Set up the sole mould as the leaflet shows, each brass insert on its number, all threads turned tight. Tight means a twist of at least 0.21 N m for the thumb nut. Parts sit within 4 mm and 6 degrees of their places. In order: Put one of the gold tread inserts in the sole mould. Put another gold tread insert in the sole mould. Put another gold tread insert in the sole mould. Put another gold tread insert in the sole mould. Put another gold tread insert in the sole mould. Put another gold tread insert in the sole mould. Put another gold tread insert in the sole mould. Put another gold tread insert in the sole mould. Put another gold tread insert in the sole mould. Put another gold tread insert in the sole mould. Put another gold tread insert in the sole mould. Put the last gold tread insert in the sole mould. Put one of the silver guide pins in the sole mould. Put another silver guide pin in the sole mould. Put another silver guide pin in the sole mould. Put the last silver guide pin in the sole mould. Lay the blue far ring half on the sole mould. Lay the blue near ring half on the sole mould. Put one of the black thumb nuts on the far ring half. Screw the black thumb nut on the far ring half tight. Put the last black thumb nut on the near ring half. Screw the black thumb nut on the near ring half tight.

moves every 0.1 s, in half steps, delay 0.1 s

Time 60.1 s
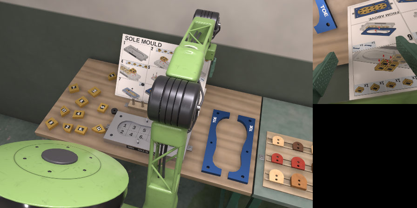C548 R549718494500600500404500530104e515645384

hold
R500498500
R500492500e500492500
R500482500e500482500
R500474500e500474500
R500468500e500466500
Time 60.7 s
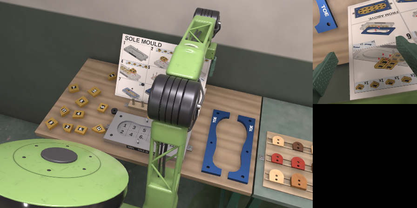C548 R550716494500600500404500530104e515643384

R500462500e500460500
R500454500e500458500
R500448500e500458500
R500450500e500458500
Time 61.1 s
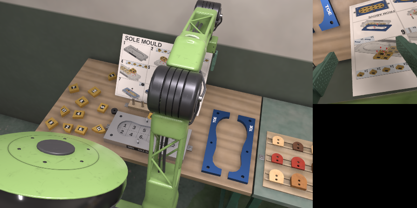C548 R550707494500600500404500530104e515634384

R500458500e500458500
R500460500e500458500
R500458500e500458500
R500458500e500458500
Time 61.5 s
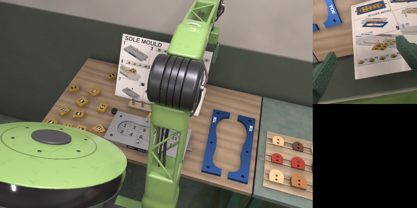C548 R550697494500600500404500530104e515625384

R500460500e500458500
R500460500e500458500
R500458500e500458500
R500458500e500458500
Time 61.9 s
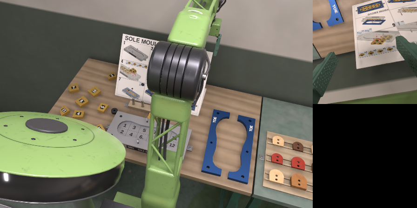C548 R550688494500600500404500530104e515616384

R500458500e500458500
R500460500e500458500
R500458500e500458500
R500460500e500458500
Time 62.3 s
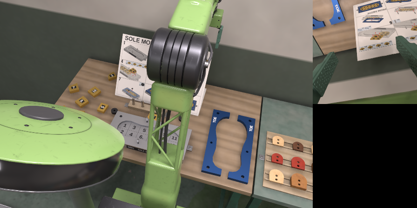C548 R550678494500600500404500530104e515607384

R500460500e500458500
R500458500e500458500
R500456500e500458500
R500458500e500458500
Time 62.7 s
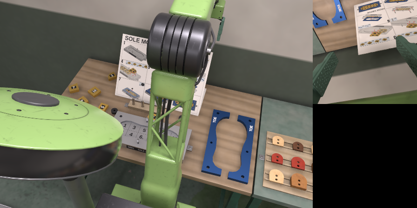C548 R550669494500600500404500530104e515597384

R500460500e500458500
R500458500e500458500
R500458500e500458500
R498460501e500458500
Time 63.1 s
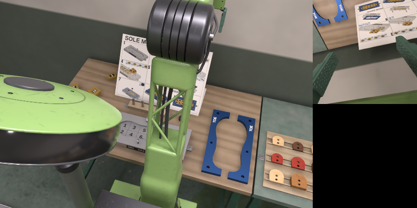C548 R550660494500600500404500530104e515588384

R498458501e500458500
R500458500e500458500
R502460499e500458500
R500464500e500458500
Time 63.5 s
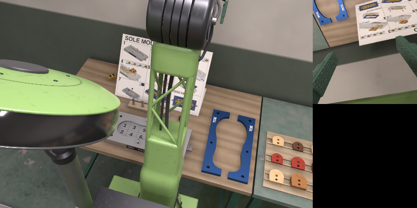C548 R549650494500600500404500530104e515579384

R500472500e500460500
R500480500e500472500
R500488500e500488500
hold
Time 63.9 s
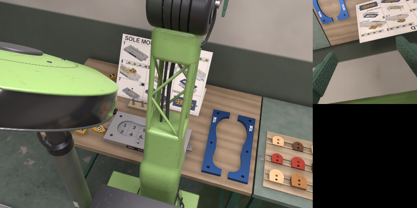C548 R550644494500600500404500530104e515570384

hold
hold
hold
B500498503
B500494511
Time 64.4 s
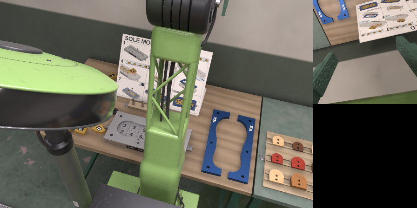C548 R549644494500600500404500529104e515570384

B500488520
B500482529
B499477537
B498472545
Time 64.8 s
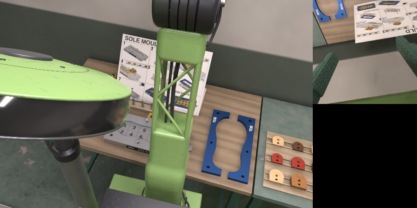C548 R544644495500600500403500523104e517570384

B497467553
B495463559
B493459565
B490455570
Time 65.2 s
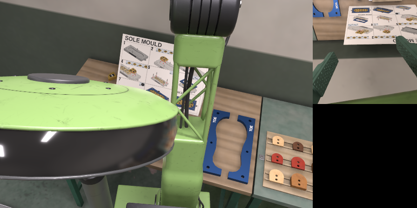C548 R533644495500600500400500506104e524570381

B486452574
B483451577
B480450579
B477451580
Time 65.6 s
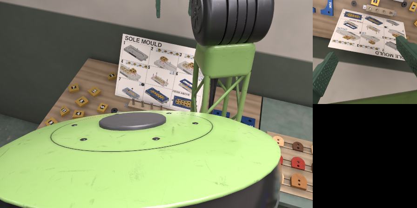C548 R517644486500600500401500483104e534570374

B473452581
B471455580
B469458578
B468462575
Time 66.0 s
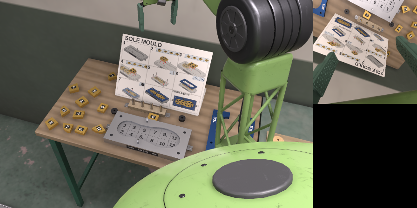C548 R503643468500600500409500459104e547570364

B468466571
B469471566
B471475560
B474479554
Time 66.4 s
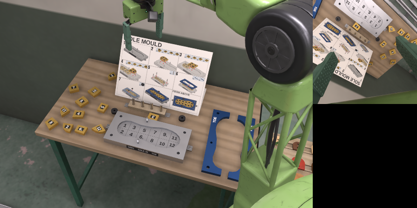C548 R492643445500600500419500441104e558570353

B476484547
B480488539
B485490531
B489493522
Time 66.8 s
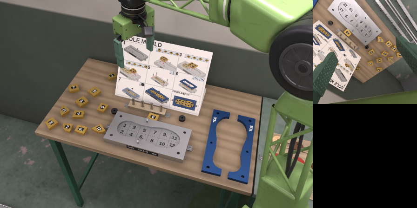C548 R487643427500600500428500431104e566570345

B493497513
hold
hold
hold
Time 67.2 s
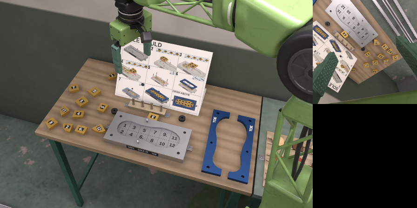C548 R486643423500600500430500428104e568570342

hold
R500500500
hold
hold
B499499499
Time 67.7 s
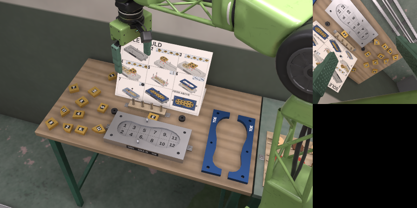C548 R486644423500600500430500428104e568570342

B494497491
B488495480
B487493478
B492495487
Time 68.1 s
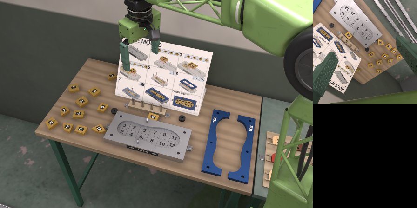C548 R494643426500600500428500431104e571570342

hold
hold
hold
hold
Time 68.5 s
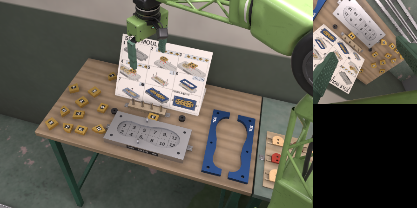C548 R497644427500600500427500432104e575570342

hold
hold
R494508510500500500460
R487520522500500500460
R472542544500500500460
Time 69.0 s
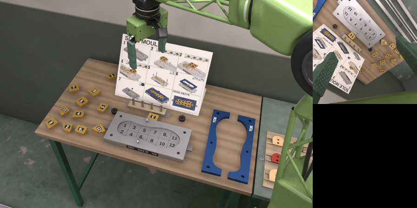C548 R496644428500600500427500432104e574570343

R460558560
R449570575
R446574580
R443578583500500500462
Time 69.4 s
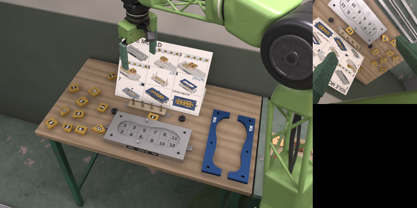C548 R488656440500600500427500432101e564574355

R441578583
R441580582
R441578582
R441580582
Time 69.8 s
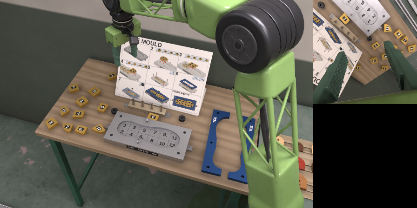C548 R475673458501600499427500432063e548582374

R443580581501502502500
R442580579500506500500
R442580579500508500500
R444582581498510499500
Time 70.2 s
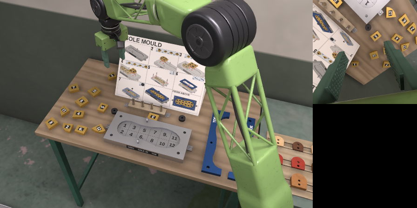C548 R462690476501600499425500433063e534595392

R448580580496512499500
R448584580496514499500
R452584579496514499500
R457586581495516497500
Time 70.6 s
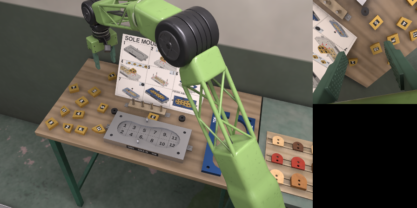C548 R450709493502600495420499440063e520613411

R461588580495518497500
R464590577495520497500
R474590575495520497500
R487592576493520496500
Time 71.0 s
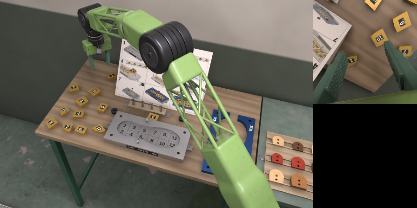C548 R441728511503599491412498452063e509636429

R497594577493520496500
R514592569495516497500
R530582558497514497500
R538560544499510498500
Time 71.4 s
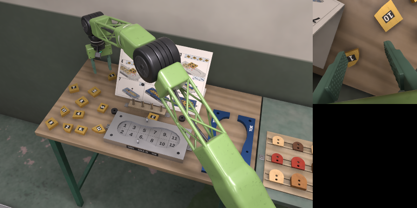C548 R441749527505599485406499465063e504661446

R537548532
R531526517500502500500
R521516509
hold
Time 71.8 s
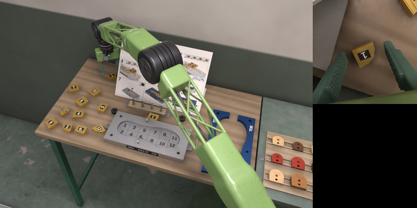C548 R448759535505598483405500470063e507668452

R502500499
hold
hold
R498506501
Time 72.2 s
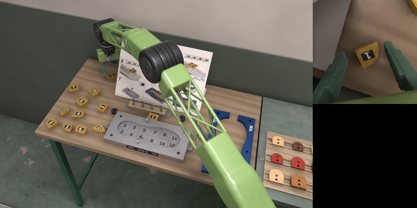C548 R450760535505598483405500470063e508667452

R498512501
R499520502
R499522502500498500500
R498524501
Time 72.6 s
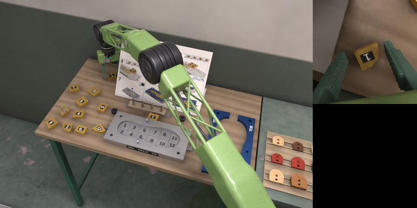C548 R449763535505598483405500469063e507669453

R498520501500500500492
R500512500
R500508500
R500504500
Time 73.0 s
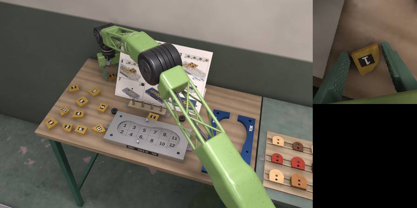C548 R449767535505598483405500469055e507671454

R500504500500500500482
hold
R500502500
hold
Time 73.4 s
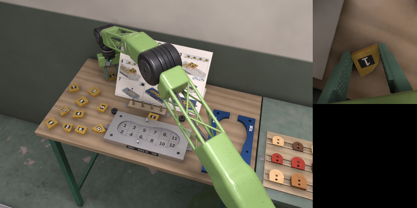C548 R449767535505598483405500469044e507671454

hold
hold
R499492498500500500490
R494482491
R480464470
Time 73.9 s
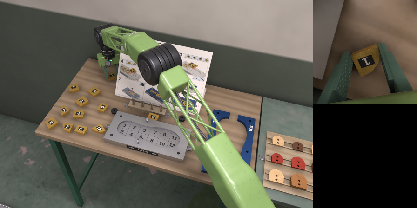C548 R449767535506598483405500469044e507671454

R466454447
R454452419
R449462398
R451476383500504500500
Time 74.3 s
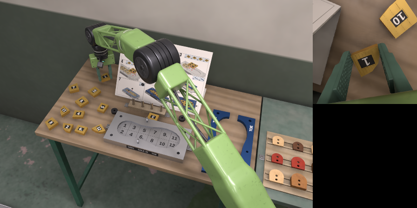C548 R441758521505598484405500469044e504661446

R464488377500512500500
R483494378500522500500
R498496383500528500500
R519496390500536500500
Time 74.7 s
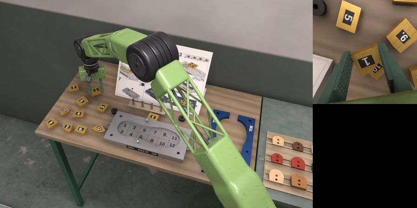C548 R435756494504599484402500481044e500643429

R537496395501540502500
R559496400501542502500
R572496405500542500500
R585496414499542498500
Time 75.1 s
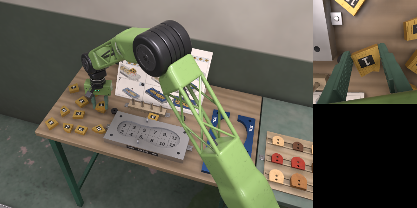C548 R444756471498599484401499511044e507625416

R590498425498540499500
R586498441498532501500
R573498456498526501500
R551498472498518499500
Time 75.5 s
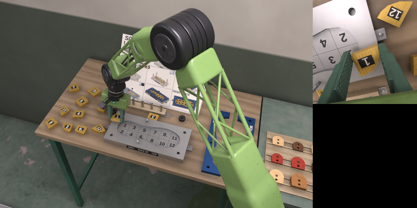C548 R463756456493599485407499538044e518610407

R529498486498510499500
R513498495
hold
hold
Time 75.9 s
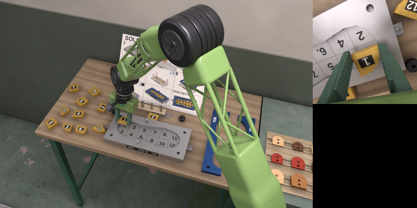C548 R469756453492598484410500544044e523607405

hold
R500500500
R500504500
R498508501
R499510502
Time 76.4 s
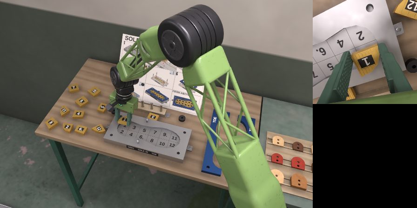C548 R469756453493598484410500544044e523607405

R499510502
R500508500
R500508500502502501500
R500510500
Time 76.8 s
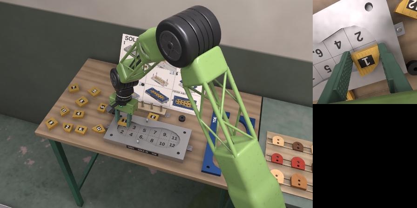C548 R469759453493598484410500544044e522608406

R500510500500500500500
R500510500
R500508500
R500506500500500500510
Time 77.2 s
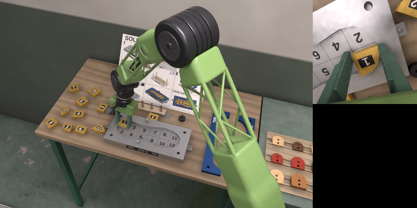C548 R469761453492599485410500544044e521609407

R500504500500500500504
R500502500
hold
hold
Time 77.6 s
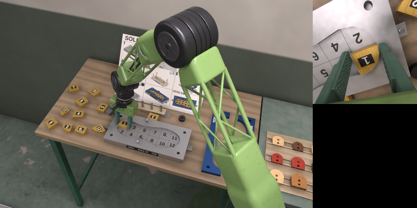C548 R468762453492599485410500544048e521610407

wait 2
R500494500
R496484499500498500500
R479474499502488501500
R457468501505474503514
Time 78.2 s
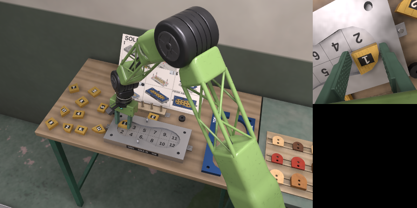C548 R468760453492599485410500544048e521609407

R422470504509456502500
R394478505513440503500
R371492503513428503500
R360502503513424503500
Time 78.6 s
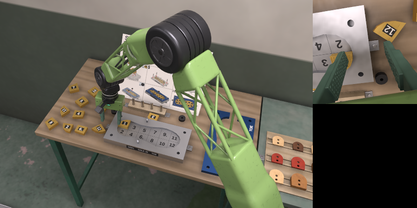C548 R452754454494599489401496513062e514610402

R359512506513424501500
R369518505512426499500
R391522503510434499500
R414520502508446500500
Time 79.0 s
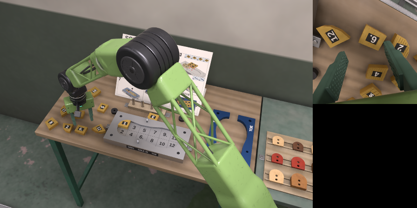C548 R422756454499600496410497456062e495623400

R445514502504466501500
R468508502502480499500
R488504501
hold
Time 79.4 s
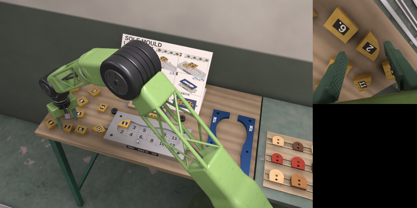C548 R409759455500600500427500432062e486630399

R500498500501500502500
R501498502
hold
hold
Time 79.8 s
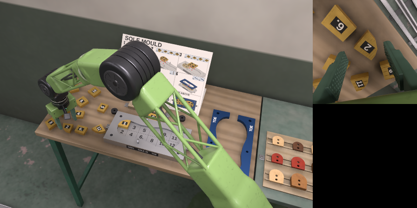C548 R408759455500600500428500431062e486631399

hold
R500506500
R500514500
R498522501
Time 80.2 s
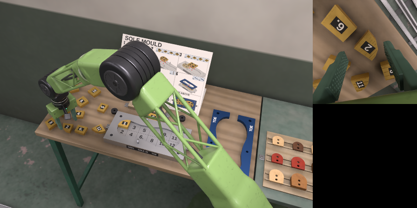C548 R408760455500600500428500431062e485631399

R498524501
R500522500
R500520500500502500492
R500514500
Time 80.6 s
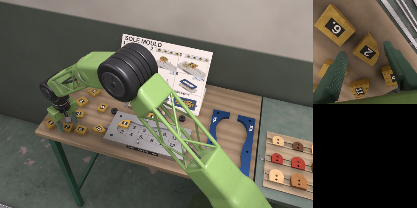C548 R408766455500600500427500431059e484634401

R500508500
R500502500
R500504500500500500482
hold
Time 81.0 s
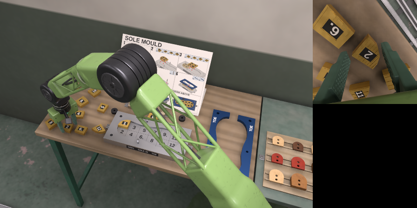C548 R408767455500600500427500432047e483634401

R500502500
hold
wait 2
R500490500500500500490
R502478499
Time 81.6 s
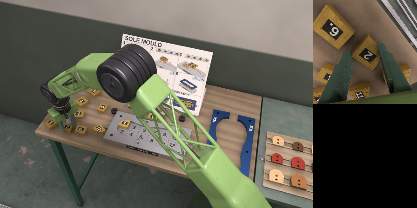C548 R408767455500600500427500432043e483634401

R510460497
R520446497
R546444494500502500500
R574452491500504500500
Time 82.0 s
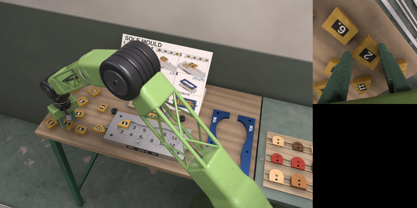C548 R410760455500600500427500432043e487629399

R598468489500506500500
R616482484499506498500
R628494483499508498500
R630500483500508500500
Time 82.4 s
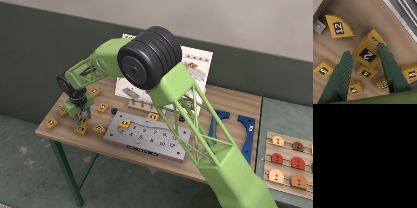C548 R431752452500600500424500435043e501616396

R622504483500506500500
R609508484499506498500
R590510489499506498500
R570508492
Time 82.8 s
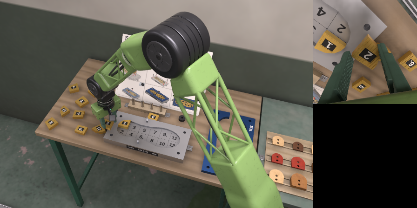C548 R460754448500600501421500439043e517604395

R546504494498502501500
R524502496500502500500
R510502499499502498500
hold
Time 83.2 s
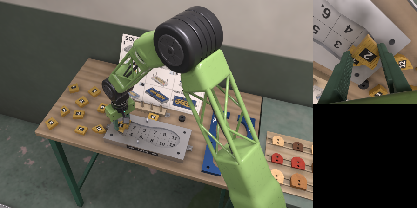C548 R468755447499600500420500441043e521603395

hold
hold
R500500500
R500504500
R500508500
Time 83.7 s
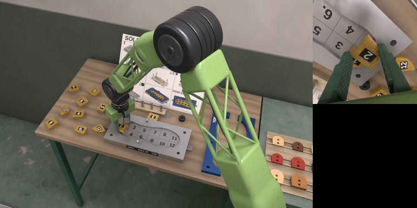C548 R469755447500600500419500441043e520603396

R500510500501502502500
R500510500
R500510500
R500510500
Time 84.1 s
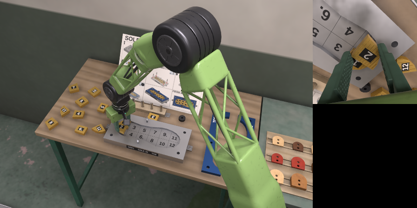C548 R469758447499600500419500442043e520604396

R502510499
R502508499
R500504500
R498502501500500500510
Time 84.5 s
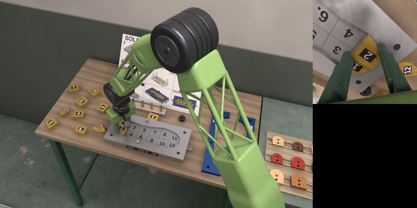C548 R469760447499600500419500442043e519605398

R498502501500500500504
R500500500
hold
hold
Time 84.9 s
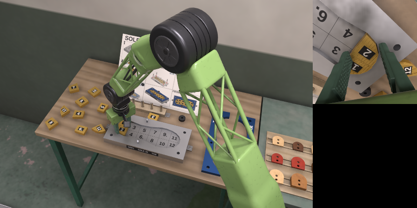C548 R469760447499600500419500442047e518605398

hold
R500496500
R501492502
R503484510500504500500
R507480519500512500517
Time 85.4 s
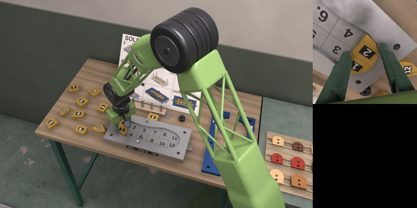C548 R469760447499600500419500442047e519605397

R521480540500528500500
R534484559500544500500
R554492571500558500500
R567500567499568498500
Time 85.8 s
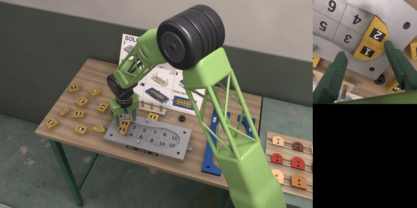C548 R475755458499600500406499465064e525604402

R579508556500572500500
R585514540500570500500
R582514520500558500500
R568514509499546498500
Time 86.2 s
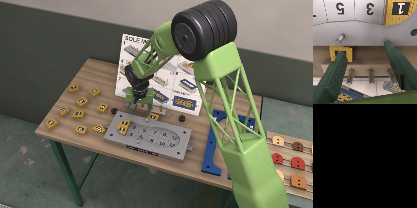C548 R490757468499600500401500511064e532604408

R548510502501532498500
R529508499502518499500
R512502499500508500500
hold
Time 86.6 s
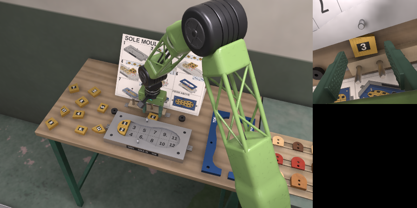C548 R501759469500600500407500537064e538603410

hold
hold
R498508501
R498516501
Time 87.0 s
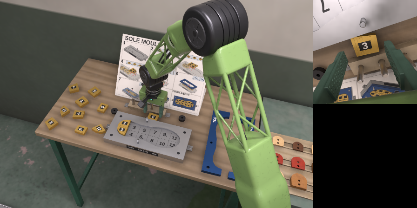C548 R501759469500600500407500538064e538603411

R498522501
R498522501
R498522501
R500518500500500500492
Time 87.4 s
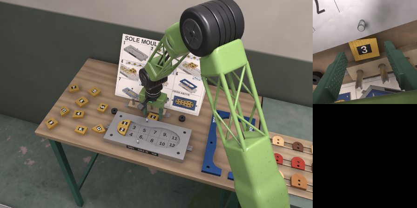C548 R501763469500600500407500537064e536606413

R500512500
R500508500
hold
R500502500500500500482
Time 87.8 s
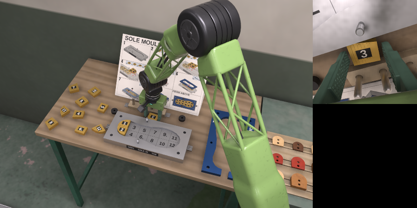C548 R501766469500600500407500537056e535607415

R500502500
hold
R500502500
hold
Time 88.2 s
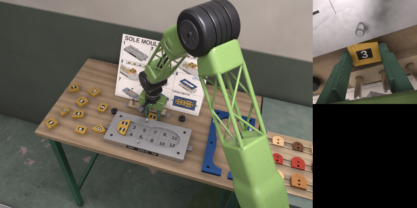C548 R501767469500600500407500537046e535608415

hold
R499486498500496500490
R498464499500490500500
R495436495500474500500
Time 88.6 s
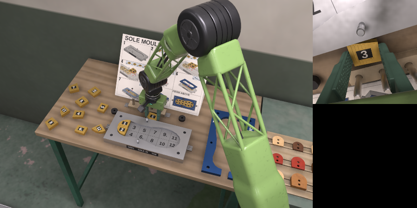C548 R501765469500600500406500535046e535607414

R492418494500456500500
R487420489500440500500
R484436488500428500500
R482464488500424500500
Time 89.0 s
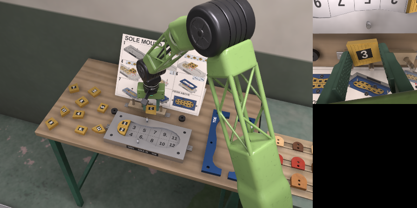C548 R498749467500600500400500498046e540599405

R482482486500422500500
R482494486500420500500
R482498486500420500500
R482498486500420500500
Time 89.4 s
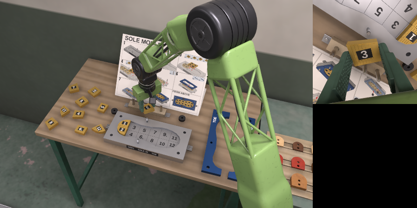C548 R495745464500600500419500442046e539597400

R482500486500420500500
R484502486500420500500
R482504486500420500500
R482508486500420500500
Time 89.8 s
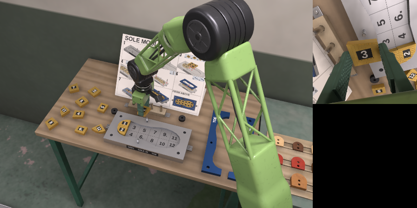C548 R491746461500600500467500406046e537597399

R482512486500420500500
R482516486500420500500
R481516484500420500500
R484516486500420500500
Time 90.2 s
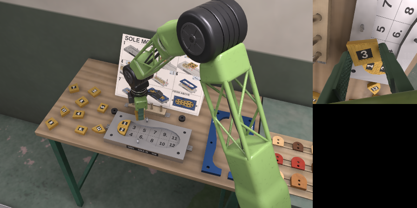C548 R487749458500600500528500404046e534598398

R482516486500420500500
R482516486500422500500
R484516488500426500500
R489514490500436500500
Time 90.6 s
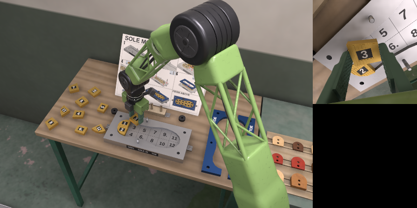C548 R483753455500600500577500436046e530600399

R490510492500446500500
R492506494500464500500
R497502497500480500500
R499500498500490500500
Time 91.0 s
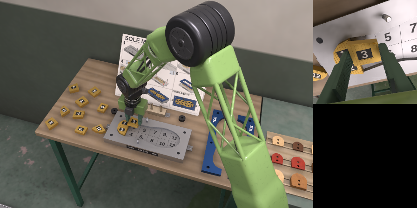C548 R481755453500600500594500467046e527601399

hold
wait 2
R500500500
R500504500
R500508500
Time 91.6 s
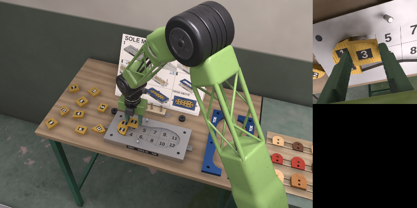C548 R481756453500600500595500469046e527601399

R500510500
R500510500
R500510500
R500510500
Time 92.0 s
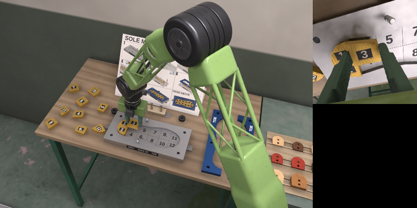C548 R481758453500600500595500469046e526602400

R500508500
R500506500
R500504500498500501510
R500502500498500501504
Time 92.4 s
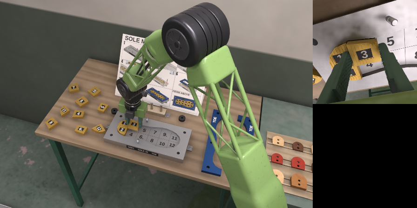C548 R481760453500600500595500469046e525604401

hold
hold
hold
hold
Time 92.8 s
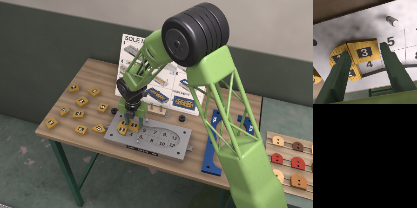C548 R481760453500600499595500469050e525604402

hold
R500494500
R498486501
R485476506500508500500
R466470511500520500509
R439472518500538500500
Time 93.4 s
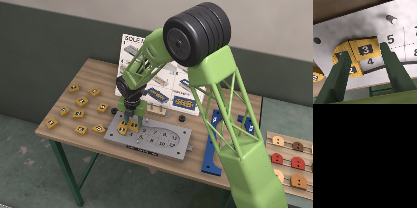C548 R480757454500600500594500467050e526603400

R414476526500552500500
R394486536500562500500
R381494537502568499500
R378506538500572500500
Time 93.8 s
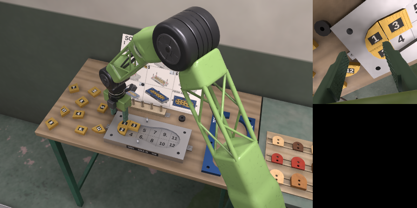C548 R462752459500600500576500435059e518607401

R376512538501572502500
R380520539501570502500
R387526535500568500500
R405528531500560500500
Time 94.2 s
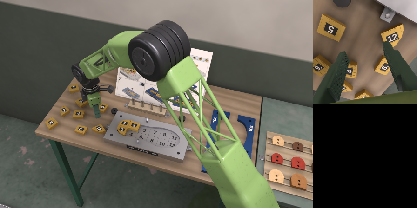C548 R435754467500600500532500405059e502621406

R424522524502550501500
R448514516502536501500
R472512511501520502500
R489506505501508502500
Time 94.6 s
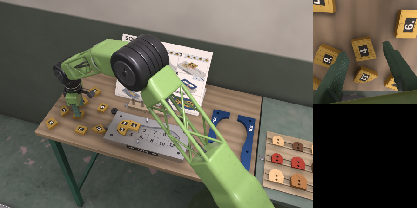C548 R418759473501600500494500400059e491633410

hold
R499500498500500500500
R500500500
hold
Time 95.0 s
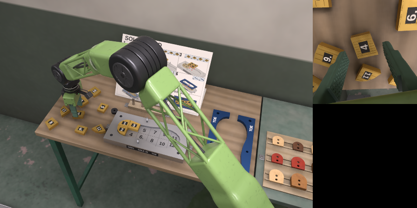C548 R416760473500600500490500400059e490634410

R500504500
R500512500
R498520501
R498522501500502500500
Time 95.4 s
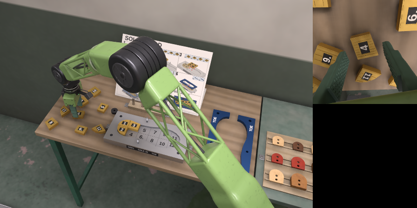C548 R416761473500600500490500400059e490635410

R498522501
R501518502500500500492
R500514500
R500508500
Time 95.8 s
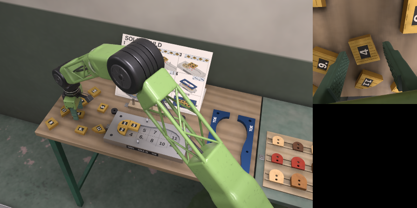C548 R416765474500600500489500401057e488637412

R500506500
R500504500500500500482
R500502500
R500502500
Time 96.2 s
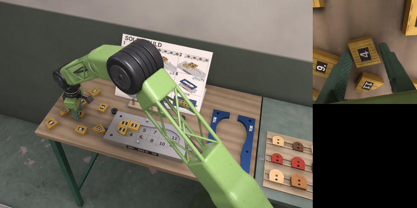C548 R416767474500600500490500401044e488638412

hold
hold
hold
R503488497500500500490
R513474495500502500500
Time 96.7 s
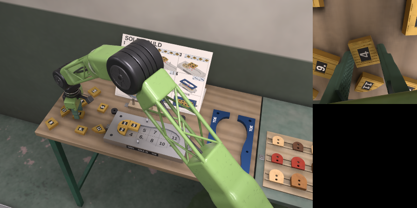C548 R416766473500600500490500401040e488638412

R537452482500504500500
R564440469500506500500
R594440455500508500500
R616456445500510500500
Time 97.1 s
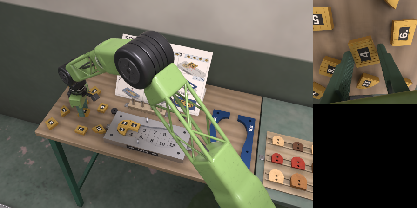C548 R426757469500600500486500401040e495628408

R630476437500512500500
R633490432499512498500
R630502435499512498500
R621508442499512498500
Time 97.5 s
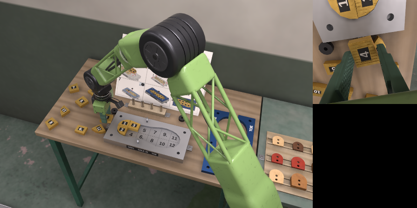C548 R458753453500600501476501403040e516606397

R603508451498510499500
R581508460498508499500
R553508474499506498500
R529504484500504500500
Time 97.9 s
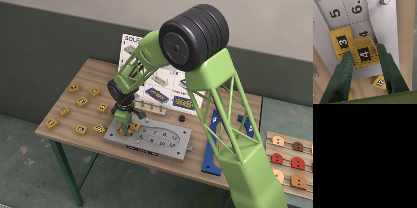C548 R476755445500600500470500405040e524600394

R513502495
hold
R500498500
hold
hold
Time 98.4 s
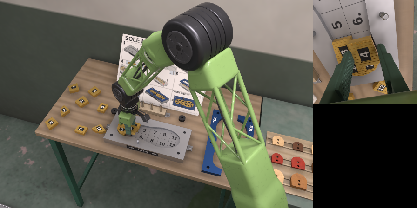C548 R478755444500600500469500405040e525599394

R500504500
R500508500
R500510500
R500508500501500498500
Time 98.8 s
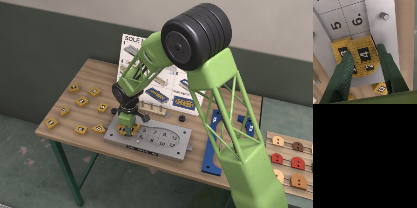C548 R478757444500600500469500405040e525600394

R500508500
R500510500
R500510500
R500508500
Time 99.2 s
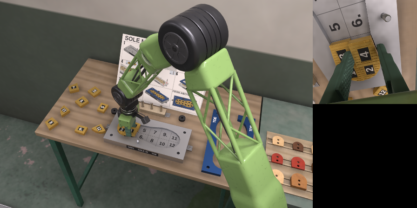C548 R478759444501600501469501405040e523601395

R500504500
R500504500501500502510
R500502500500500500504
hold
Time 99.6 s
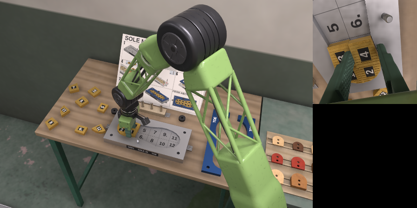C548 R478761444500600501469501405042e523602396

hold
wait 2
R500494500
R499486502
R488476511
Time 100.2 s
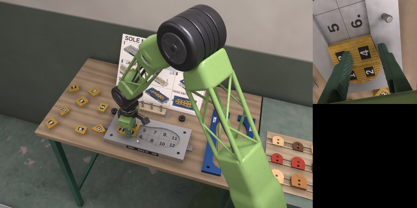C548 R478760444501600501469501405044e523602396

R476470527501502502520
R457472548500504500500
R438478572500504500500
R424494588498504501500
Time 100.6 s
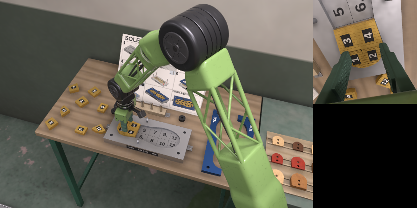C548 R472754450501600501468501405053e523602396

R419506595500506500500
R417518594501506502500
R421522587501506502500
R435524575501506502500
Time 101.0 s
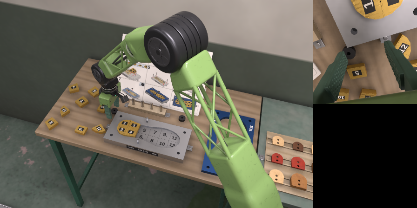C548 R455754469501600500464500407064e513614407

R447522559
R466514538502502501500
R481508522
R492504508
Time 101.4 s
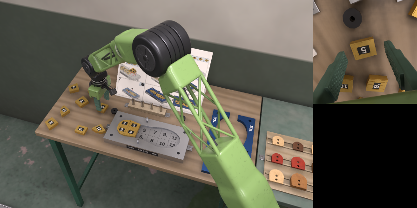C548 R443759483500600500461500408064e505626416

R499502502500502500500
hold
hold
R498508501
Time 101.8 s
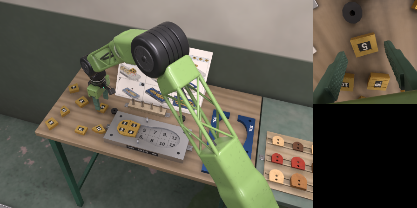C548 R442759484500600500461500408064e505626416

R498514501
R498520501
R500522500
R500522500
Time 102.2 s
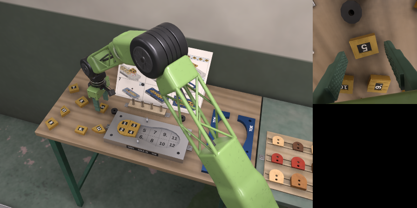C548 R442762484500600500461500408064e504628417

R500520500500500500492
R500514500
R500508500
R500504500
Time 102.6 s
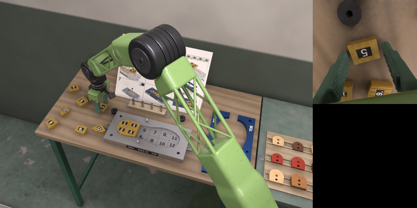C548 R442766484500600500461500408056e503630418

R500502500500500500482
R500502500
hold
R500502500
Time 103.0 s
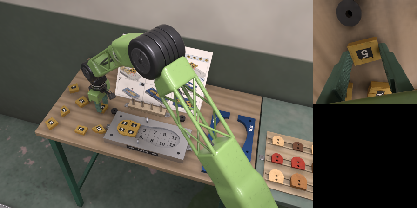C548 R442767484500600500461500408046e503630419

hold
hold
R501492498
R506478492500506500500
R514460476500518500500
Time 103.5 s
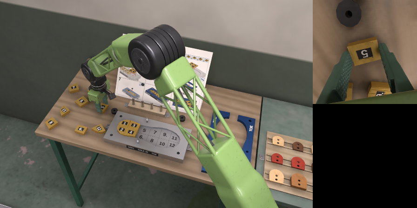C548 R442766484500600500461500408046e503630418

R526446458500532500500
R542444439500550500500
R558454427500562500500
R573470421500570500500
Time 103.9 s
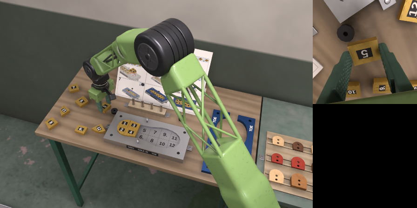C548 R448756475500600500439500421046e509619411

R583484423498574501500
R592494433498576501500
R596502442499576498500
R597506452499572498500
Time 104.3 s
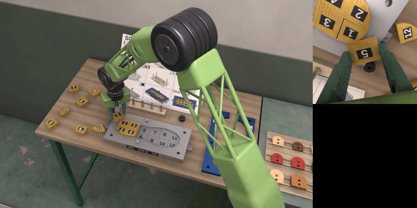C548 R466753459499600501407500465046e520606400

R592508464498568501500
R581508477498558501500
R564508483499546498500
R541506491499530498500
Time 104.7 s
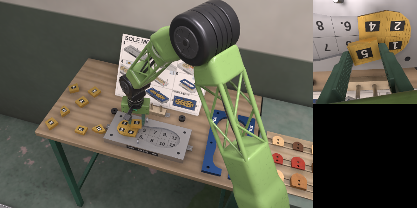C548 R486754451499600500401499515046e531599397

R524502496500518500500
R510498497500508500500
hold
hold
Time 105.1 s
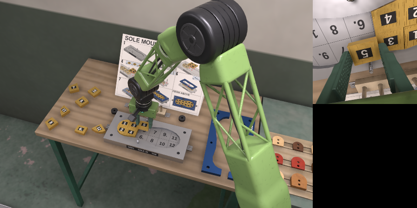C548 R492755449500600500405500531046e533597397

hold
R500502500
R501506502
R501508502
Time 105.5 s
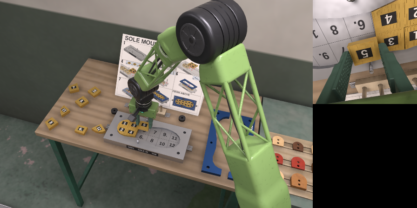C548 R492756449500600500405500531046e533598397

R501508502
R500510500
R500510500
R500510500
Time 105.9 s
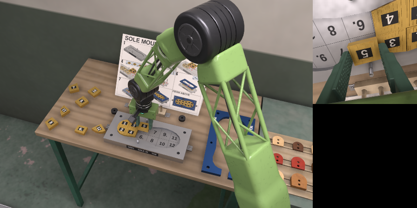C548 R492758450500600500405500531046e532599399

R500510500
R500508500
R500504500499500498510
R502502499499500498504
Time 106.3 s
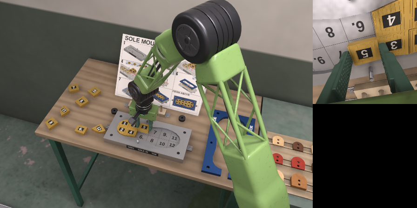C548 R492760450500600500405500531046e531600400

R500500500
hold
hold
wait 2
R500494500
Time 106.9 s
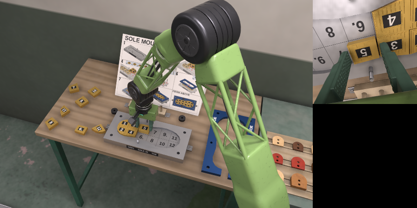C548 R492760450501600500405501531050e531600400

R498486501
R484476500
R463470501500498500514
R433470503
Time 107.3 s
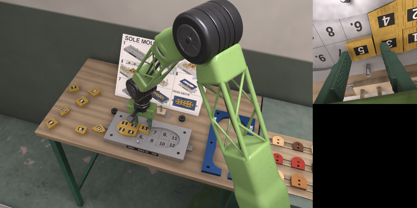C548 R489756450501600500405501530050e531599399

R407476501
R383486503
R369496505501500502500
R361506505
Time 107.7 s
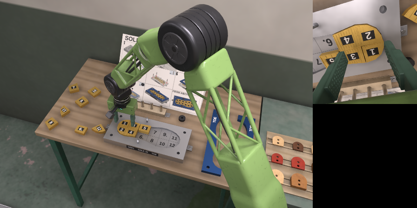C548 R464752451501600500405501530064e519604395

R360512503
R369520505
R381526504
R402524503
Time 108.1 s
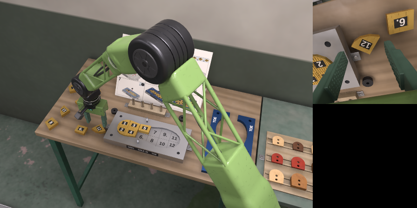C548 R438755451501600500405501530064e505612396

R422520504
R451514502
R471510501
hold
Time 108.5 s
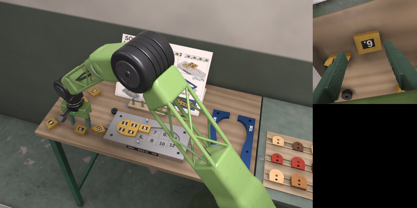C548 R423759451501600500405501530064e494621397

hold
R500500500
hold
R500500500
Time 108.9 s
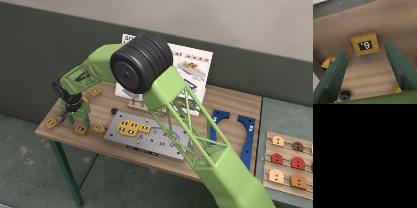C548 R422759451500600500405500530064e493622398

hold
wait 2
R502498499
hold
hold
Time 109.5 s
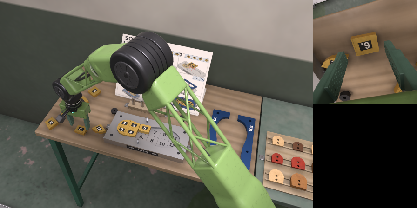C548 R422759451500600500405500530064e493622398

hold
R498508501
R498514501
R496522501
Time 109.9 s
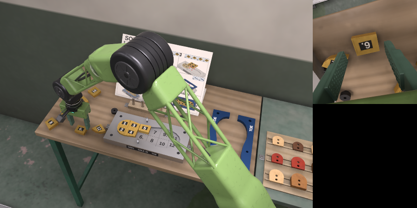C548 R422759451500600500405500530064e493622398

R498524501
R498524501
R498520501500502500492
R500514500
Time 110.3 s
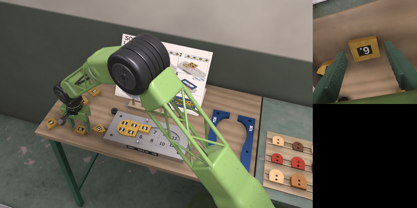C548 R422764452500600500405500530064e491625399

R500508500
R500502500
R500502500500500500482
R500502500
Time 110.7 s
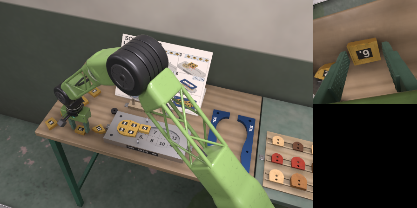C548 R422767452500600500405500531056e490626400

hold
hold
R500502500
hold
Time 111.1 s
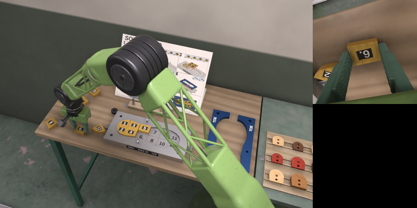C548 R422767452500600500405500531046e490626400

hold
R500490500
R502476499
R512456499
R526444497
R556444492
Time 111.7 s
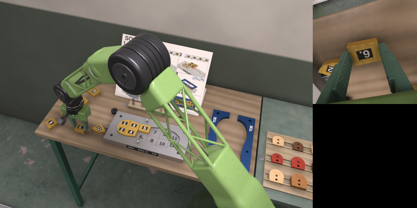C548 R423762451500600500405500531046e493623398

R585454484
R611472482
R626486478
R637496477
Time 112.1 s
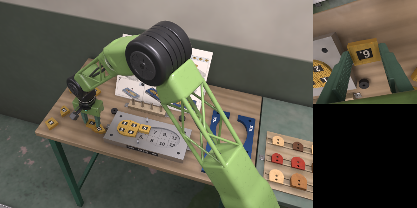C548 R440753449500600500405500531046e506611394

R638500474
R630506477
R621508479
R601508482
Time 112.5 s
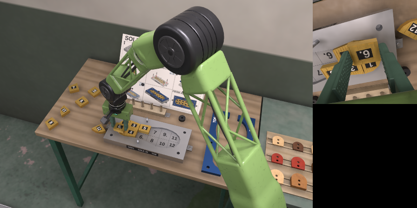C548 R470753444500600500405499531046e522600392

R579508486
R549506491
R528504497
R512500499
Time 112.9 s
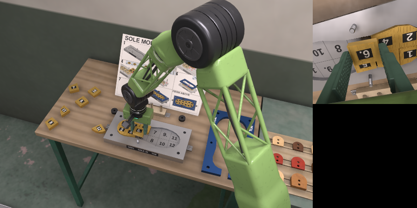C548 R487755441500600500405500531046e531596392

hold
hold
hold
hold
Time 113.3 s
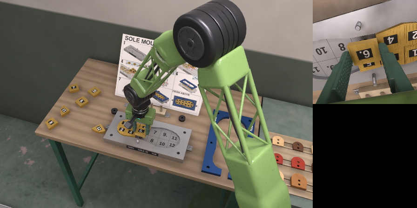C548 R489755441500600500405500531046e531596392

hold
R500500500
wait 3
R500502500
R500506500
R500508500
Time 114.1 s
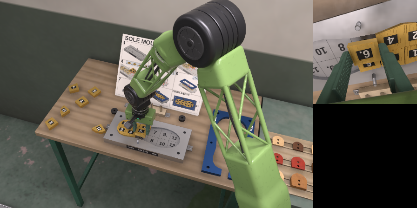C548 R489756441500600500405500531046e531596392

R500508500
R500510500
R500510500
R500510500
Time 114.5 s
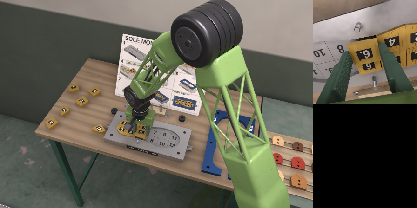C548 R489758441500600500405500531046e530597394

R500508500
R500506500
R500504500500500500510
R500502500500500500504
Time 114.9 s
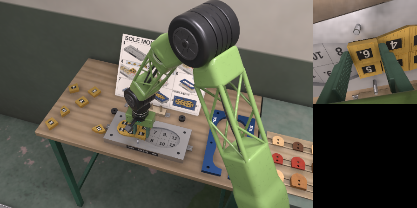C548 R489760441500600500405500531046e529598395

hold
hold
hold
hold
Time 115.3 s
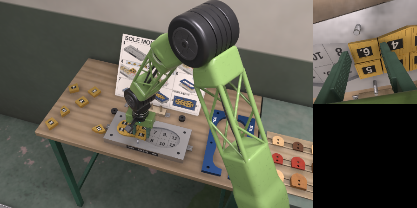C548 R489760441500600500405500531050e529599395

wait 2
R500492500
R498484501
R488476511500504500500
R473470524500510500514
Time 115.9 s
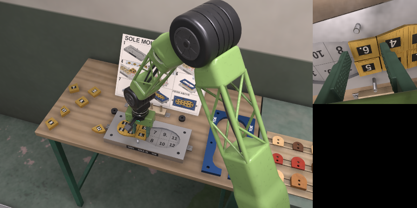C548 R488758441500600500405500531050e530598394

R449472544500516500500
R429476562500522500500
R413488578500526500500
R403494587500528500500
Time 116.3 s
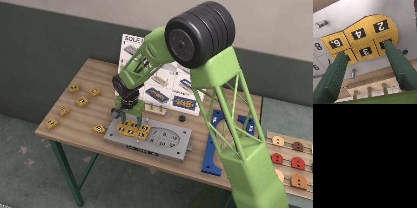C548 R476752452500600500410500544064e527600396

R397500591500530500500
R396502591501530502500
R396502591502530501500
R396504593502530501500
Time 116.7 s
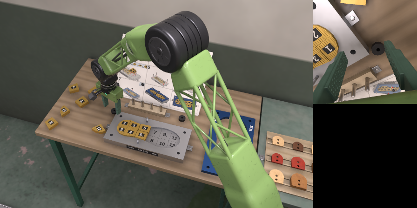C548 R453752472500600499422501563064e515612406

R396510593501530502500
R398514593501530502500
R397520591502530501500
R401520588502530501500
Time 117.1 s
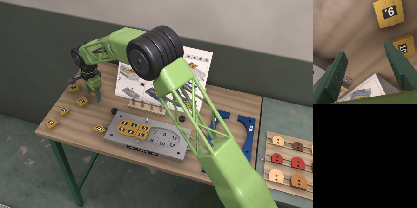C548 R431754492500600499439501579064e502631418

R408522584502528501500
R415522578501526502500
R424518565501524502500
R438518555502520499500
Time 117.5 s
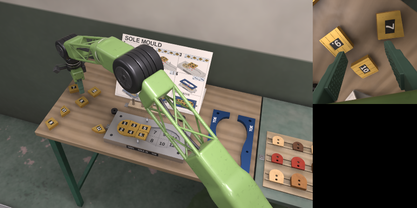C548 R411757509500600499457501590064e489655429

R458512536502514499500
R476508521501508502500
R490502509501504502500
hold
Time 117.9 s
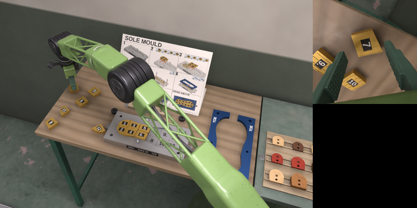C548 R403759516500600500466500594064e482673435

R498502501
hold
hold
R500506500
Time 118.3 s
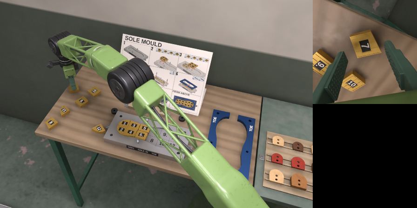C548 R403760516500600500466500594064e482674436

R498512501
R497518503
R497522503
R498524501
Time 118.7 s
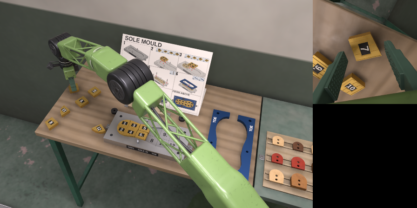C548 R402763517500600500466500594064e482675436

R498522501502500499492
R500514500
R500506500
R500502500
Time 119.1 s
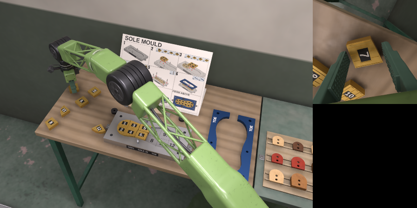C548 R402767517500600500466500594056e481677436

R500502500500500500482
R500502500
R500502500
hold
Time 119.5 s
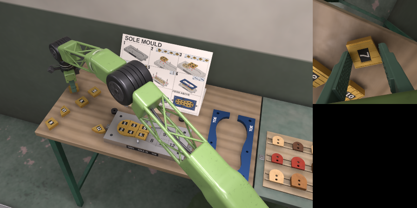C548 R402767517500600501466500594046e481677436

hold
hold
R503486497500502500490
R513466493
R533436477501506502500
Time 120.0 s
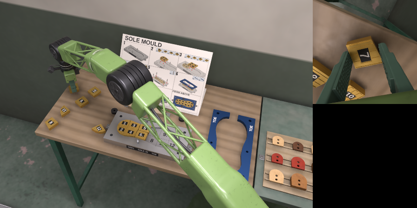C548 R402767516500600500466500594046e481676436

R553420464498510501500
R568422451498514501500
R577444447500514500500
R588456440499516498500
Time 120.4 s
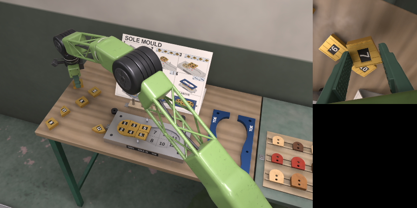C548 R413752509499600500473500596046e490655430

R598468433499518498500
R607486427498520501500
R614492421498520501500
R616494420499520498500
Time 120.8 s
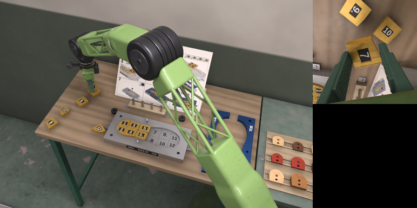C548 R434746495499600501486499599046e504630419

R615496418499520498500
R617498418498522499500
R618498420498522499500
R616498420498520499500
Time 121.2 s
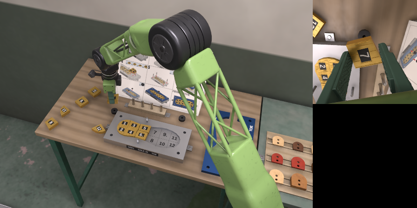C548 R460746477499600501502499600046e519611408

R614498421499520498500
R612500423499520498500
R603504428498520499500
R591514437498518501500
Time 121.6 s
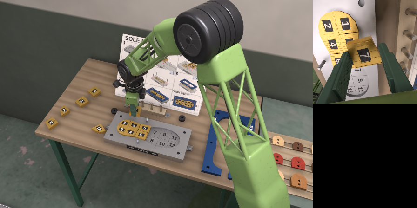C548 R485746460500600501517499598046e534598398

R572526450500516500500
R553530464499512498500
R532532479
R516526492500502500500
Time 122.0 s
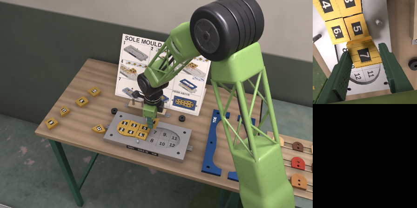C548 R501751448500600500529500596046e541593394

R505518497500502500500
R501508498
R498502501
hold
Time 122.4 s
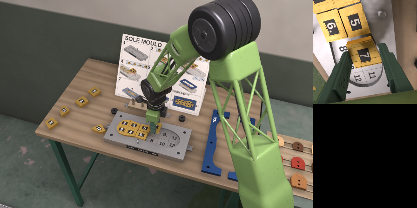C548 R503756447500600500531500595046e540595397

R500498500
hold
hold
R500502500
R502506499499500498500
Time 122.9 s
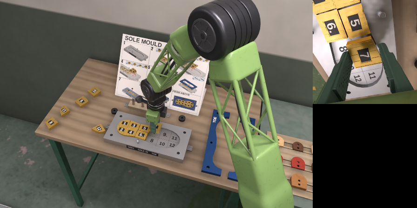C548 R503756447500600500531500595046e540595397

R502508499
R500508500
R500508500
R500510500
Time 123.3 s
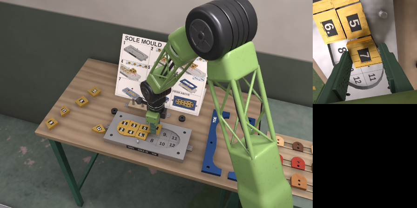C548 R504758447501600500531500595046e539596398

R500510500
R498510501
R498508501
R500508500
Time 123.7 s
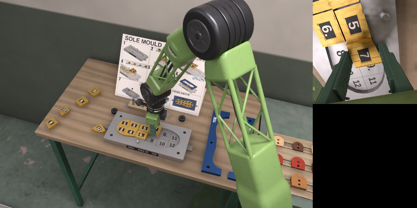C548 R503761447501600500531500595046e537597400

R500506500
hold
R500502500500500500510
R500502500500500500504
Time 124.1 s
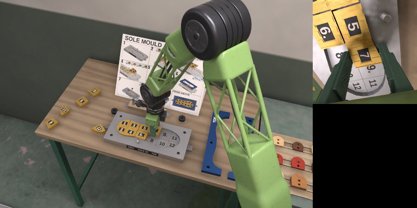C548 R503762447501600500531500595046e537598401

hold
hold
hold
hold
R496484501500498500500
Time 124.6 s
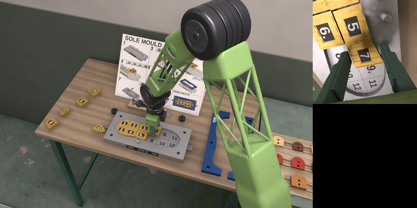C548 R503762447501600500531500595050e536598401

R488466501500496500514
R468442502500490500500
R444430506500484500500
R416430511500476500500
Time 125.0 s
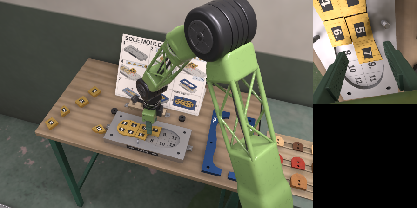C548 R498753448501600500525500597064e538595396

R392442514500468500500
R376464516500464500500
R370482515500464500500
R366496516498464501500
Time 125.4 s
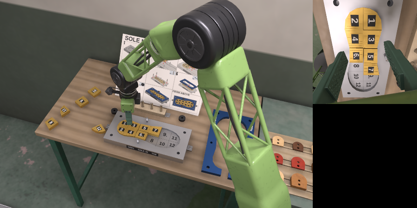C548 R474742450501600500501500600064e531595391

R366502516499464502500
R366506518501464502500
R366510516501464502500
R366522516501464502500
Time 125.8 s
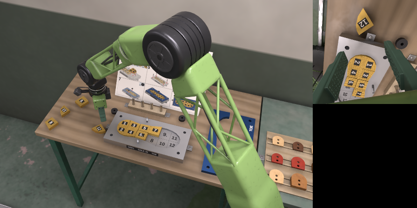C548 R445742454501600500474501596064e514605394

R368532516501462502500
R366540516501462502500
R368544518501464502500
R378544517501466502500
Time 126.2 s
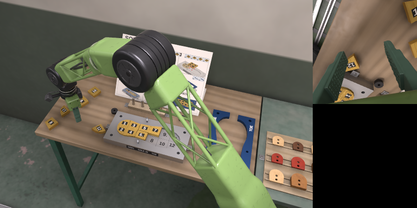C548 R415749457501600500447501585064e495621398

R388542515501468502500
R406536512501472502500
R428530510501476502500
R454520508501484502500
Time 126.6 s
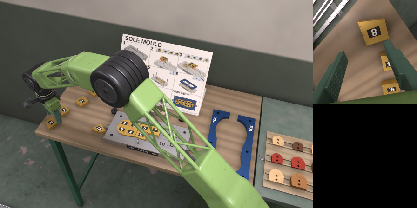C548 R392757460501600500429501571064e478640401

R474512505501492502500
R490504503
hold
hold
R500508500
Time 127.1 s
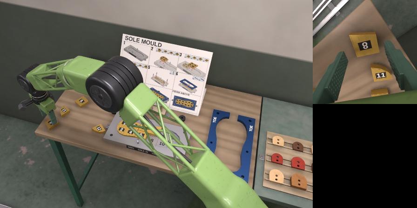C548 R387759461500600500425500566064e474646402

R498514501
R498522501
R498524501
R498524501
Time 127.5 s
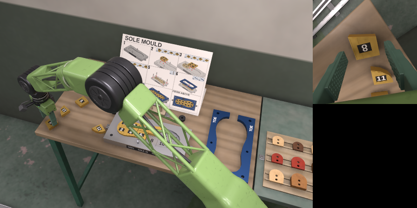C548 R387763461500600500425500566064e473648403

R500520500500500500492
R500512500
R500506500
R500504500
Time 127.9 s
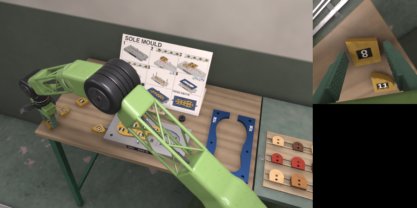C548 R387766461500600500425500566056e472649404

R500502500500500500482
R500502500
hold
R500502500
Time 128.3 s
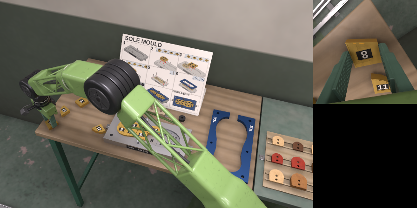C548 R387767461500600500425500566046e472650404

hold
hold
R504488501
R513472501500498500500
R535448501500496500500
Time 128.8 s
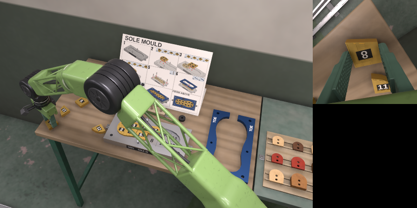C548 R387766461500600500425500566046e472649404

R560432501500494500500
R589432500500490500500
R609444497500488500500
R624464493500488500500
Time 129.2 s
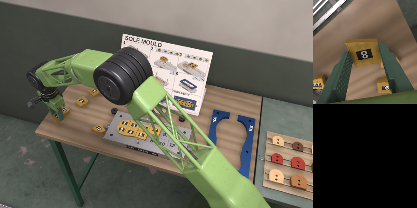C548 R403753461500600500421500561046e487630401

R631480489499488498500
R632492484499488498500
R631496480499486498500
R632498476499486498500
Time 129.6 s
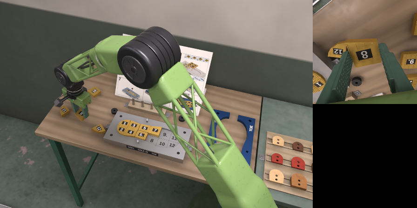C548 R428749459499600500416499555046e500618399

R631502472499488498500
R630506468499488498500
R627508463499486498500
R626510459499486498500
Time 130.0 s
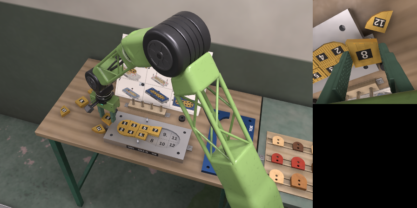C548 R457750453500600501411499546046e516605396

R623512458499488498500
R615514456498488501500
R604512456498488501500
R585510461499490498500
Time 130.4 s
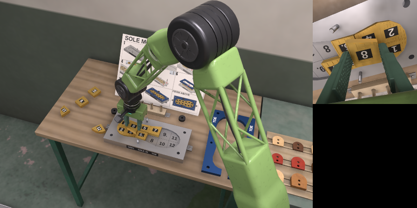C548 R484753444499600500407499537046e530597393

R566508468499492498500
R542506479499494498500
R524502490
R509500496
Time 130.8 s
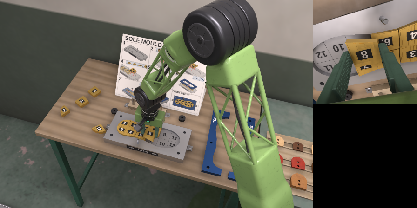C548 R499755437500600500405500531046e537593391

hold
hold
hold
R500500500
R499504498
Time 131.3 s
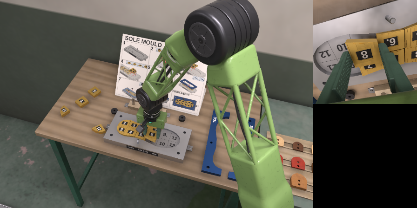C548 R500755436500600500405500531046e537593391

R499508498
R499508498
R499510498
R499510498
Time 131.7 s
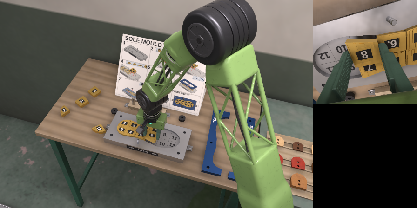C548 R500757436500600500405500531046e536594391

R498510501
R500508500
R500506500
R500504500500500500510
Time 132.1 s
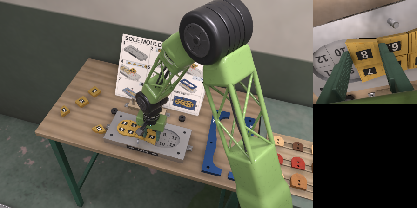C548 R500760436500600500405500531046e535595393

R500500500500500500504
hold
hold
hold
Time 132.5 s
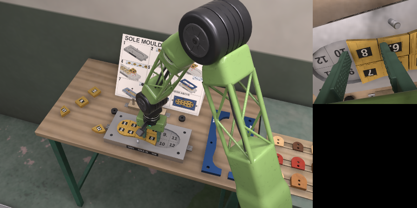C548 R500760436500600500405500531050e535595393

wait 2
R500494500
R497486503500498500500
R486476510500494500500
R471470522500488500518
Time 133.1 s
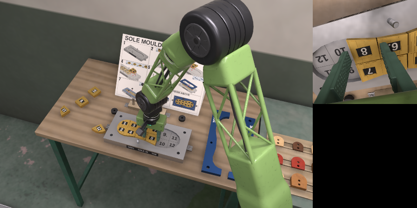C548 R499759436500600500405500530050e535594393

R444470539500478500500
R421476556500470500500
R402488569500464500500
R392494576500460500500
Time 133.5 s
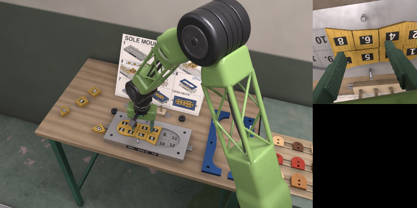C548 R488752444500600500401500515068e532596393

R386500579500458500500
R387502581501458502500
R385504582501458502500
R385510582501458502500
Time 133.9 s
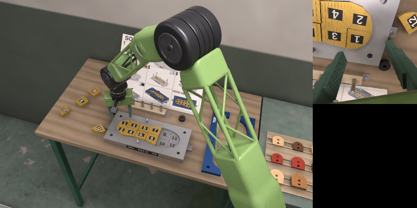C548 R460752463501600499402500480068e515611404

R385516582501458502500
R388522579502458501500
R393524575502460501500
R402524569501462502500
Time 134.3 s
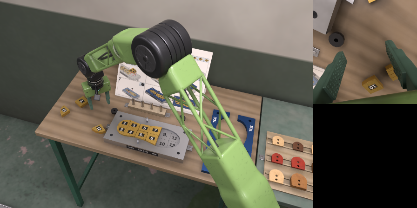C548 R438754479501600500412500453068e504624412

R418522558501468502500
R435518546502474501500
R459512531502482501500
R476508519501490502500
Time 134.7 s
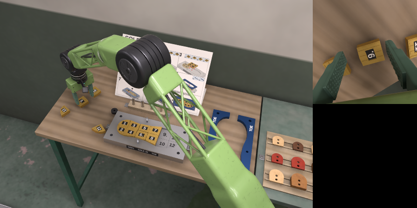C548 R420759491501600500426500433068e493641420

hold
R498500501500498500500
hold
hold
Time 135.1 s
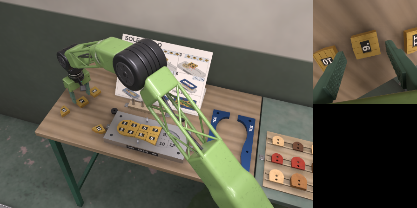C548 R417760493500600500430500429068e491645422

R500506500
R498514501
R498522501
R498524501
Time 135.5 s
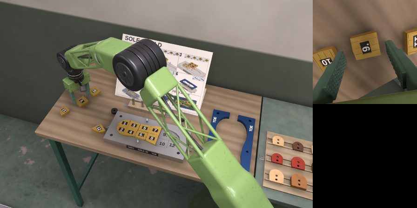C548 R417762494500600500430500429068e490646422

R498522501
R500520500502500501492
R500514500
R500506500500500500500
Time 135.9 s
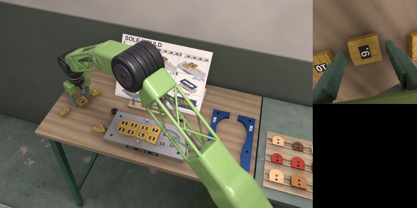C548 R416766494500600500430500429067e489647423

R498504501
R500502500500500500482
hold
R500502500
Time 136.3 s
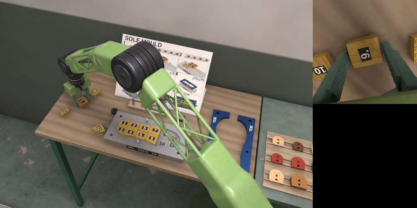C548 R416767494500600500430500429050e489648423

hold
hold
hold
R503488497500500500490
R508472490500498500500
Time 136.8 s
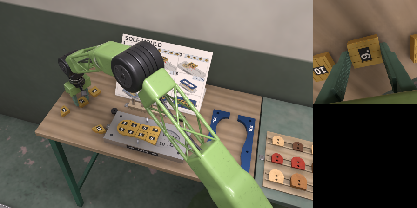C548 R416767494500600500430500429049e489647423

R519448470500496500500
R536432449500494500500
R556430430500490500500
R573442417500486500500
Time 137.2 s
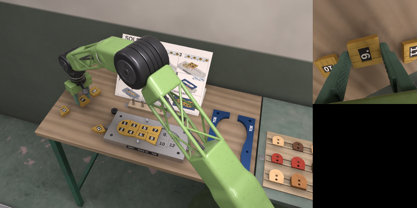C548 R421758487500600501432500427049e494637417

R586464409499486498500
R594480409498486499500
R601492418498486499500
R605496425499486498500
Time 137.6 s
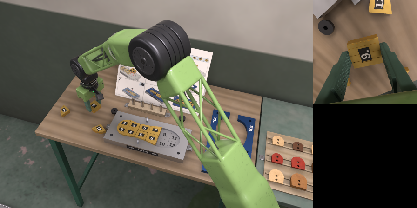C548 R439750468499600501440500420049e506617405

R608498431499484498500
R614502439498484499500
R619504448498486501500
R621508456500486500500
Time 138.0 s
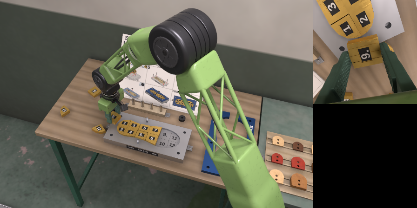C548 R466750452500600500451500413049e523601395

R625512463499484498500
R627514473499484498500
R621512481499486498500
R612512487499488498500
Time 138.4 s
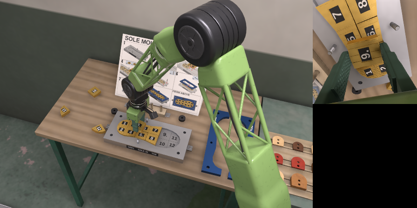C548 R490753446499600501460500408049e534596393

R596510494498490499500
R576508497498490499500
R549504500
R527502501502496499500
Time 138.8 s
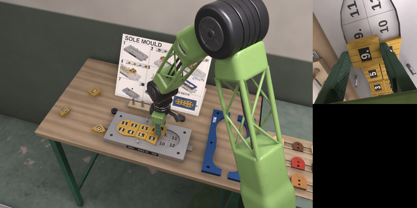C548 R512755444500600500468500405049e545592395

R511500501
R502498501500500500500
hold
R500498500
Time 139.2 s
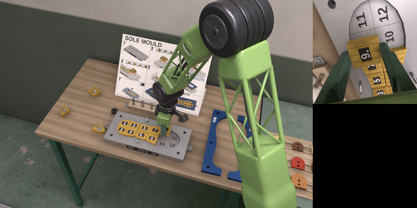C548 R514756444500600500469500405049e546592395

hold
R502502499
R502504501
R502508501
R502508499
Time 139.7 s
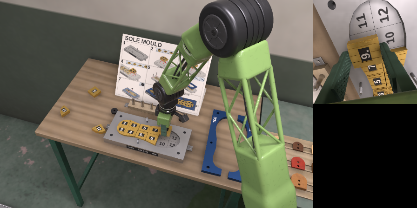C548 R515756444500600500469500405049e546592396

R500510500
R500510500
R500510500
R500508500
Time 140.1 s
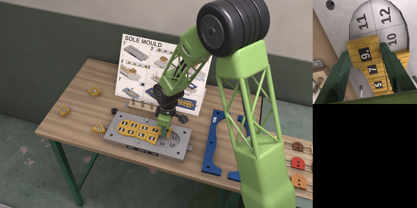C548 R515759444500600500469500405049e544594398

R500508500
R500508500
R500508500
R500506500
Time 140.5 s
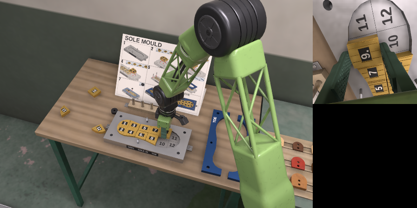C548 R515761444500600500469500405049e543595400

R500504500500500500510
R500500500500500500504
hold
R500502500
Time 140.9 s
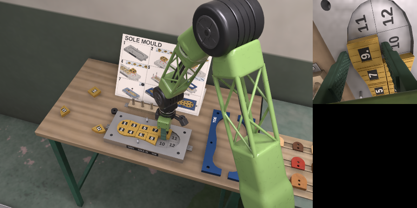C548 R515762444500600500469500405057e543595400

hold
hold
hold
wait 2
R497484503500498500500
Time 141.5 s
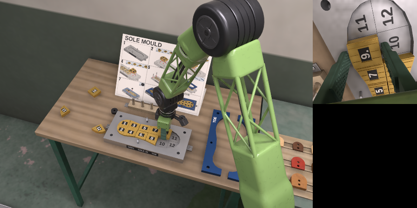C548 R515762444500600500469500405053e543596400

R490464509500496500514
R473440522500490500500
R450428540500480500500
R428430556500472500500
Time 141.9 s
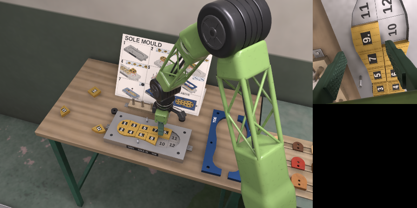C548 R510753448500600500475500403067e545593396

R409442571500466500500
R395466581500462500500
R390486586500460500500
R388500587500460500500
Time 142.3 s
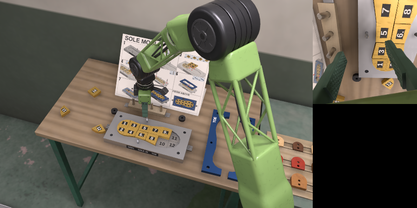C548 R490742463500600500502500400067e539595397

R389504589501460502500
R388514587501460502500
R388526587502460501500
R389538589502460501500
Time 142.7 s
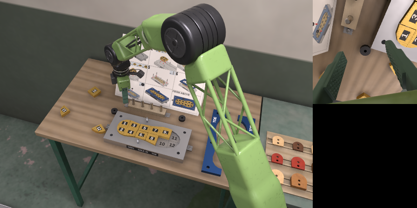C548 R462744485500600500535499406067e521613412

R390544586501460502500
R393550581501462502500
R404550575502464501500
R422544564502468501500
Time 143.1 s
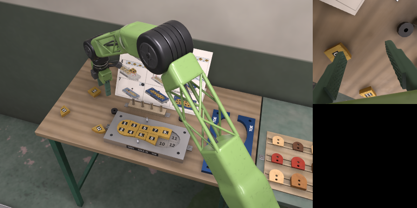C548 R442752500500600499558499419067e509629422

R437538552501474502500
R457526534501482502500
R476516519502490499500
R491504506
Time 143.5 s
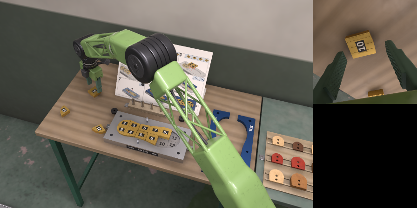C548 R430759510500600499571499430067e499646431

hold
R500502500501500502500
hold
hold
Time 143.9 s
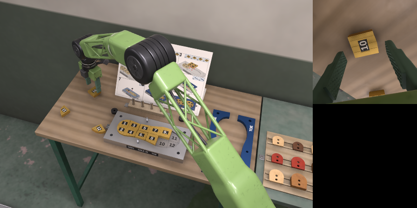C548 R429759510500600500572500430067e498647431

R500508500
R501514502
R501522502
R501524502
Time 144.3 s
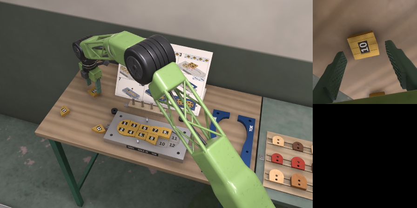C548 R429761510500600500572500430067e498648432

R498522501
R498518501500500500492
R500512500
R500508500
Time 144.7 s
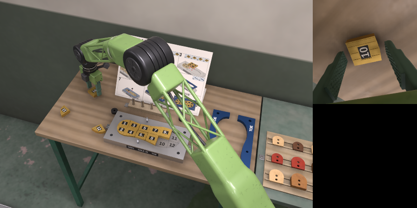C548 R429766511500600500572500430061e497650433

R500504500
R500504500500500500482
hold
R500502500
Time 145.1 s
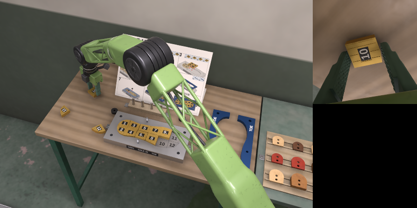C548 R429767511500600500572500430050e497651433

R500502500
hold
hold
R505484497500502500500
R512464489500506500500
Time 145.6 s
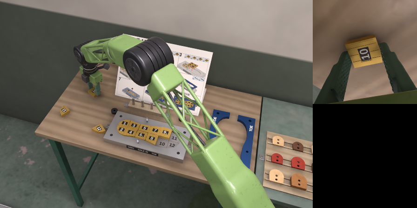C548 R429767511500600500572500430049e497651433

R531434469500512500500
R551414450500520500500
R571416430500528500500
R584434418498534499500
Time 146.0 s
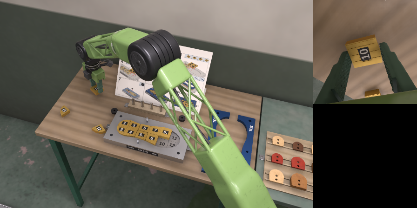C548 R438752502500600501563501422049e506631423

R596460407498538499500
R602478401500538500500
R604490399500538500500
R606496400498540499500
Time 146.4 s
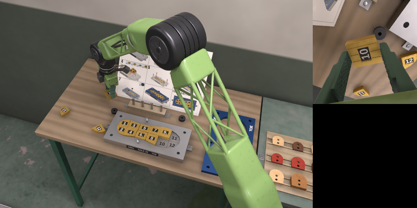C548 R456745485499600501542501409049e517615412

R606504400498540499500
R604510399498538499500
R604516399498538499500
R604522399499540498500
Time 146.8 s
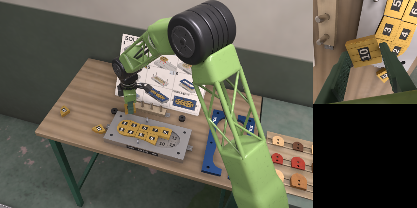C548 R479746463499600500514500401049e530600400

R599524404499538498500
R592524410499536498500
R578522426498534501500
R561516441498528501500
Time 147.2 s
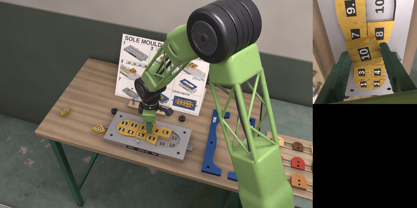C548 R501752442500600500485500401049e540592391

R541510460499518498500
R523506477499510498500
R510502489
hold
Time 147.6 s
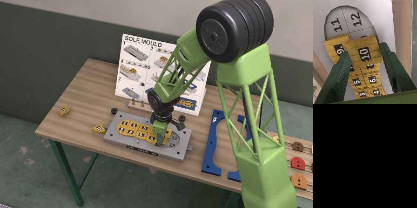C548 R511755432500600500469500405049e543590389

hold
hold
hold
R500502500
R500506500
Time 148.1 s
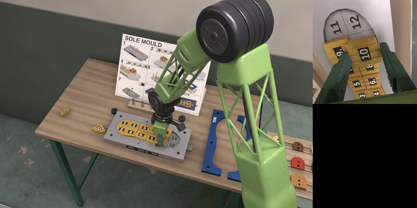C548 R511755432500600500470500405049e543590389

R501508502
R500508500
R500510500
R500510500
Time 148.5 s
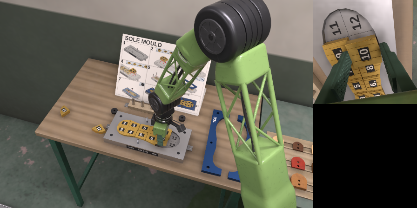C548 R511757432500600500470500405049e542591390

R502510499
R502508499
R500504500
R500504500500500500510
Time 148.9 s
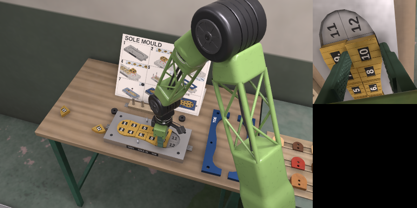C548 R511760432500600500470500405049e541592392

R500502500500500500504
hold
hold
hold
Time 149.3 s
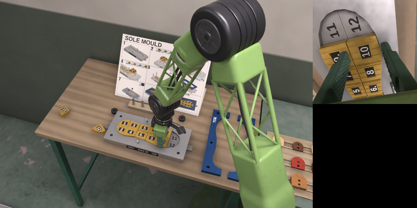C548 R511760432500600500470500405053e541592392

hold
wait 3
R500494500
R496484501500498500500
R481474507500490500500
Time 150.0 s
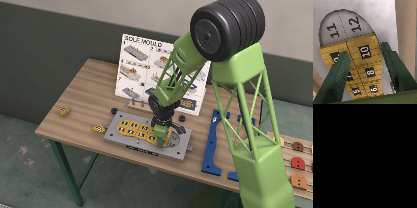C548 R511760432500600500470500405053e541592392

R461468516500480500507
R433472530500464500500
R407478541500450500500
R385488549500442500500
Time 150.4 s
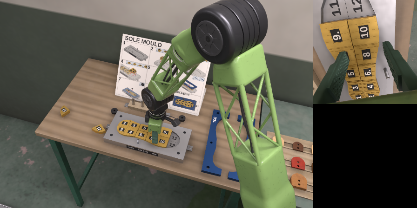C548 R503753436500600500485500401061e540591389

R373494554501438502500
R370500556501436502500
R368502557501434502500
R368502555501434502500
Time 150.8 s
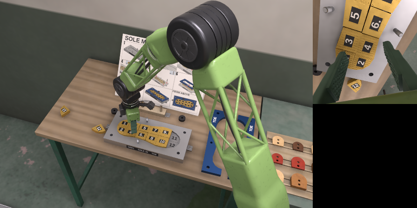C548 R472752448500600499537499407060e522602395

R368504557501436502500
R368508557501436502500
R368514557502434501500
R368518557502434501500
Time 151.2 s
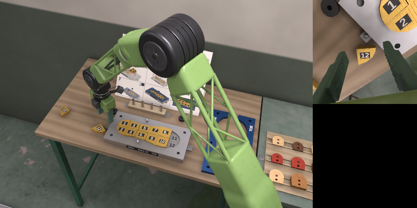C548 R447752459500600499573499432060e509612401

R368520557501436502500
R373522554501438502500
R385522551501440502500
R403518542501446502500
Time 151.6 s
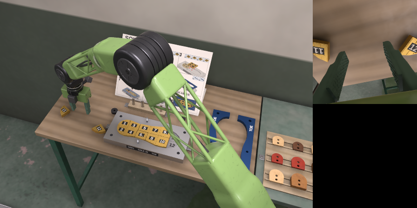C548 R418756471501600499597499475060e492631408

R424516534501456502500
R450510523502472501500
R473508515502484501500
R489502505501492502500
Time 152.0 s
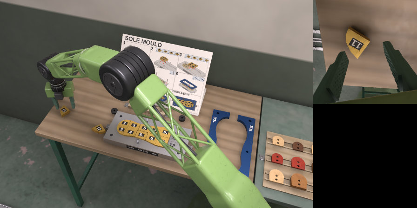C548 R401759478501600500600499508060e482646413

hold
hold
hold
R501506502
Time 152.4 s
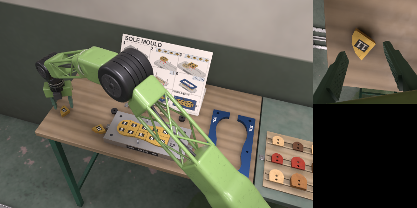C548 R399759479500600500599500511060e481647413

R501512502
R501520502
R498522501
R498522501
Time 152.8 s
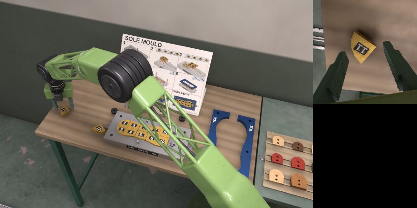C548 R400763479500600500599500511060e480648414

R500518500500502500492
R500512500
R500508500
R500504500
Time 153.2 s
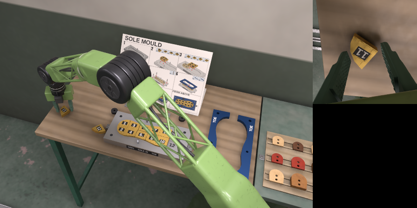C548 R399766479500600500599500510052e479650414

R500502500500500500482
R500502500
R500504500
hold
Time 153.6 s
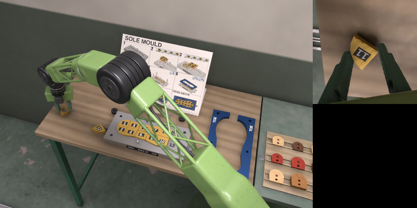C548 R399767479500600500599500510042e479650414

hold
hold
R504490499500502500490
R512474497500506500500
R532448490501520502500
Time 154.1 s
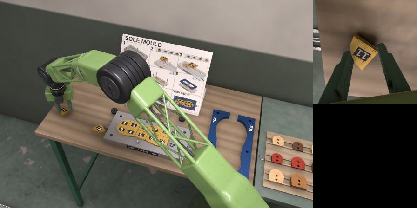C548 R400765479500600500600500509042e479650414

R557430481500536500500
R584430472500552500500
R603446465500566500500
R618464459499572498500
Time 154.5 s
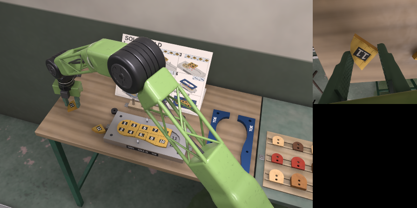C548 R414753474499600500597501477042e489635410

R623480458498574499500
R626492459498576499500
R628496459499576498500
R627498457499576498500
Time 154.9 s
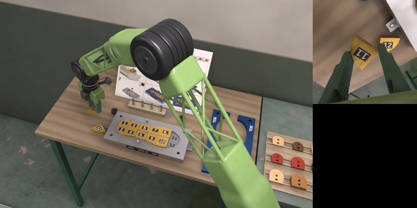C548 R441749465499600500570500428042e506616403

R625500457500576500500
R628502459499576498500
R628504459498574499500
R626508459498574499500
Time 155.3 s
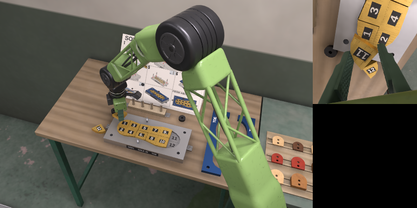C548 R469749456500600500519500402042e522604398

R625510457499576498500
R625512457499576498500
R624512460500574500500
R616512462500572500500
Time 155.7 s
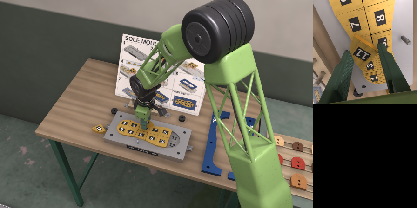C548 R497752447500600500462500407042e536595395

R604510465499568498500
R588508471498558499500
R569508478498548499500
R544504487499532498500
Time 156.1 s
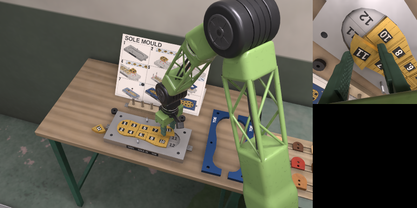C548 R520755440500600500421499439042e549590393

R523502492499518498500
R510500497500508500500
hold
hold
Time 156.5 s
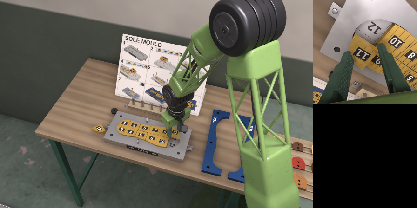C548 R523755438500600499416500446042e551589393

hold
hold
R500504500
R500508500502500499500
R500510500
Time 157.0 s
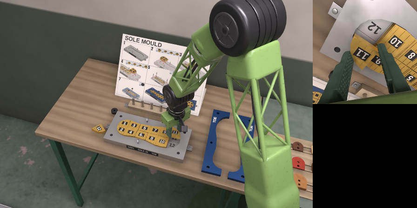C548 R523755438500600500416500446042e551590393

R500508500
R500510500
R500510500
R500510500
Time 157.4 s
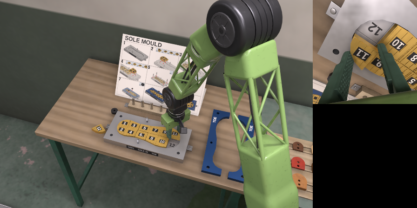C548 R523758439500600500416500446042e549591395

R500510500
R500506500
R500504500500500500510
R500500500500500500504
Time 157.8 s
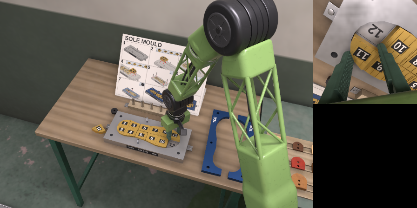C548 R523760438500600500416500446042e548592397

hold
hold
hold
hold
R500494500
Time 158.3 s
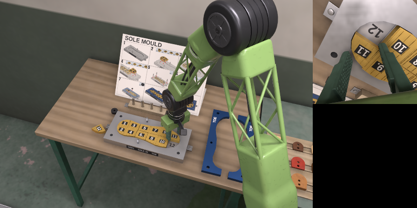C548 R523760438500600500416500446046e548592397

R498486501
R484476502500496500500
R465472507500492500515
R437472512500484500500
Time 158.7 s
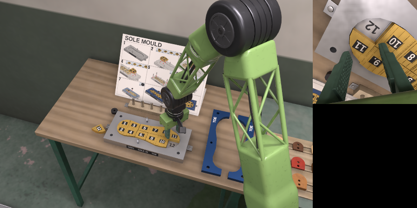C548 R521756439500600500417500444046e549591394

R411476517500478500500
R388486521500474500500
R374494524500470500500
R366500526500468500500
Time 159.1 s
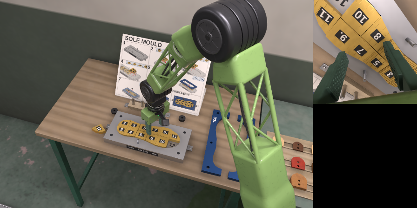C548 R496752444501600500430501428061e537594392

R366502526501470502500
R366510526501470502500
R368516526500470500500
R374522524500470500500
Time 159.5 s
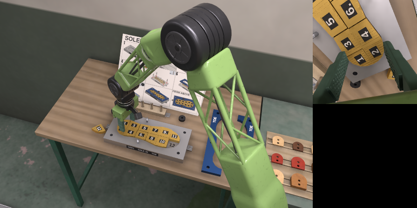C548 R470753448501600500446501416061e524600394

R386524523501472502500
R406524518501476502500
R427520515501480502500
R453514510501486502500
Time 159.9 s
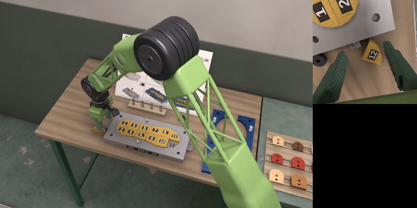C548 R447758453501600500464500407061e509611398

R474508505501492502500
R490504503
hold
hold
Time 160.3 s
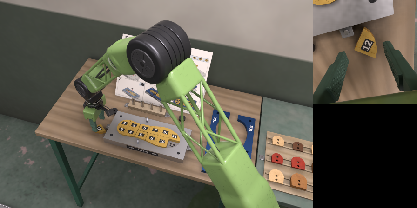C548 R442760454500600500469500405061e504615400

R500500500
hold
R500506500
R500512500
R500520500
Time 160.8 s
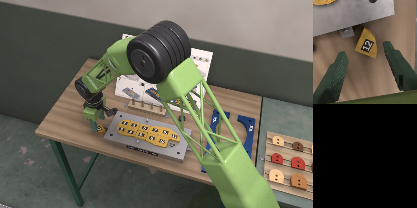C548 R442760454500600500469500405061e504615400

R500522500498500501500
R498522501
R500520500500500500492
R500514500
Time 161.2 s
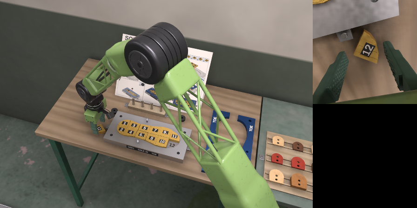C548 R442765454500600500469499405061e502618402

R500506500
R500502500
R500502500
R500502500500500500481
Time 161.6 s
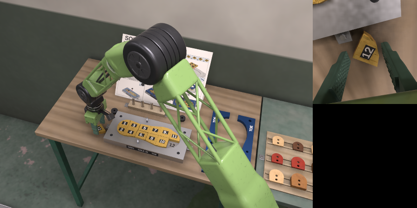C548 R442767454500600500469500405053e501619402

R500502500
hold
hold
hold
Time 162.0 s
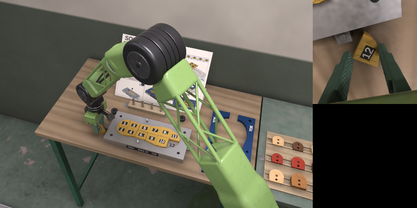C548 R442767454500600500469500405042e501619402

R500488500
R500472500500500500490
R500450500
R504436499
R519434495500496500500
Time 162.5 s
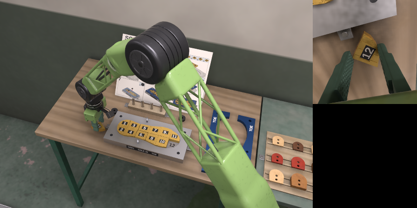C548 R442759454500600500469500405042e505614399

R539444490500490500500
R567466480500482500500
R590482473500476500500
R609490467499474498500
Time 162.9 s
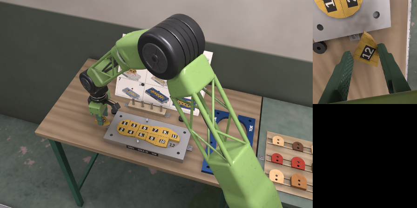C548 R451750451500600500477500403042e513607395

R623496464499472498500
R628500461500470500500
R631500462500468500500
R629506462499468498500
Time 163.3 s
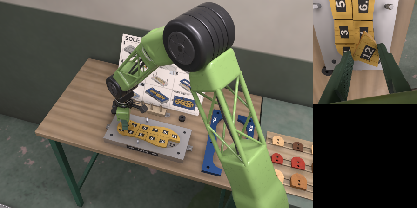C548 R480749443499600500501500400042e532594389

R627512463499470498500
R617516465499472498500
R607518468499472498500
R588516473499476498500
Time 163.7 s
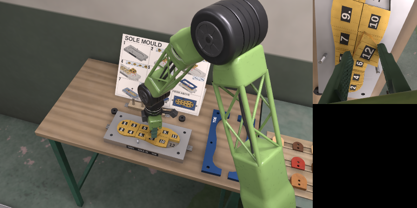C548 R504752436499600500521500402042e542590388

R567512480499482498500
R543510489499488498500
R525506493498492501500
hold
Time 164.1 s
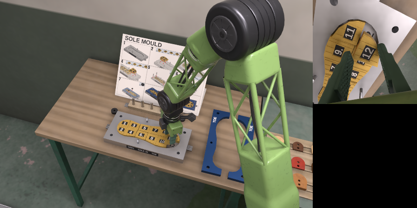C548 R519755431500600500535500406042e548588389

R502498499500500500500
hold
R500500500
hold
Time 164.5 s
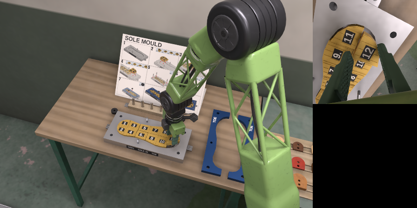C548 R521755431500600500537500407042e549588389

R500502500
R500504500
R501506502
R502508501499500498500
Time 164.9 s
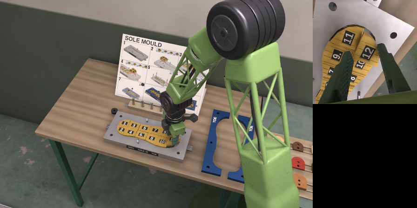C548 R521756431500600500537500407042e549589390

R502510499
R500510500
R500498500
hold
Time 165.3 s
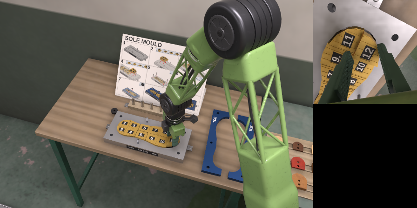C548 R521757431501600500537500407042e548589391

hold
hold
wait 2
R500498500500500500510
R499500498500500500504
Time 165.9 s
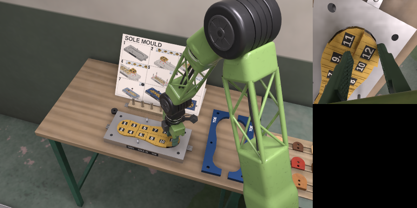C548 R521757431501600499537499407042e548589391

R499498496
R497498497
R499500498
R500504500
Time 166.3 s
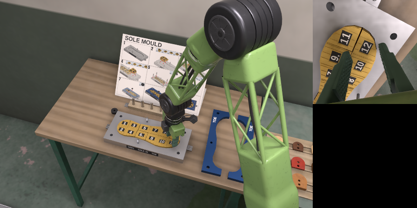C548 R521757431501600500537499407046e548589390

R500506500
R500508500
R500506500
R501504502
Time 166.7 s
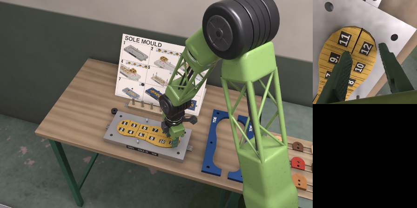C548 R521759431501600499537499407046e547590392

R501502504
R501502504
hold
R500502500
R500504500
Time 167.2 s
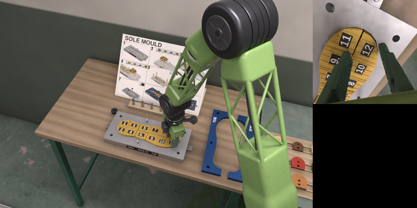C548 R521759431501600499537499407046e547590392

R500506500
R500506500
hold
R500502500
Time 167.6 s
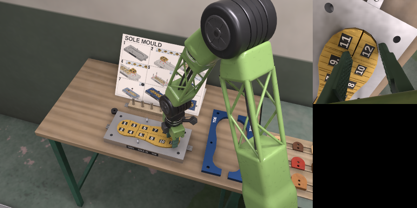C548 R521760431501600499537499407046e546591393

hold
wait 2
R499488502
R496474507501500502486
R489456528
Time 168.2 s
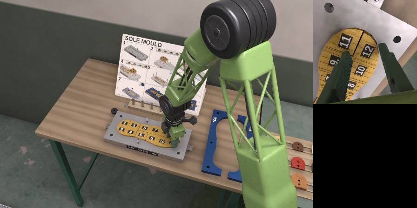C548 R521759431501600499537499407046e547590393

R480444551
R469444578
R460452599
R453470613
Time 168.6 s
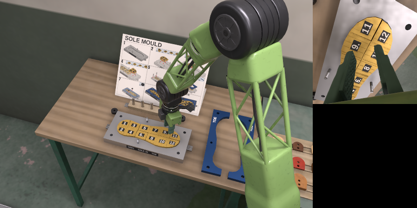C548 R516748442500600500537500407032e550588390

R452488616
R453506612
R458518602
R467528581
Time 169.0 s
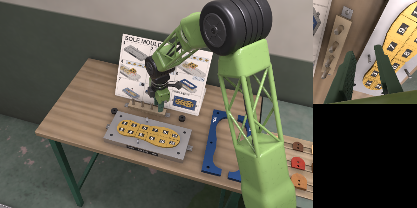C548 R506745467500600499537499407032e546595401

R476534560
R484532535
R494528516
R499518504
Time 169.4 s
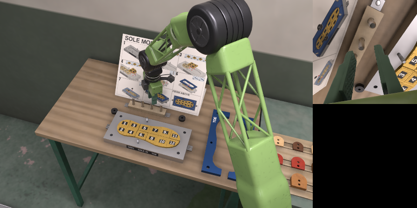C548 R500751480500600499537499407032e540604412

R501510502
hold
hold
hold
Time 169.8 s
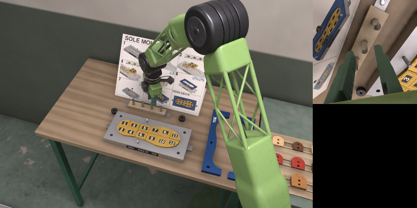C548 R500754481500600500537500407032e540605414

R498508499502500499500
R498516501
R498524501
R500526500
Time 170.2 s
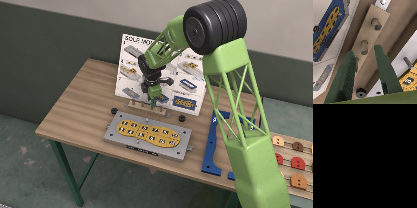C548 R500756481500600501537501407032e539606415

R498526501
R499522502500500500492
R500514500
R502508499
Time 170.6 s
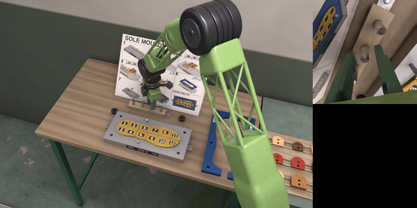C548 R500761481500600500537500407030e537609418

R500504500
R500504500500500500483
hold
R500502500
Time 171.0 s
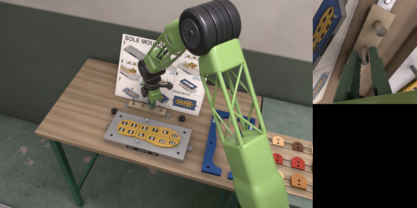C548 R500762481500600500537500407012e537609418

hold
hold
R500502500500500500496
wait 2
R500492500
R500480500
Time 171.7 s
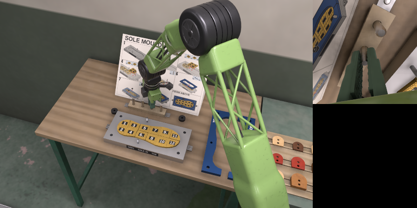C548 R500762481500600500537500407011e537609418

R506462492
R516452483
R536454464
R553464443
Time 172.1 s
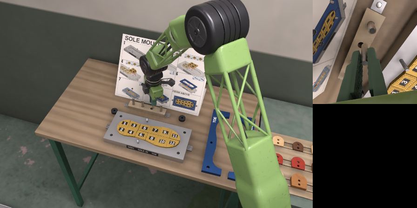C548 R502754479500600501537501407011e540605414

R573476423
R587488411
R588502411
R583508412
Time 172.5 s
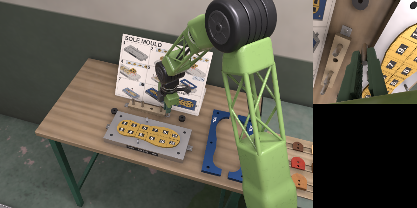C548 R519750462500600501537501407011e550594402

R570512426
R557510440
R537508461
R521506478
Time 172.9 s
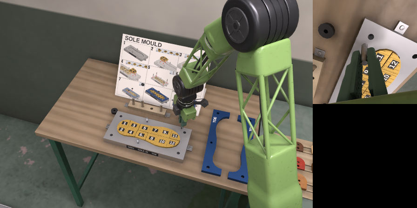C548 R533752447500600501537501407011e558589395

R508504492
hold
hold
hold
R502502499
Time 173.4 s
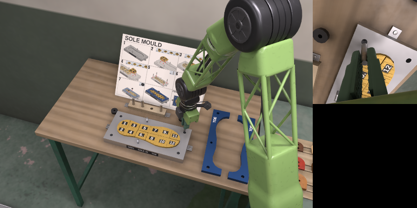C548 R535753445500600500537500407011e559588394

R502504501
R502506501
R501508502
R501510502
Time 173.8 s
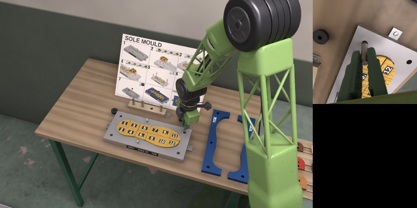C548 R535754445500600500537500407011e559588395

R501512502
R502510499
R499510498
R500510500
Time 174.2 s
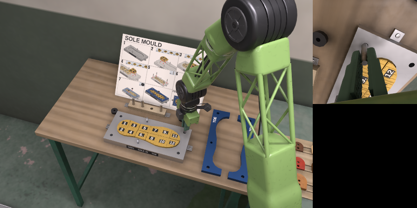C548 R536756445500600500537500407011e558590397

R500512500
R500510500
R500510500
R500512500
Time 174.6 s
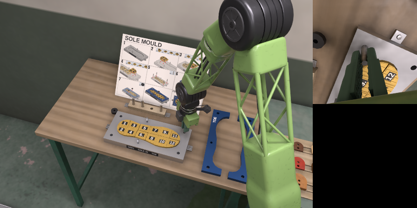C548 R535758445500600500537500407011e557591399

R500512500
R500510500
R500506500
R500504500500500500513
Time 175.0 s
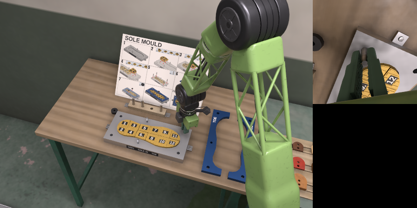C548 R535761445500600500537500407011e556592401

hold
hold
hold
hold
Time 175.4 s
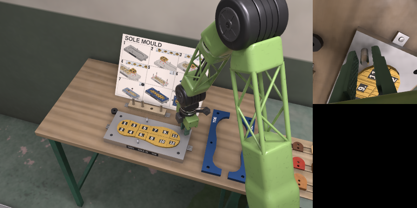C548 R536761445500600500537500407024e556593402

hold
hold
hold
hold
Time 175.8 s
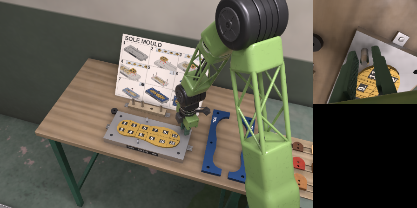C548 R535761445500600500537500407024e556593402

R500488500
R500476500
R501460502
R497452505500500500508
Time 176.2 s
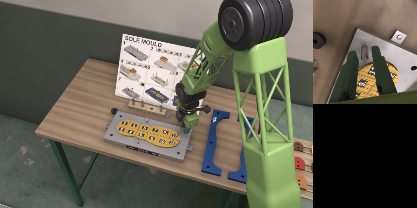C548 R535758445500600500537500407024e557591400

R485450521
R469458539
R453482564
R442500579
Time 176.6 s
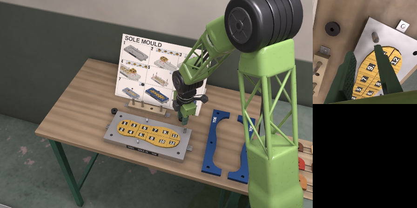C548 R531748451500600501537500407032e559588394

R434518589
R434522587
R443524577
R454522562
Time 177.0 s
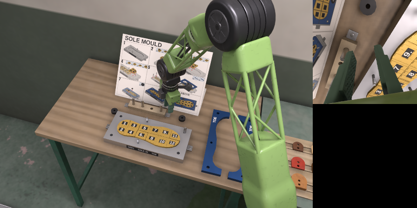C548 R517751470500600500537500407032e551596405

R469514541
R481508523
hold
hold
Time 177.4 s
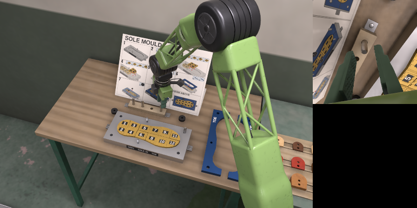C548 R511754478500600500537500407032e546602412

R500500500
hold
R500502500
R500508500
R500514500
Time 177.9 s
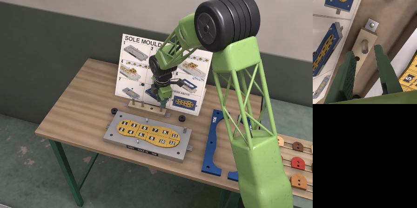C548 R511754478500600501537501407032e545602412

R500522500
R500526500498500501500
R498526501
R500520500500500500492
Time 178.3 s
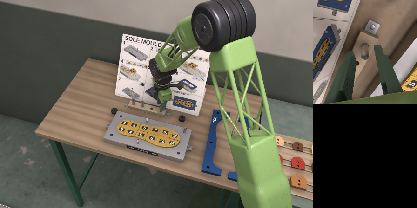C548 R511759478500600500537500407032e544604415

R499512498
R500508500
R500506500
R500504500500500500483
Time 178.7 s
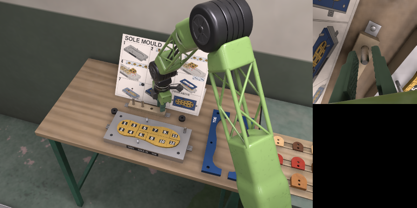C548 R510762478500600500537500407024e543606417

hold
hold
R500502500
hold
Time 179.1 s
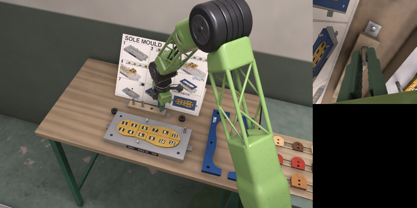C548 R510762478500600500537500407011e543606417

R500502500500500500496
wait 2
R500490500
R500478500
R504458491
R507446478
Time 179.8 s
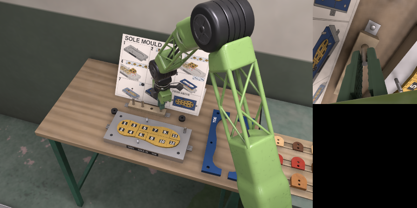C548 R510759478500600500537500407011e544605416

R512442451
R518452427
R526468402
R532486386
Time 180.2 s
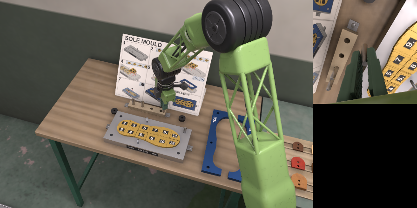C548 R514748465500600500537500407011e548596404

R534502377
R533510374
R531516380
R530520393
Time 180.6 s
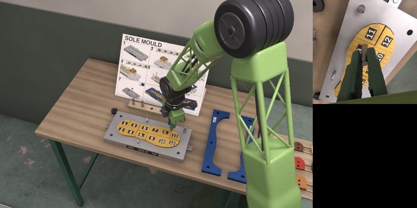C548 R521749438500600501537501407011e553587389

R525520413
R518516433
R512510458
R506506476
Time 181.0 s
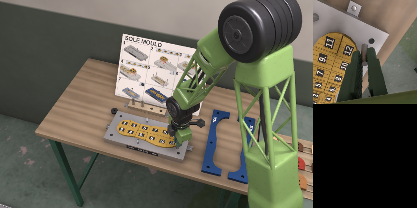C548 R526752421500600500537500407011e553584382

hold
hold
R500500500
hold
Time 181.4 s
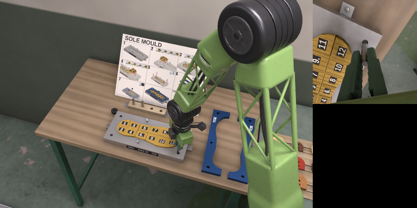C548 R527753419500600500537500407011e553584381

hold
R501502502
R500504500
R502508499
R502510499
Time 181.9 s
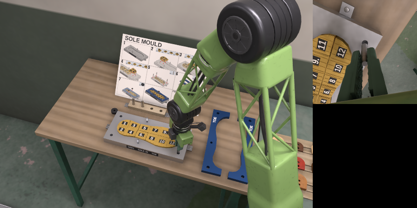C548 R527754419500600500537500407011e552584382

R501512502
R500510500
R500510500
R500510500
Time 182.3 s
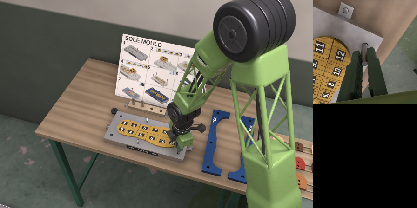C548 R527756419500600500537500407011e551585384

R500512500
R500512500
R500512500
R500510500
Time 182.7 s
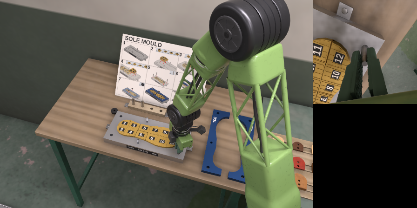C548 R527759419500600500537500407011e550587386

R500510500
R500510500
R500508500
R500506500501500502514
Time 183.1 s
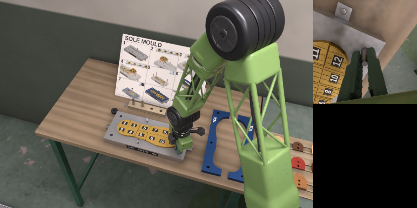C548 R527761419500600500537500407011e548588388

hold
hold
hold
hold
hold
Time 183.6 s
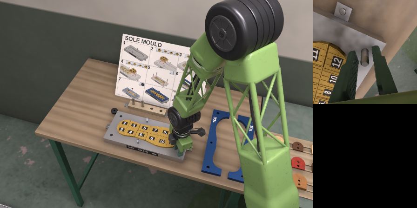C548 R527761419499600500537500407025e548588389

R500488500
R500474500
R500458500
R496448507500500500508
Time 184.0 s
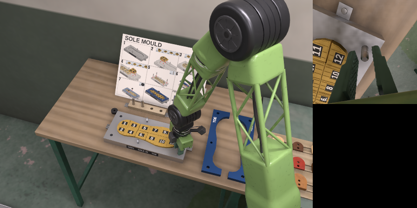C548 R527758419499600500537500407025e550587386

R486448524
R473458548
R458476577
R445488597
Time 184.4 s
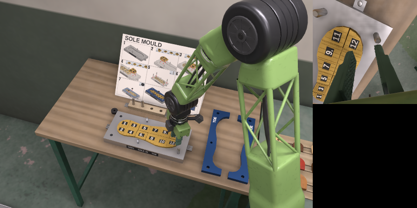C548 R523747427499600500537500407033e555583380

R435498614
R430502621
R429506624
R431512623502500499500
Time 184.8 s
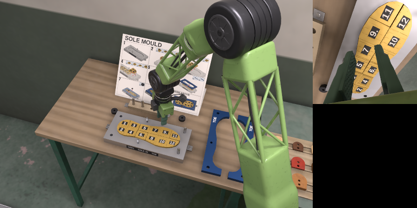C548 R508747452499600499537500407033e548590392

R435520616
R439526607
R451524589
R460522570
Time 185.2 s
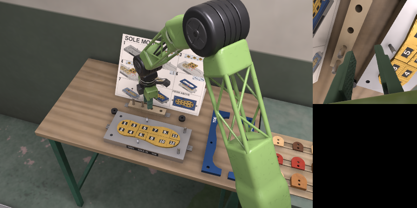C548 R493751478500600500537500407033e536604411

R475516546
R486510526
R494502510
hold
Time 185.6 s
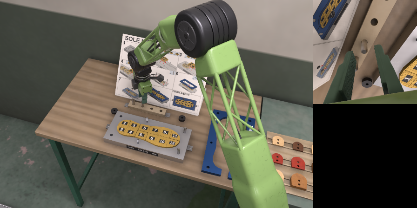C548 R489754485500600500537500407033e534609416

R500500500
hold
R500502500
R500508500
R500516500
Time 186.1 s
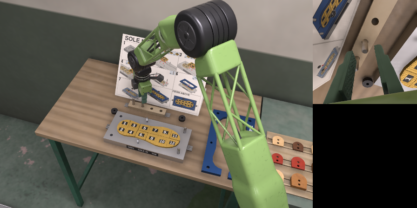C548 R489754485500600500537500407033e534609416

R500524500
R500528500
R500526500499500498500
R500520500499500498492
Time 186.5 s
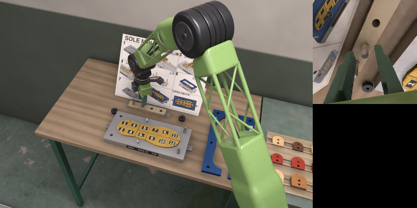C548 R489758485500600500537500407033e532611418

R500514500
R500508500
R500504500
R500502500500500500482
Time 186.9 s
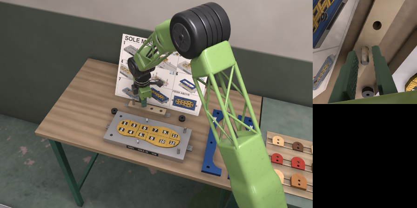C548 R489762485500600500537500407025e531613419

R500502500
R500502500
hold
hold
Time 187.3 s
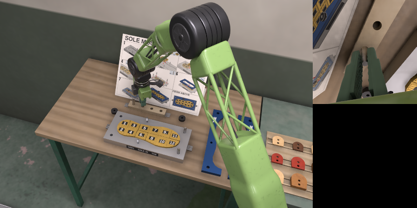C548 R489762485500600500537500407011e531613420

R500502500500500500496
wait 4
R500496500
R500486500
R498474499
R493466496
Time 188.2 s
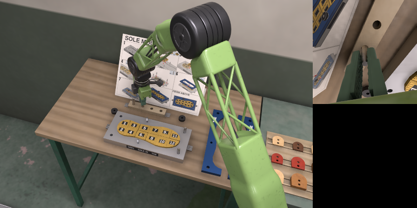C548 R489760485500600500537500407011e531612419

R475466482
R455472468
R437482454
R427492449
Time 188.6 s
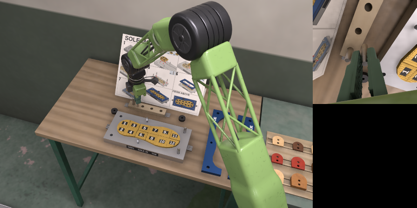C548 R482754480501600500537500407011e530609414

R427496449
R437500456
R457500470
R475500482
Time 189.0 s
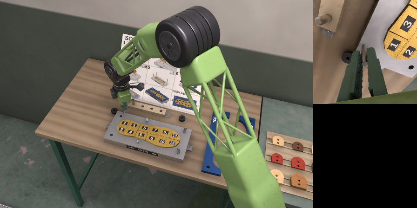C548 R468753469501600500537500407011e522609407

R488500493
hold
R500500500
hold
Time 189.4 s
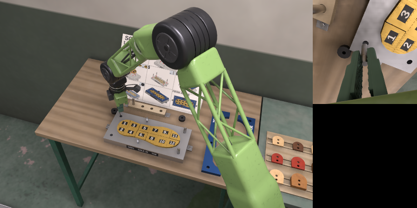C548 R465753468500600500537500407011e520609406

hold
R500502500
R502504499
R502508499501500502500
R499510498
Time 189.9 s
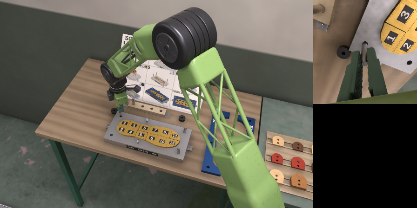C548 R465754468500600500537500407011e520609406

R499510498
R500510500
R500512500
R500512500
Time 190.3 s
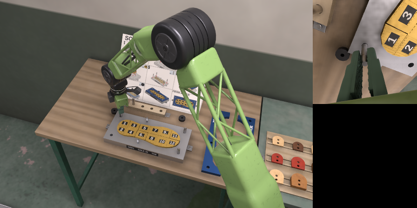C548 R465756468500600500537500407011e519610406

R500510500
R500510500
R500512500
R500512500
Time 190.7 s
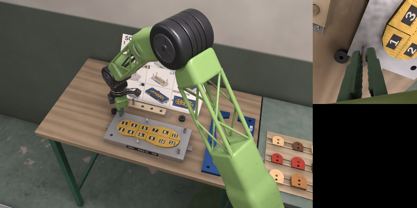C548 R465759468500600500537500407011e518611408

R500510500
R500508500
R500506500
R500504500500500500514
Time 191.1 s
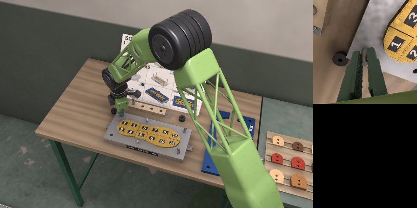C548 R465761468500600500537500407011e517612409

hold
hold
hold
hold
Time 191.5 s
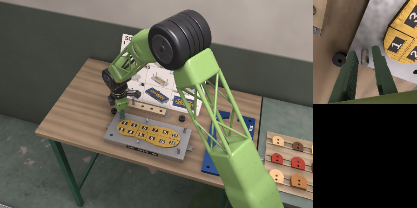C548 R465761468500600500537500407025e517613409

hold
hold
hold
R500490500
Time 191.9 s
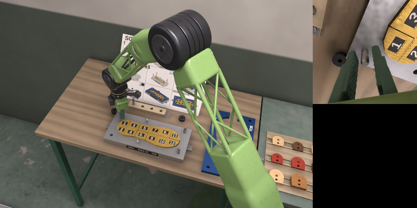C548 R465761468500600500537500407025e517613409

R500478500
R502466499
R502458501500500500508
R507460513
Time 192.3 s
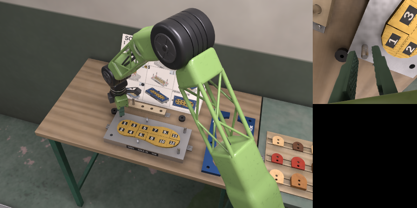C548 R465756468500600500537500407025e519611407

R518470528
R531488550
R541504564
R545516569
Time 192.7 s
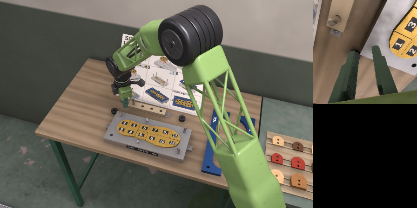C548 R471750476500600500537500407028e523609408

R541516562
R528512544
R515508527
R507504511
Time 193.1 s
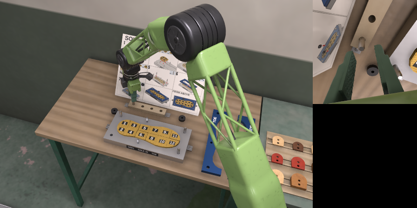C548 R478753487499600500537500407033e527613416

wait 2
R500500500
hold
R500508500
R500516500
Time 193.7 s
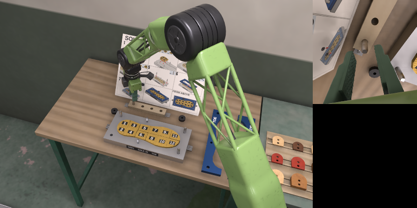C548 R478754488500600500537500407033e528613417

R498522501
R500526500499500498500
R500526500
R500520500500500500492
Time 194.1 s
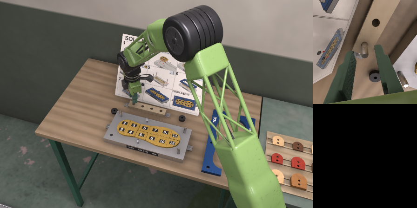C548 R478758488500600500537500407033e526615419

R500512500
R500508500
R500506500
R500502500500500500482
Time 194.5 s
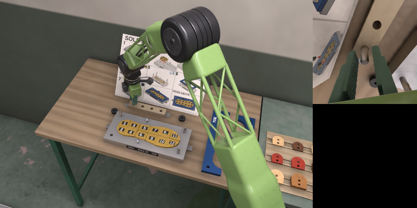C548 R478762488500600500537500407025e525617421

R500502500
R500502500
hold
hold
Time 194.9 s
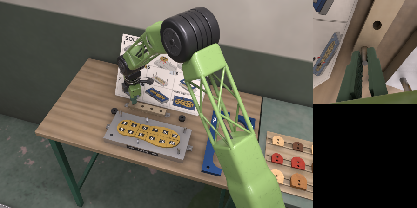C548 R478762488500600500537500407011e525617421

R500502500500500500496
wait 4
R500494500
R498484501
R496472499
R489464497
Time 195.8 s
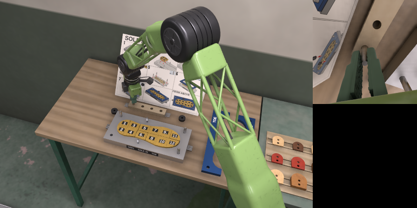C548 R478761488500600500537500407011e525616420

R462464487
R435470473
R414484454
R407492437
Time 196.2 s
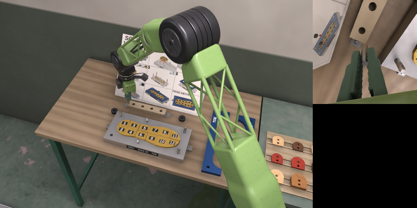C548 R470753485500600500537500407011e523614415

R418498416
R441500402
R472500392
R494500390
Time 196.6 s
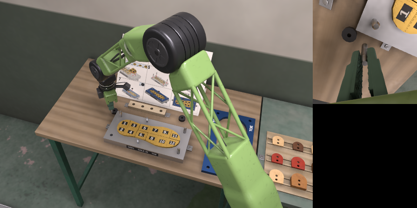C548 R453752468500600501537500407011e513613405

R513498399
R522500416
R519500445
R512498468
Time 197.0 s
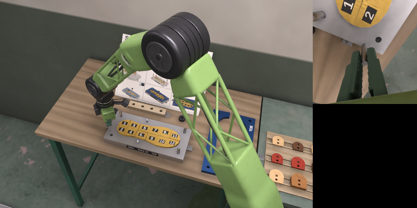C548 R455753446500600501537501407011e514605393

R507500486
hold
hold
hold
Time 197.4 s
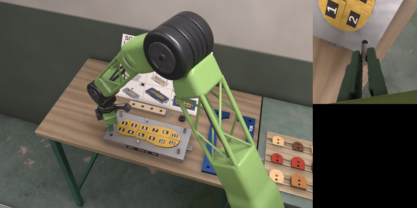C548 R457753441500600500537500407011e515603390

hold
hold
R500504500
R500508500499500502500
R500510500
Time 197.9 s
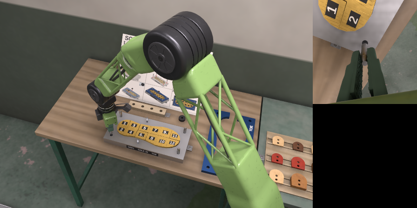C548 R457753441500600500537500407011e515604391

R501510502
R500510500
R500512500
R500510500
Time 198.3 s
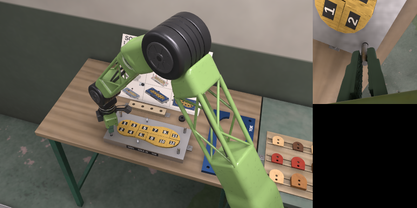C548 R457756441499600499537500407011e514605392

R498510501
R500510500
R500512500
R500512500
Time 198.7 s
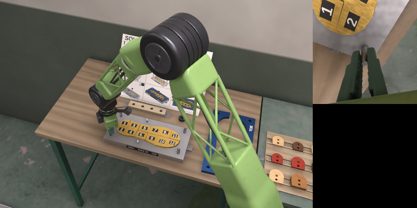C548 R457758441499600500537500407011e513606393

R500512500
R500510500
R500508500
R500506500500500500513
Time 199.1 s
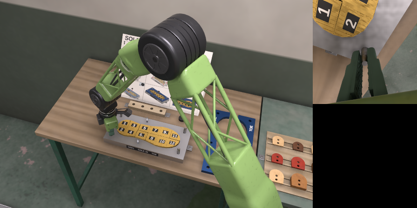C548 R457761441499600499537500407011e512607394

hold
hold
hold
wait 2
R500488500
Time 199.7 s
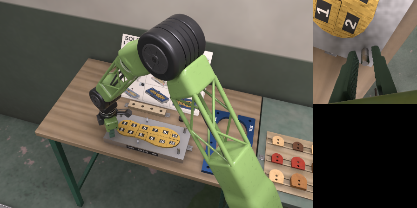C548 R457761441499600499537500407024e511607394

R500474500
R500460500
R500454500
R500460500
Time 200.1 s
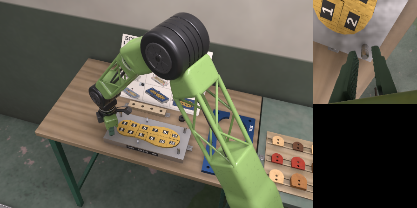C548 R457756441499600499537500407024e514605392

R500474500
R499490502
hold
hold
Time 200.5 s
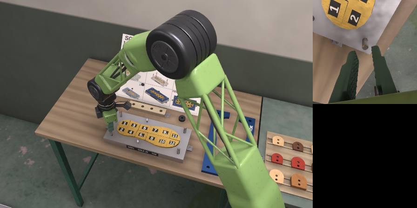C548 R457750442499600500537500407024e516602390

hold
B497499499
B490494497
B479487494
B468482491
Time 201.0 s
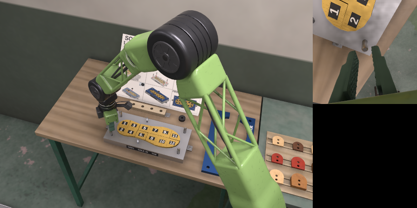C548 R460750442499600499536500407024e522602389

R501498498 B459477489
B453472487
B448469485
B446468485
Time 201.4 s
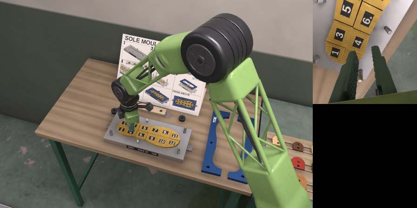C548 R482750440499600499533500406024e540602387

B448467485
B451467486
B456471487
B463475489
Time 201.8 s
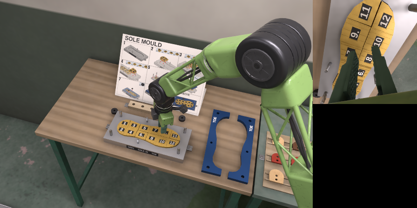C548 R514750439499600499529500404024e570602382

B472480491
B481487494
B491494498
hold
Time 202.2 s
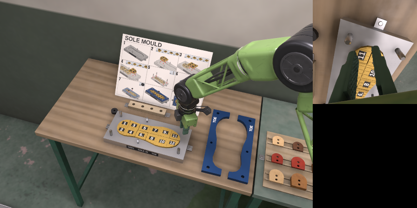C548 R534750437499600500526500404024e587602379

hold
hold
hold
R508496500500494500538
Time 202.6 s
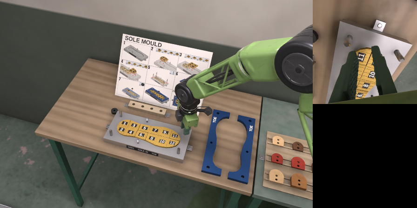C548 R534750437499600500526500404024e588602379

R519492503500484500500
R537488507500468500500
R552490509500454500500
R567502510502442499500
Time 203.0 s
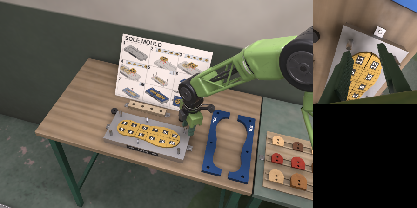C548 R538748438499600499539500408049e591601379

R575520511502432499500
R575532511499430498500
R575538511499432498500
R565538510500440500500
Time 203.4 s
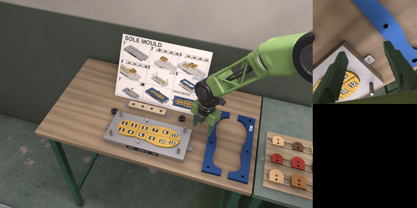C548 R554752440500600500577500437062e598599382

R552532509500452500500
R534524506502468499500
R519514501502482499500
R508506500499492498500
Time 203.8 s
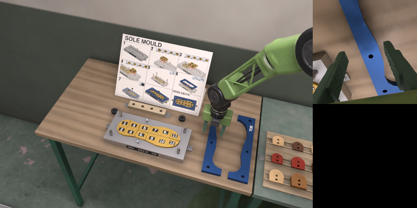C548 R566759442500600500595500469062e602600387

hold
R500500500500500500500
hold
R500500500
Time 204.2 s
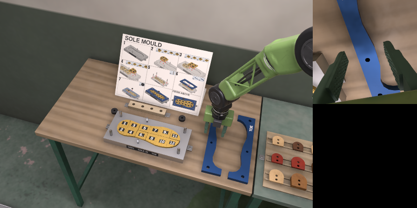C548 R567760442500600500596500472062e602601388

R498508501
R498514501
R498522501
R499526502
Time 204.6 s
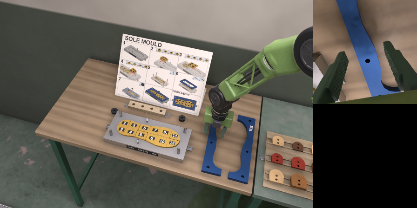C548 R567761442500600500596500472062e601602389

R499528502
R500524500500500500488
R500516500
R500508500
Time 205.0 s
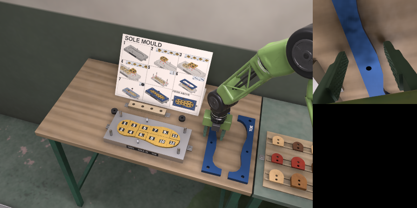C548 R566767442500600500596500472059e599605392

R500504500
R500502500500500500480
R500502500
R500502500
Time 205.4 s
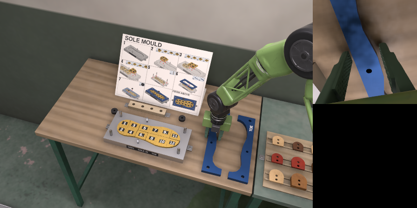C548 R566768443500600500596500472043e599606393

hold
hold
hold
R500486500
R498468501500502500500
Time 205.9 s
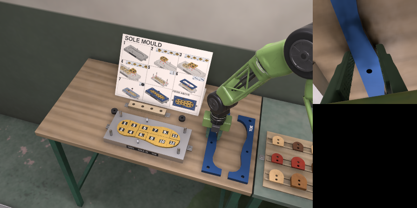C548 R566768443500600500596500472038e599606393

R488440501500510500500
R475420507500518500500
R459424509500528500500
R445442512500540500500
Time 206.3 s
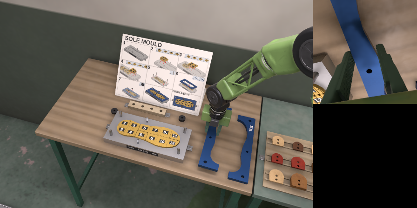C548 R564757443500600500594500465038e601600387

R434470515500546500500
R428486517500548500500
R426496517500550500500
R426498517500550500500
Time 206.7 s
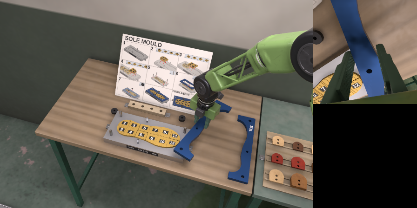C548 R550749446500600500576500435038e596601384

R428496517500550500500
R425498515501550502500
R425498515501550502500
R425496515500548500500
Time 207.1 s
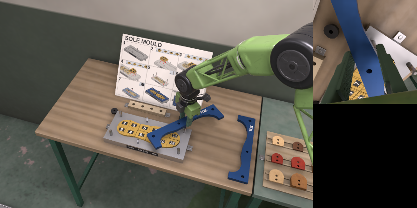C548 R533749450500600500544500410038e587606386

R426496517500548500500
R428496517501550502500
R430498516501550502500
R436498515498546501500
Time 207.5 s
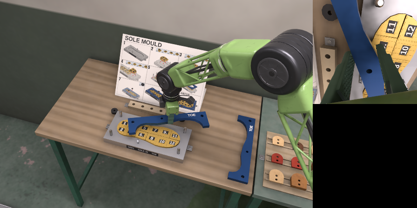C548 R517749453501600500506500400038e578613388

R445498510498538501500
R457496509501532502500
R473496507502522501500
R486496504501512502500
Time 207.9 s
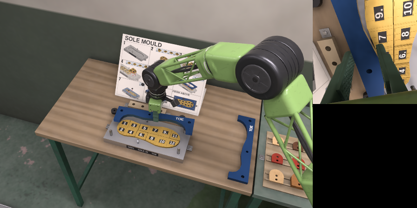C548 R505749456501600500475500403038e571619390

R494496500
hold
hold
hold
hold
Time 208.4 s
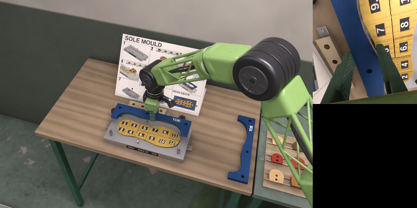C548 R503749456500600500470500405038e570620390

R500498500
R501500502
R501504502
R500506500
R500506500
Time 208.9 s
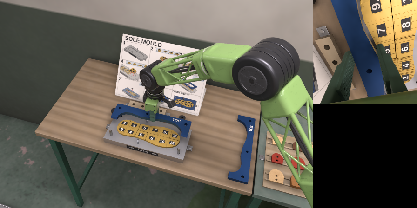C548 R503751457500600500470500405038e569620390

R500508500
R500508500
R500508500
R500506500
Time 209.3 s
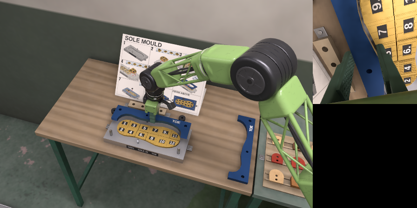C548 R503753457500600500470500405038e569622391

R500508500
R500508500
R500506500
R500506500
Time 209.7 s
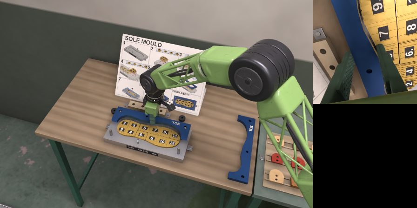C548 R503756457500600500470500405038e568623392

R500508500
R500508500
R502506499
R502506499
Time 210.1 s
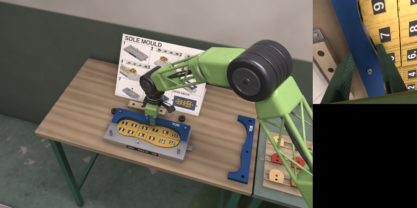C548 R503758457500600500470500405038e567624393

R500508500
R500506500
R500504500
R500504500502500499510
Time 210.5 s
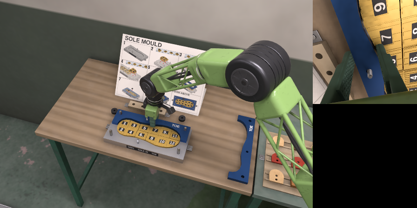C548 R503760457500600500470500405038e567625393

R500502500500500500505
R500500500500500500500
hold
hold
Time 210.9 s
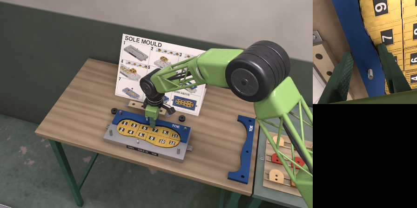C548 R503761457500600500470500405043e566625393

hold
R500492500
R500480500
R506466498500498500500
R514458496500494500519
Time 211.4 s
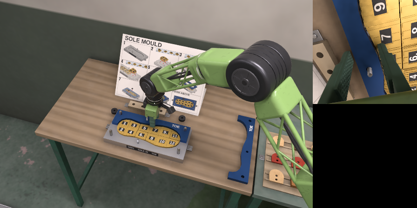C548 R503759457500600500470500405043e567624393

R535458491500484500500
R560464484500472500500
R587476477500460500500
R608488472500450500500
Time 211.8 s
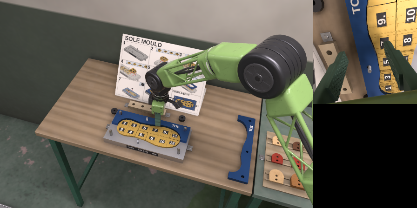C548 R510750455500600500482500402062e574616389

R622496468500446500500
R628498467499446498500
R629498464499444498500
R629500464498444499500
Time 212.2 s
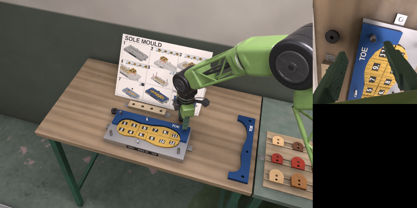C548 R536749448500600501522501402062e589605384

R631506464498444499500
R630514466499444498500
R628522467500444500500
R628526467500444500500
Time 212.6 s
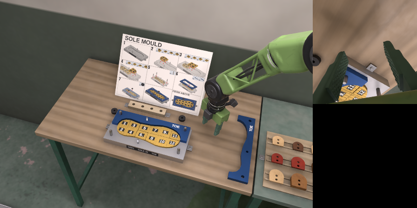C548 R568751440500600500565500424062e608595381

R620528469499446498500
R608528470499450498500
R589526477499456498500
R570520482499464498500
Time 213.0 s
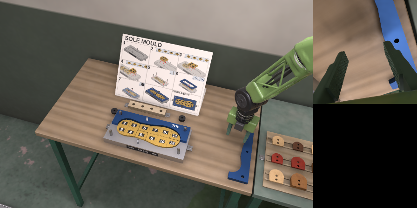C548 R591756434499600500587501451062e617593382

R545512488499476498500
R525506493500488500500
R510502497500494500500
hold
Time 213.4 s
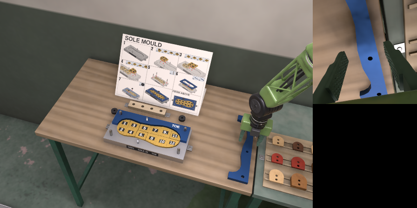C548 R602759431500600500595500469062e622592384

hold
hold
R500508500
R498518501
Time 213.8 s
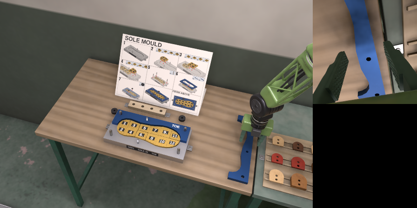C548 R602760431500600500595500470062e622593385

R499526502500502500500
R501528502
R501528502
R500522500500500500488
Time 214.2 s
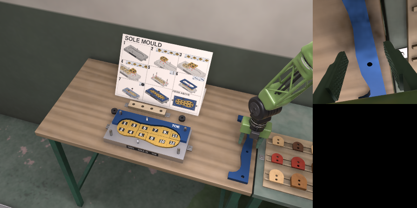C548 R602765431500600500595500469062e620596390

R500514500
R500510500
hold
R500502500500500500480
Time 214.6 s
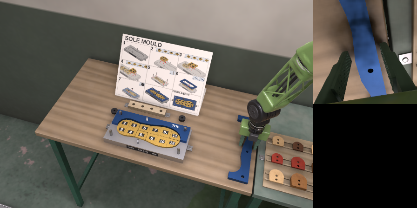C548 R602768431500600500595500469050e619598392

R500502500
hold
hold
hold
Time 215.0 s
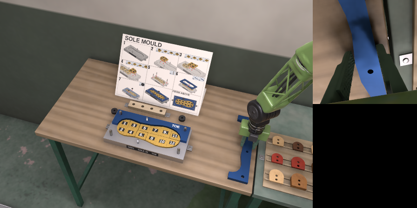C548 R602768431500600500595500469038e619598392

hold
R500488500500500500490
R496470499500502500500
R483442498500508500500
R467424498500514500500
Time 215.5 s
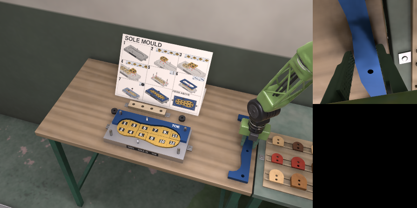C548 R602766431500600500595500468038e620596390

R440426499500524500500
R419442498500534500500
R401466499500540500500
R390482500500542500500
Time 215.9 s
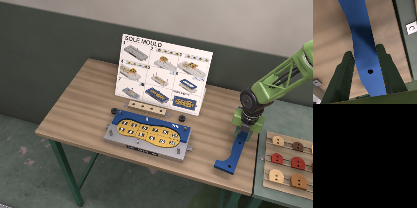C548 R590752431501600500587499451038e618590377

R386494499500542500500
R385496497501542502500
R385498497501544502500
R386498499501544502500
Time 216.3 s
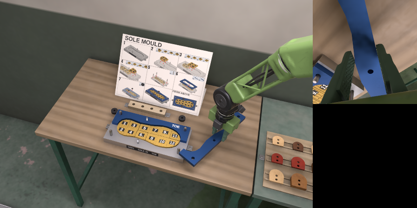C548 R565749430501600500566499425038e605593375

R386500499501542502500
R385498497501542502500
R385498497500544500500
R384498499500544500500
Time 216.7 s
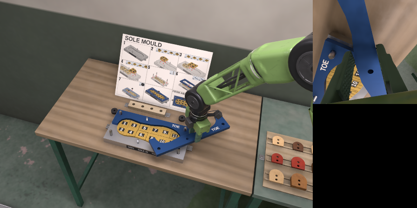C548 R540750430501600500536500407038e591598374

R386498499501544502500
R388498498501542502500
R394498497501542502500
R402498498501540502500
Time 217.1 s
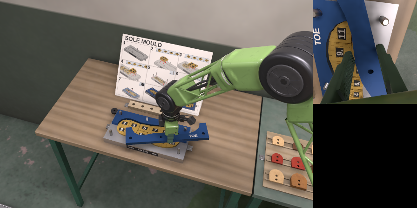C548 R515750429501600500501500400038e576606374

R419496498501534502500
R438496500501526502500
R459498500501518502500
R477496500501510502500
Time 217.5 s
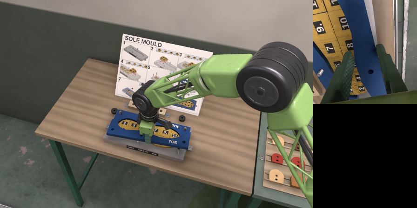C548 R497750428501600500474500403038e566612374

R491496498501504502500
R498496499
hold
hold
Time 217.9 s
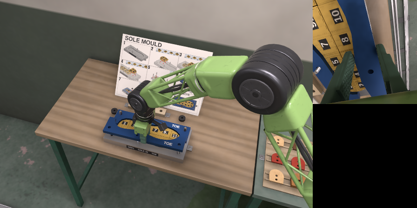C548 R493750428500600500470500405038e564613374

hold
R502498501
R502500501502502499500
R500504500
R500506500501502502500
R502508501
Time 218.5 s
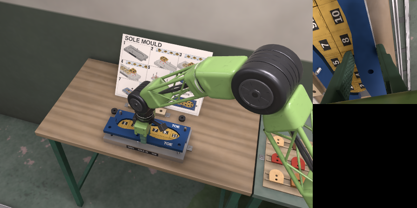C548 R494751428501600500469501405038e564614374

R502506499
R499508498
R500508500502500499500
R500508500
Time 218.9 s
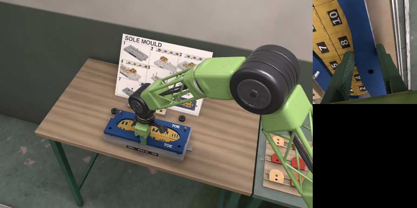C548 R494753428500600500468500405038e564615375

R499506498
R500506500
R500508500
R500508500
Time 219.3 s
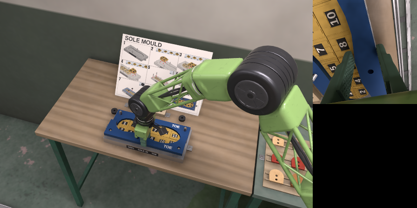C548 R494756428500600501468501405038e562616375

R500508500
R500508500
R500508500
R502506499
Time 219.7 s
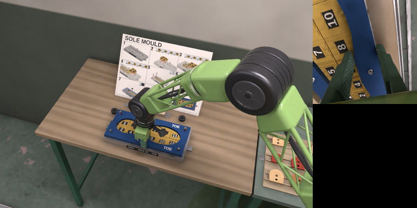C548 R494758428500600501468501405038e561617376

R502506499
R500506500
hold
R500502500500500500510
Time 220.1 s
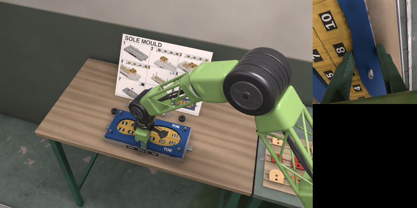C548 R494761428500600501468501405038e561618377

R500500500500500500505
hold
hold
hold
hold
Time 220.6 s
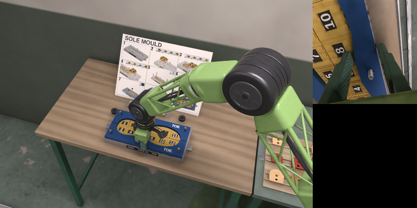C548 R494761428500600501468501405043e560618377

R500488500
R502472501
R511454510500494500500
R522444521500484500508
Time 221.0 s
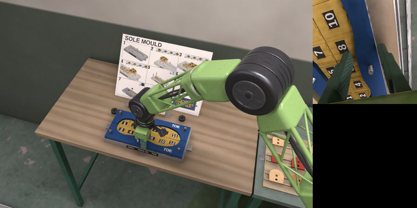C548 R494757429500600501469501405043e562617376

R546446544500468500500
R569458565500456500500
R583488582498446501500
R591510586500442500500
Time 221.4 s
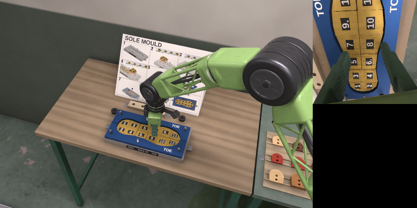C548 R506747440500600501495501400051e571611378

R594534591499440498500
R593550587499438498500
R580558578500442500500
R568552563500452500500
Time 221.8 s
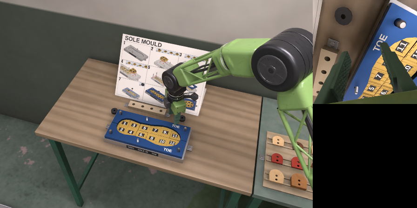C548 R526755459500600500540500408051e580614392

R546536544502468499500
R525524526502480499500
R511510512
R503502503500498500500
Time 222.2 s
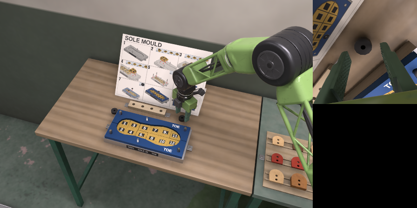C548 R535763468500600500560500420051e584619401

hold
hold
hold
R500500500
R500504500
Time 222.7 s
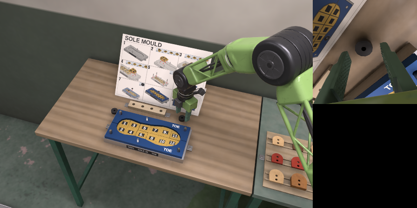C548 R535762468500600500560500420051e584619401

R501508502
R499514502
R499520502
R500524500
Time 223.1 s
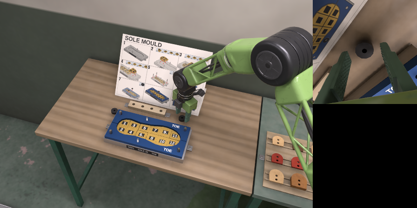C548 R535765468500600500560500420051e583620402

R500522500
R500516500500500500492
R500510500
R500506500
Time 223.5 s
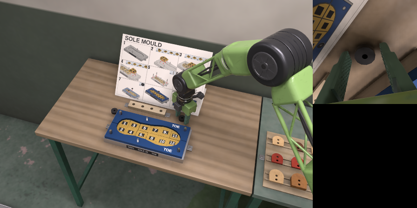C548 R535769468500600500560500420045e582622404

hold
R500502500500500500480
R500502500
hold
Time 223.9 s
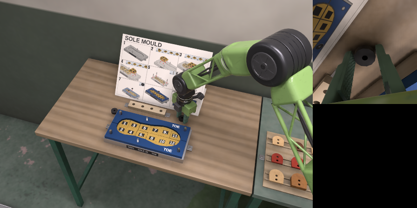C548 R535769468500600500560500420032e582623404

hold
hold
hold
R498486501500498500500
R491466498500492500500
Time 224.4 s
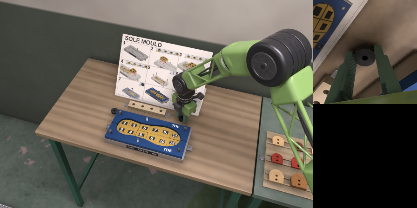C548 R535769468500600500560500420031e582623404

R476438494500478500500
R459422492500460500500
R441422486500442500500
R426434484500430500500
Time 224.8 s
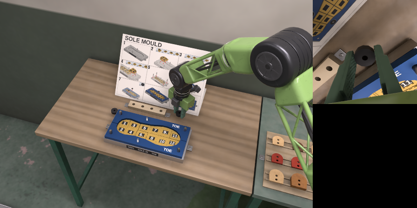C548 R529758467500600500573500431031e583618399

R414458481500422500500
R413480481500420500500
R414494481500422500500
R421500483500424500500
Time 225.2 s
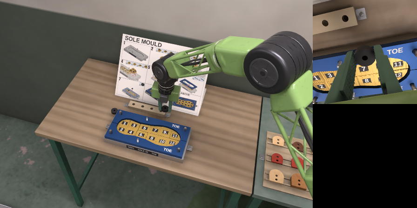C548 R512747463500600500598500482031e575618393

R434500486501434502500
R449500488501448502500
R467500492500464500500
R482500494500480500500
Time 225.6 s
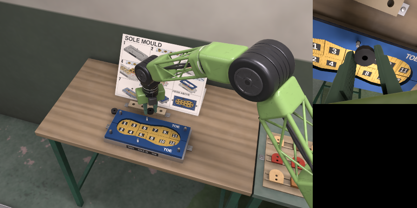C548 R497747460500600500595500531031e567623391

R492500500500492500500
hold
R500500500
hold
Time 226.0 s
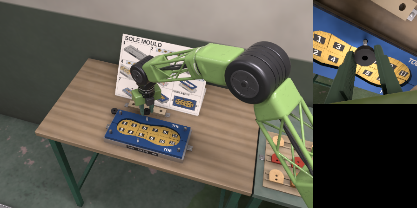C548 R494747459500600500592499540031e565624391

hold
R500504500
R500506500
R501508502
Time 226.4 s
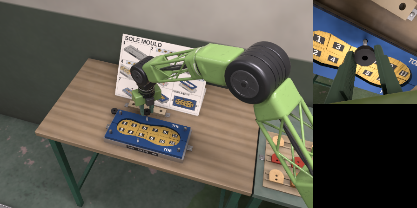C548 R495748459500600500592499540031e565624391

R502510501499500502500
R502512499
R500510500
R500510500
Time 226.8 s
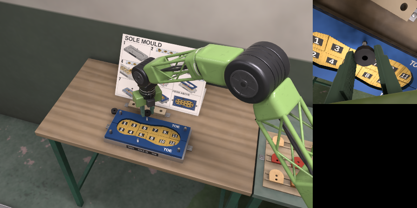C548 R495750459499600500592501540031e565624392

R500512500
R500512500
R500512500
R500512500
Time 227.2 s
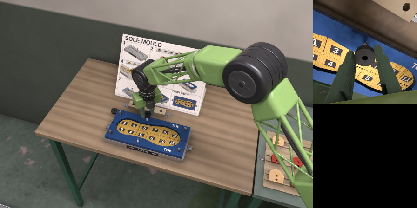C548 R495752459499600500592501540031e565626392

R500510500
R500510500
R502510499
R500512500
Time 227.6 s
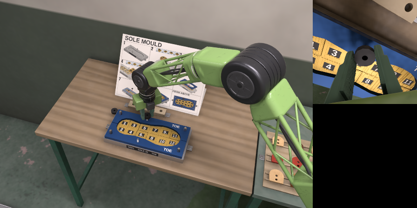C548 R495755459499600500592501540031e564627393

R500512500
R500510500
R500508500
hold
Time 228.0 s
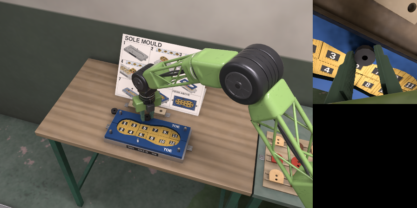C548 R495757459500600500592500540031e563628394

hold
R502504499500514500504
R502502499499532498500
R502502499499552498500
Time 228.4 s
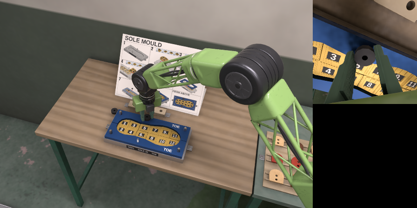C548 R495757459500600500594500533031e563628394

R502502499500570500500
R502502499500580500500
R502502499499582498500
R502502499499580498500
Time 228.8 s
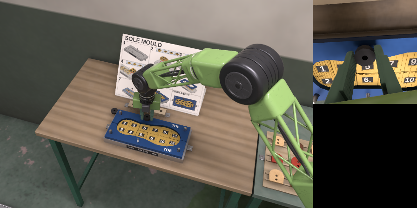C548 R495757459500600500598500481031e563628394

R502502499500580500500
R502502499499582498500
R502502499499582498500
R502502499500582500500
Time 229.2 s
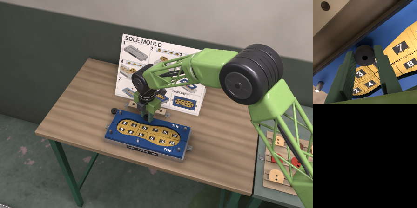C548 R495757459500600500570500428031e563628394

R502502499500582500500
R502502499499580498500
R502502499500580500500
R502502499500582500500
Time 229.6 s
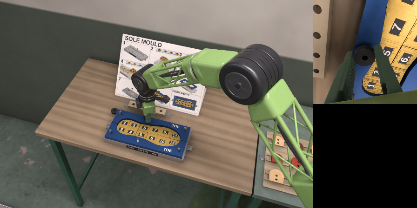C548 R495757459500600500516500401031e563628393

R502502499500582500500
R502502499500580500500
R502502499498580501500
R502502499498582501500
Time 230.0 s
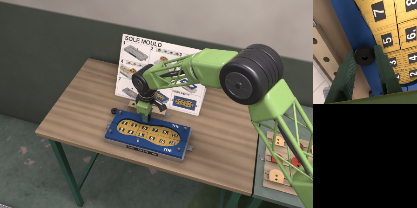C548 R495757459500600500457500410031e563628393

R502502499499582498500
R502502499500582500500
R502502499498582501500
R502502499498580501500
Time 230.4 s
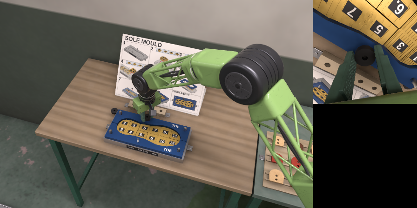C548 R495757459500600501412500452031e563628393

R502502499500580500500
R502502499500582500500
R502502499500582500500
R502502499500582500500
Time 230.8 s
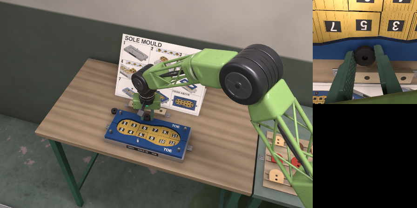C548 R495757459500600500401500511031e563628393

R502502499500582500500
R502502499500580500500
R502502499500580500500
R502502499500582500500
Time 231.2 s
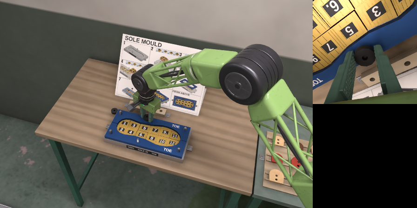C548 R495757459500600500424500565031e563628393

R502502499500582500500
R502502499500582500500
R502502499500582500500
R502502499500580500500
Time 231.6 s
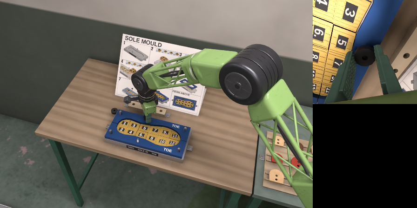C548 R495757459500600500484500599031e563628394

R502502499500580500500
R502502499500566500500
R502502499500546500510
R502502499500518500508
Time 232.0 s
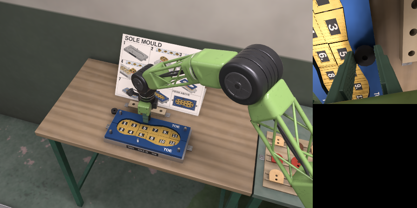C548 R495757459500600500528500596031e563628394

R500500500500486500500
R500498500500456500500
R500500500500432500500
R500500500500422500500
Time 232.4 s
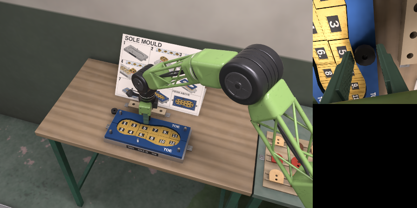C548 R495757459500600500510500599039e563628394

R500500500500420500500
R500500500500420500500
R500500500500422500500
R500500500500422500500
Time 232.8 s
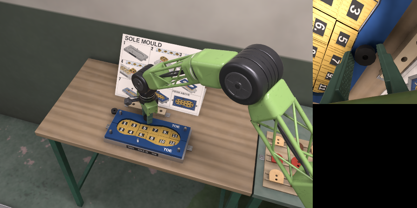C548 R495757459500600500451500587039e563628394

R500500500500420500500
R500500500500420500500
R500500500500422500500
R500500500500422500500
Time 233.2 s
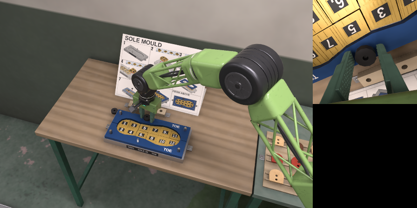C548 R495757459500600500410500544039e563628394

R500500500500422500500
R500500500500422500500
R500500500500420500500
R501500502500420500500
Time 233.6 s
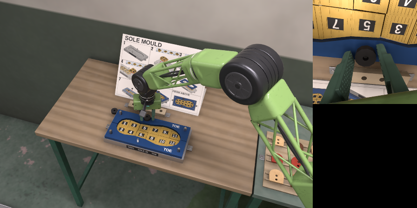C548 R495757459500600500401500486039e563628393

R500500500500422500500
R500500500500422500500
R500500500500420500500
R500500500500420500500
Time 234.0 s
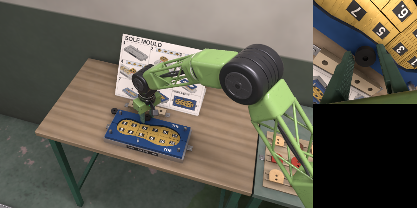C548 R495757459500600500427500432039e563628394

R500500500500422500500
R500500500500422500500
R500500500500422500500
R500500500500422500500
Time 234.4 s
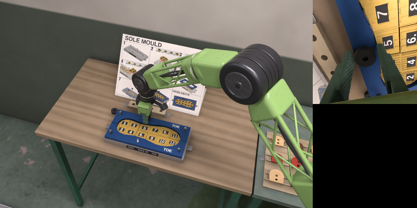C548 R495757459500600500486500401039e563628394

R500500500500420500500
R500500500500420500500
R500500500500422500500
R500500500500422500500
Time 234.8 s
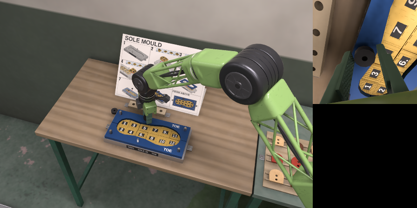C548 R495757459500600500538500407039e563628394

R500500500500420500500
R500500500500420500500
R500500500500422500500
R500500500500422500500
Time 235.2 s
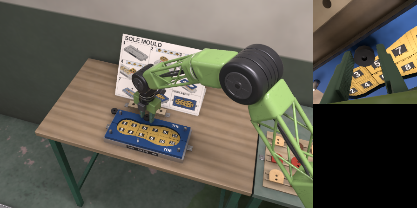C548 R495757459500600500584500446039e563628394

R500500500500422500500
R500500500500420500500
R500500500500420500500
R500500500500420500500
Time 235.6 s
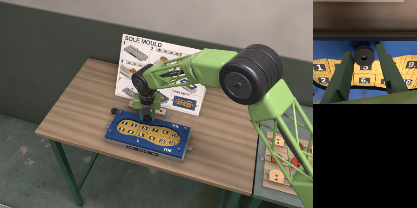C548 R495757459500600500600500503039e563628394

R500500500500426500500
R500500500500444500500
R500500500500466500500
R500500500500484500500
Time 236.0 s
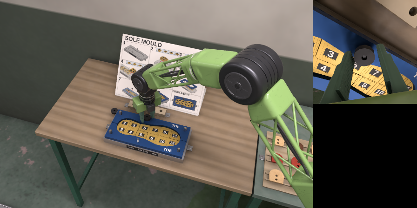C548 R495757459500600500587500549039e563628394

hold
hold
R500502500500516500487
R498502501500534500500
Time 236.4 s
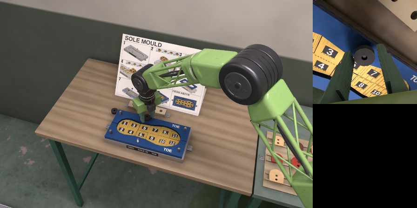C548 R495757459500600500586500552039e563628394

R498500501500554500500
R500500500500572500500
R500500500500580500500
R500500500500580500493
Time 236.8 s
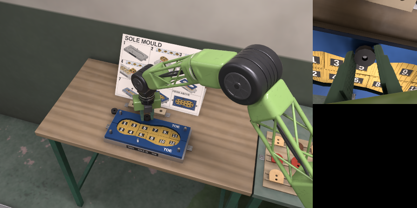C548 R495758459500600500600500509031e563628394

R500500500500580500504
R500500500502580499500
R500500500502578499500
R500500500500578500500
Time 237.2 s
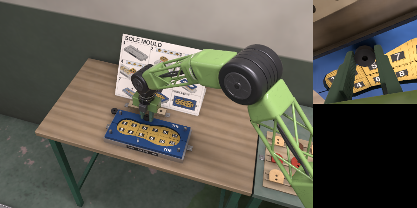C548 R495758459500600500587500450031e563628394

R500500500500580500500
R500500500500580500500
R500500500500578500500
R500500500500578500500
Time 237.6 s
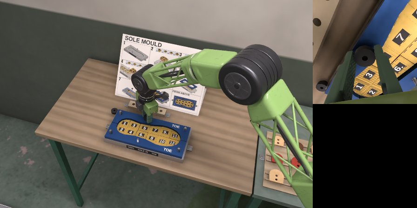C548 R495758459500600500536500407031e563628394

R500500500500580500500
R500500500500580500500
R500500500500578500500
R500500500500578500500
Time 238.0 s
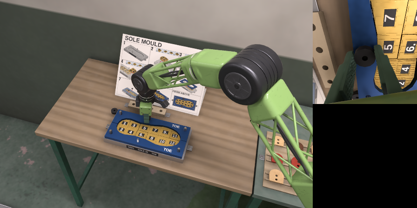C548 R495758459500600500484500401031e563628394

R500500500500580500500
R500500500500580500500
R500500500500578500500
R500500500500578500500
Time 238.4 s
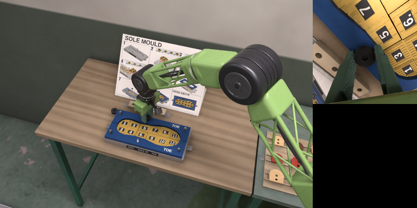C548 R495758459500600500431500428031e563628394

R500500500500580500500
R500500500500580500500
R500500500500578500500
R500500500500578500500
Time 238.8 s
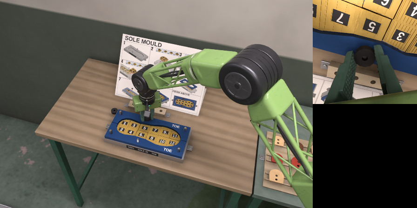C548 R495758459500600500402500480031e563628394

R500500500500580500500
R500500500500580500500
R500500500499578498500
R500500500499578498500
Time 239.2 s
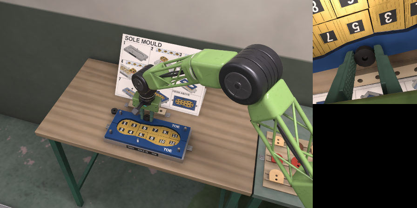C548 R495758459500600500408500539031e563628394

R500500500500580500500
R500500500500580500500
R500500500500578500500
R500500500500578500500
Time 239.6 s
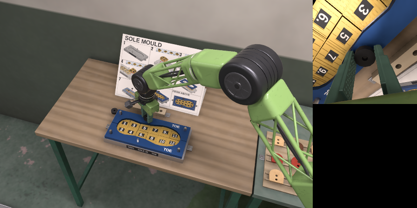C548 R495758459500600500453500588031e563628394

R500500500500580500500
R500500500500580500500
R500500500500580500500
R500500500500570500500
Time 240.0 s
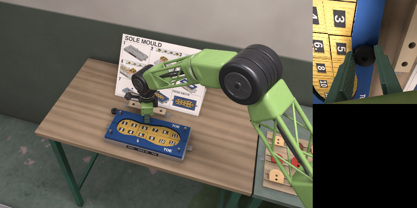C548 R495758459500600500504500600031e563628394

R500500500500550500510
R500500500500520500508
R500500500500488500500
R500500500500458500500
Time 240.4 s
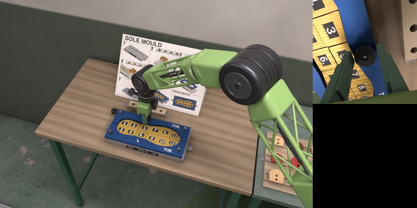C548 R495758459500600500531500595039e563628394

R500500500500434500500
R500500500500422500500
R500500500500420500500
R500500500500420500500
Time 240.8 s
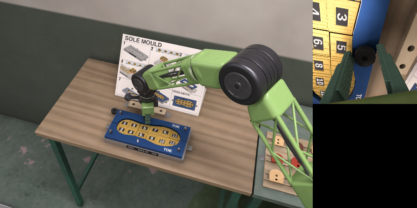C548 R495758459500600500482500598039e563628394

R500500500500420500500
R500500500500420500500
R500500500500422500500
R500500500500422500500
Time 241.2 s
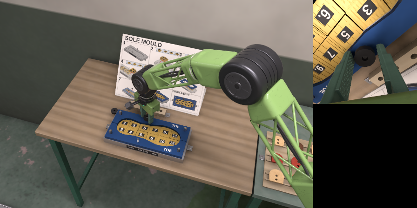C548 R495758459500600500429500570039e563628394

R500500500500422500500
R500500500500420500500
R500500500500420500500
R500500500500422500500
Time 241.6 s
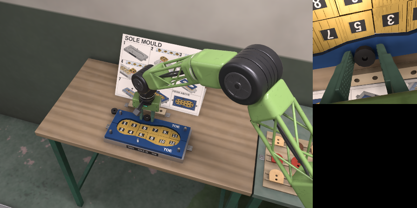C548 R495758459500600500401500517039e563628394

R500500500500422500500
R500500500500422500500
R500500500500420500500
R500500500500420500500
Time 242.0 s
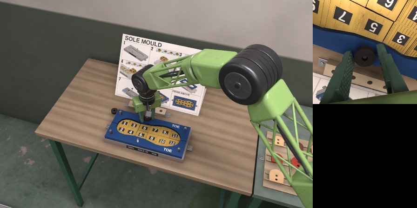C548 R495758459500600500409500458039e563628394

R500500500500422500500
R500500500500422500500
R500500500500422500500
R500500500500420500500
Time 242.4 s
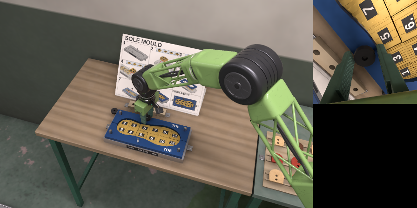C548 R495758459500600500449500414039e563628394

R500500500500420500500
R500500500500422500500
R502500499500422500500
R502500499500420500500
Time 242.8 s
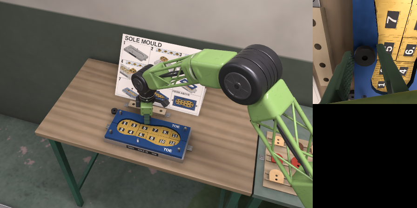C548 R495758459500600500507500400039e563628394

R500500500500420500500
R498500501500422500500
R500500500500422500500
R500500500500422500500
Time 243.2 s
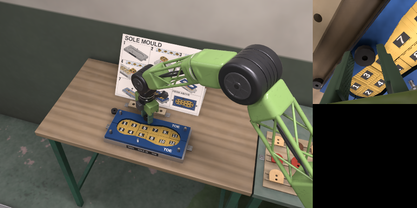C548 R495758459500600500562500422039e563628394

R500500500500422500500
R500500500500420500500
R500500500500420500500
R500500500500422500500
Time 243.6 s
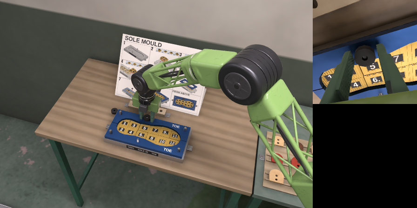C548 R495758459500600500596500472039e563628394

R500500500500422500500
R500500500501420502500
R500500500501424502500
R500500500500442500500
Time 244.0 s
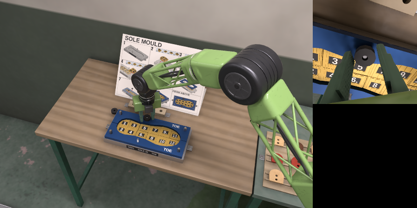C548 R495758459500600500595500531039e563628394

R500500500500464500500
R500500500500482500500
hold
hold
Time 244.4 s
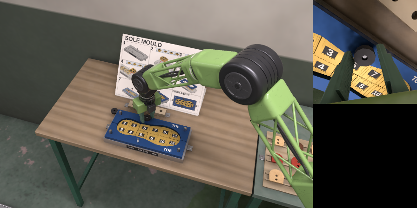C548 R495758459500600500585500553039e563628394

R500500500500516500487
R501498502500534500500
R501498502500554500500
R500500500500572500500
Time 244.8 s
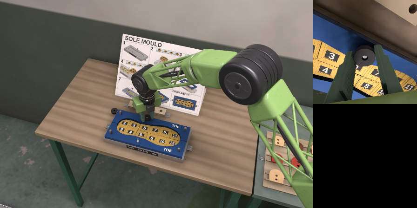C548 R495758459500600500593500537032e563628394

R500500500500580500500
R500500500500580500493
R500500500500580500504
R500500500500578500500
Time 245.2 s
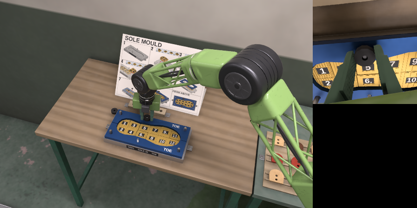C548 R495758459500600500598500478031e563628394

R500500500500578500500
R500500500500580500500
R500500500500580500500
R500500500500578500500
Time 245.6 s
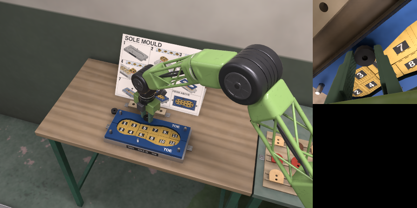C548 R495758459500600500568500427031e563628394

R500500500500578500500
R500500500500580500500
R500500500500580500500
R500500500500578500500
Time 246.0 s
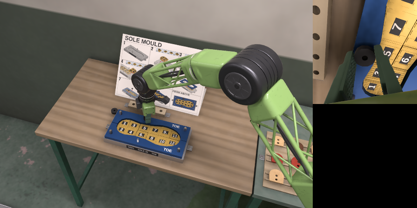C548 R495758459500600500514500401031e563628394

R500500500500578500500
R500500500500580500500
R500500500500580500500
R500500500500578500500
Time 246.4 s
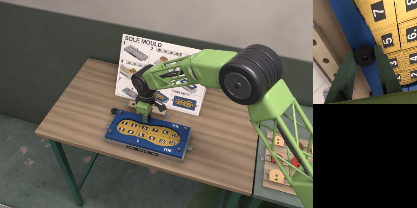C548 R495758459500600500455500410031e563628394

R500500500500578500500
R500500500500580500500
R500500500500580500500
R500500500500580500500
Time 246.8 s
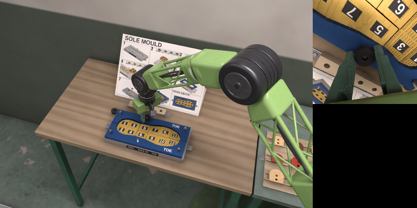C548 R495758459500600500412500452031e563628394

R500500500500578500500
R500500500500578500500
R500500500500580500500
R500500500500580500500
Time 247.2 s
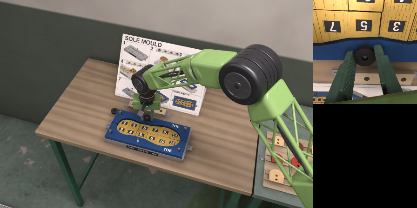C548 R495758459500600500400500510031e563628394

R500500500500578500500
R500500500500578500500
R500500500500580500500
R500500500500580500500
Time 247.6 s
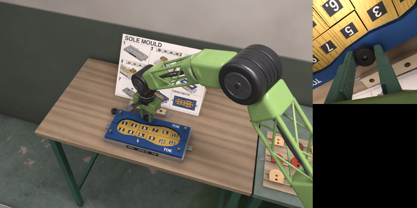C548 R495758459500600500424500565031e563628394

R500500500500578500500
R500500500500578500500
R500500500500580500500
R500500500500580500500
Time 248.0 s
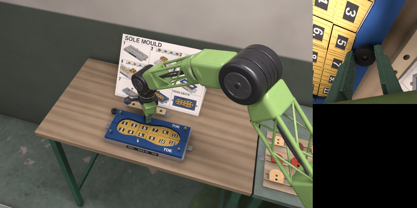C548 R495758459500600500474500597031e563628394

R500500500500580500500
R500500500500570500500
R500500500500550500510
R500500500500520500508
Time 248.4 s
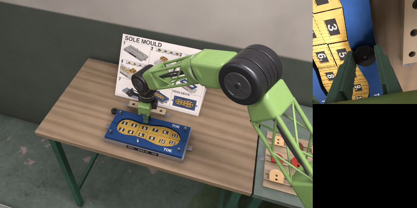C548 R495758459500600500528500596032e563628394

R500500500500488500500
R500500500500456500500
R500500500500434500500
R500500500500422500500
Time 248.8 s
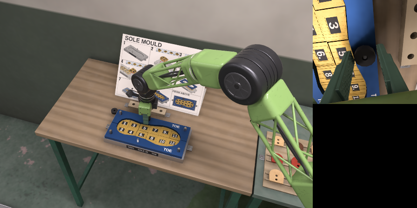C548 R495758459500600500512500599039e563628394

R500500500500420500500
R500500500500420500500
R500500500500422500500
R500500500500422500500
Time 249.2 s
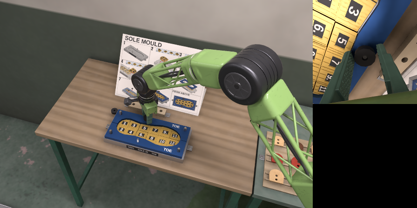C548 R495758459500600500453500588039e563628394

R500500500500420500500
R500500500500420500500
R500500500500422500500
R500500500500422500500
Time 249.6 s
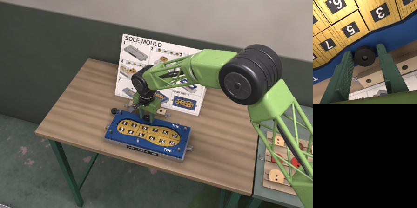C548 R495758459500600500411500546039e563628394

R500500500500422500500
R500500500500420500500
R500500500500420500500
R501500502500422500500
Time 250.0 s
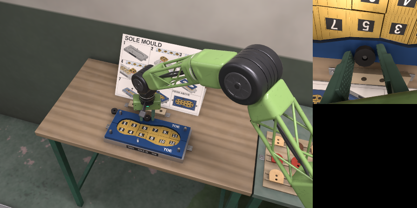C548 R495758459500600500401500487039e563628394

R501500502500422500500
R500500500500422500500
R499500498500420500500
R500500500500420500500
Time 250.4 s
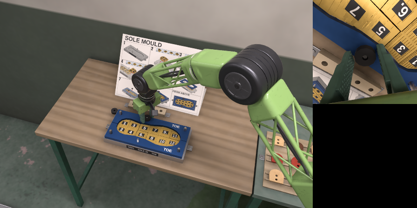C548 R495758459500600500431500427039e563628394

R500500500500422500500
R500500500500422500500
R500500500500420500500
R500500500500420500500
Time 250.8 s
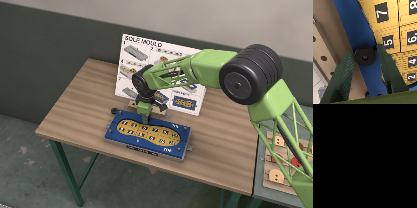C548 R495758459500600500477500403039e563628394

R500500500500422500500
R500500500500422500500
R500500500502422499500
R500500500502422499500
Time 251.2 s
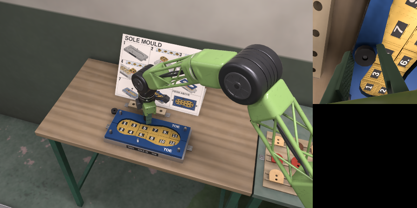C548 R495758460500600500536500407039e563628394

R500498500500420500500
R500500500500420500500
R500500500500422500500
R500500500500422500500
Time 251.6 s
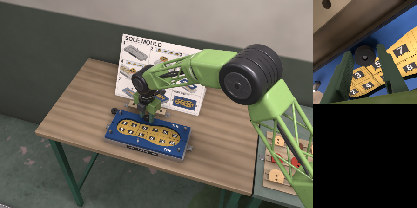C548 R495758459500600500583500444039e563628394

R500500500500422500500
R500500500500420500500
R500500500500420500500
R500500500500420500500
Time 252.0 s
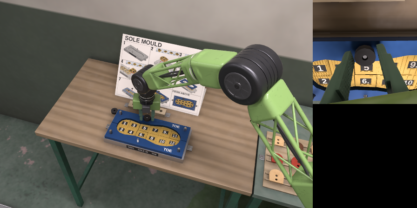C548 R495758459500600500600500501039e563628394

R500500500500426500500
R500500500500442500500
R500500500500462500500
R500500500500482500500
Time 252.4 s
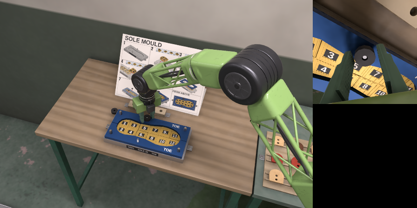C548 R495758459500600500587500549039e563628394

hold
hold
R500500500500516500487
R500500500500534500500
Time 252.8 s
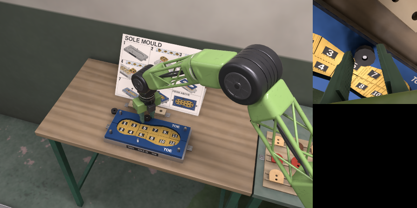C548 R495758459500600500586500552039e563628394

R500500500500554500500
R500500500500572500500
R500500500500580500500
R500500500500580500494
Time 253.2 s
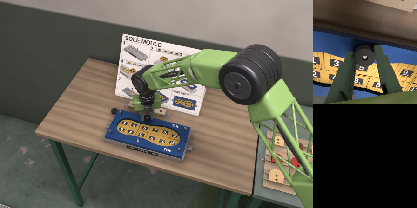C548 R495758459500600500600500509031e563628394

R500500500500580500500
R500500500500578500500
R500500500500578500500
R500500500500580500500
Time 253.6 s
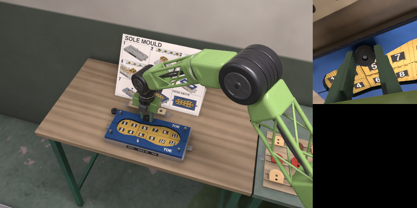C548 R495758459500600500587500451031e563628394

R500500500500580500500
R500500500500578500500
R500500500500578500500
R500500500500580500500
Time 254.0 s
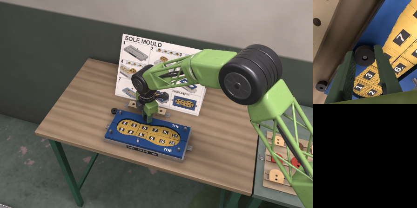C548 R495758459500600500543500410031e563628394

R500500500500580500500
R500500500500578500500
R500500500500578500500
R500500500500580500500
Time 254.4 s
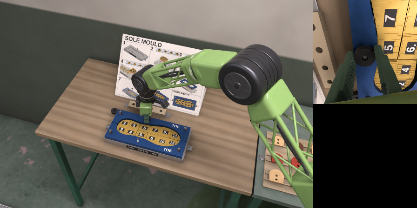C548 R495758459500600500485500401031e563628394

R500500500500580500500
R500500500500578500500
R500500500500578500500
R500500500500580500500
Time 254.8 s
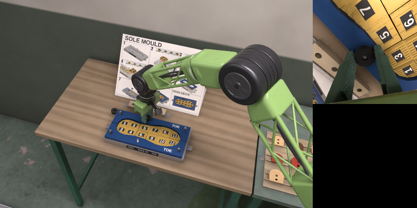C548 R495758459500600500426500433031e563628394

R500500500500580500500
R500500500500580500500
R500500500500578500500
R500500500500578500500
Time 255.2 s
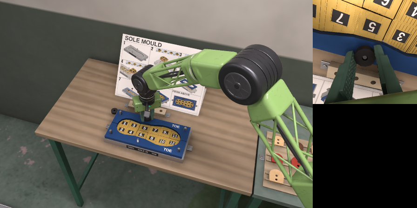C548 R495758459500600500402500480031e563628394

R500500500500580500500
R501500502500580500500
R501500502500578500500
R500500500500578500500
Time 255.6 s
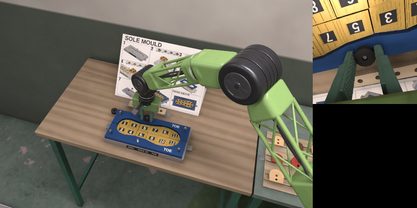C548 R495758459500600500408500539031e563628394

R500500500500580500500
R500500500500580500500
R501500502500578500500
R500500500500578500500
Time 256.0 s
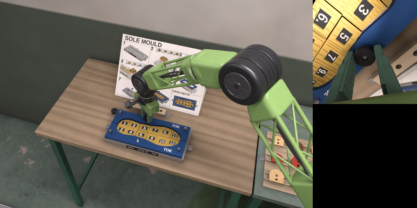C548 R495758459500600500447500584031e563628394

R500500500500580500500
R500500500500580500500
R502500499500580500500
R502500499500570500500
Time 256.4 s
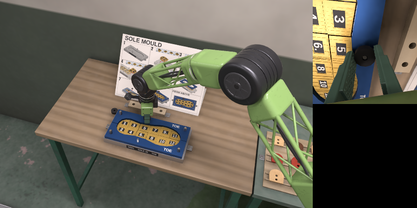C548 R495758459500600500504500600031e563628394

R500500500500550500510
R500500500500520500508
R500500500500488500500
R502500499500460500500
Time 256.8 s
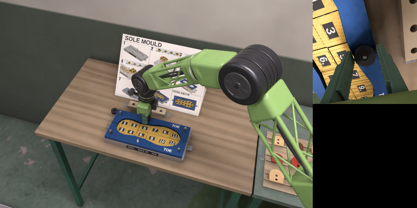C548 R495758459500600500531500595039e563628394

R500500500500436500500
R500500500500424500500
R500500500500420500500
R500500500500420500500
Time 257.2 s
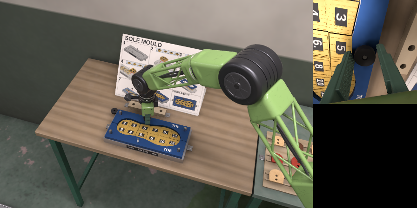C548 R495758459500600500483500599039e563628394

R500500500500420500500
R500500500500420500500
R500500500500420500500
R500500500500420500500
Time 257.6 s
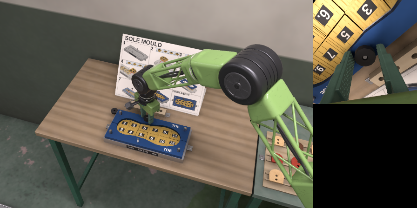C548 R495758459500600500429500571039e563628394

R500500500500422500500
R500500500500422500500
R500500500500420500500
R500500500500420500500
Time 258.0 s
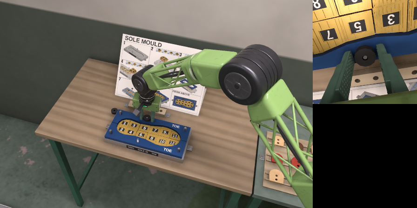C548 R495758459500600500402500518039e563628394

R500500500500420500500
R500500500500420500500
R500500500500420500500
R500500500500420500500
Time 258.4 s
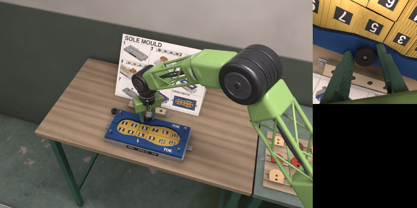C548 R495758459500600500409500458039e563628394

R500500500500422500500
R500500500500422500500
R500500500500420500500
R500500500500420500500
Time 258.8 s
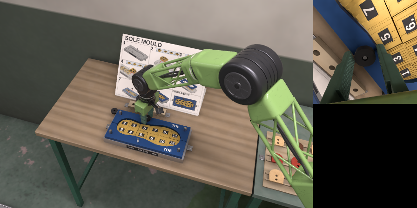C548 R495758459500600500456500410039e563628394

R500500500500420500500
R500500500500420500500
R500500500500420500500
R500500500500420500500
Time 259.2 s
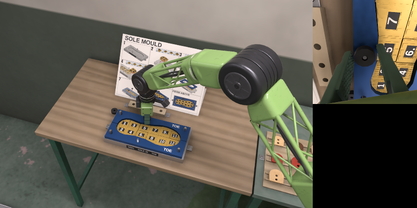C548 R495758459500600500508500400039e563628394

R500500500500422500500
R500500500500422500500
R500500500500422500500
R500500500500436500500
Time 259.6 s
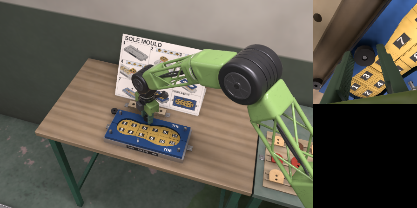C548 R495758459500600500563500423039e563628394

R500500500500456500500
R500500500500476500500
hold
hold
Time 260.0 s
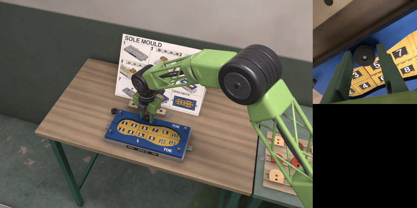C548 R495758459500600500583500444039e563628394

R500500500500516500481
R500500500500534500500
R500500500500554500500
R500500500502570499500
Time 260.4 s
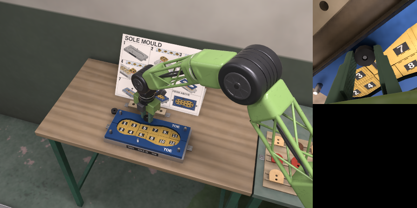C548 R495758459500600500567500426030e563628394

R500500500502578499500
R500500500500580500500
R500500500500580500500
R500500500500582500500
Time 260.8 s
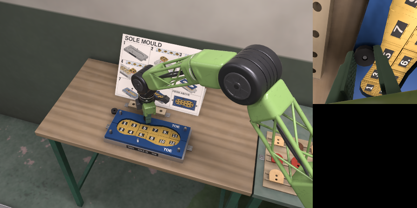C548 R495758459500600500521500402029e563628394

R500500500500582500500
R500500500500580500500
R500500500500580500500
R500500500500580500500
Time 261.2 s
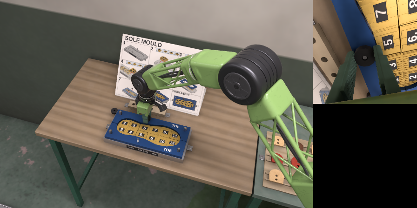C548 R495758459500600500460500408029e563628394

R500500500500580500500
R500500500500582500500
R500500500500582500500
R500500500500580500500
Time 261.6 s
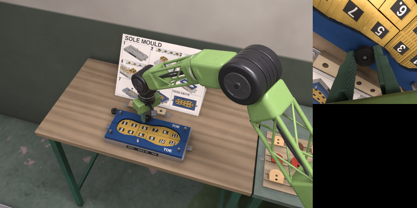C548 R495758459500600500411500455029e563628394

R500500500500580500500
R500500500500580500500
R500500500500580500500
R500500500500582500500
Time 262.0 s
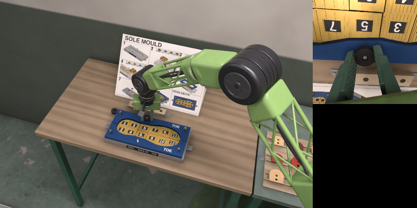C548 R495758459500600500400500507029e563628394

R500500500500582500500
R500500500500580500500
R500500500499574498500
R500500500499556498500
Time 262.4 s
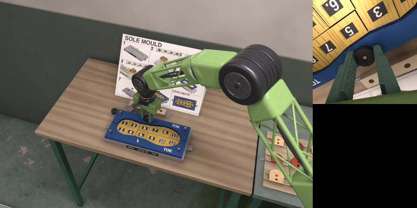C548 R495758459500600500423500563029e563628394

R500500500500540500500
R500500500500532500500
R500500500500528500500
R500500500500522500500
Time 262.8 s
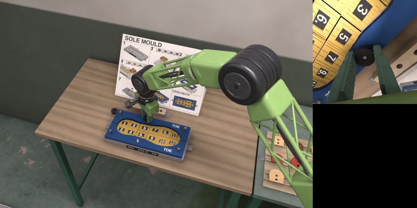C548 R495758459500600500444500583029e563628394

R500500500500516500500
hold
hold
R500500500500512500500
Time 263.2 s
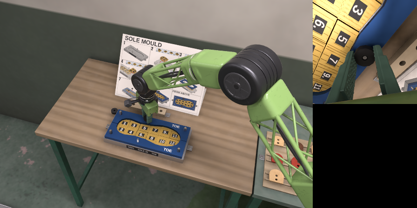C548 R495758459500600500451500587029e563628394

R500500500500518500500
R500500500500520500500
R500500500500518500500
hold
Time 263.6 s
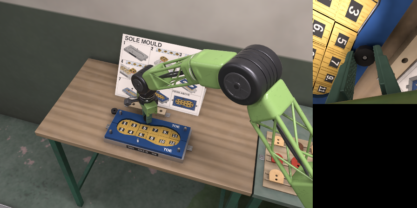C548 R495758459500600500460500592029e563628394

hold
R500500500500506500510
hold
hold
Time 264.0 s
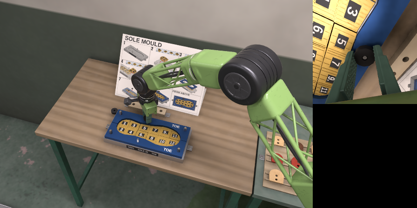C548 R495758459500600500462500593031e563628394

hold
R500498500
R500492500
R500482500
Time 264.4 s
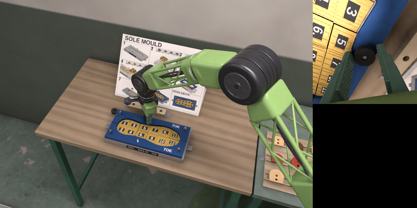C548 R495758459500600500464500593039e563628394

R499466502500498500500
R498456507500492500512
R490456519500480500500
R477466533500464500500
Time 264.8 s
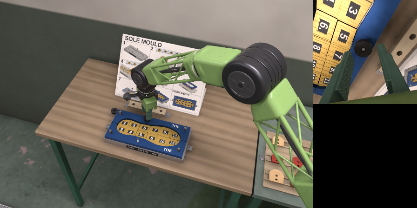C548 R494750461500600500459500591045e564626392

R465480546500448500500
R456490553500436500500
R446498553500428500500
R436504548500424500500
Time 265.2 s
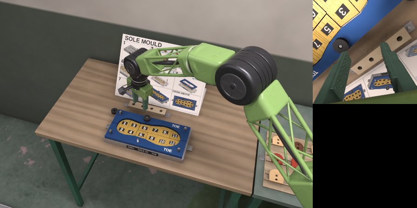C548 R484746472500600500421500561051e559635399

R430516539500422500500
R427532529501424502500
R426546519501426502500
R430552510500430500500
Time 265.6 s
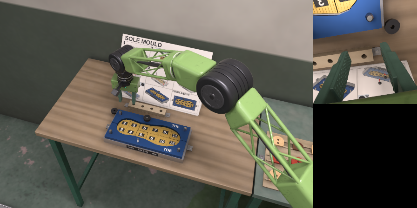C548 R470751478500600500401500515051e551648403

R438552502500440500500
R452546498501452502500
R470530497502468501500
R481518499502482499500
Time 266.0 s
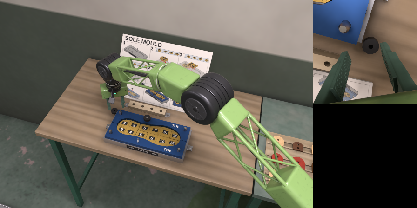C548 R458762479500600500404500471051e541665406

R491506498500492500500
hold
hold
R500500500
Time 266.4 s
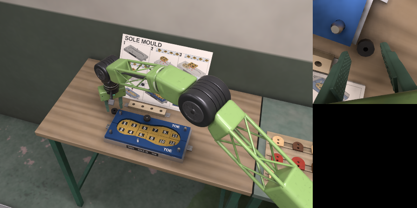C548 R457762479500600500405500467051e540667406

R500502500
hold
R500502500
R498510501500502500500
R498518501500506500500
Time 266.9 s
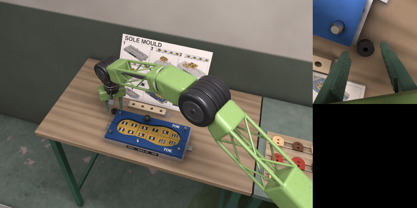C548 R457763479500600500405500468051e540667406

R498522501500506500500
R498520501501504502500
R498520501
R500514500500502500492
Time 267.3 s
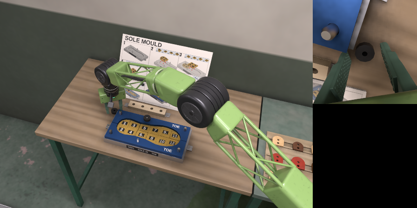C548 R456767479500600500404500471051e539668406

R500510500
R500506500
hold
R502502499500500500480
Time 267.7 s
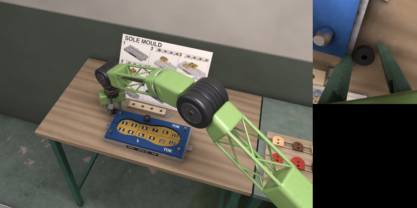C548 R456769479500600500404500472043e539670407

R502502499
R500502500
hold
hold
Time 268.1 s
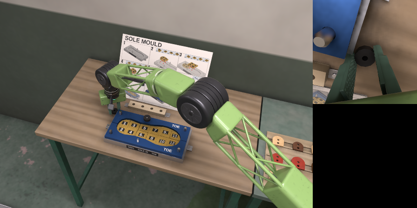C548 R456770479500600500404500472030e539669407

R500502500500500500492
hold
hold
R500486500
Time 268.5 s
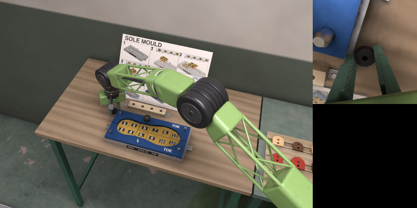C548 R456770479500600500404500472029e539669407

R500466500
R500436500500498500500
R501420498500492500500
R506420490500480500500
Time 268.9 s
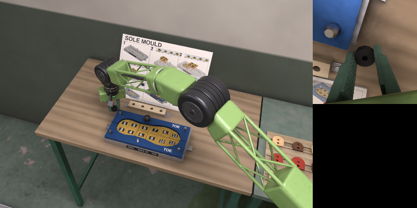C548 R456762479500600500404500471029e540666406

R510434483500464500500
R516458473500446500500
R520478466500432500500
R521492463499426498500
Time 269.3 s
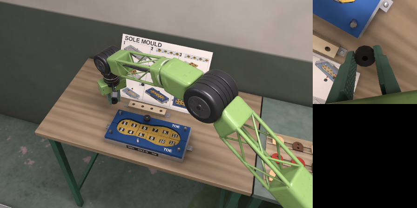C548 R459748475499600500415500447029e543656402

R523498461499424498500
R523500461500422500500
R525498460500422500500
R525500460499422498500
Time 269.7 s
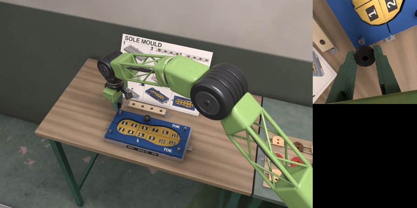C548 R463747467500600500459500409029e547646396

R523500461499420498500
R525500460500420500500
R525498460498422501500
R523498461498422501500
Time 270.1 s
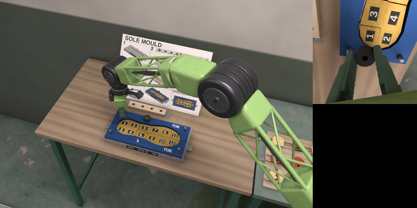C548 R469747458500600500518500402029e551637391

R523500461500422500500
R524498459500422500500
R524500459499422498500
R523500461500420500500
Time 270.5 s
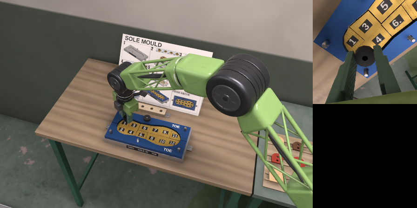C548 R474747449500600500570500429029e554629386

R523500461500420500500
R525498460500422500500
R523500461500422500500
R521498463500424500500
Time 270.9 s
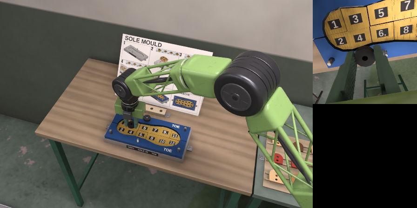C548 R480747440500600500598500481029e557623380

R520498466499428498500
R517500471499436498500
R515500478500448500500
R509500485500466500500
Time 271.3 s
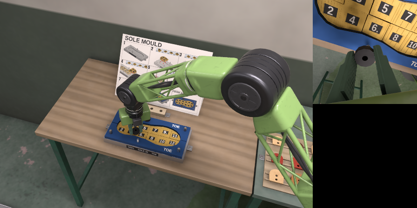C548 R485747432500600500592500540029e561617375

R504502493500480500500
hold
R502498499
hold
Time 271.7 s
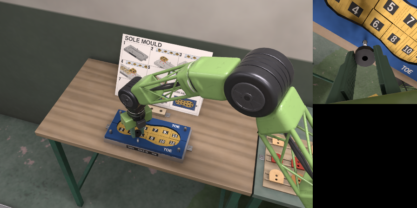C548 R486747431500600500586500551029e561617375

hold
hold
R500504500
R500508500
R500510500498500501500
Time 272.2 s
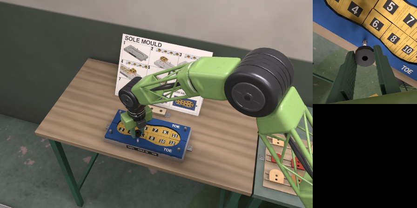C548 R486748431500600500586500551029e561617375

R500510500
R500512500
R500512500
R500510500
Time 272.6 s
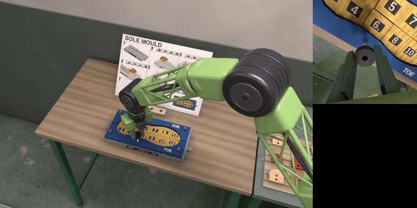C548 R486750431500600499586500551029e560618376

R500510500
R500512500
R500512500
R500510500
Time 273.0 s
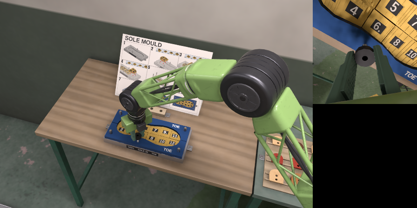C548 R486753431500600499586500551029e559619376

R500510500
R500512500
R500512500
R500510500
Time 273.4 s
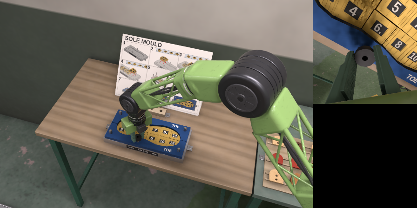C548 R486755431500600499586500551029e558620377

R500510500
R500510500
R500508500
hold
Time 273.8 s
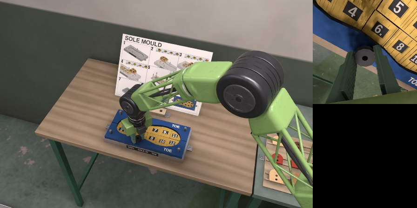C548 R485757431500600500586500551029e557621377

hold
R500502500500514500506
R502500499500532500500
R502500499500552500500
R502500499500570500500
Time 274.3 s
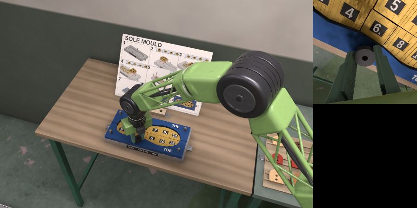C548 R486757431500600500591500541029e558621377

R500500500499578498500
R500500500499580498500
R500500500500582500500
R500500500500582500500
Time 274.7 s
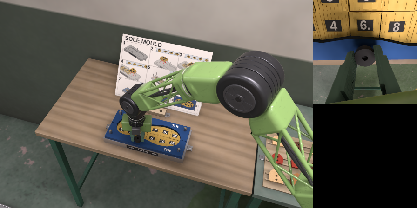C548 R486757431500600500599500486029e558621377

R500500500500580500500
R500500500500580500500
R500500500499580498500
R500500500499580498500
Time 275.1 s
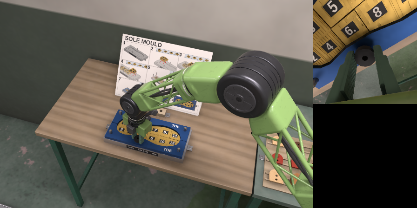C548 R486757431500600500573500431029e558621377

R500500500500580500500
R500500500500580500500
R500500500500580500500
R500500500500580500500
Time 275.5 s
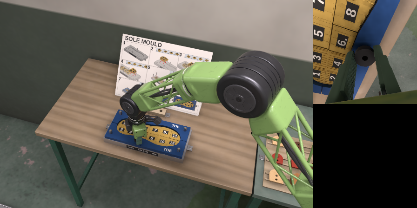C548 R486757431500600500520500402029e558621377

R500500500500580500500
R500500500500580500500
R500500500500580500500
R500500500500580500500
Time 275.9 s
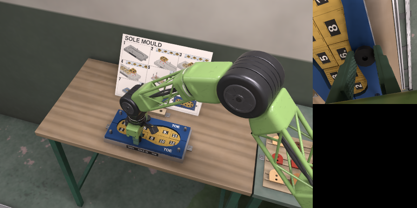C548 R486757431500600500460500408029e558621377

R500500500500580500500
R501500502500580500500
R501500502500580500500
R501500502500580500500
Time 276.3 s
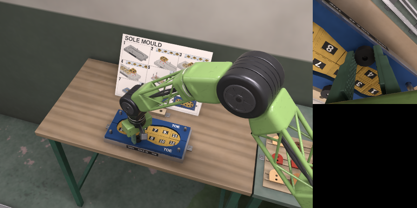C548 R486757431500600500415500448029e557621377

R500500500500580500500
R501500502500580500500
R501500502500580500500
R501500502500580500500
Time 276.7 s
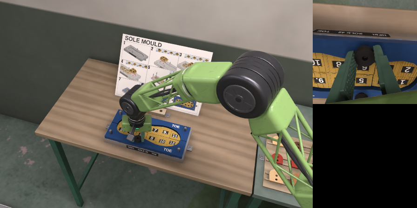C548 R486757431500600500400500506029e557621377

R501500502500580500500
R501500502500580500500
R501500502500580500500
R501500502500580500500
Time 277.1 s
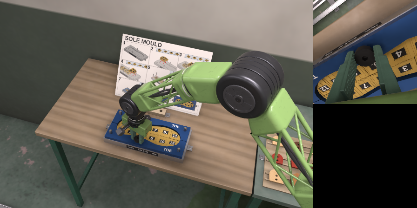C548 R485757431500600500422500562029e557621377

R501500502500580500500
R502500501502580499500
R502500501502578499500
R502500501500578500500
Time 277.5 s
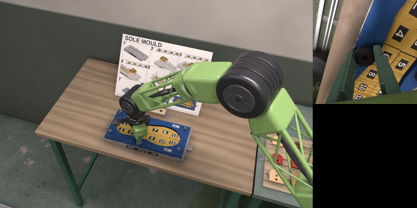C548 R485757431500600500472500596029e557621377

R502500501500566500500
R502500501500546500510
R502500499500516500500
R502500499500484500500
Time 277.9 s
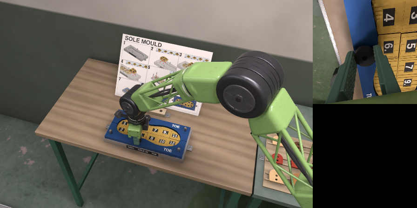C548 R485757431500600500520500598029e557621377

R500500500500454500500
R500500500500432500500
R500500500500422500500
R500500500500420500500
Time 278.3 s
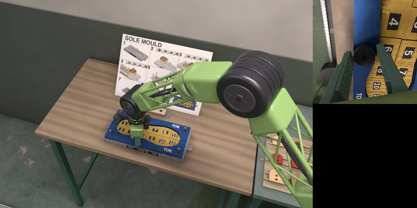C548 R486757431500600500490500599039e558621377

R500500500500422500500
R500500500500422500500
R500500500500420500500
R500500500500420500500
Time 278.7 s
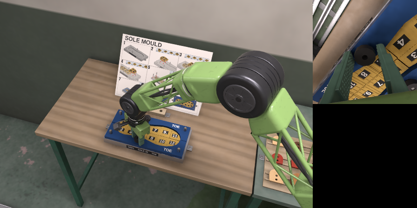C548 R486757431500600500435500576039e557621377

R500500500500422500500
R500500500500422500500
R500500500500422500500
R500500500500422500500
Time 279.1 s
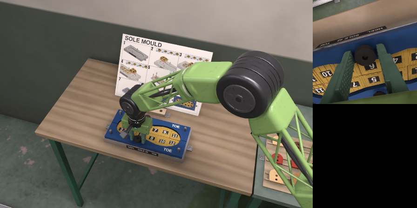C548 R486757431500600500403500526039e557621377

R500500500500420500500
R500500500500420500500
R500500500500422500500
R500500500500422500500
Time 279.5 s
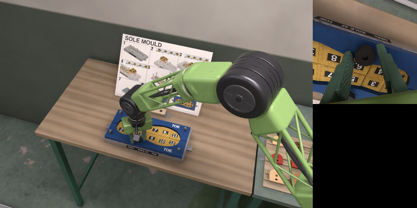C548 R486757431500600500406500466039e557621377

R500500500500420500500
R500500500500420500500
R500500500500422500500
R500500500500422500500
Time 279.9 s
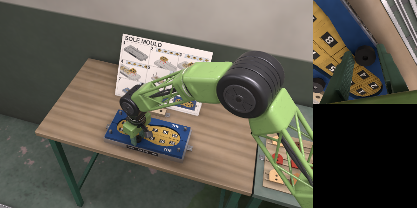C548 R486757431500600500448500414039e557621377

R500500500500422500500
R500500500500422500500
R500500500500420500500
R500500500500420500500
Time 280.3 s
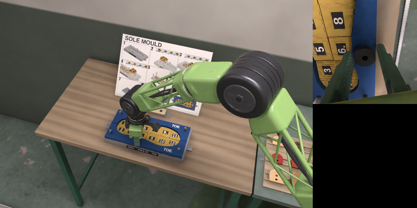C548 R486757431500600500506500400039e557621377

R500500500500422500500
R500500500500422500500
R500500500500420500500
R500500500500420500500
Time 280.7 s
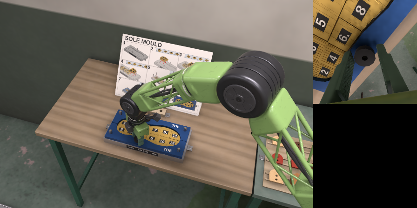C548 R486757431500600500555500417039e558621377

R500500500500422500500
R500500500500422500500
R500500500500422500500
R500500500500422500500
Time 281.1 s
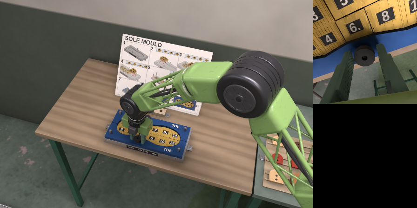C548 R486757431500600500593500463039e558621377

R500500500500420500500
R500500500500420500500
R500500500500420500500
R500500500500426500500
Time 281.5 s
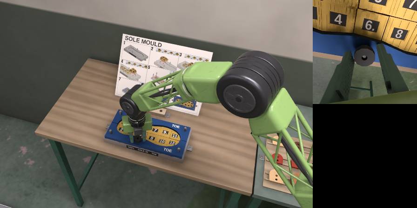C548 R486757431500600500597500523039e557621377

R500500500500444500500
R500500500500466500500
R500500500500484500500
hold
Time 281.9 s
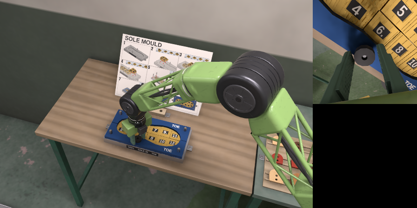C548 R486757431500600500579500561039e557621377

hold
R498502501500516500487
R498502501500534500500
R500500500500554500500
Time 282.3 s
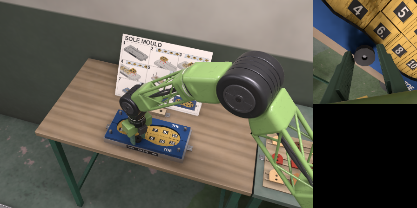C548 R486757431500600500580500559036e557621377

R500500500500572500500
R500500500500580500500
R500500500500580500496
R500500500500578500500
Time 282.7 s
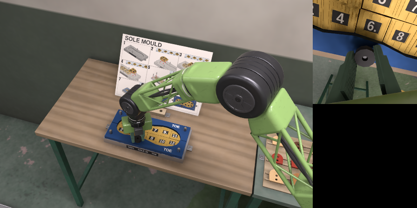C548 R486758431500600500600500506029e557621378

R500500500500578500500
R500500500500580500500
R500500500500580500500
R500500500500580500500
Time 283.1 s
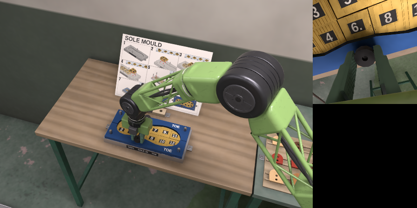C548 R486758431500600500589500455029e557621378

R500500500500578500500
R498500501500578500500
R498500501500580500500
R498500501500580500500
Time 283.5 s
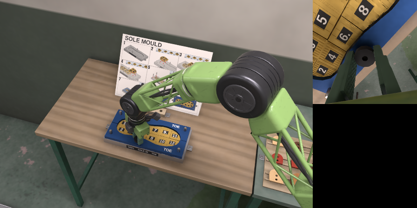C548 R486758431500600500548500412029e557621377

R498500501500578500500
R498500501500578500500
R498500501500580500500
R498500501500580500500
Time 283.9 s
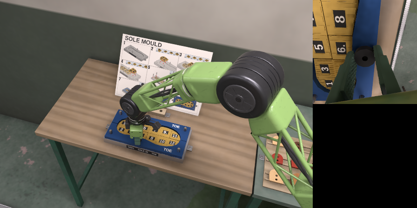C548 R486758431500600500490500401029e557621377

R498500501500578500500
R498500501500578500500
R499500502500580500500
R499500502500580500500
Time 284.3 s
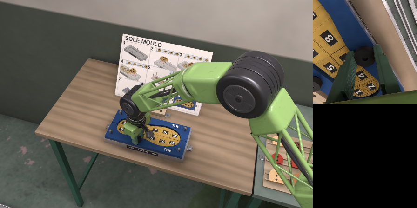C548 R486758431500600500435500424029e557621377

R499500502500578500500
R498500501500578500500
R499500502500580500500
R499500502500580500500
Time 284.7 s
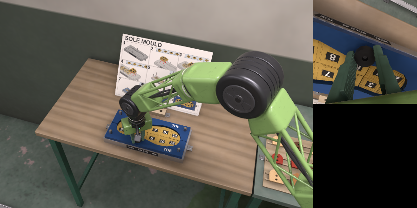C548 R486758431500600500403500475029e557621377

R499500502500580500500
R499500502500578500500
R501500502500578500500
R501500502500580500500
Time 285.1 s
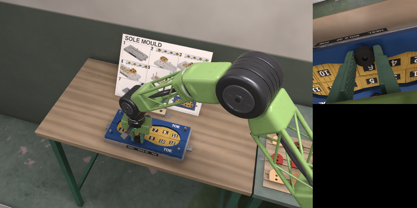C548 R486758431501600500406501534029e557621377

R501500502500580500500
R501500502500578500500
R501500502502578499500
R501500502502580499500
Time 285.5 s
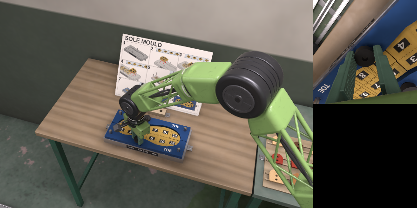C548 R485758431500600499442501581029e557621378

R501500502500580500500
R501500502500580500500
R501500502502570499500
R501500502502550499510
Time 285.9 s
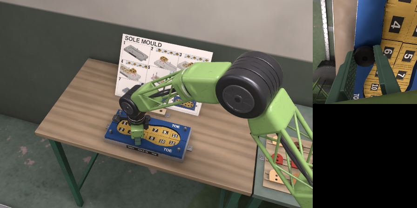C548 R485758431500600499499501600029e557621378

R500500500500520500500
R500500500500488500500
R500500500500456500500
R500500500500434500500
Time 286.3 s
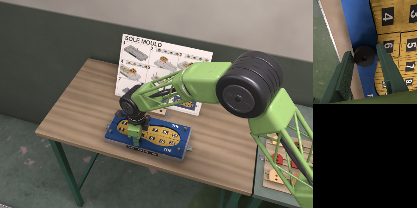C548 R486758431500600500516500599039e557621378

R500500500500422500500
R500500500500420500500
R500500500500420500500
R500500500500422500500
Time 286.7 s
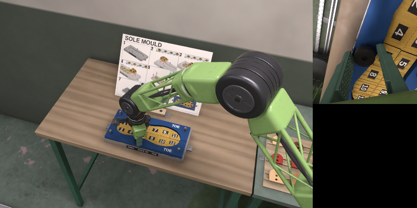C548 R485758431500600500455500589039e557621378

R500500500500422500500
R500500500500420500500
R500500500500420500500
R500500500500422500500
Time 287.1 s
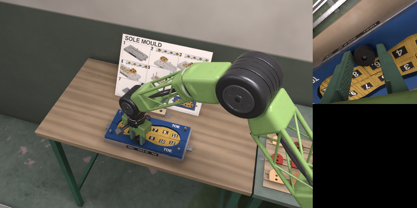C548 R485758431500600500416500554039e557621377

R500500500500422500500
R500500500500422500500
R500500500500422500500
R500500500500420500500
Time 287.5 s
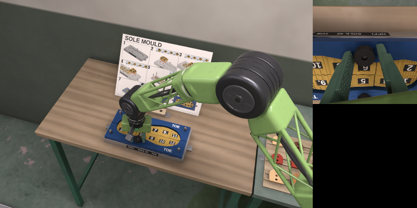C548 R485758431500600500401500490039e557621377

R500500500498420501500
R500500500498422501500
R500500500500422500500
R500500500502420499500
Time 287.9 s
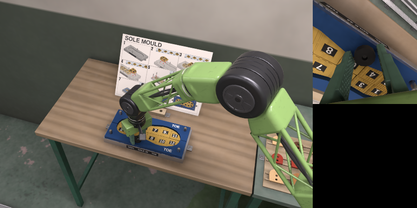C548 R485758431500600500419500441039e557621378

R500500500500420500500
R500500500500422500500
R500500500500422500500
R500500500500422500500
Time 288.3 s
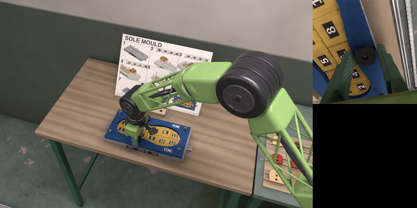C548 R485758431500600500467500405039e557621377

R500500500500422500500
R500500500500420500500
R500500500500420500500
R500500500500422500500
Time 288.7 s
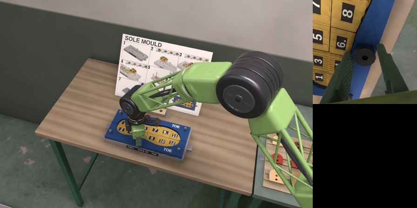C548 R485758431500600500534500406039e557621377

R500500500500422500500
R500500500500420500500
R500500500500420500500
R500500500500422500500
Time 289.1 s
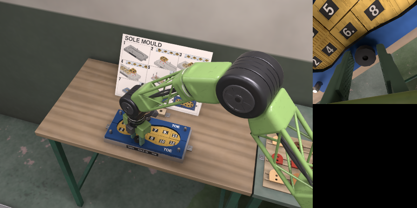C548 R485758431500600500582500442039e557621377

R500500500500422500500
R500500500500422500500
R500500500500420500500
R500500500500420500500
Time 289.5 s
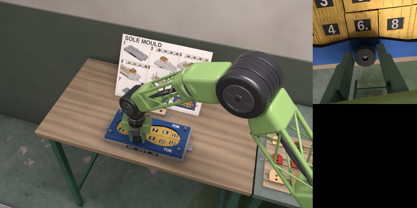C548 R485758431500600500600500499039e557621378

R500500500500420500500
R500500500500426500500
R500500500500442500500
R500500500500462500500
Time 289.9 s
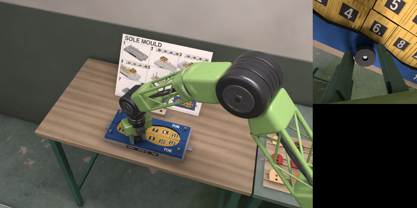C548 R485758431500600500587500548039e557621377

R500500500500482500500
hold
hold
R502500499500516500487
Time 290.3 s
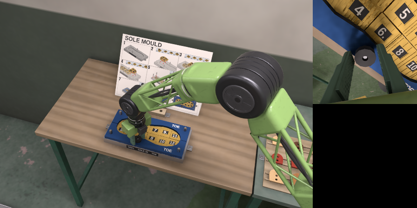C548 R485758431500600500577500563039e557621377

R502500499500534500500
R502498499500554500500
R500500500500572500500
R500500500500580500500
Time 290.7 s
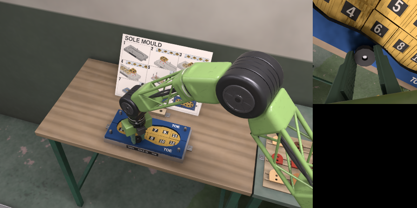C548 R486758431500600500590500543030e557621377

R500498500500580500500
R500498500500580500496
R501498502500580500500
R502498501500578500500
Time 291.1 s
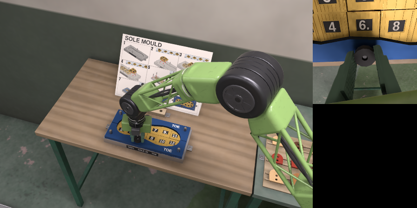C548 R486758431500600500599500483030e557621377

R502498499502578499500
R500498500502580499500
R500498500500580500500
R502498499500578500500
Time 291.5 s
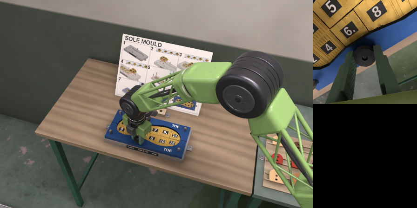C548 R486758431500600500572500430029e557621377

R502498501500578500500
R502498499500580500500
R500498500500580500500
R500498500500578500500
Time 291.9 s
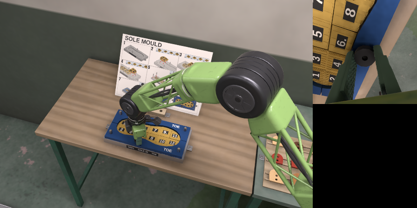C548 R486758431500600500519500402029e557621377

R502498499500578500500
R502498499500580500500
R502498499500580500500
R502498499500578500500
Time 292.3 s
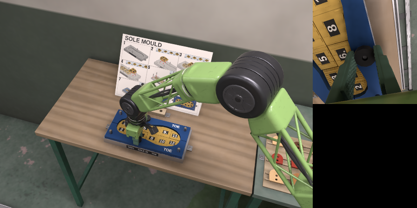C548 R486758431500600500460500408029e557621377

R502498499500578500500
R502498499500580500500
R502498499500580500500
R502498499500578500500
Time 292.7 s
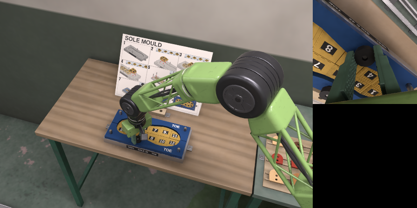C548 R486758431500600500415500447029e557621377

R502498499500578500500
R502498499500580500500
R502498499500580500500
R502498499500578500500
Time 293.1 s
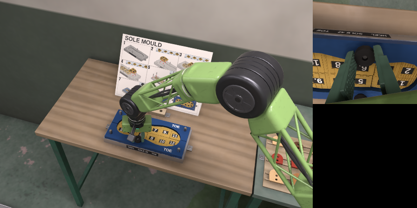C548 R486758431500600500400500505029e557621377

R502498499500578500500
R502498499500580500500
R502498499500580500500
R502498499500580500500
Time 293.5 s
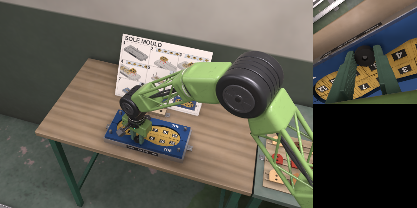C548 R486758431500600500421500561029e557621377

R502498499500578500500
R502498499500578500500
R502498499500580500500
R502498499500582500500
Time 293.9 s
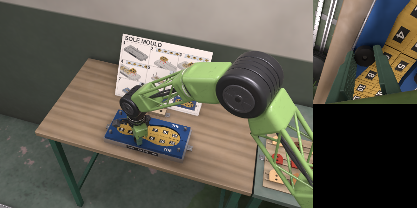C548 R486758431500600500469500595029e557621377

R502498499500570500500
R502498499500550500510
R502498499500518500500
R500498500500486500500
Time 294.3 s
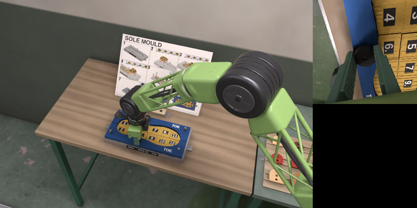C548 R486758431500600500520500598030e557621377

R500502500500458500500
R500502500500434500500
R500500500500422500500
R500500500500420500500
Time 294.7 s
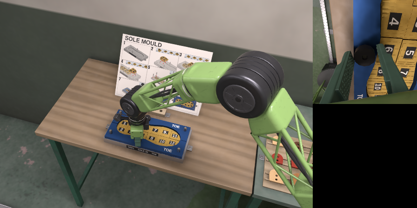C548 R486758431500600500484500599039e557621377

R500500500500422500500
R500500500500422500500
R500500500500420500500
R500500500500420500500
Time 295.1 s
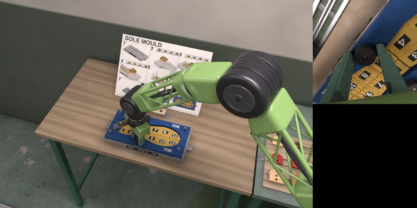C548 R486758431500600500431500572039e557621377

R500500500500422500500
R500500500500422500500
R500500500500420500500
R500500500500420500500
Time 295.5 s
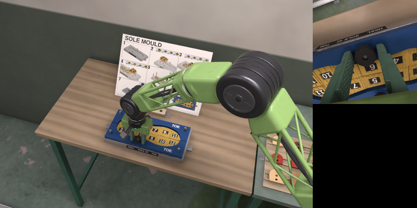C548 R486758431500600500404500527039e557621377

R500500500500422500500
R500500500500422500500
R500500500500422500500
R500500500500422500500
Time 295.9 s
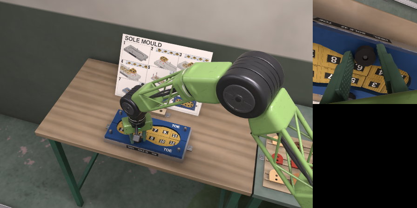C548 R486758431500600500405500468039e557621377

R500500500500420500500
R500500500500420500500
R500500500500422500500
R500500500500422500500
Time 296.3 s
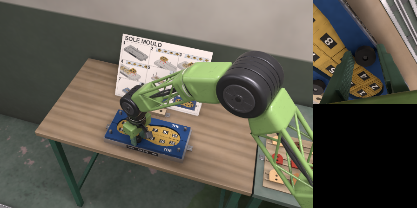C548 R486758431500600500441500419039e557621378

R500500500500420500500
R500500500500420500500
R500500500500422500500
R500500500500422500500
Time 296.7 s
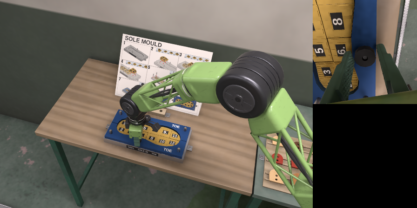C548 R486758431500600500497500400039e557621378

R500500500500422500500
R500500500500420500500
R500500500500420500500
R500500500500422500500
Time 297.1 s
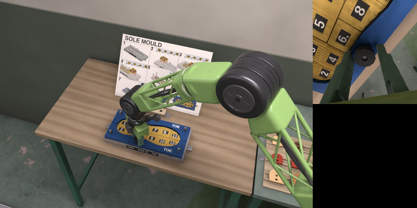C548 R486758431500600500555500416039e557621378

R500500500500422500500
R500500500500422500500
R500500500500422500500
R500500500500420500500
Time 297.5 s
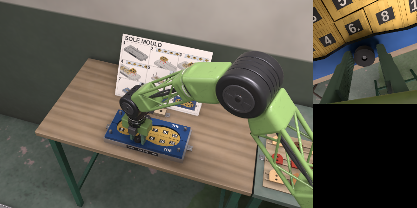C548 R486758431500600500592499462039e557621378

R500500500501420502500
R500500500501420502500
R500498500500420500500
R500500500500426500500
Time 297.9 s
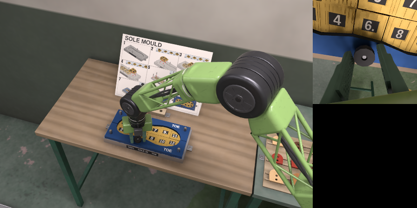C548 R486758431500600500598500522039e557621377

R500500500500444500500
R501500502500462500500
R500500500500482500500
hold
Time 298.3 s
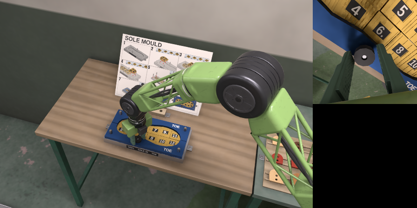C548 R486758431500600500579500561039e557621377

hold
hold
R498500501500514500487
R498502501500532500500
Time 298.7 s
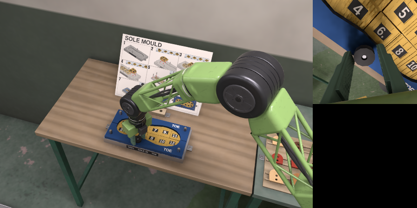C548 R486758431500600500579500562039e557621377

R500502500500554500500
R500500500500572500500
R500500500500580500500
R500500500500580500496
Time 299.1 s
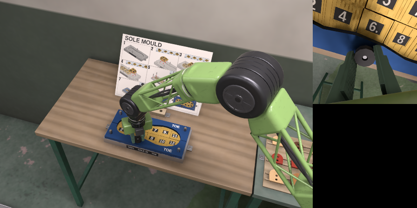C548 R486758431500600500598500521030e557621377

R500500500500580500500
R500500500500580500500
R500500500500578500500
R500500500500578500500
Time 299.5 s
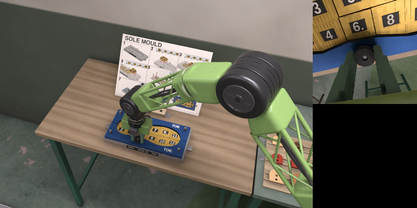C548 R486758431500600500592500462029e557621377

R500500500500580500500
R500500500500580500500
R500500500500578500500
R500500500500578500500
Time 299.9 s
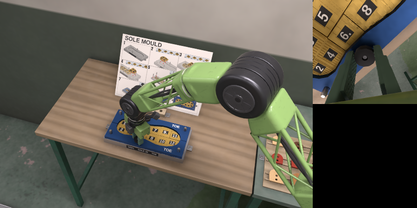C548 R486758431500600500554500416029e557621377

R500500500500580500500
R500500500500580500500
R500500500500578500500
R500500500500578500500
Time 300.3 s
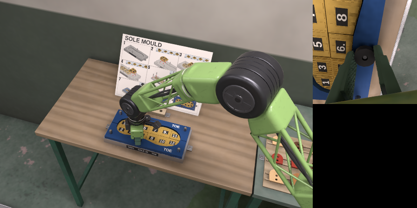C548 R486758431500600500497500400029e557621377

R500500500500580500500
R500500500500580500500
R500500500500578500500
R501500502500578500500
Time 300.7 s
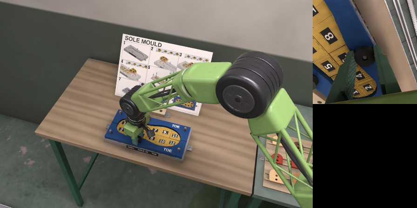C548 R486758431500600500441500420029e557621377

R501500502500580500500
R500500500500580500500
R498500501500580500500
R501500502500578500500
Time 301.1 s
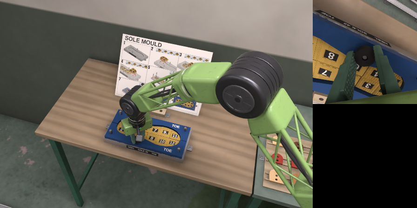C548 R486758431500600500405500468029e557621378

R501500502500578500500
R501500502500580500500
R501500502500580500500
R501500502500578500500
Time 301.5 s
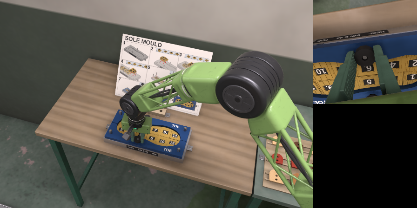C548 R486758431500600500404500527029e557621378

R501500502502578499500
R501500502502580499500
R500500500500580500500
R501500502500578500500
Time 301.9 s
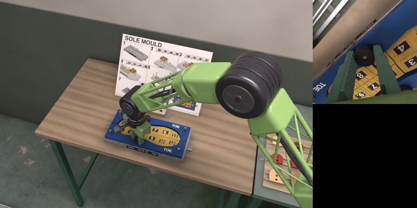C548 R486758431500600500436500577029e557621377

R501500502500578500500
R501500502500580500500
R500500500500582500500
R500500500500570500500
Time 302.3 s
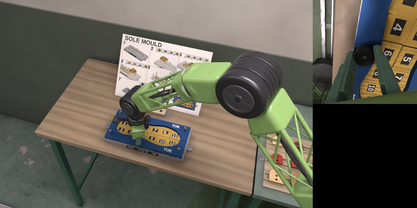C548 R486758431500600500492500600029e557621378

R501500502500550500510
R501500502500520500500
R500500500500488500500
R499500498500458500500
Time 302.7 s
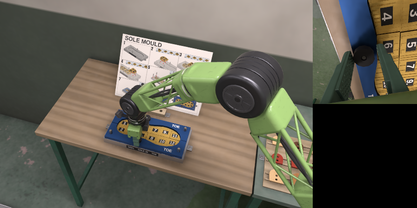C548 R486758431500600500519500598039e557622378

R500500500500434500500
R500500500500422500500
R500500500500420500500
R500500500500420500500
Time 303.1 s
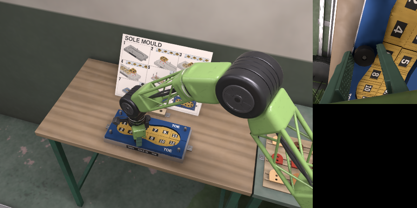C548 R486758431500600500470500595039e557621378

R500500500500418500500
R500500500500418500500
R500500500500418500500
R500500500500420500500
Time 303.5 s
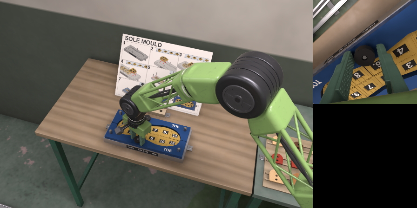C548 R486758431500600500415500553039e557621378

R500500500500420500500
R500500500500418500500
R500500500500418500500
R500500500500418500500
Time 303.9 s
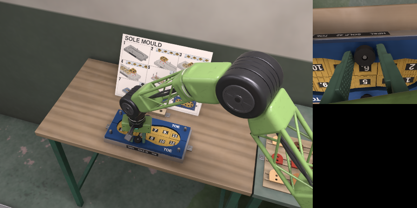C548 R486758431500600500400500502039e557621377

R500500500500420500500
R500500500500420500500
R500500500500418500500
R500500500500418500500
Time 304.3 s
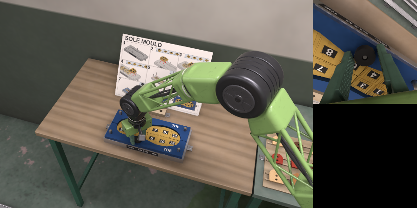C548 R486758431500600500418500443039e557621378

R500500500500418500500
R500500500499420498500
R500500500499420498500
R500502500500418500500
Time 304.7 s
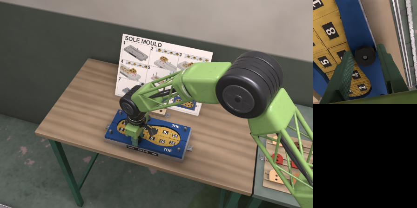C548 R486758431500600500466500406039e557621378

R500500500501418502500
R500500500500418500500
R500500500500420500500
R500500500500428500500
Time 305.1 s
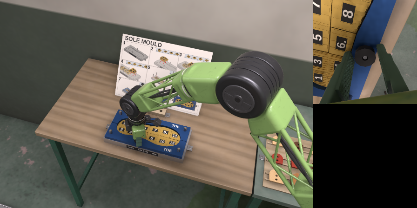C548 R486758431500600500528500404039e557621378

R500498500500448500500
R500500500500470500500
R500502500500486500500
hold
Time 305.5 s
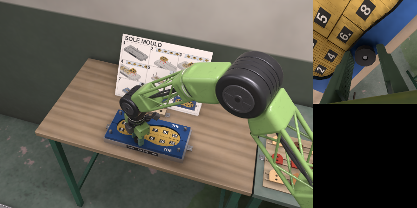C548 R486758431500600500558500419039e557621378

hold
R500498500500516500481
R500498500500534500500
R500498500500554500500
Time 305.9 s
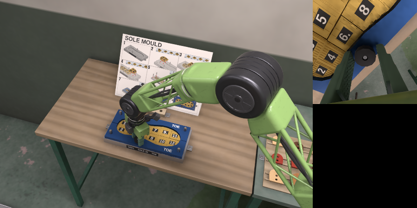C548 R486758431500600500552500415034e557621378

R500500500500572500500
R500500500500580500500
R500500500500580500500
R500500500500578500500
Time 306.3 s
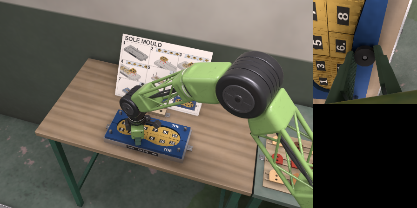C548 R486758431500600500501500400030e557621378

R500500500500578500500
R500500500500578500500
R500500500500578500500
R500500500500580500500
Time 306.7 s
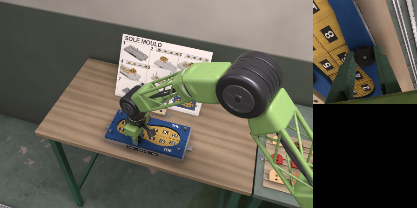C548 R486758431500600500445500417030e557621378

R500500500500580500500
R500500500500578500500
R500500500500578500500
R500500500500580500500
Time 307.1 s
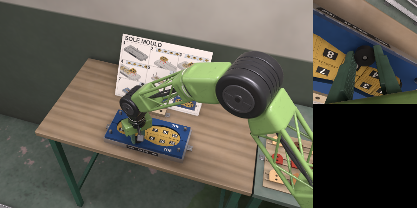C548 R486758431500600500407500463030e557621378

R500500500500580500500
R500500500500578500500
R500500500500578500500
R500500500500580500500
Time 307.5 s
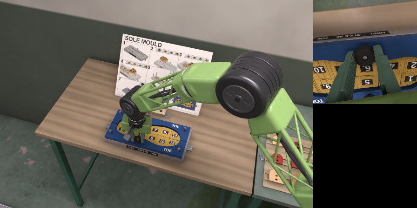C548 R486758431500600500404500530030e557621378

R500500500500580500500
R500500500500580500500
R500500500500580500500
R500500500500572500500
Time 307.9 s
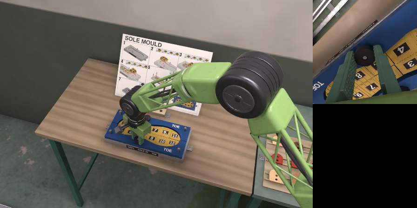C548 R486758431500600500433500574030e557621378

R500500500500552500500
R500500500500538500500
R500500500500530500500
R500500500500526500500
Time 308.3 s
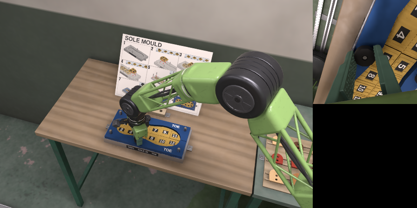C548 R486758431500600500467500594030e557621378

R500500500500522500500
R500500500500514500500
hold
R500500500500504500500
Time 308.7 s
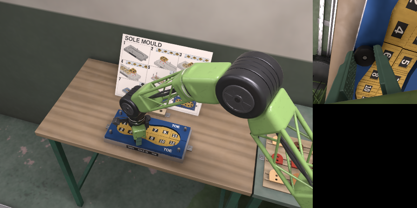C548 R486758431500600500476500597030e557621378

hold
hold
R500500500500504500510
hold
hold
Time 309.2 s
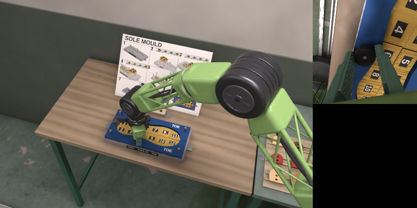C548 R486758431500600500477500597039e557621378

hold
R500494500500500500500
R500484500
R500466500500500500540
R500444500500500500540
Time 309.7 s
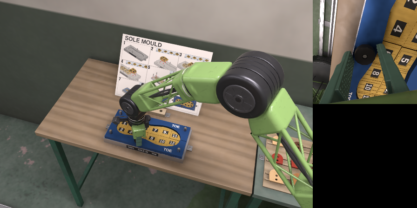C548 R486756431500600500478500597040e558620377

R499426496500500500540
R497416490500500500540
R495416487500500500539
R494414485
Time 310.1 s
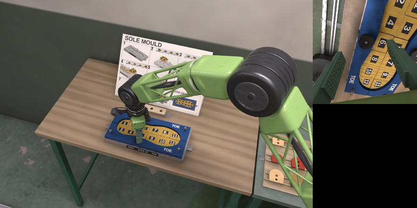C548 R485742430500600500478500597080e563614373

R494418483
R494422483
R496436485
R496450486
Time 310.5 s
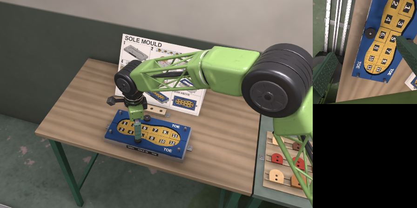C548 R484724426500600500478500598104e568607367

R497470488
R496486493
hold
R500498500
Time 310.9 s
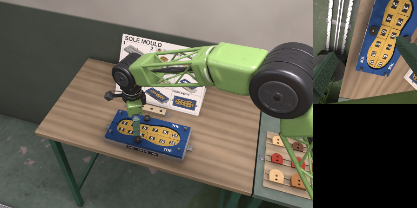C548 R483716424500600500478500597104e570605364

hold
R500500500
hold
hold
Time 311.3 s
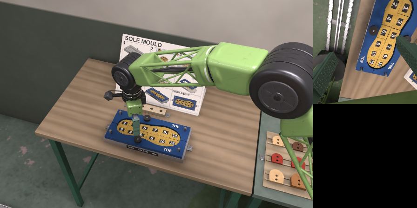C548 R483716424500600500478500597104e570605364

hold
hold
hold
hold
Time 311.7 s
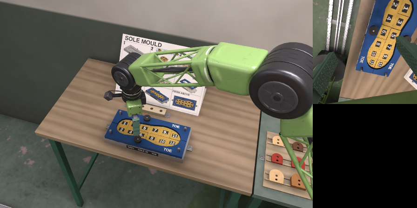C548 R483716424500600500478500597104e570605364

done
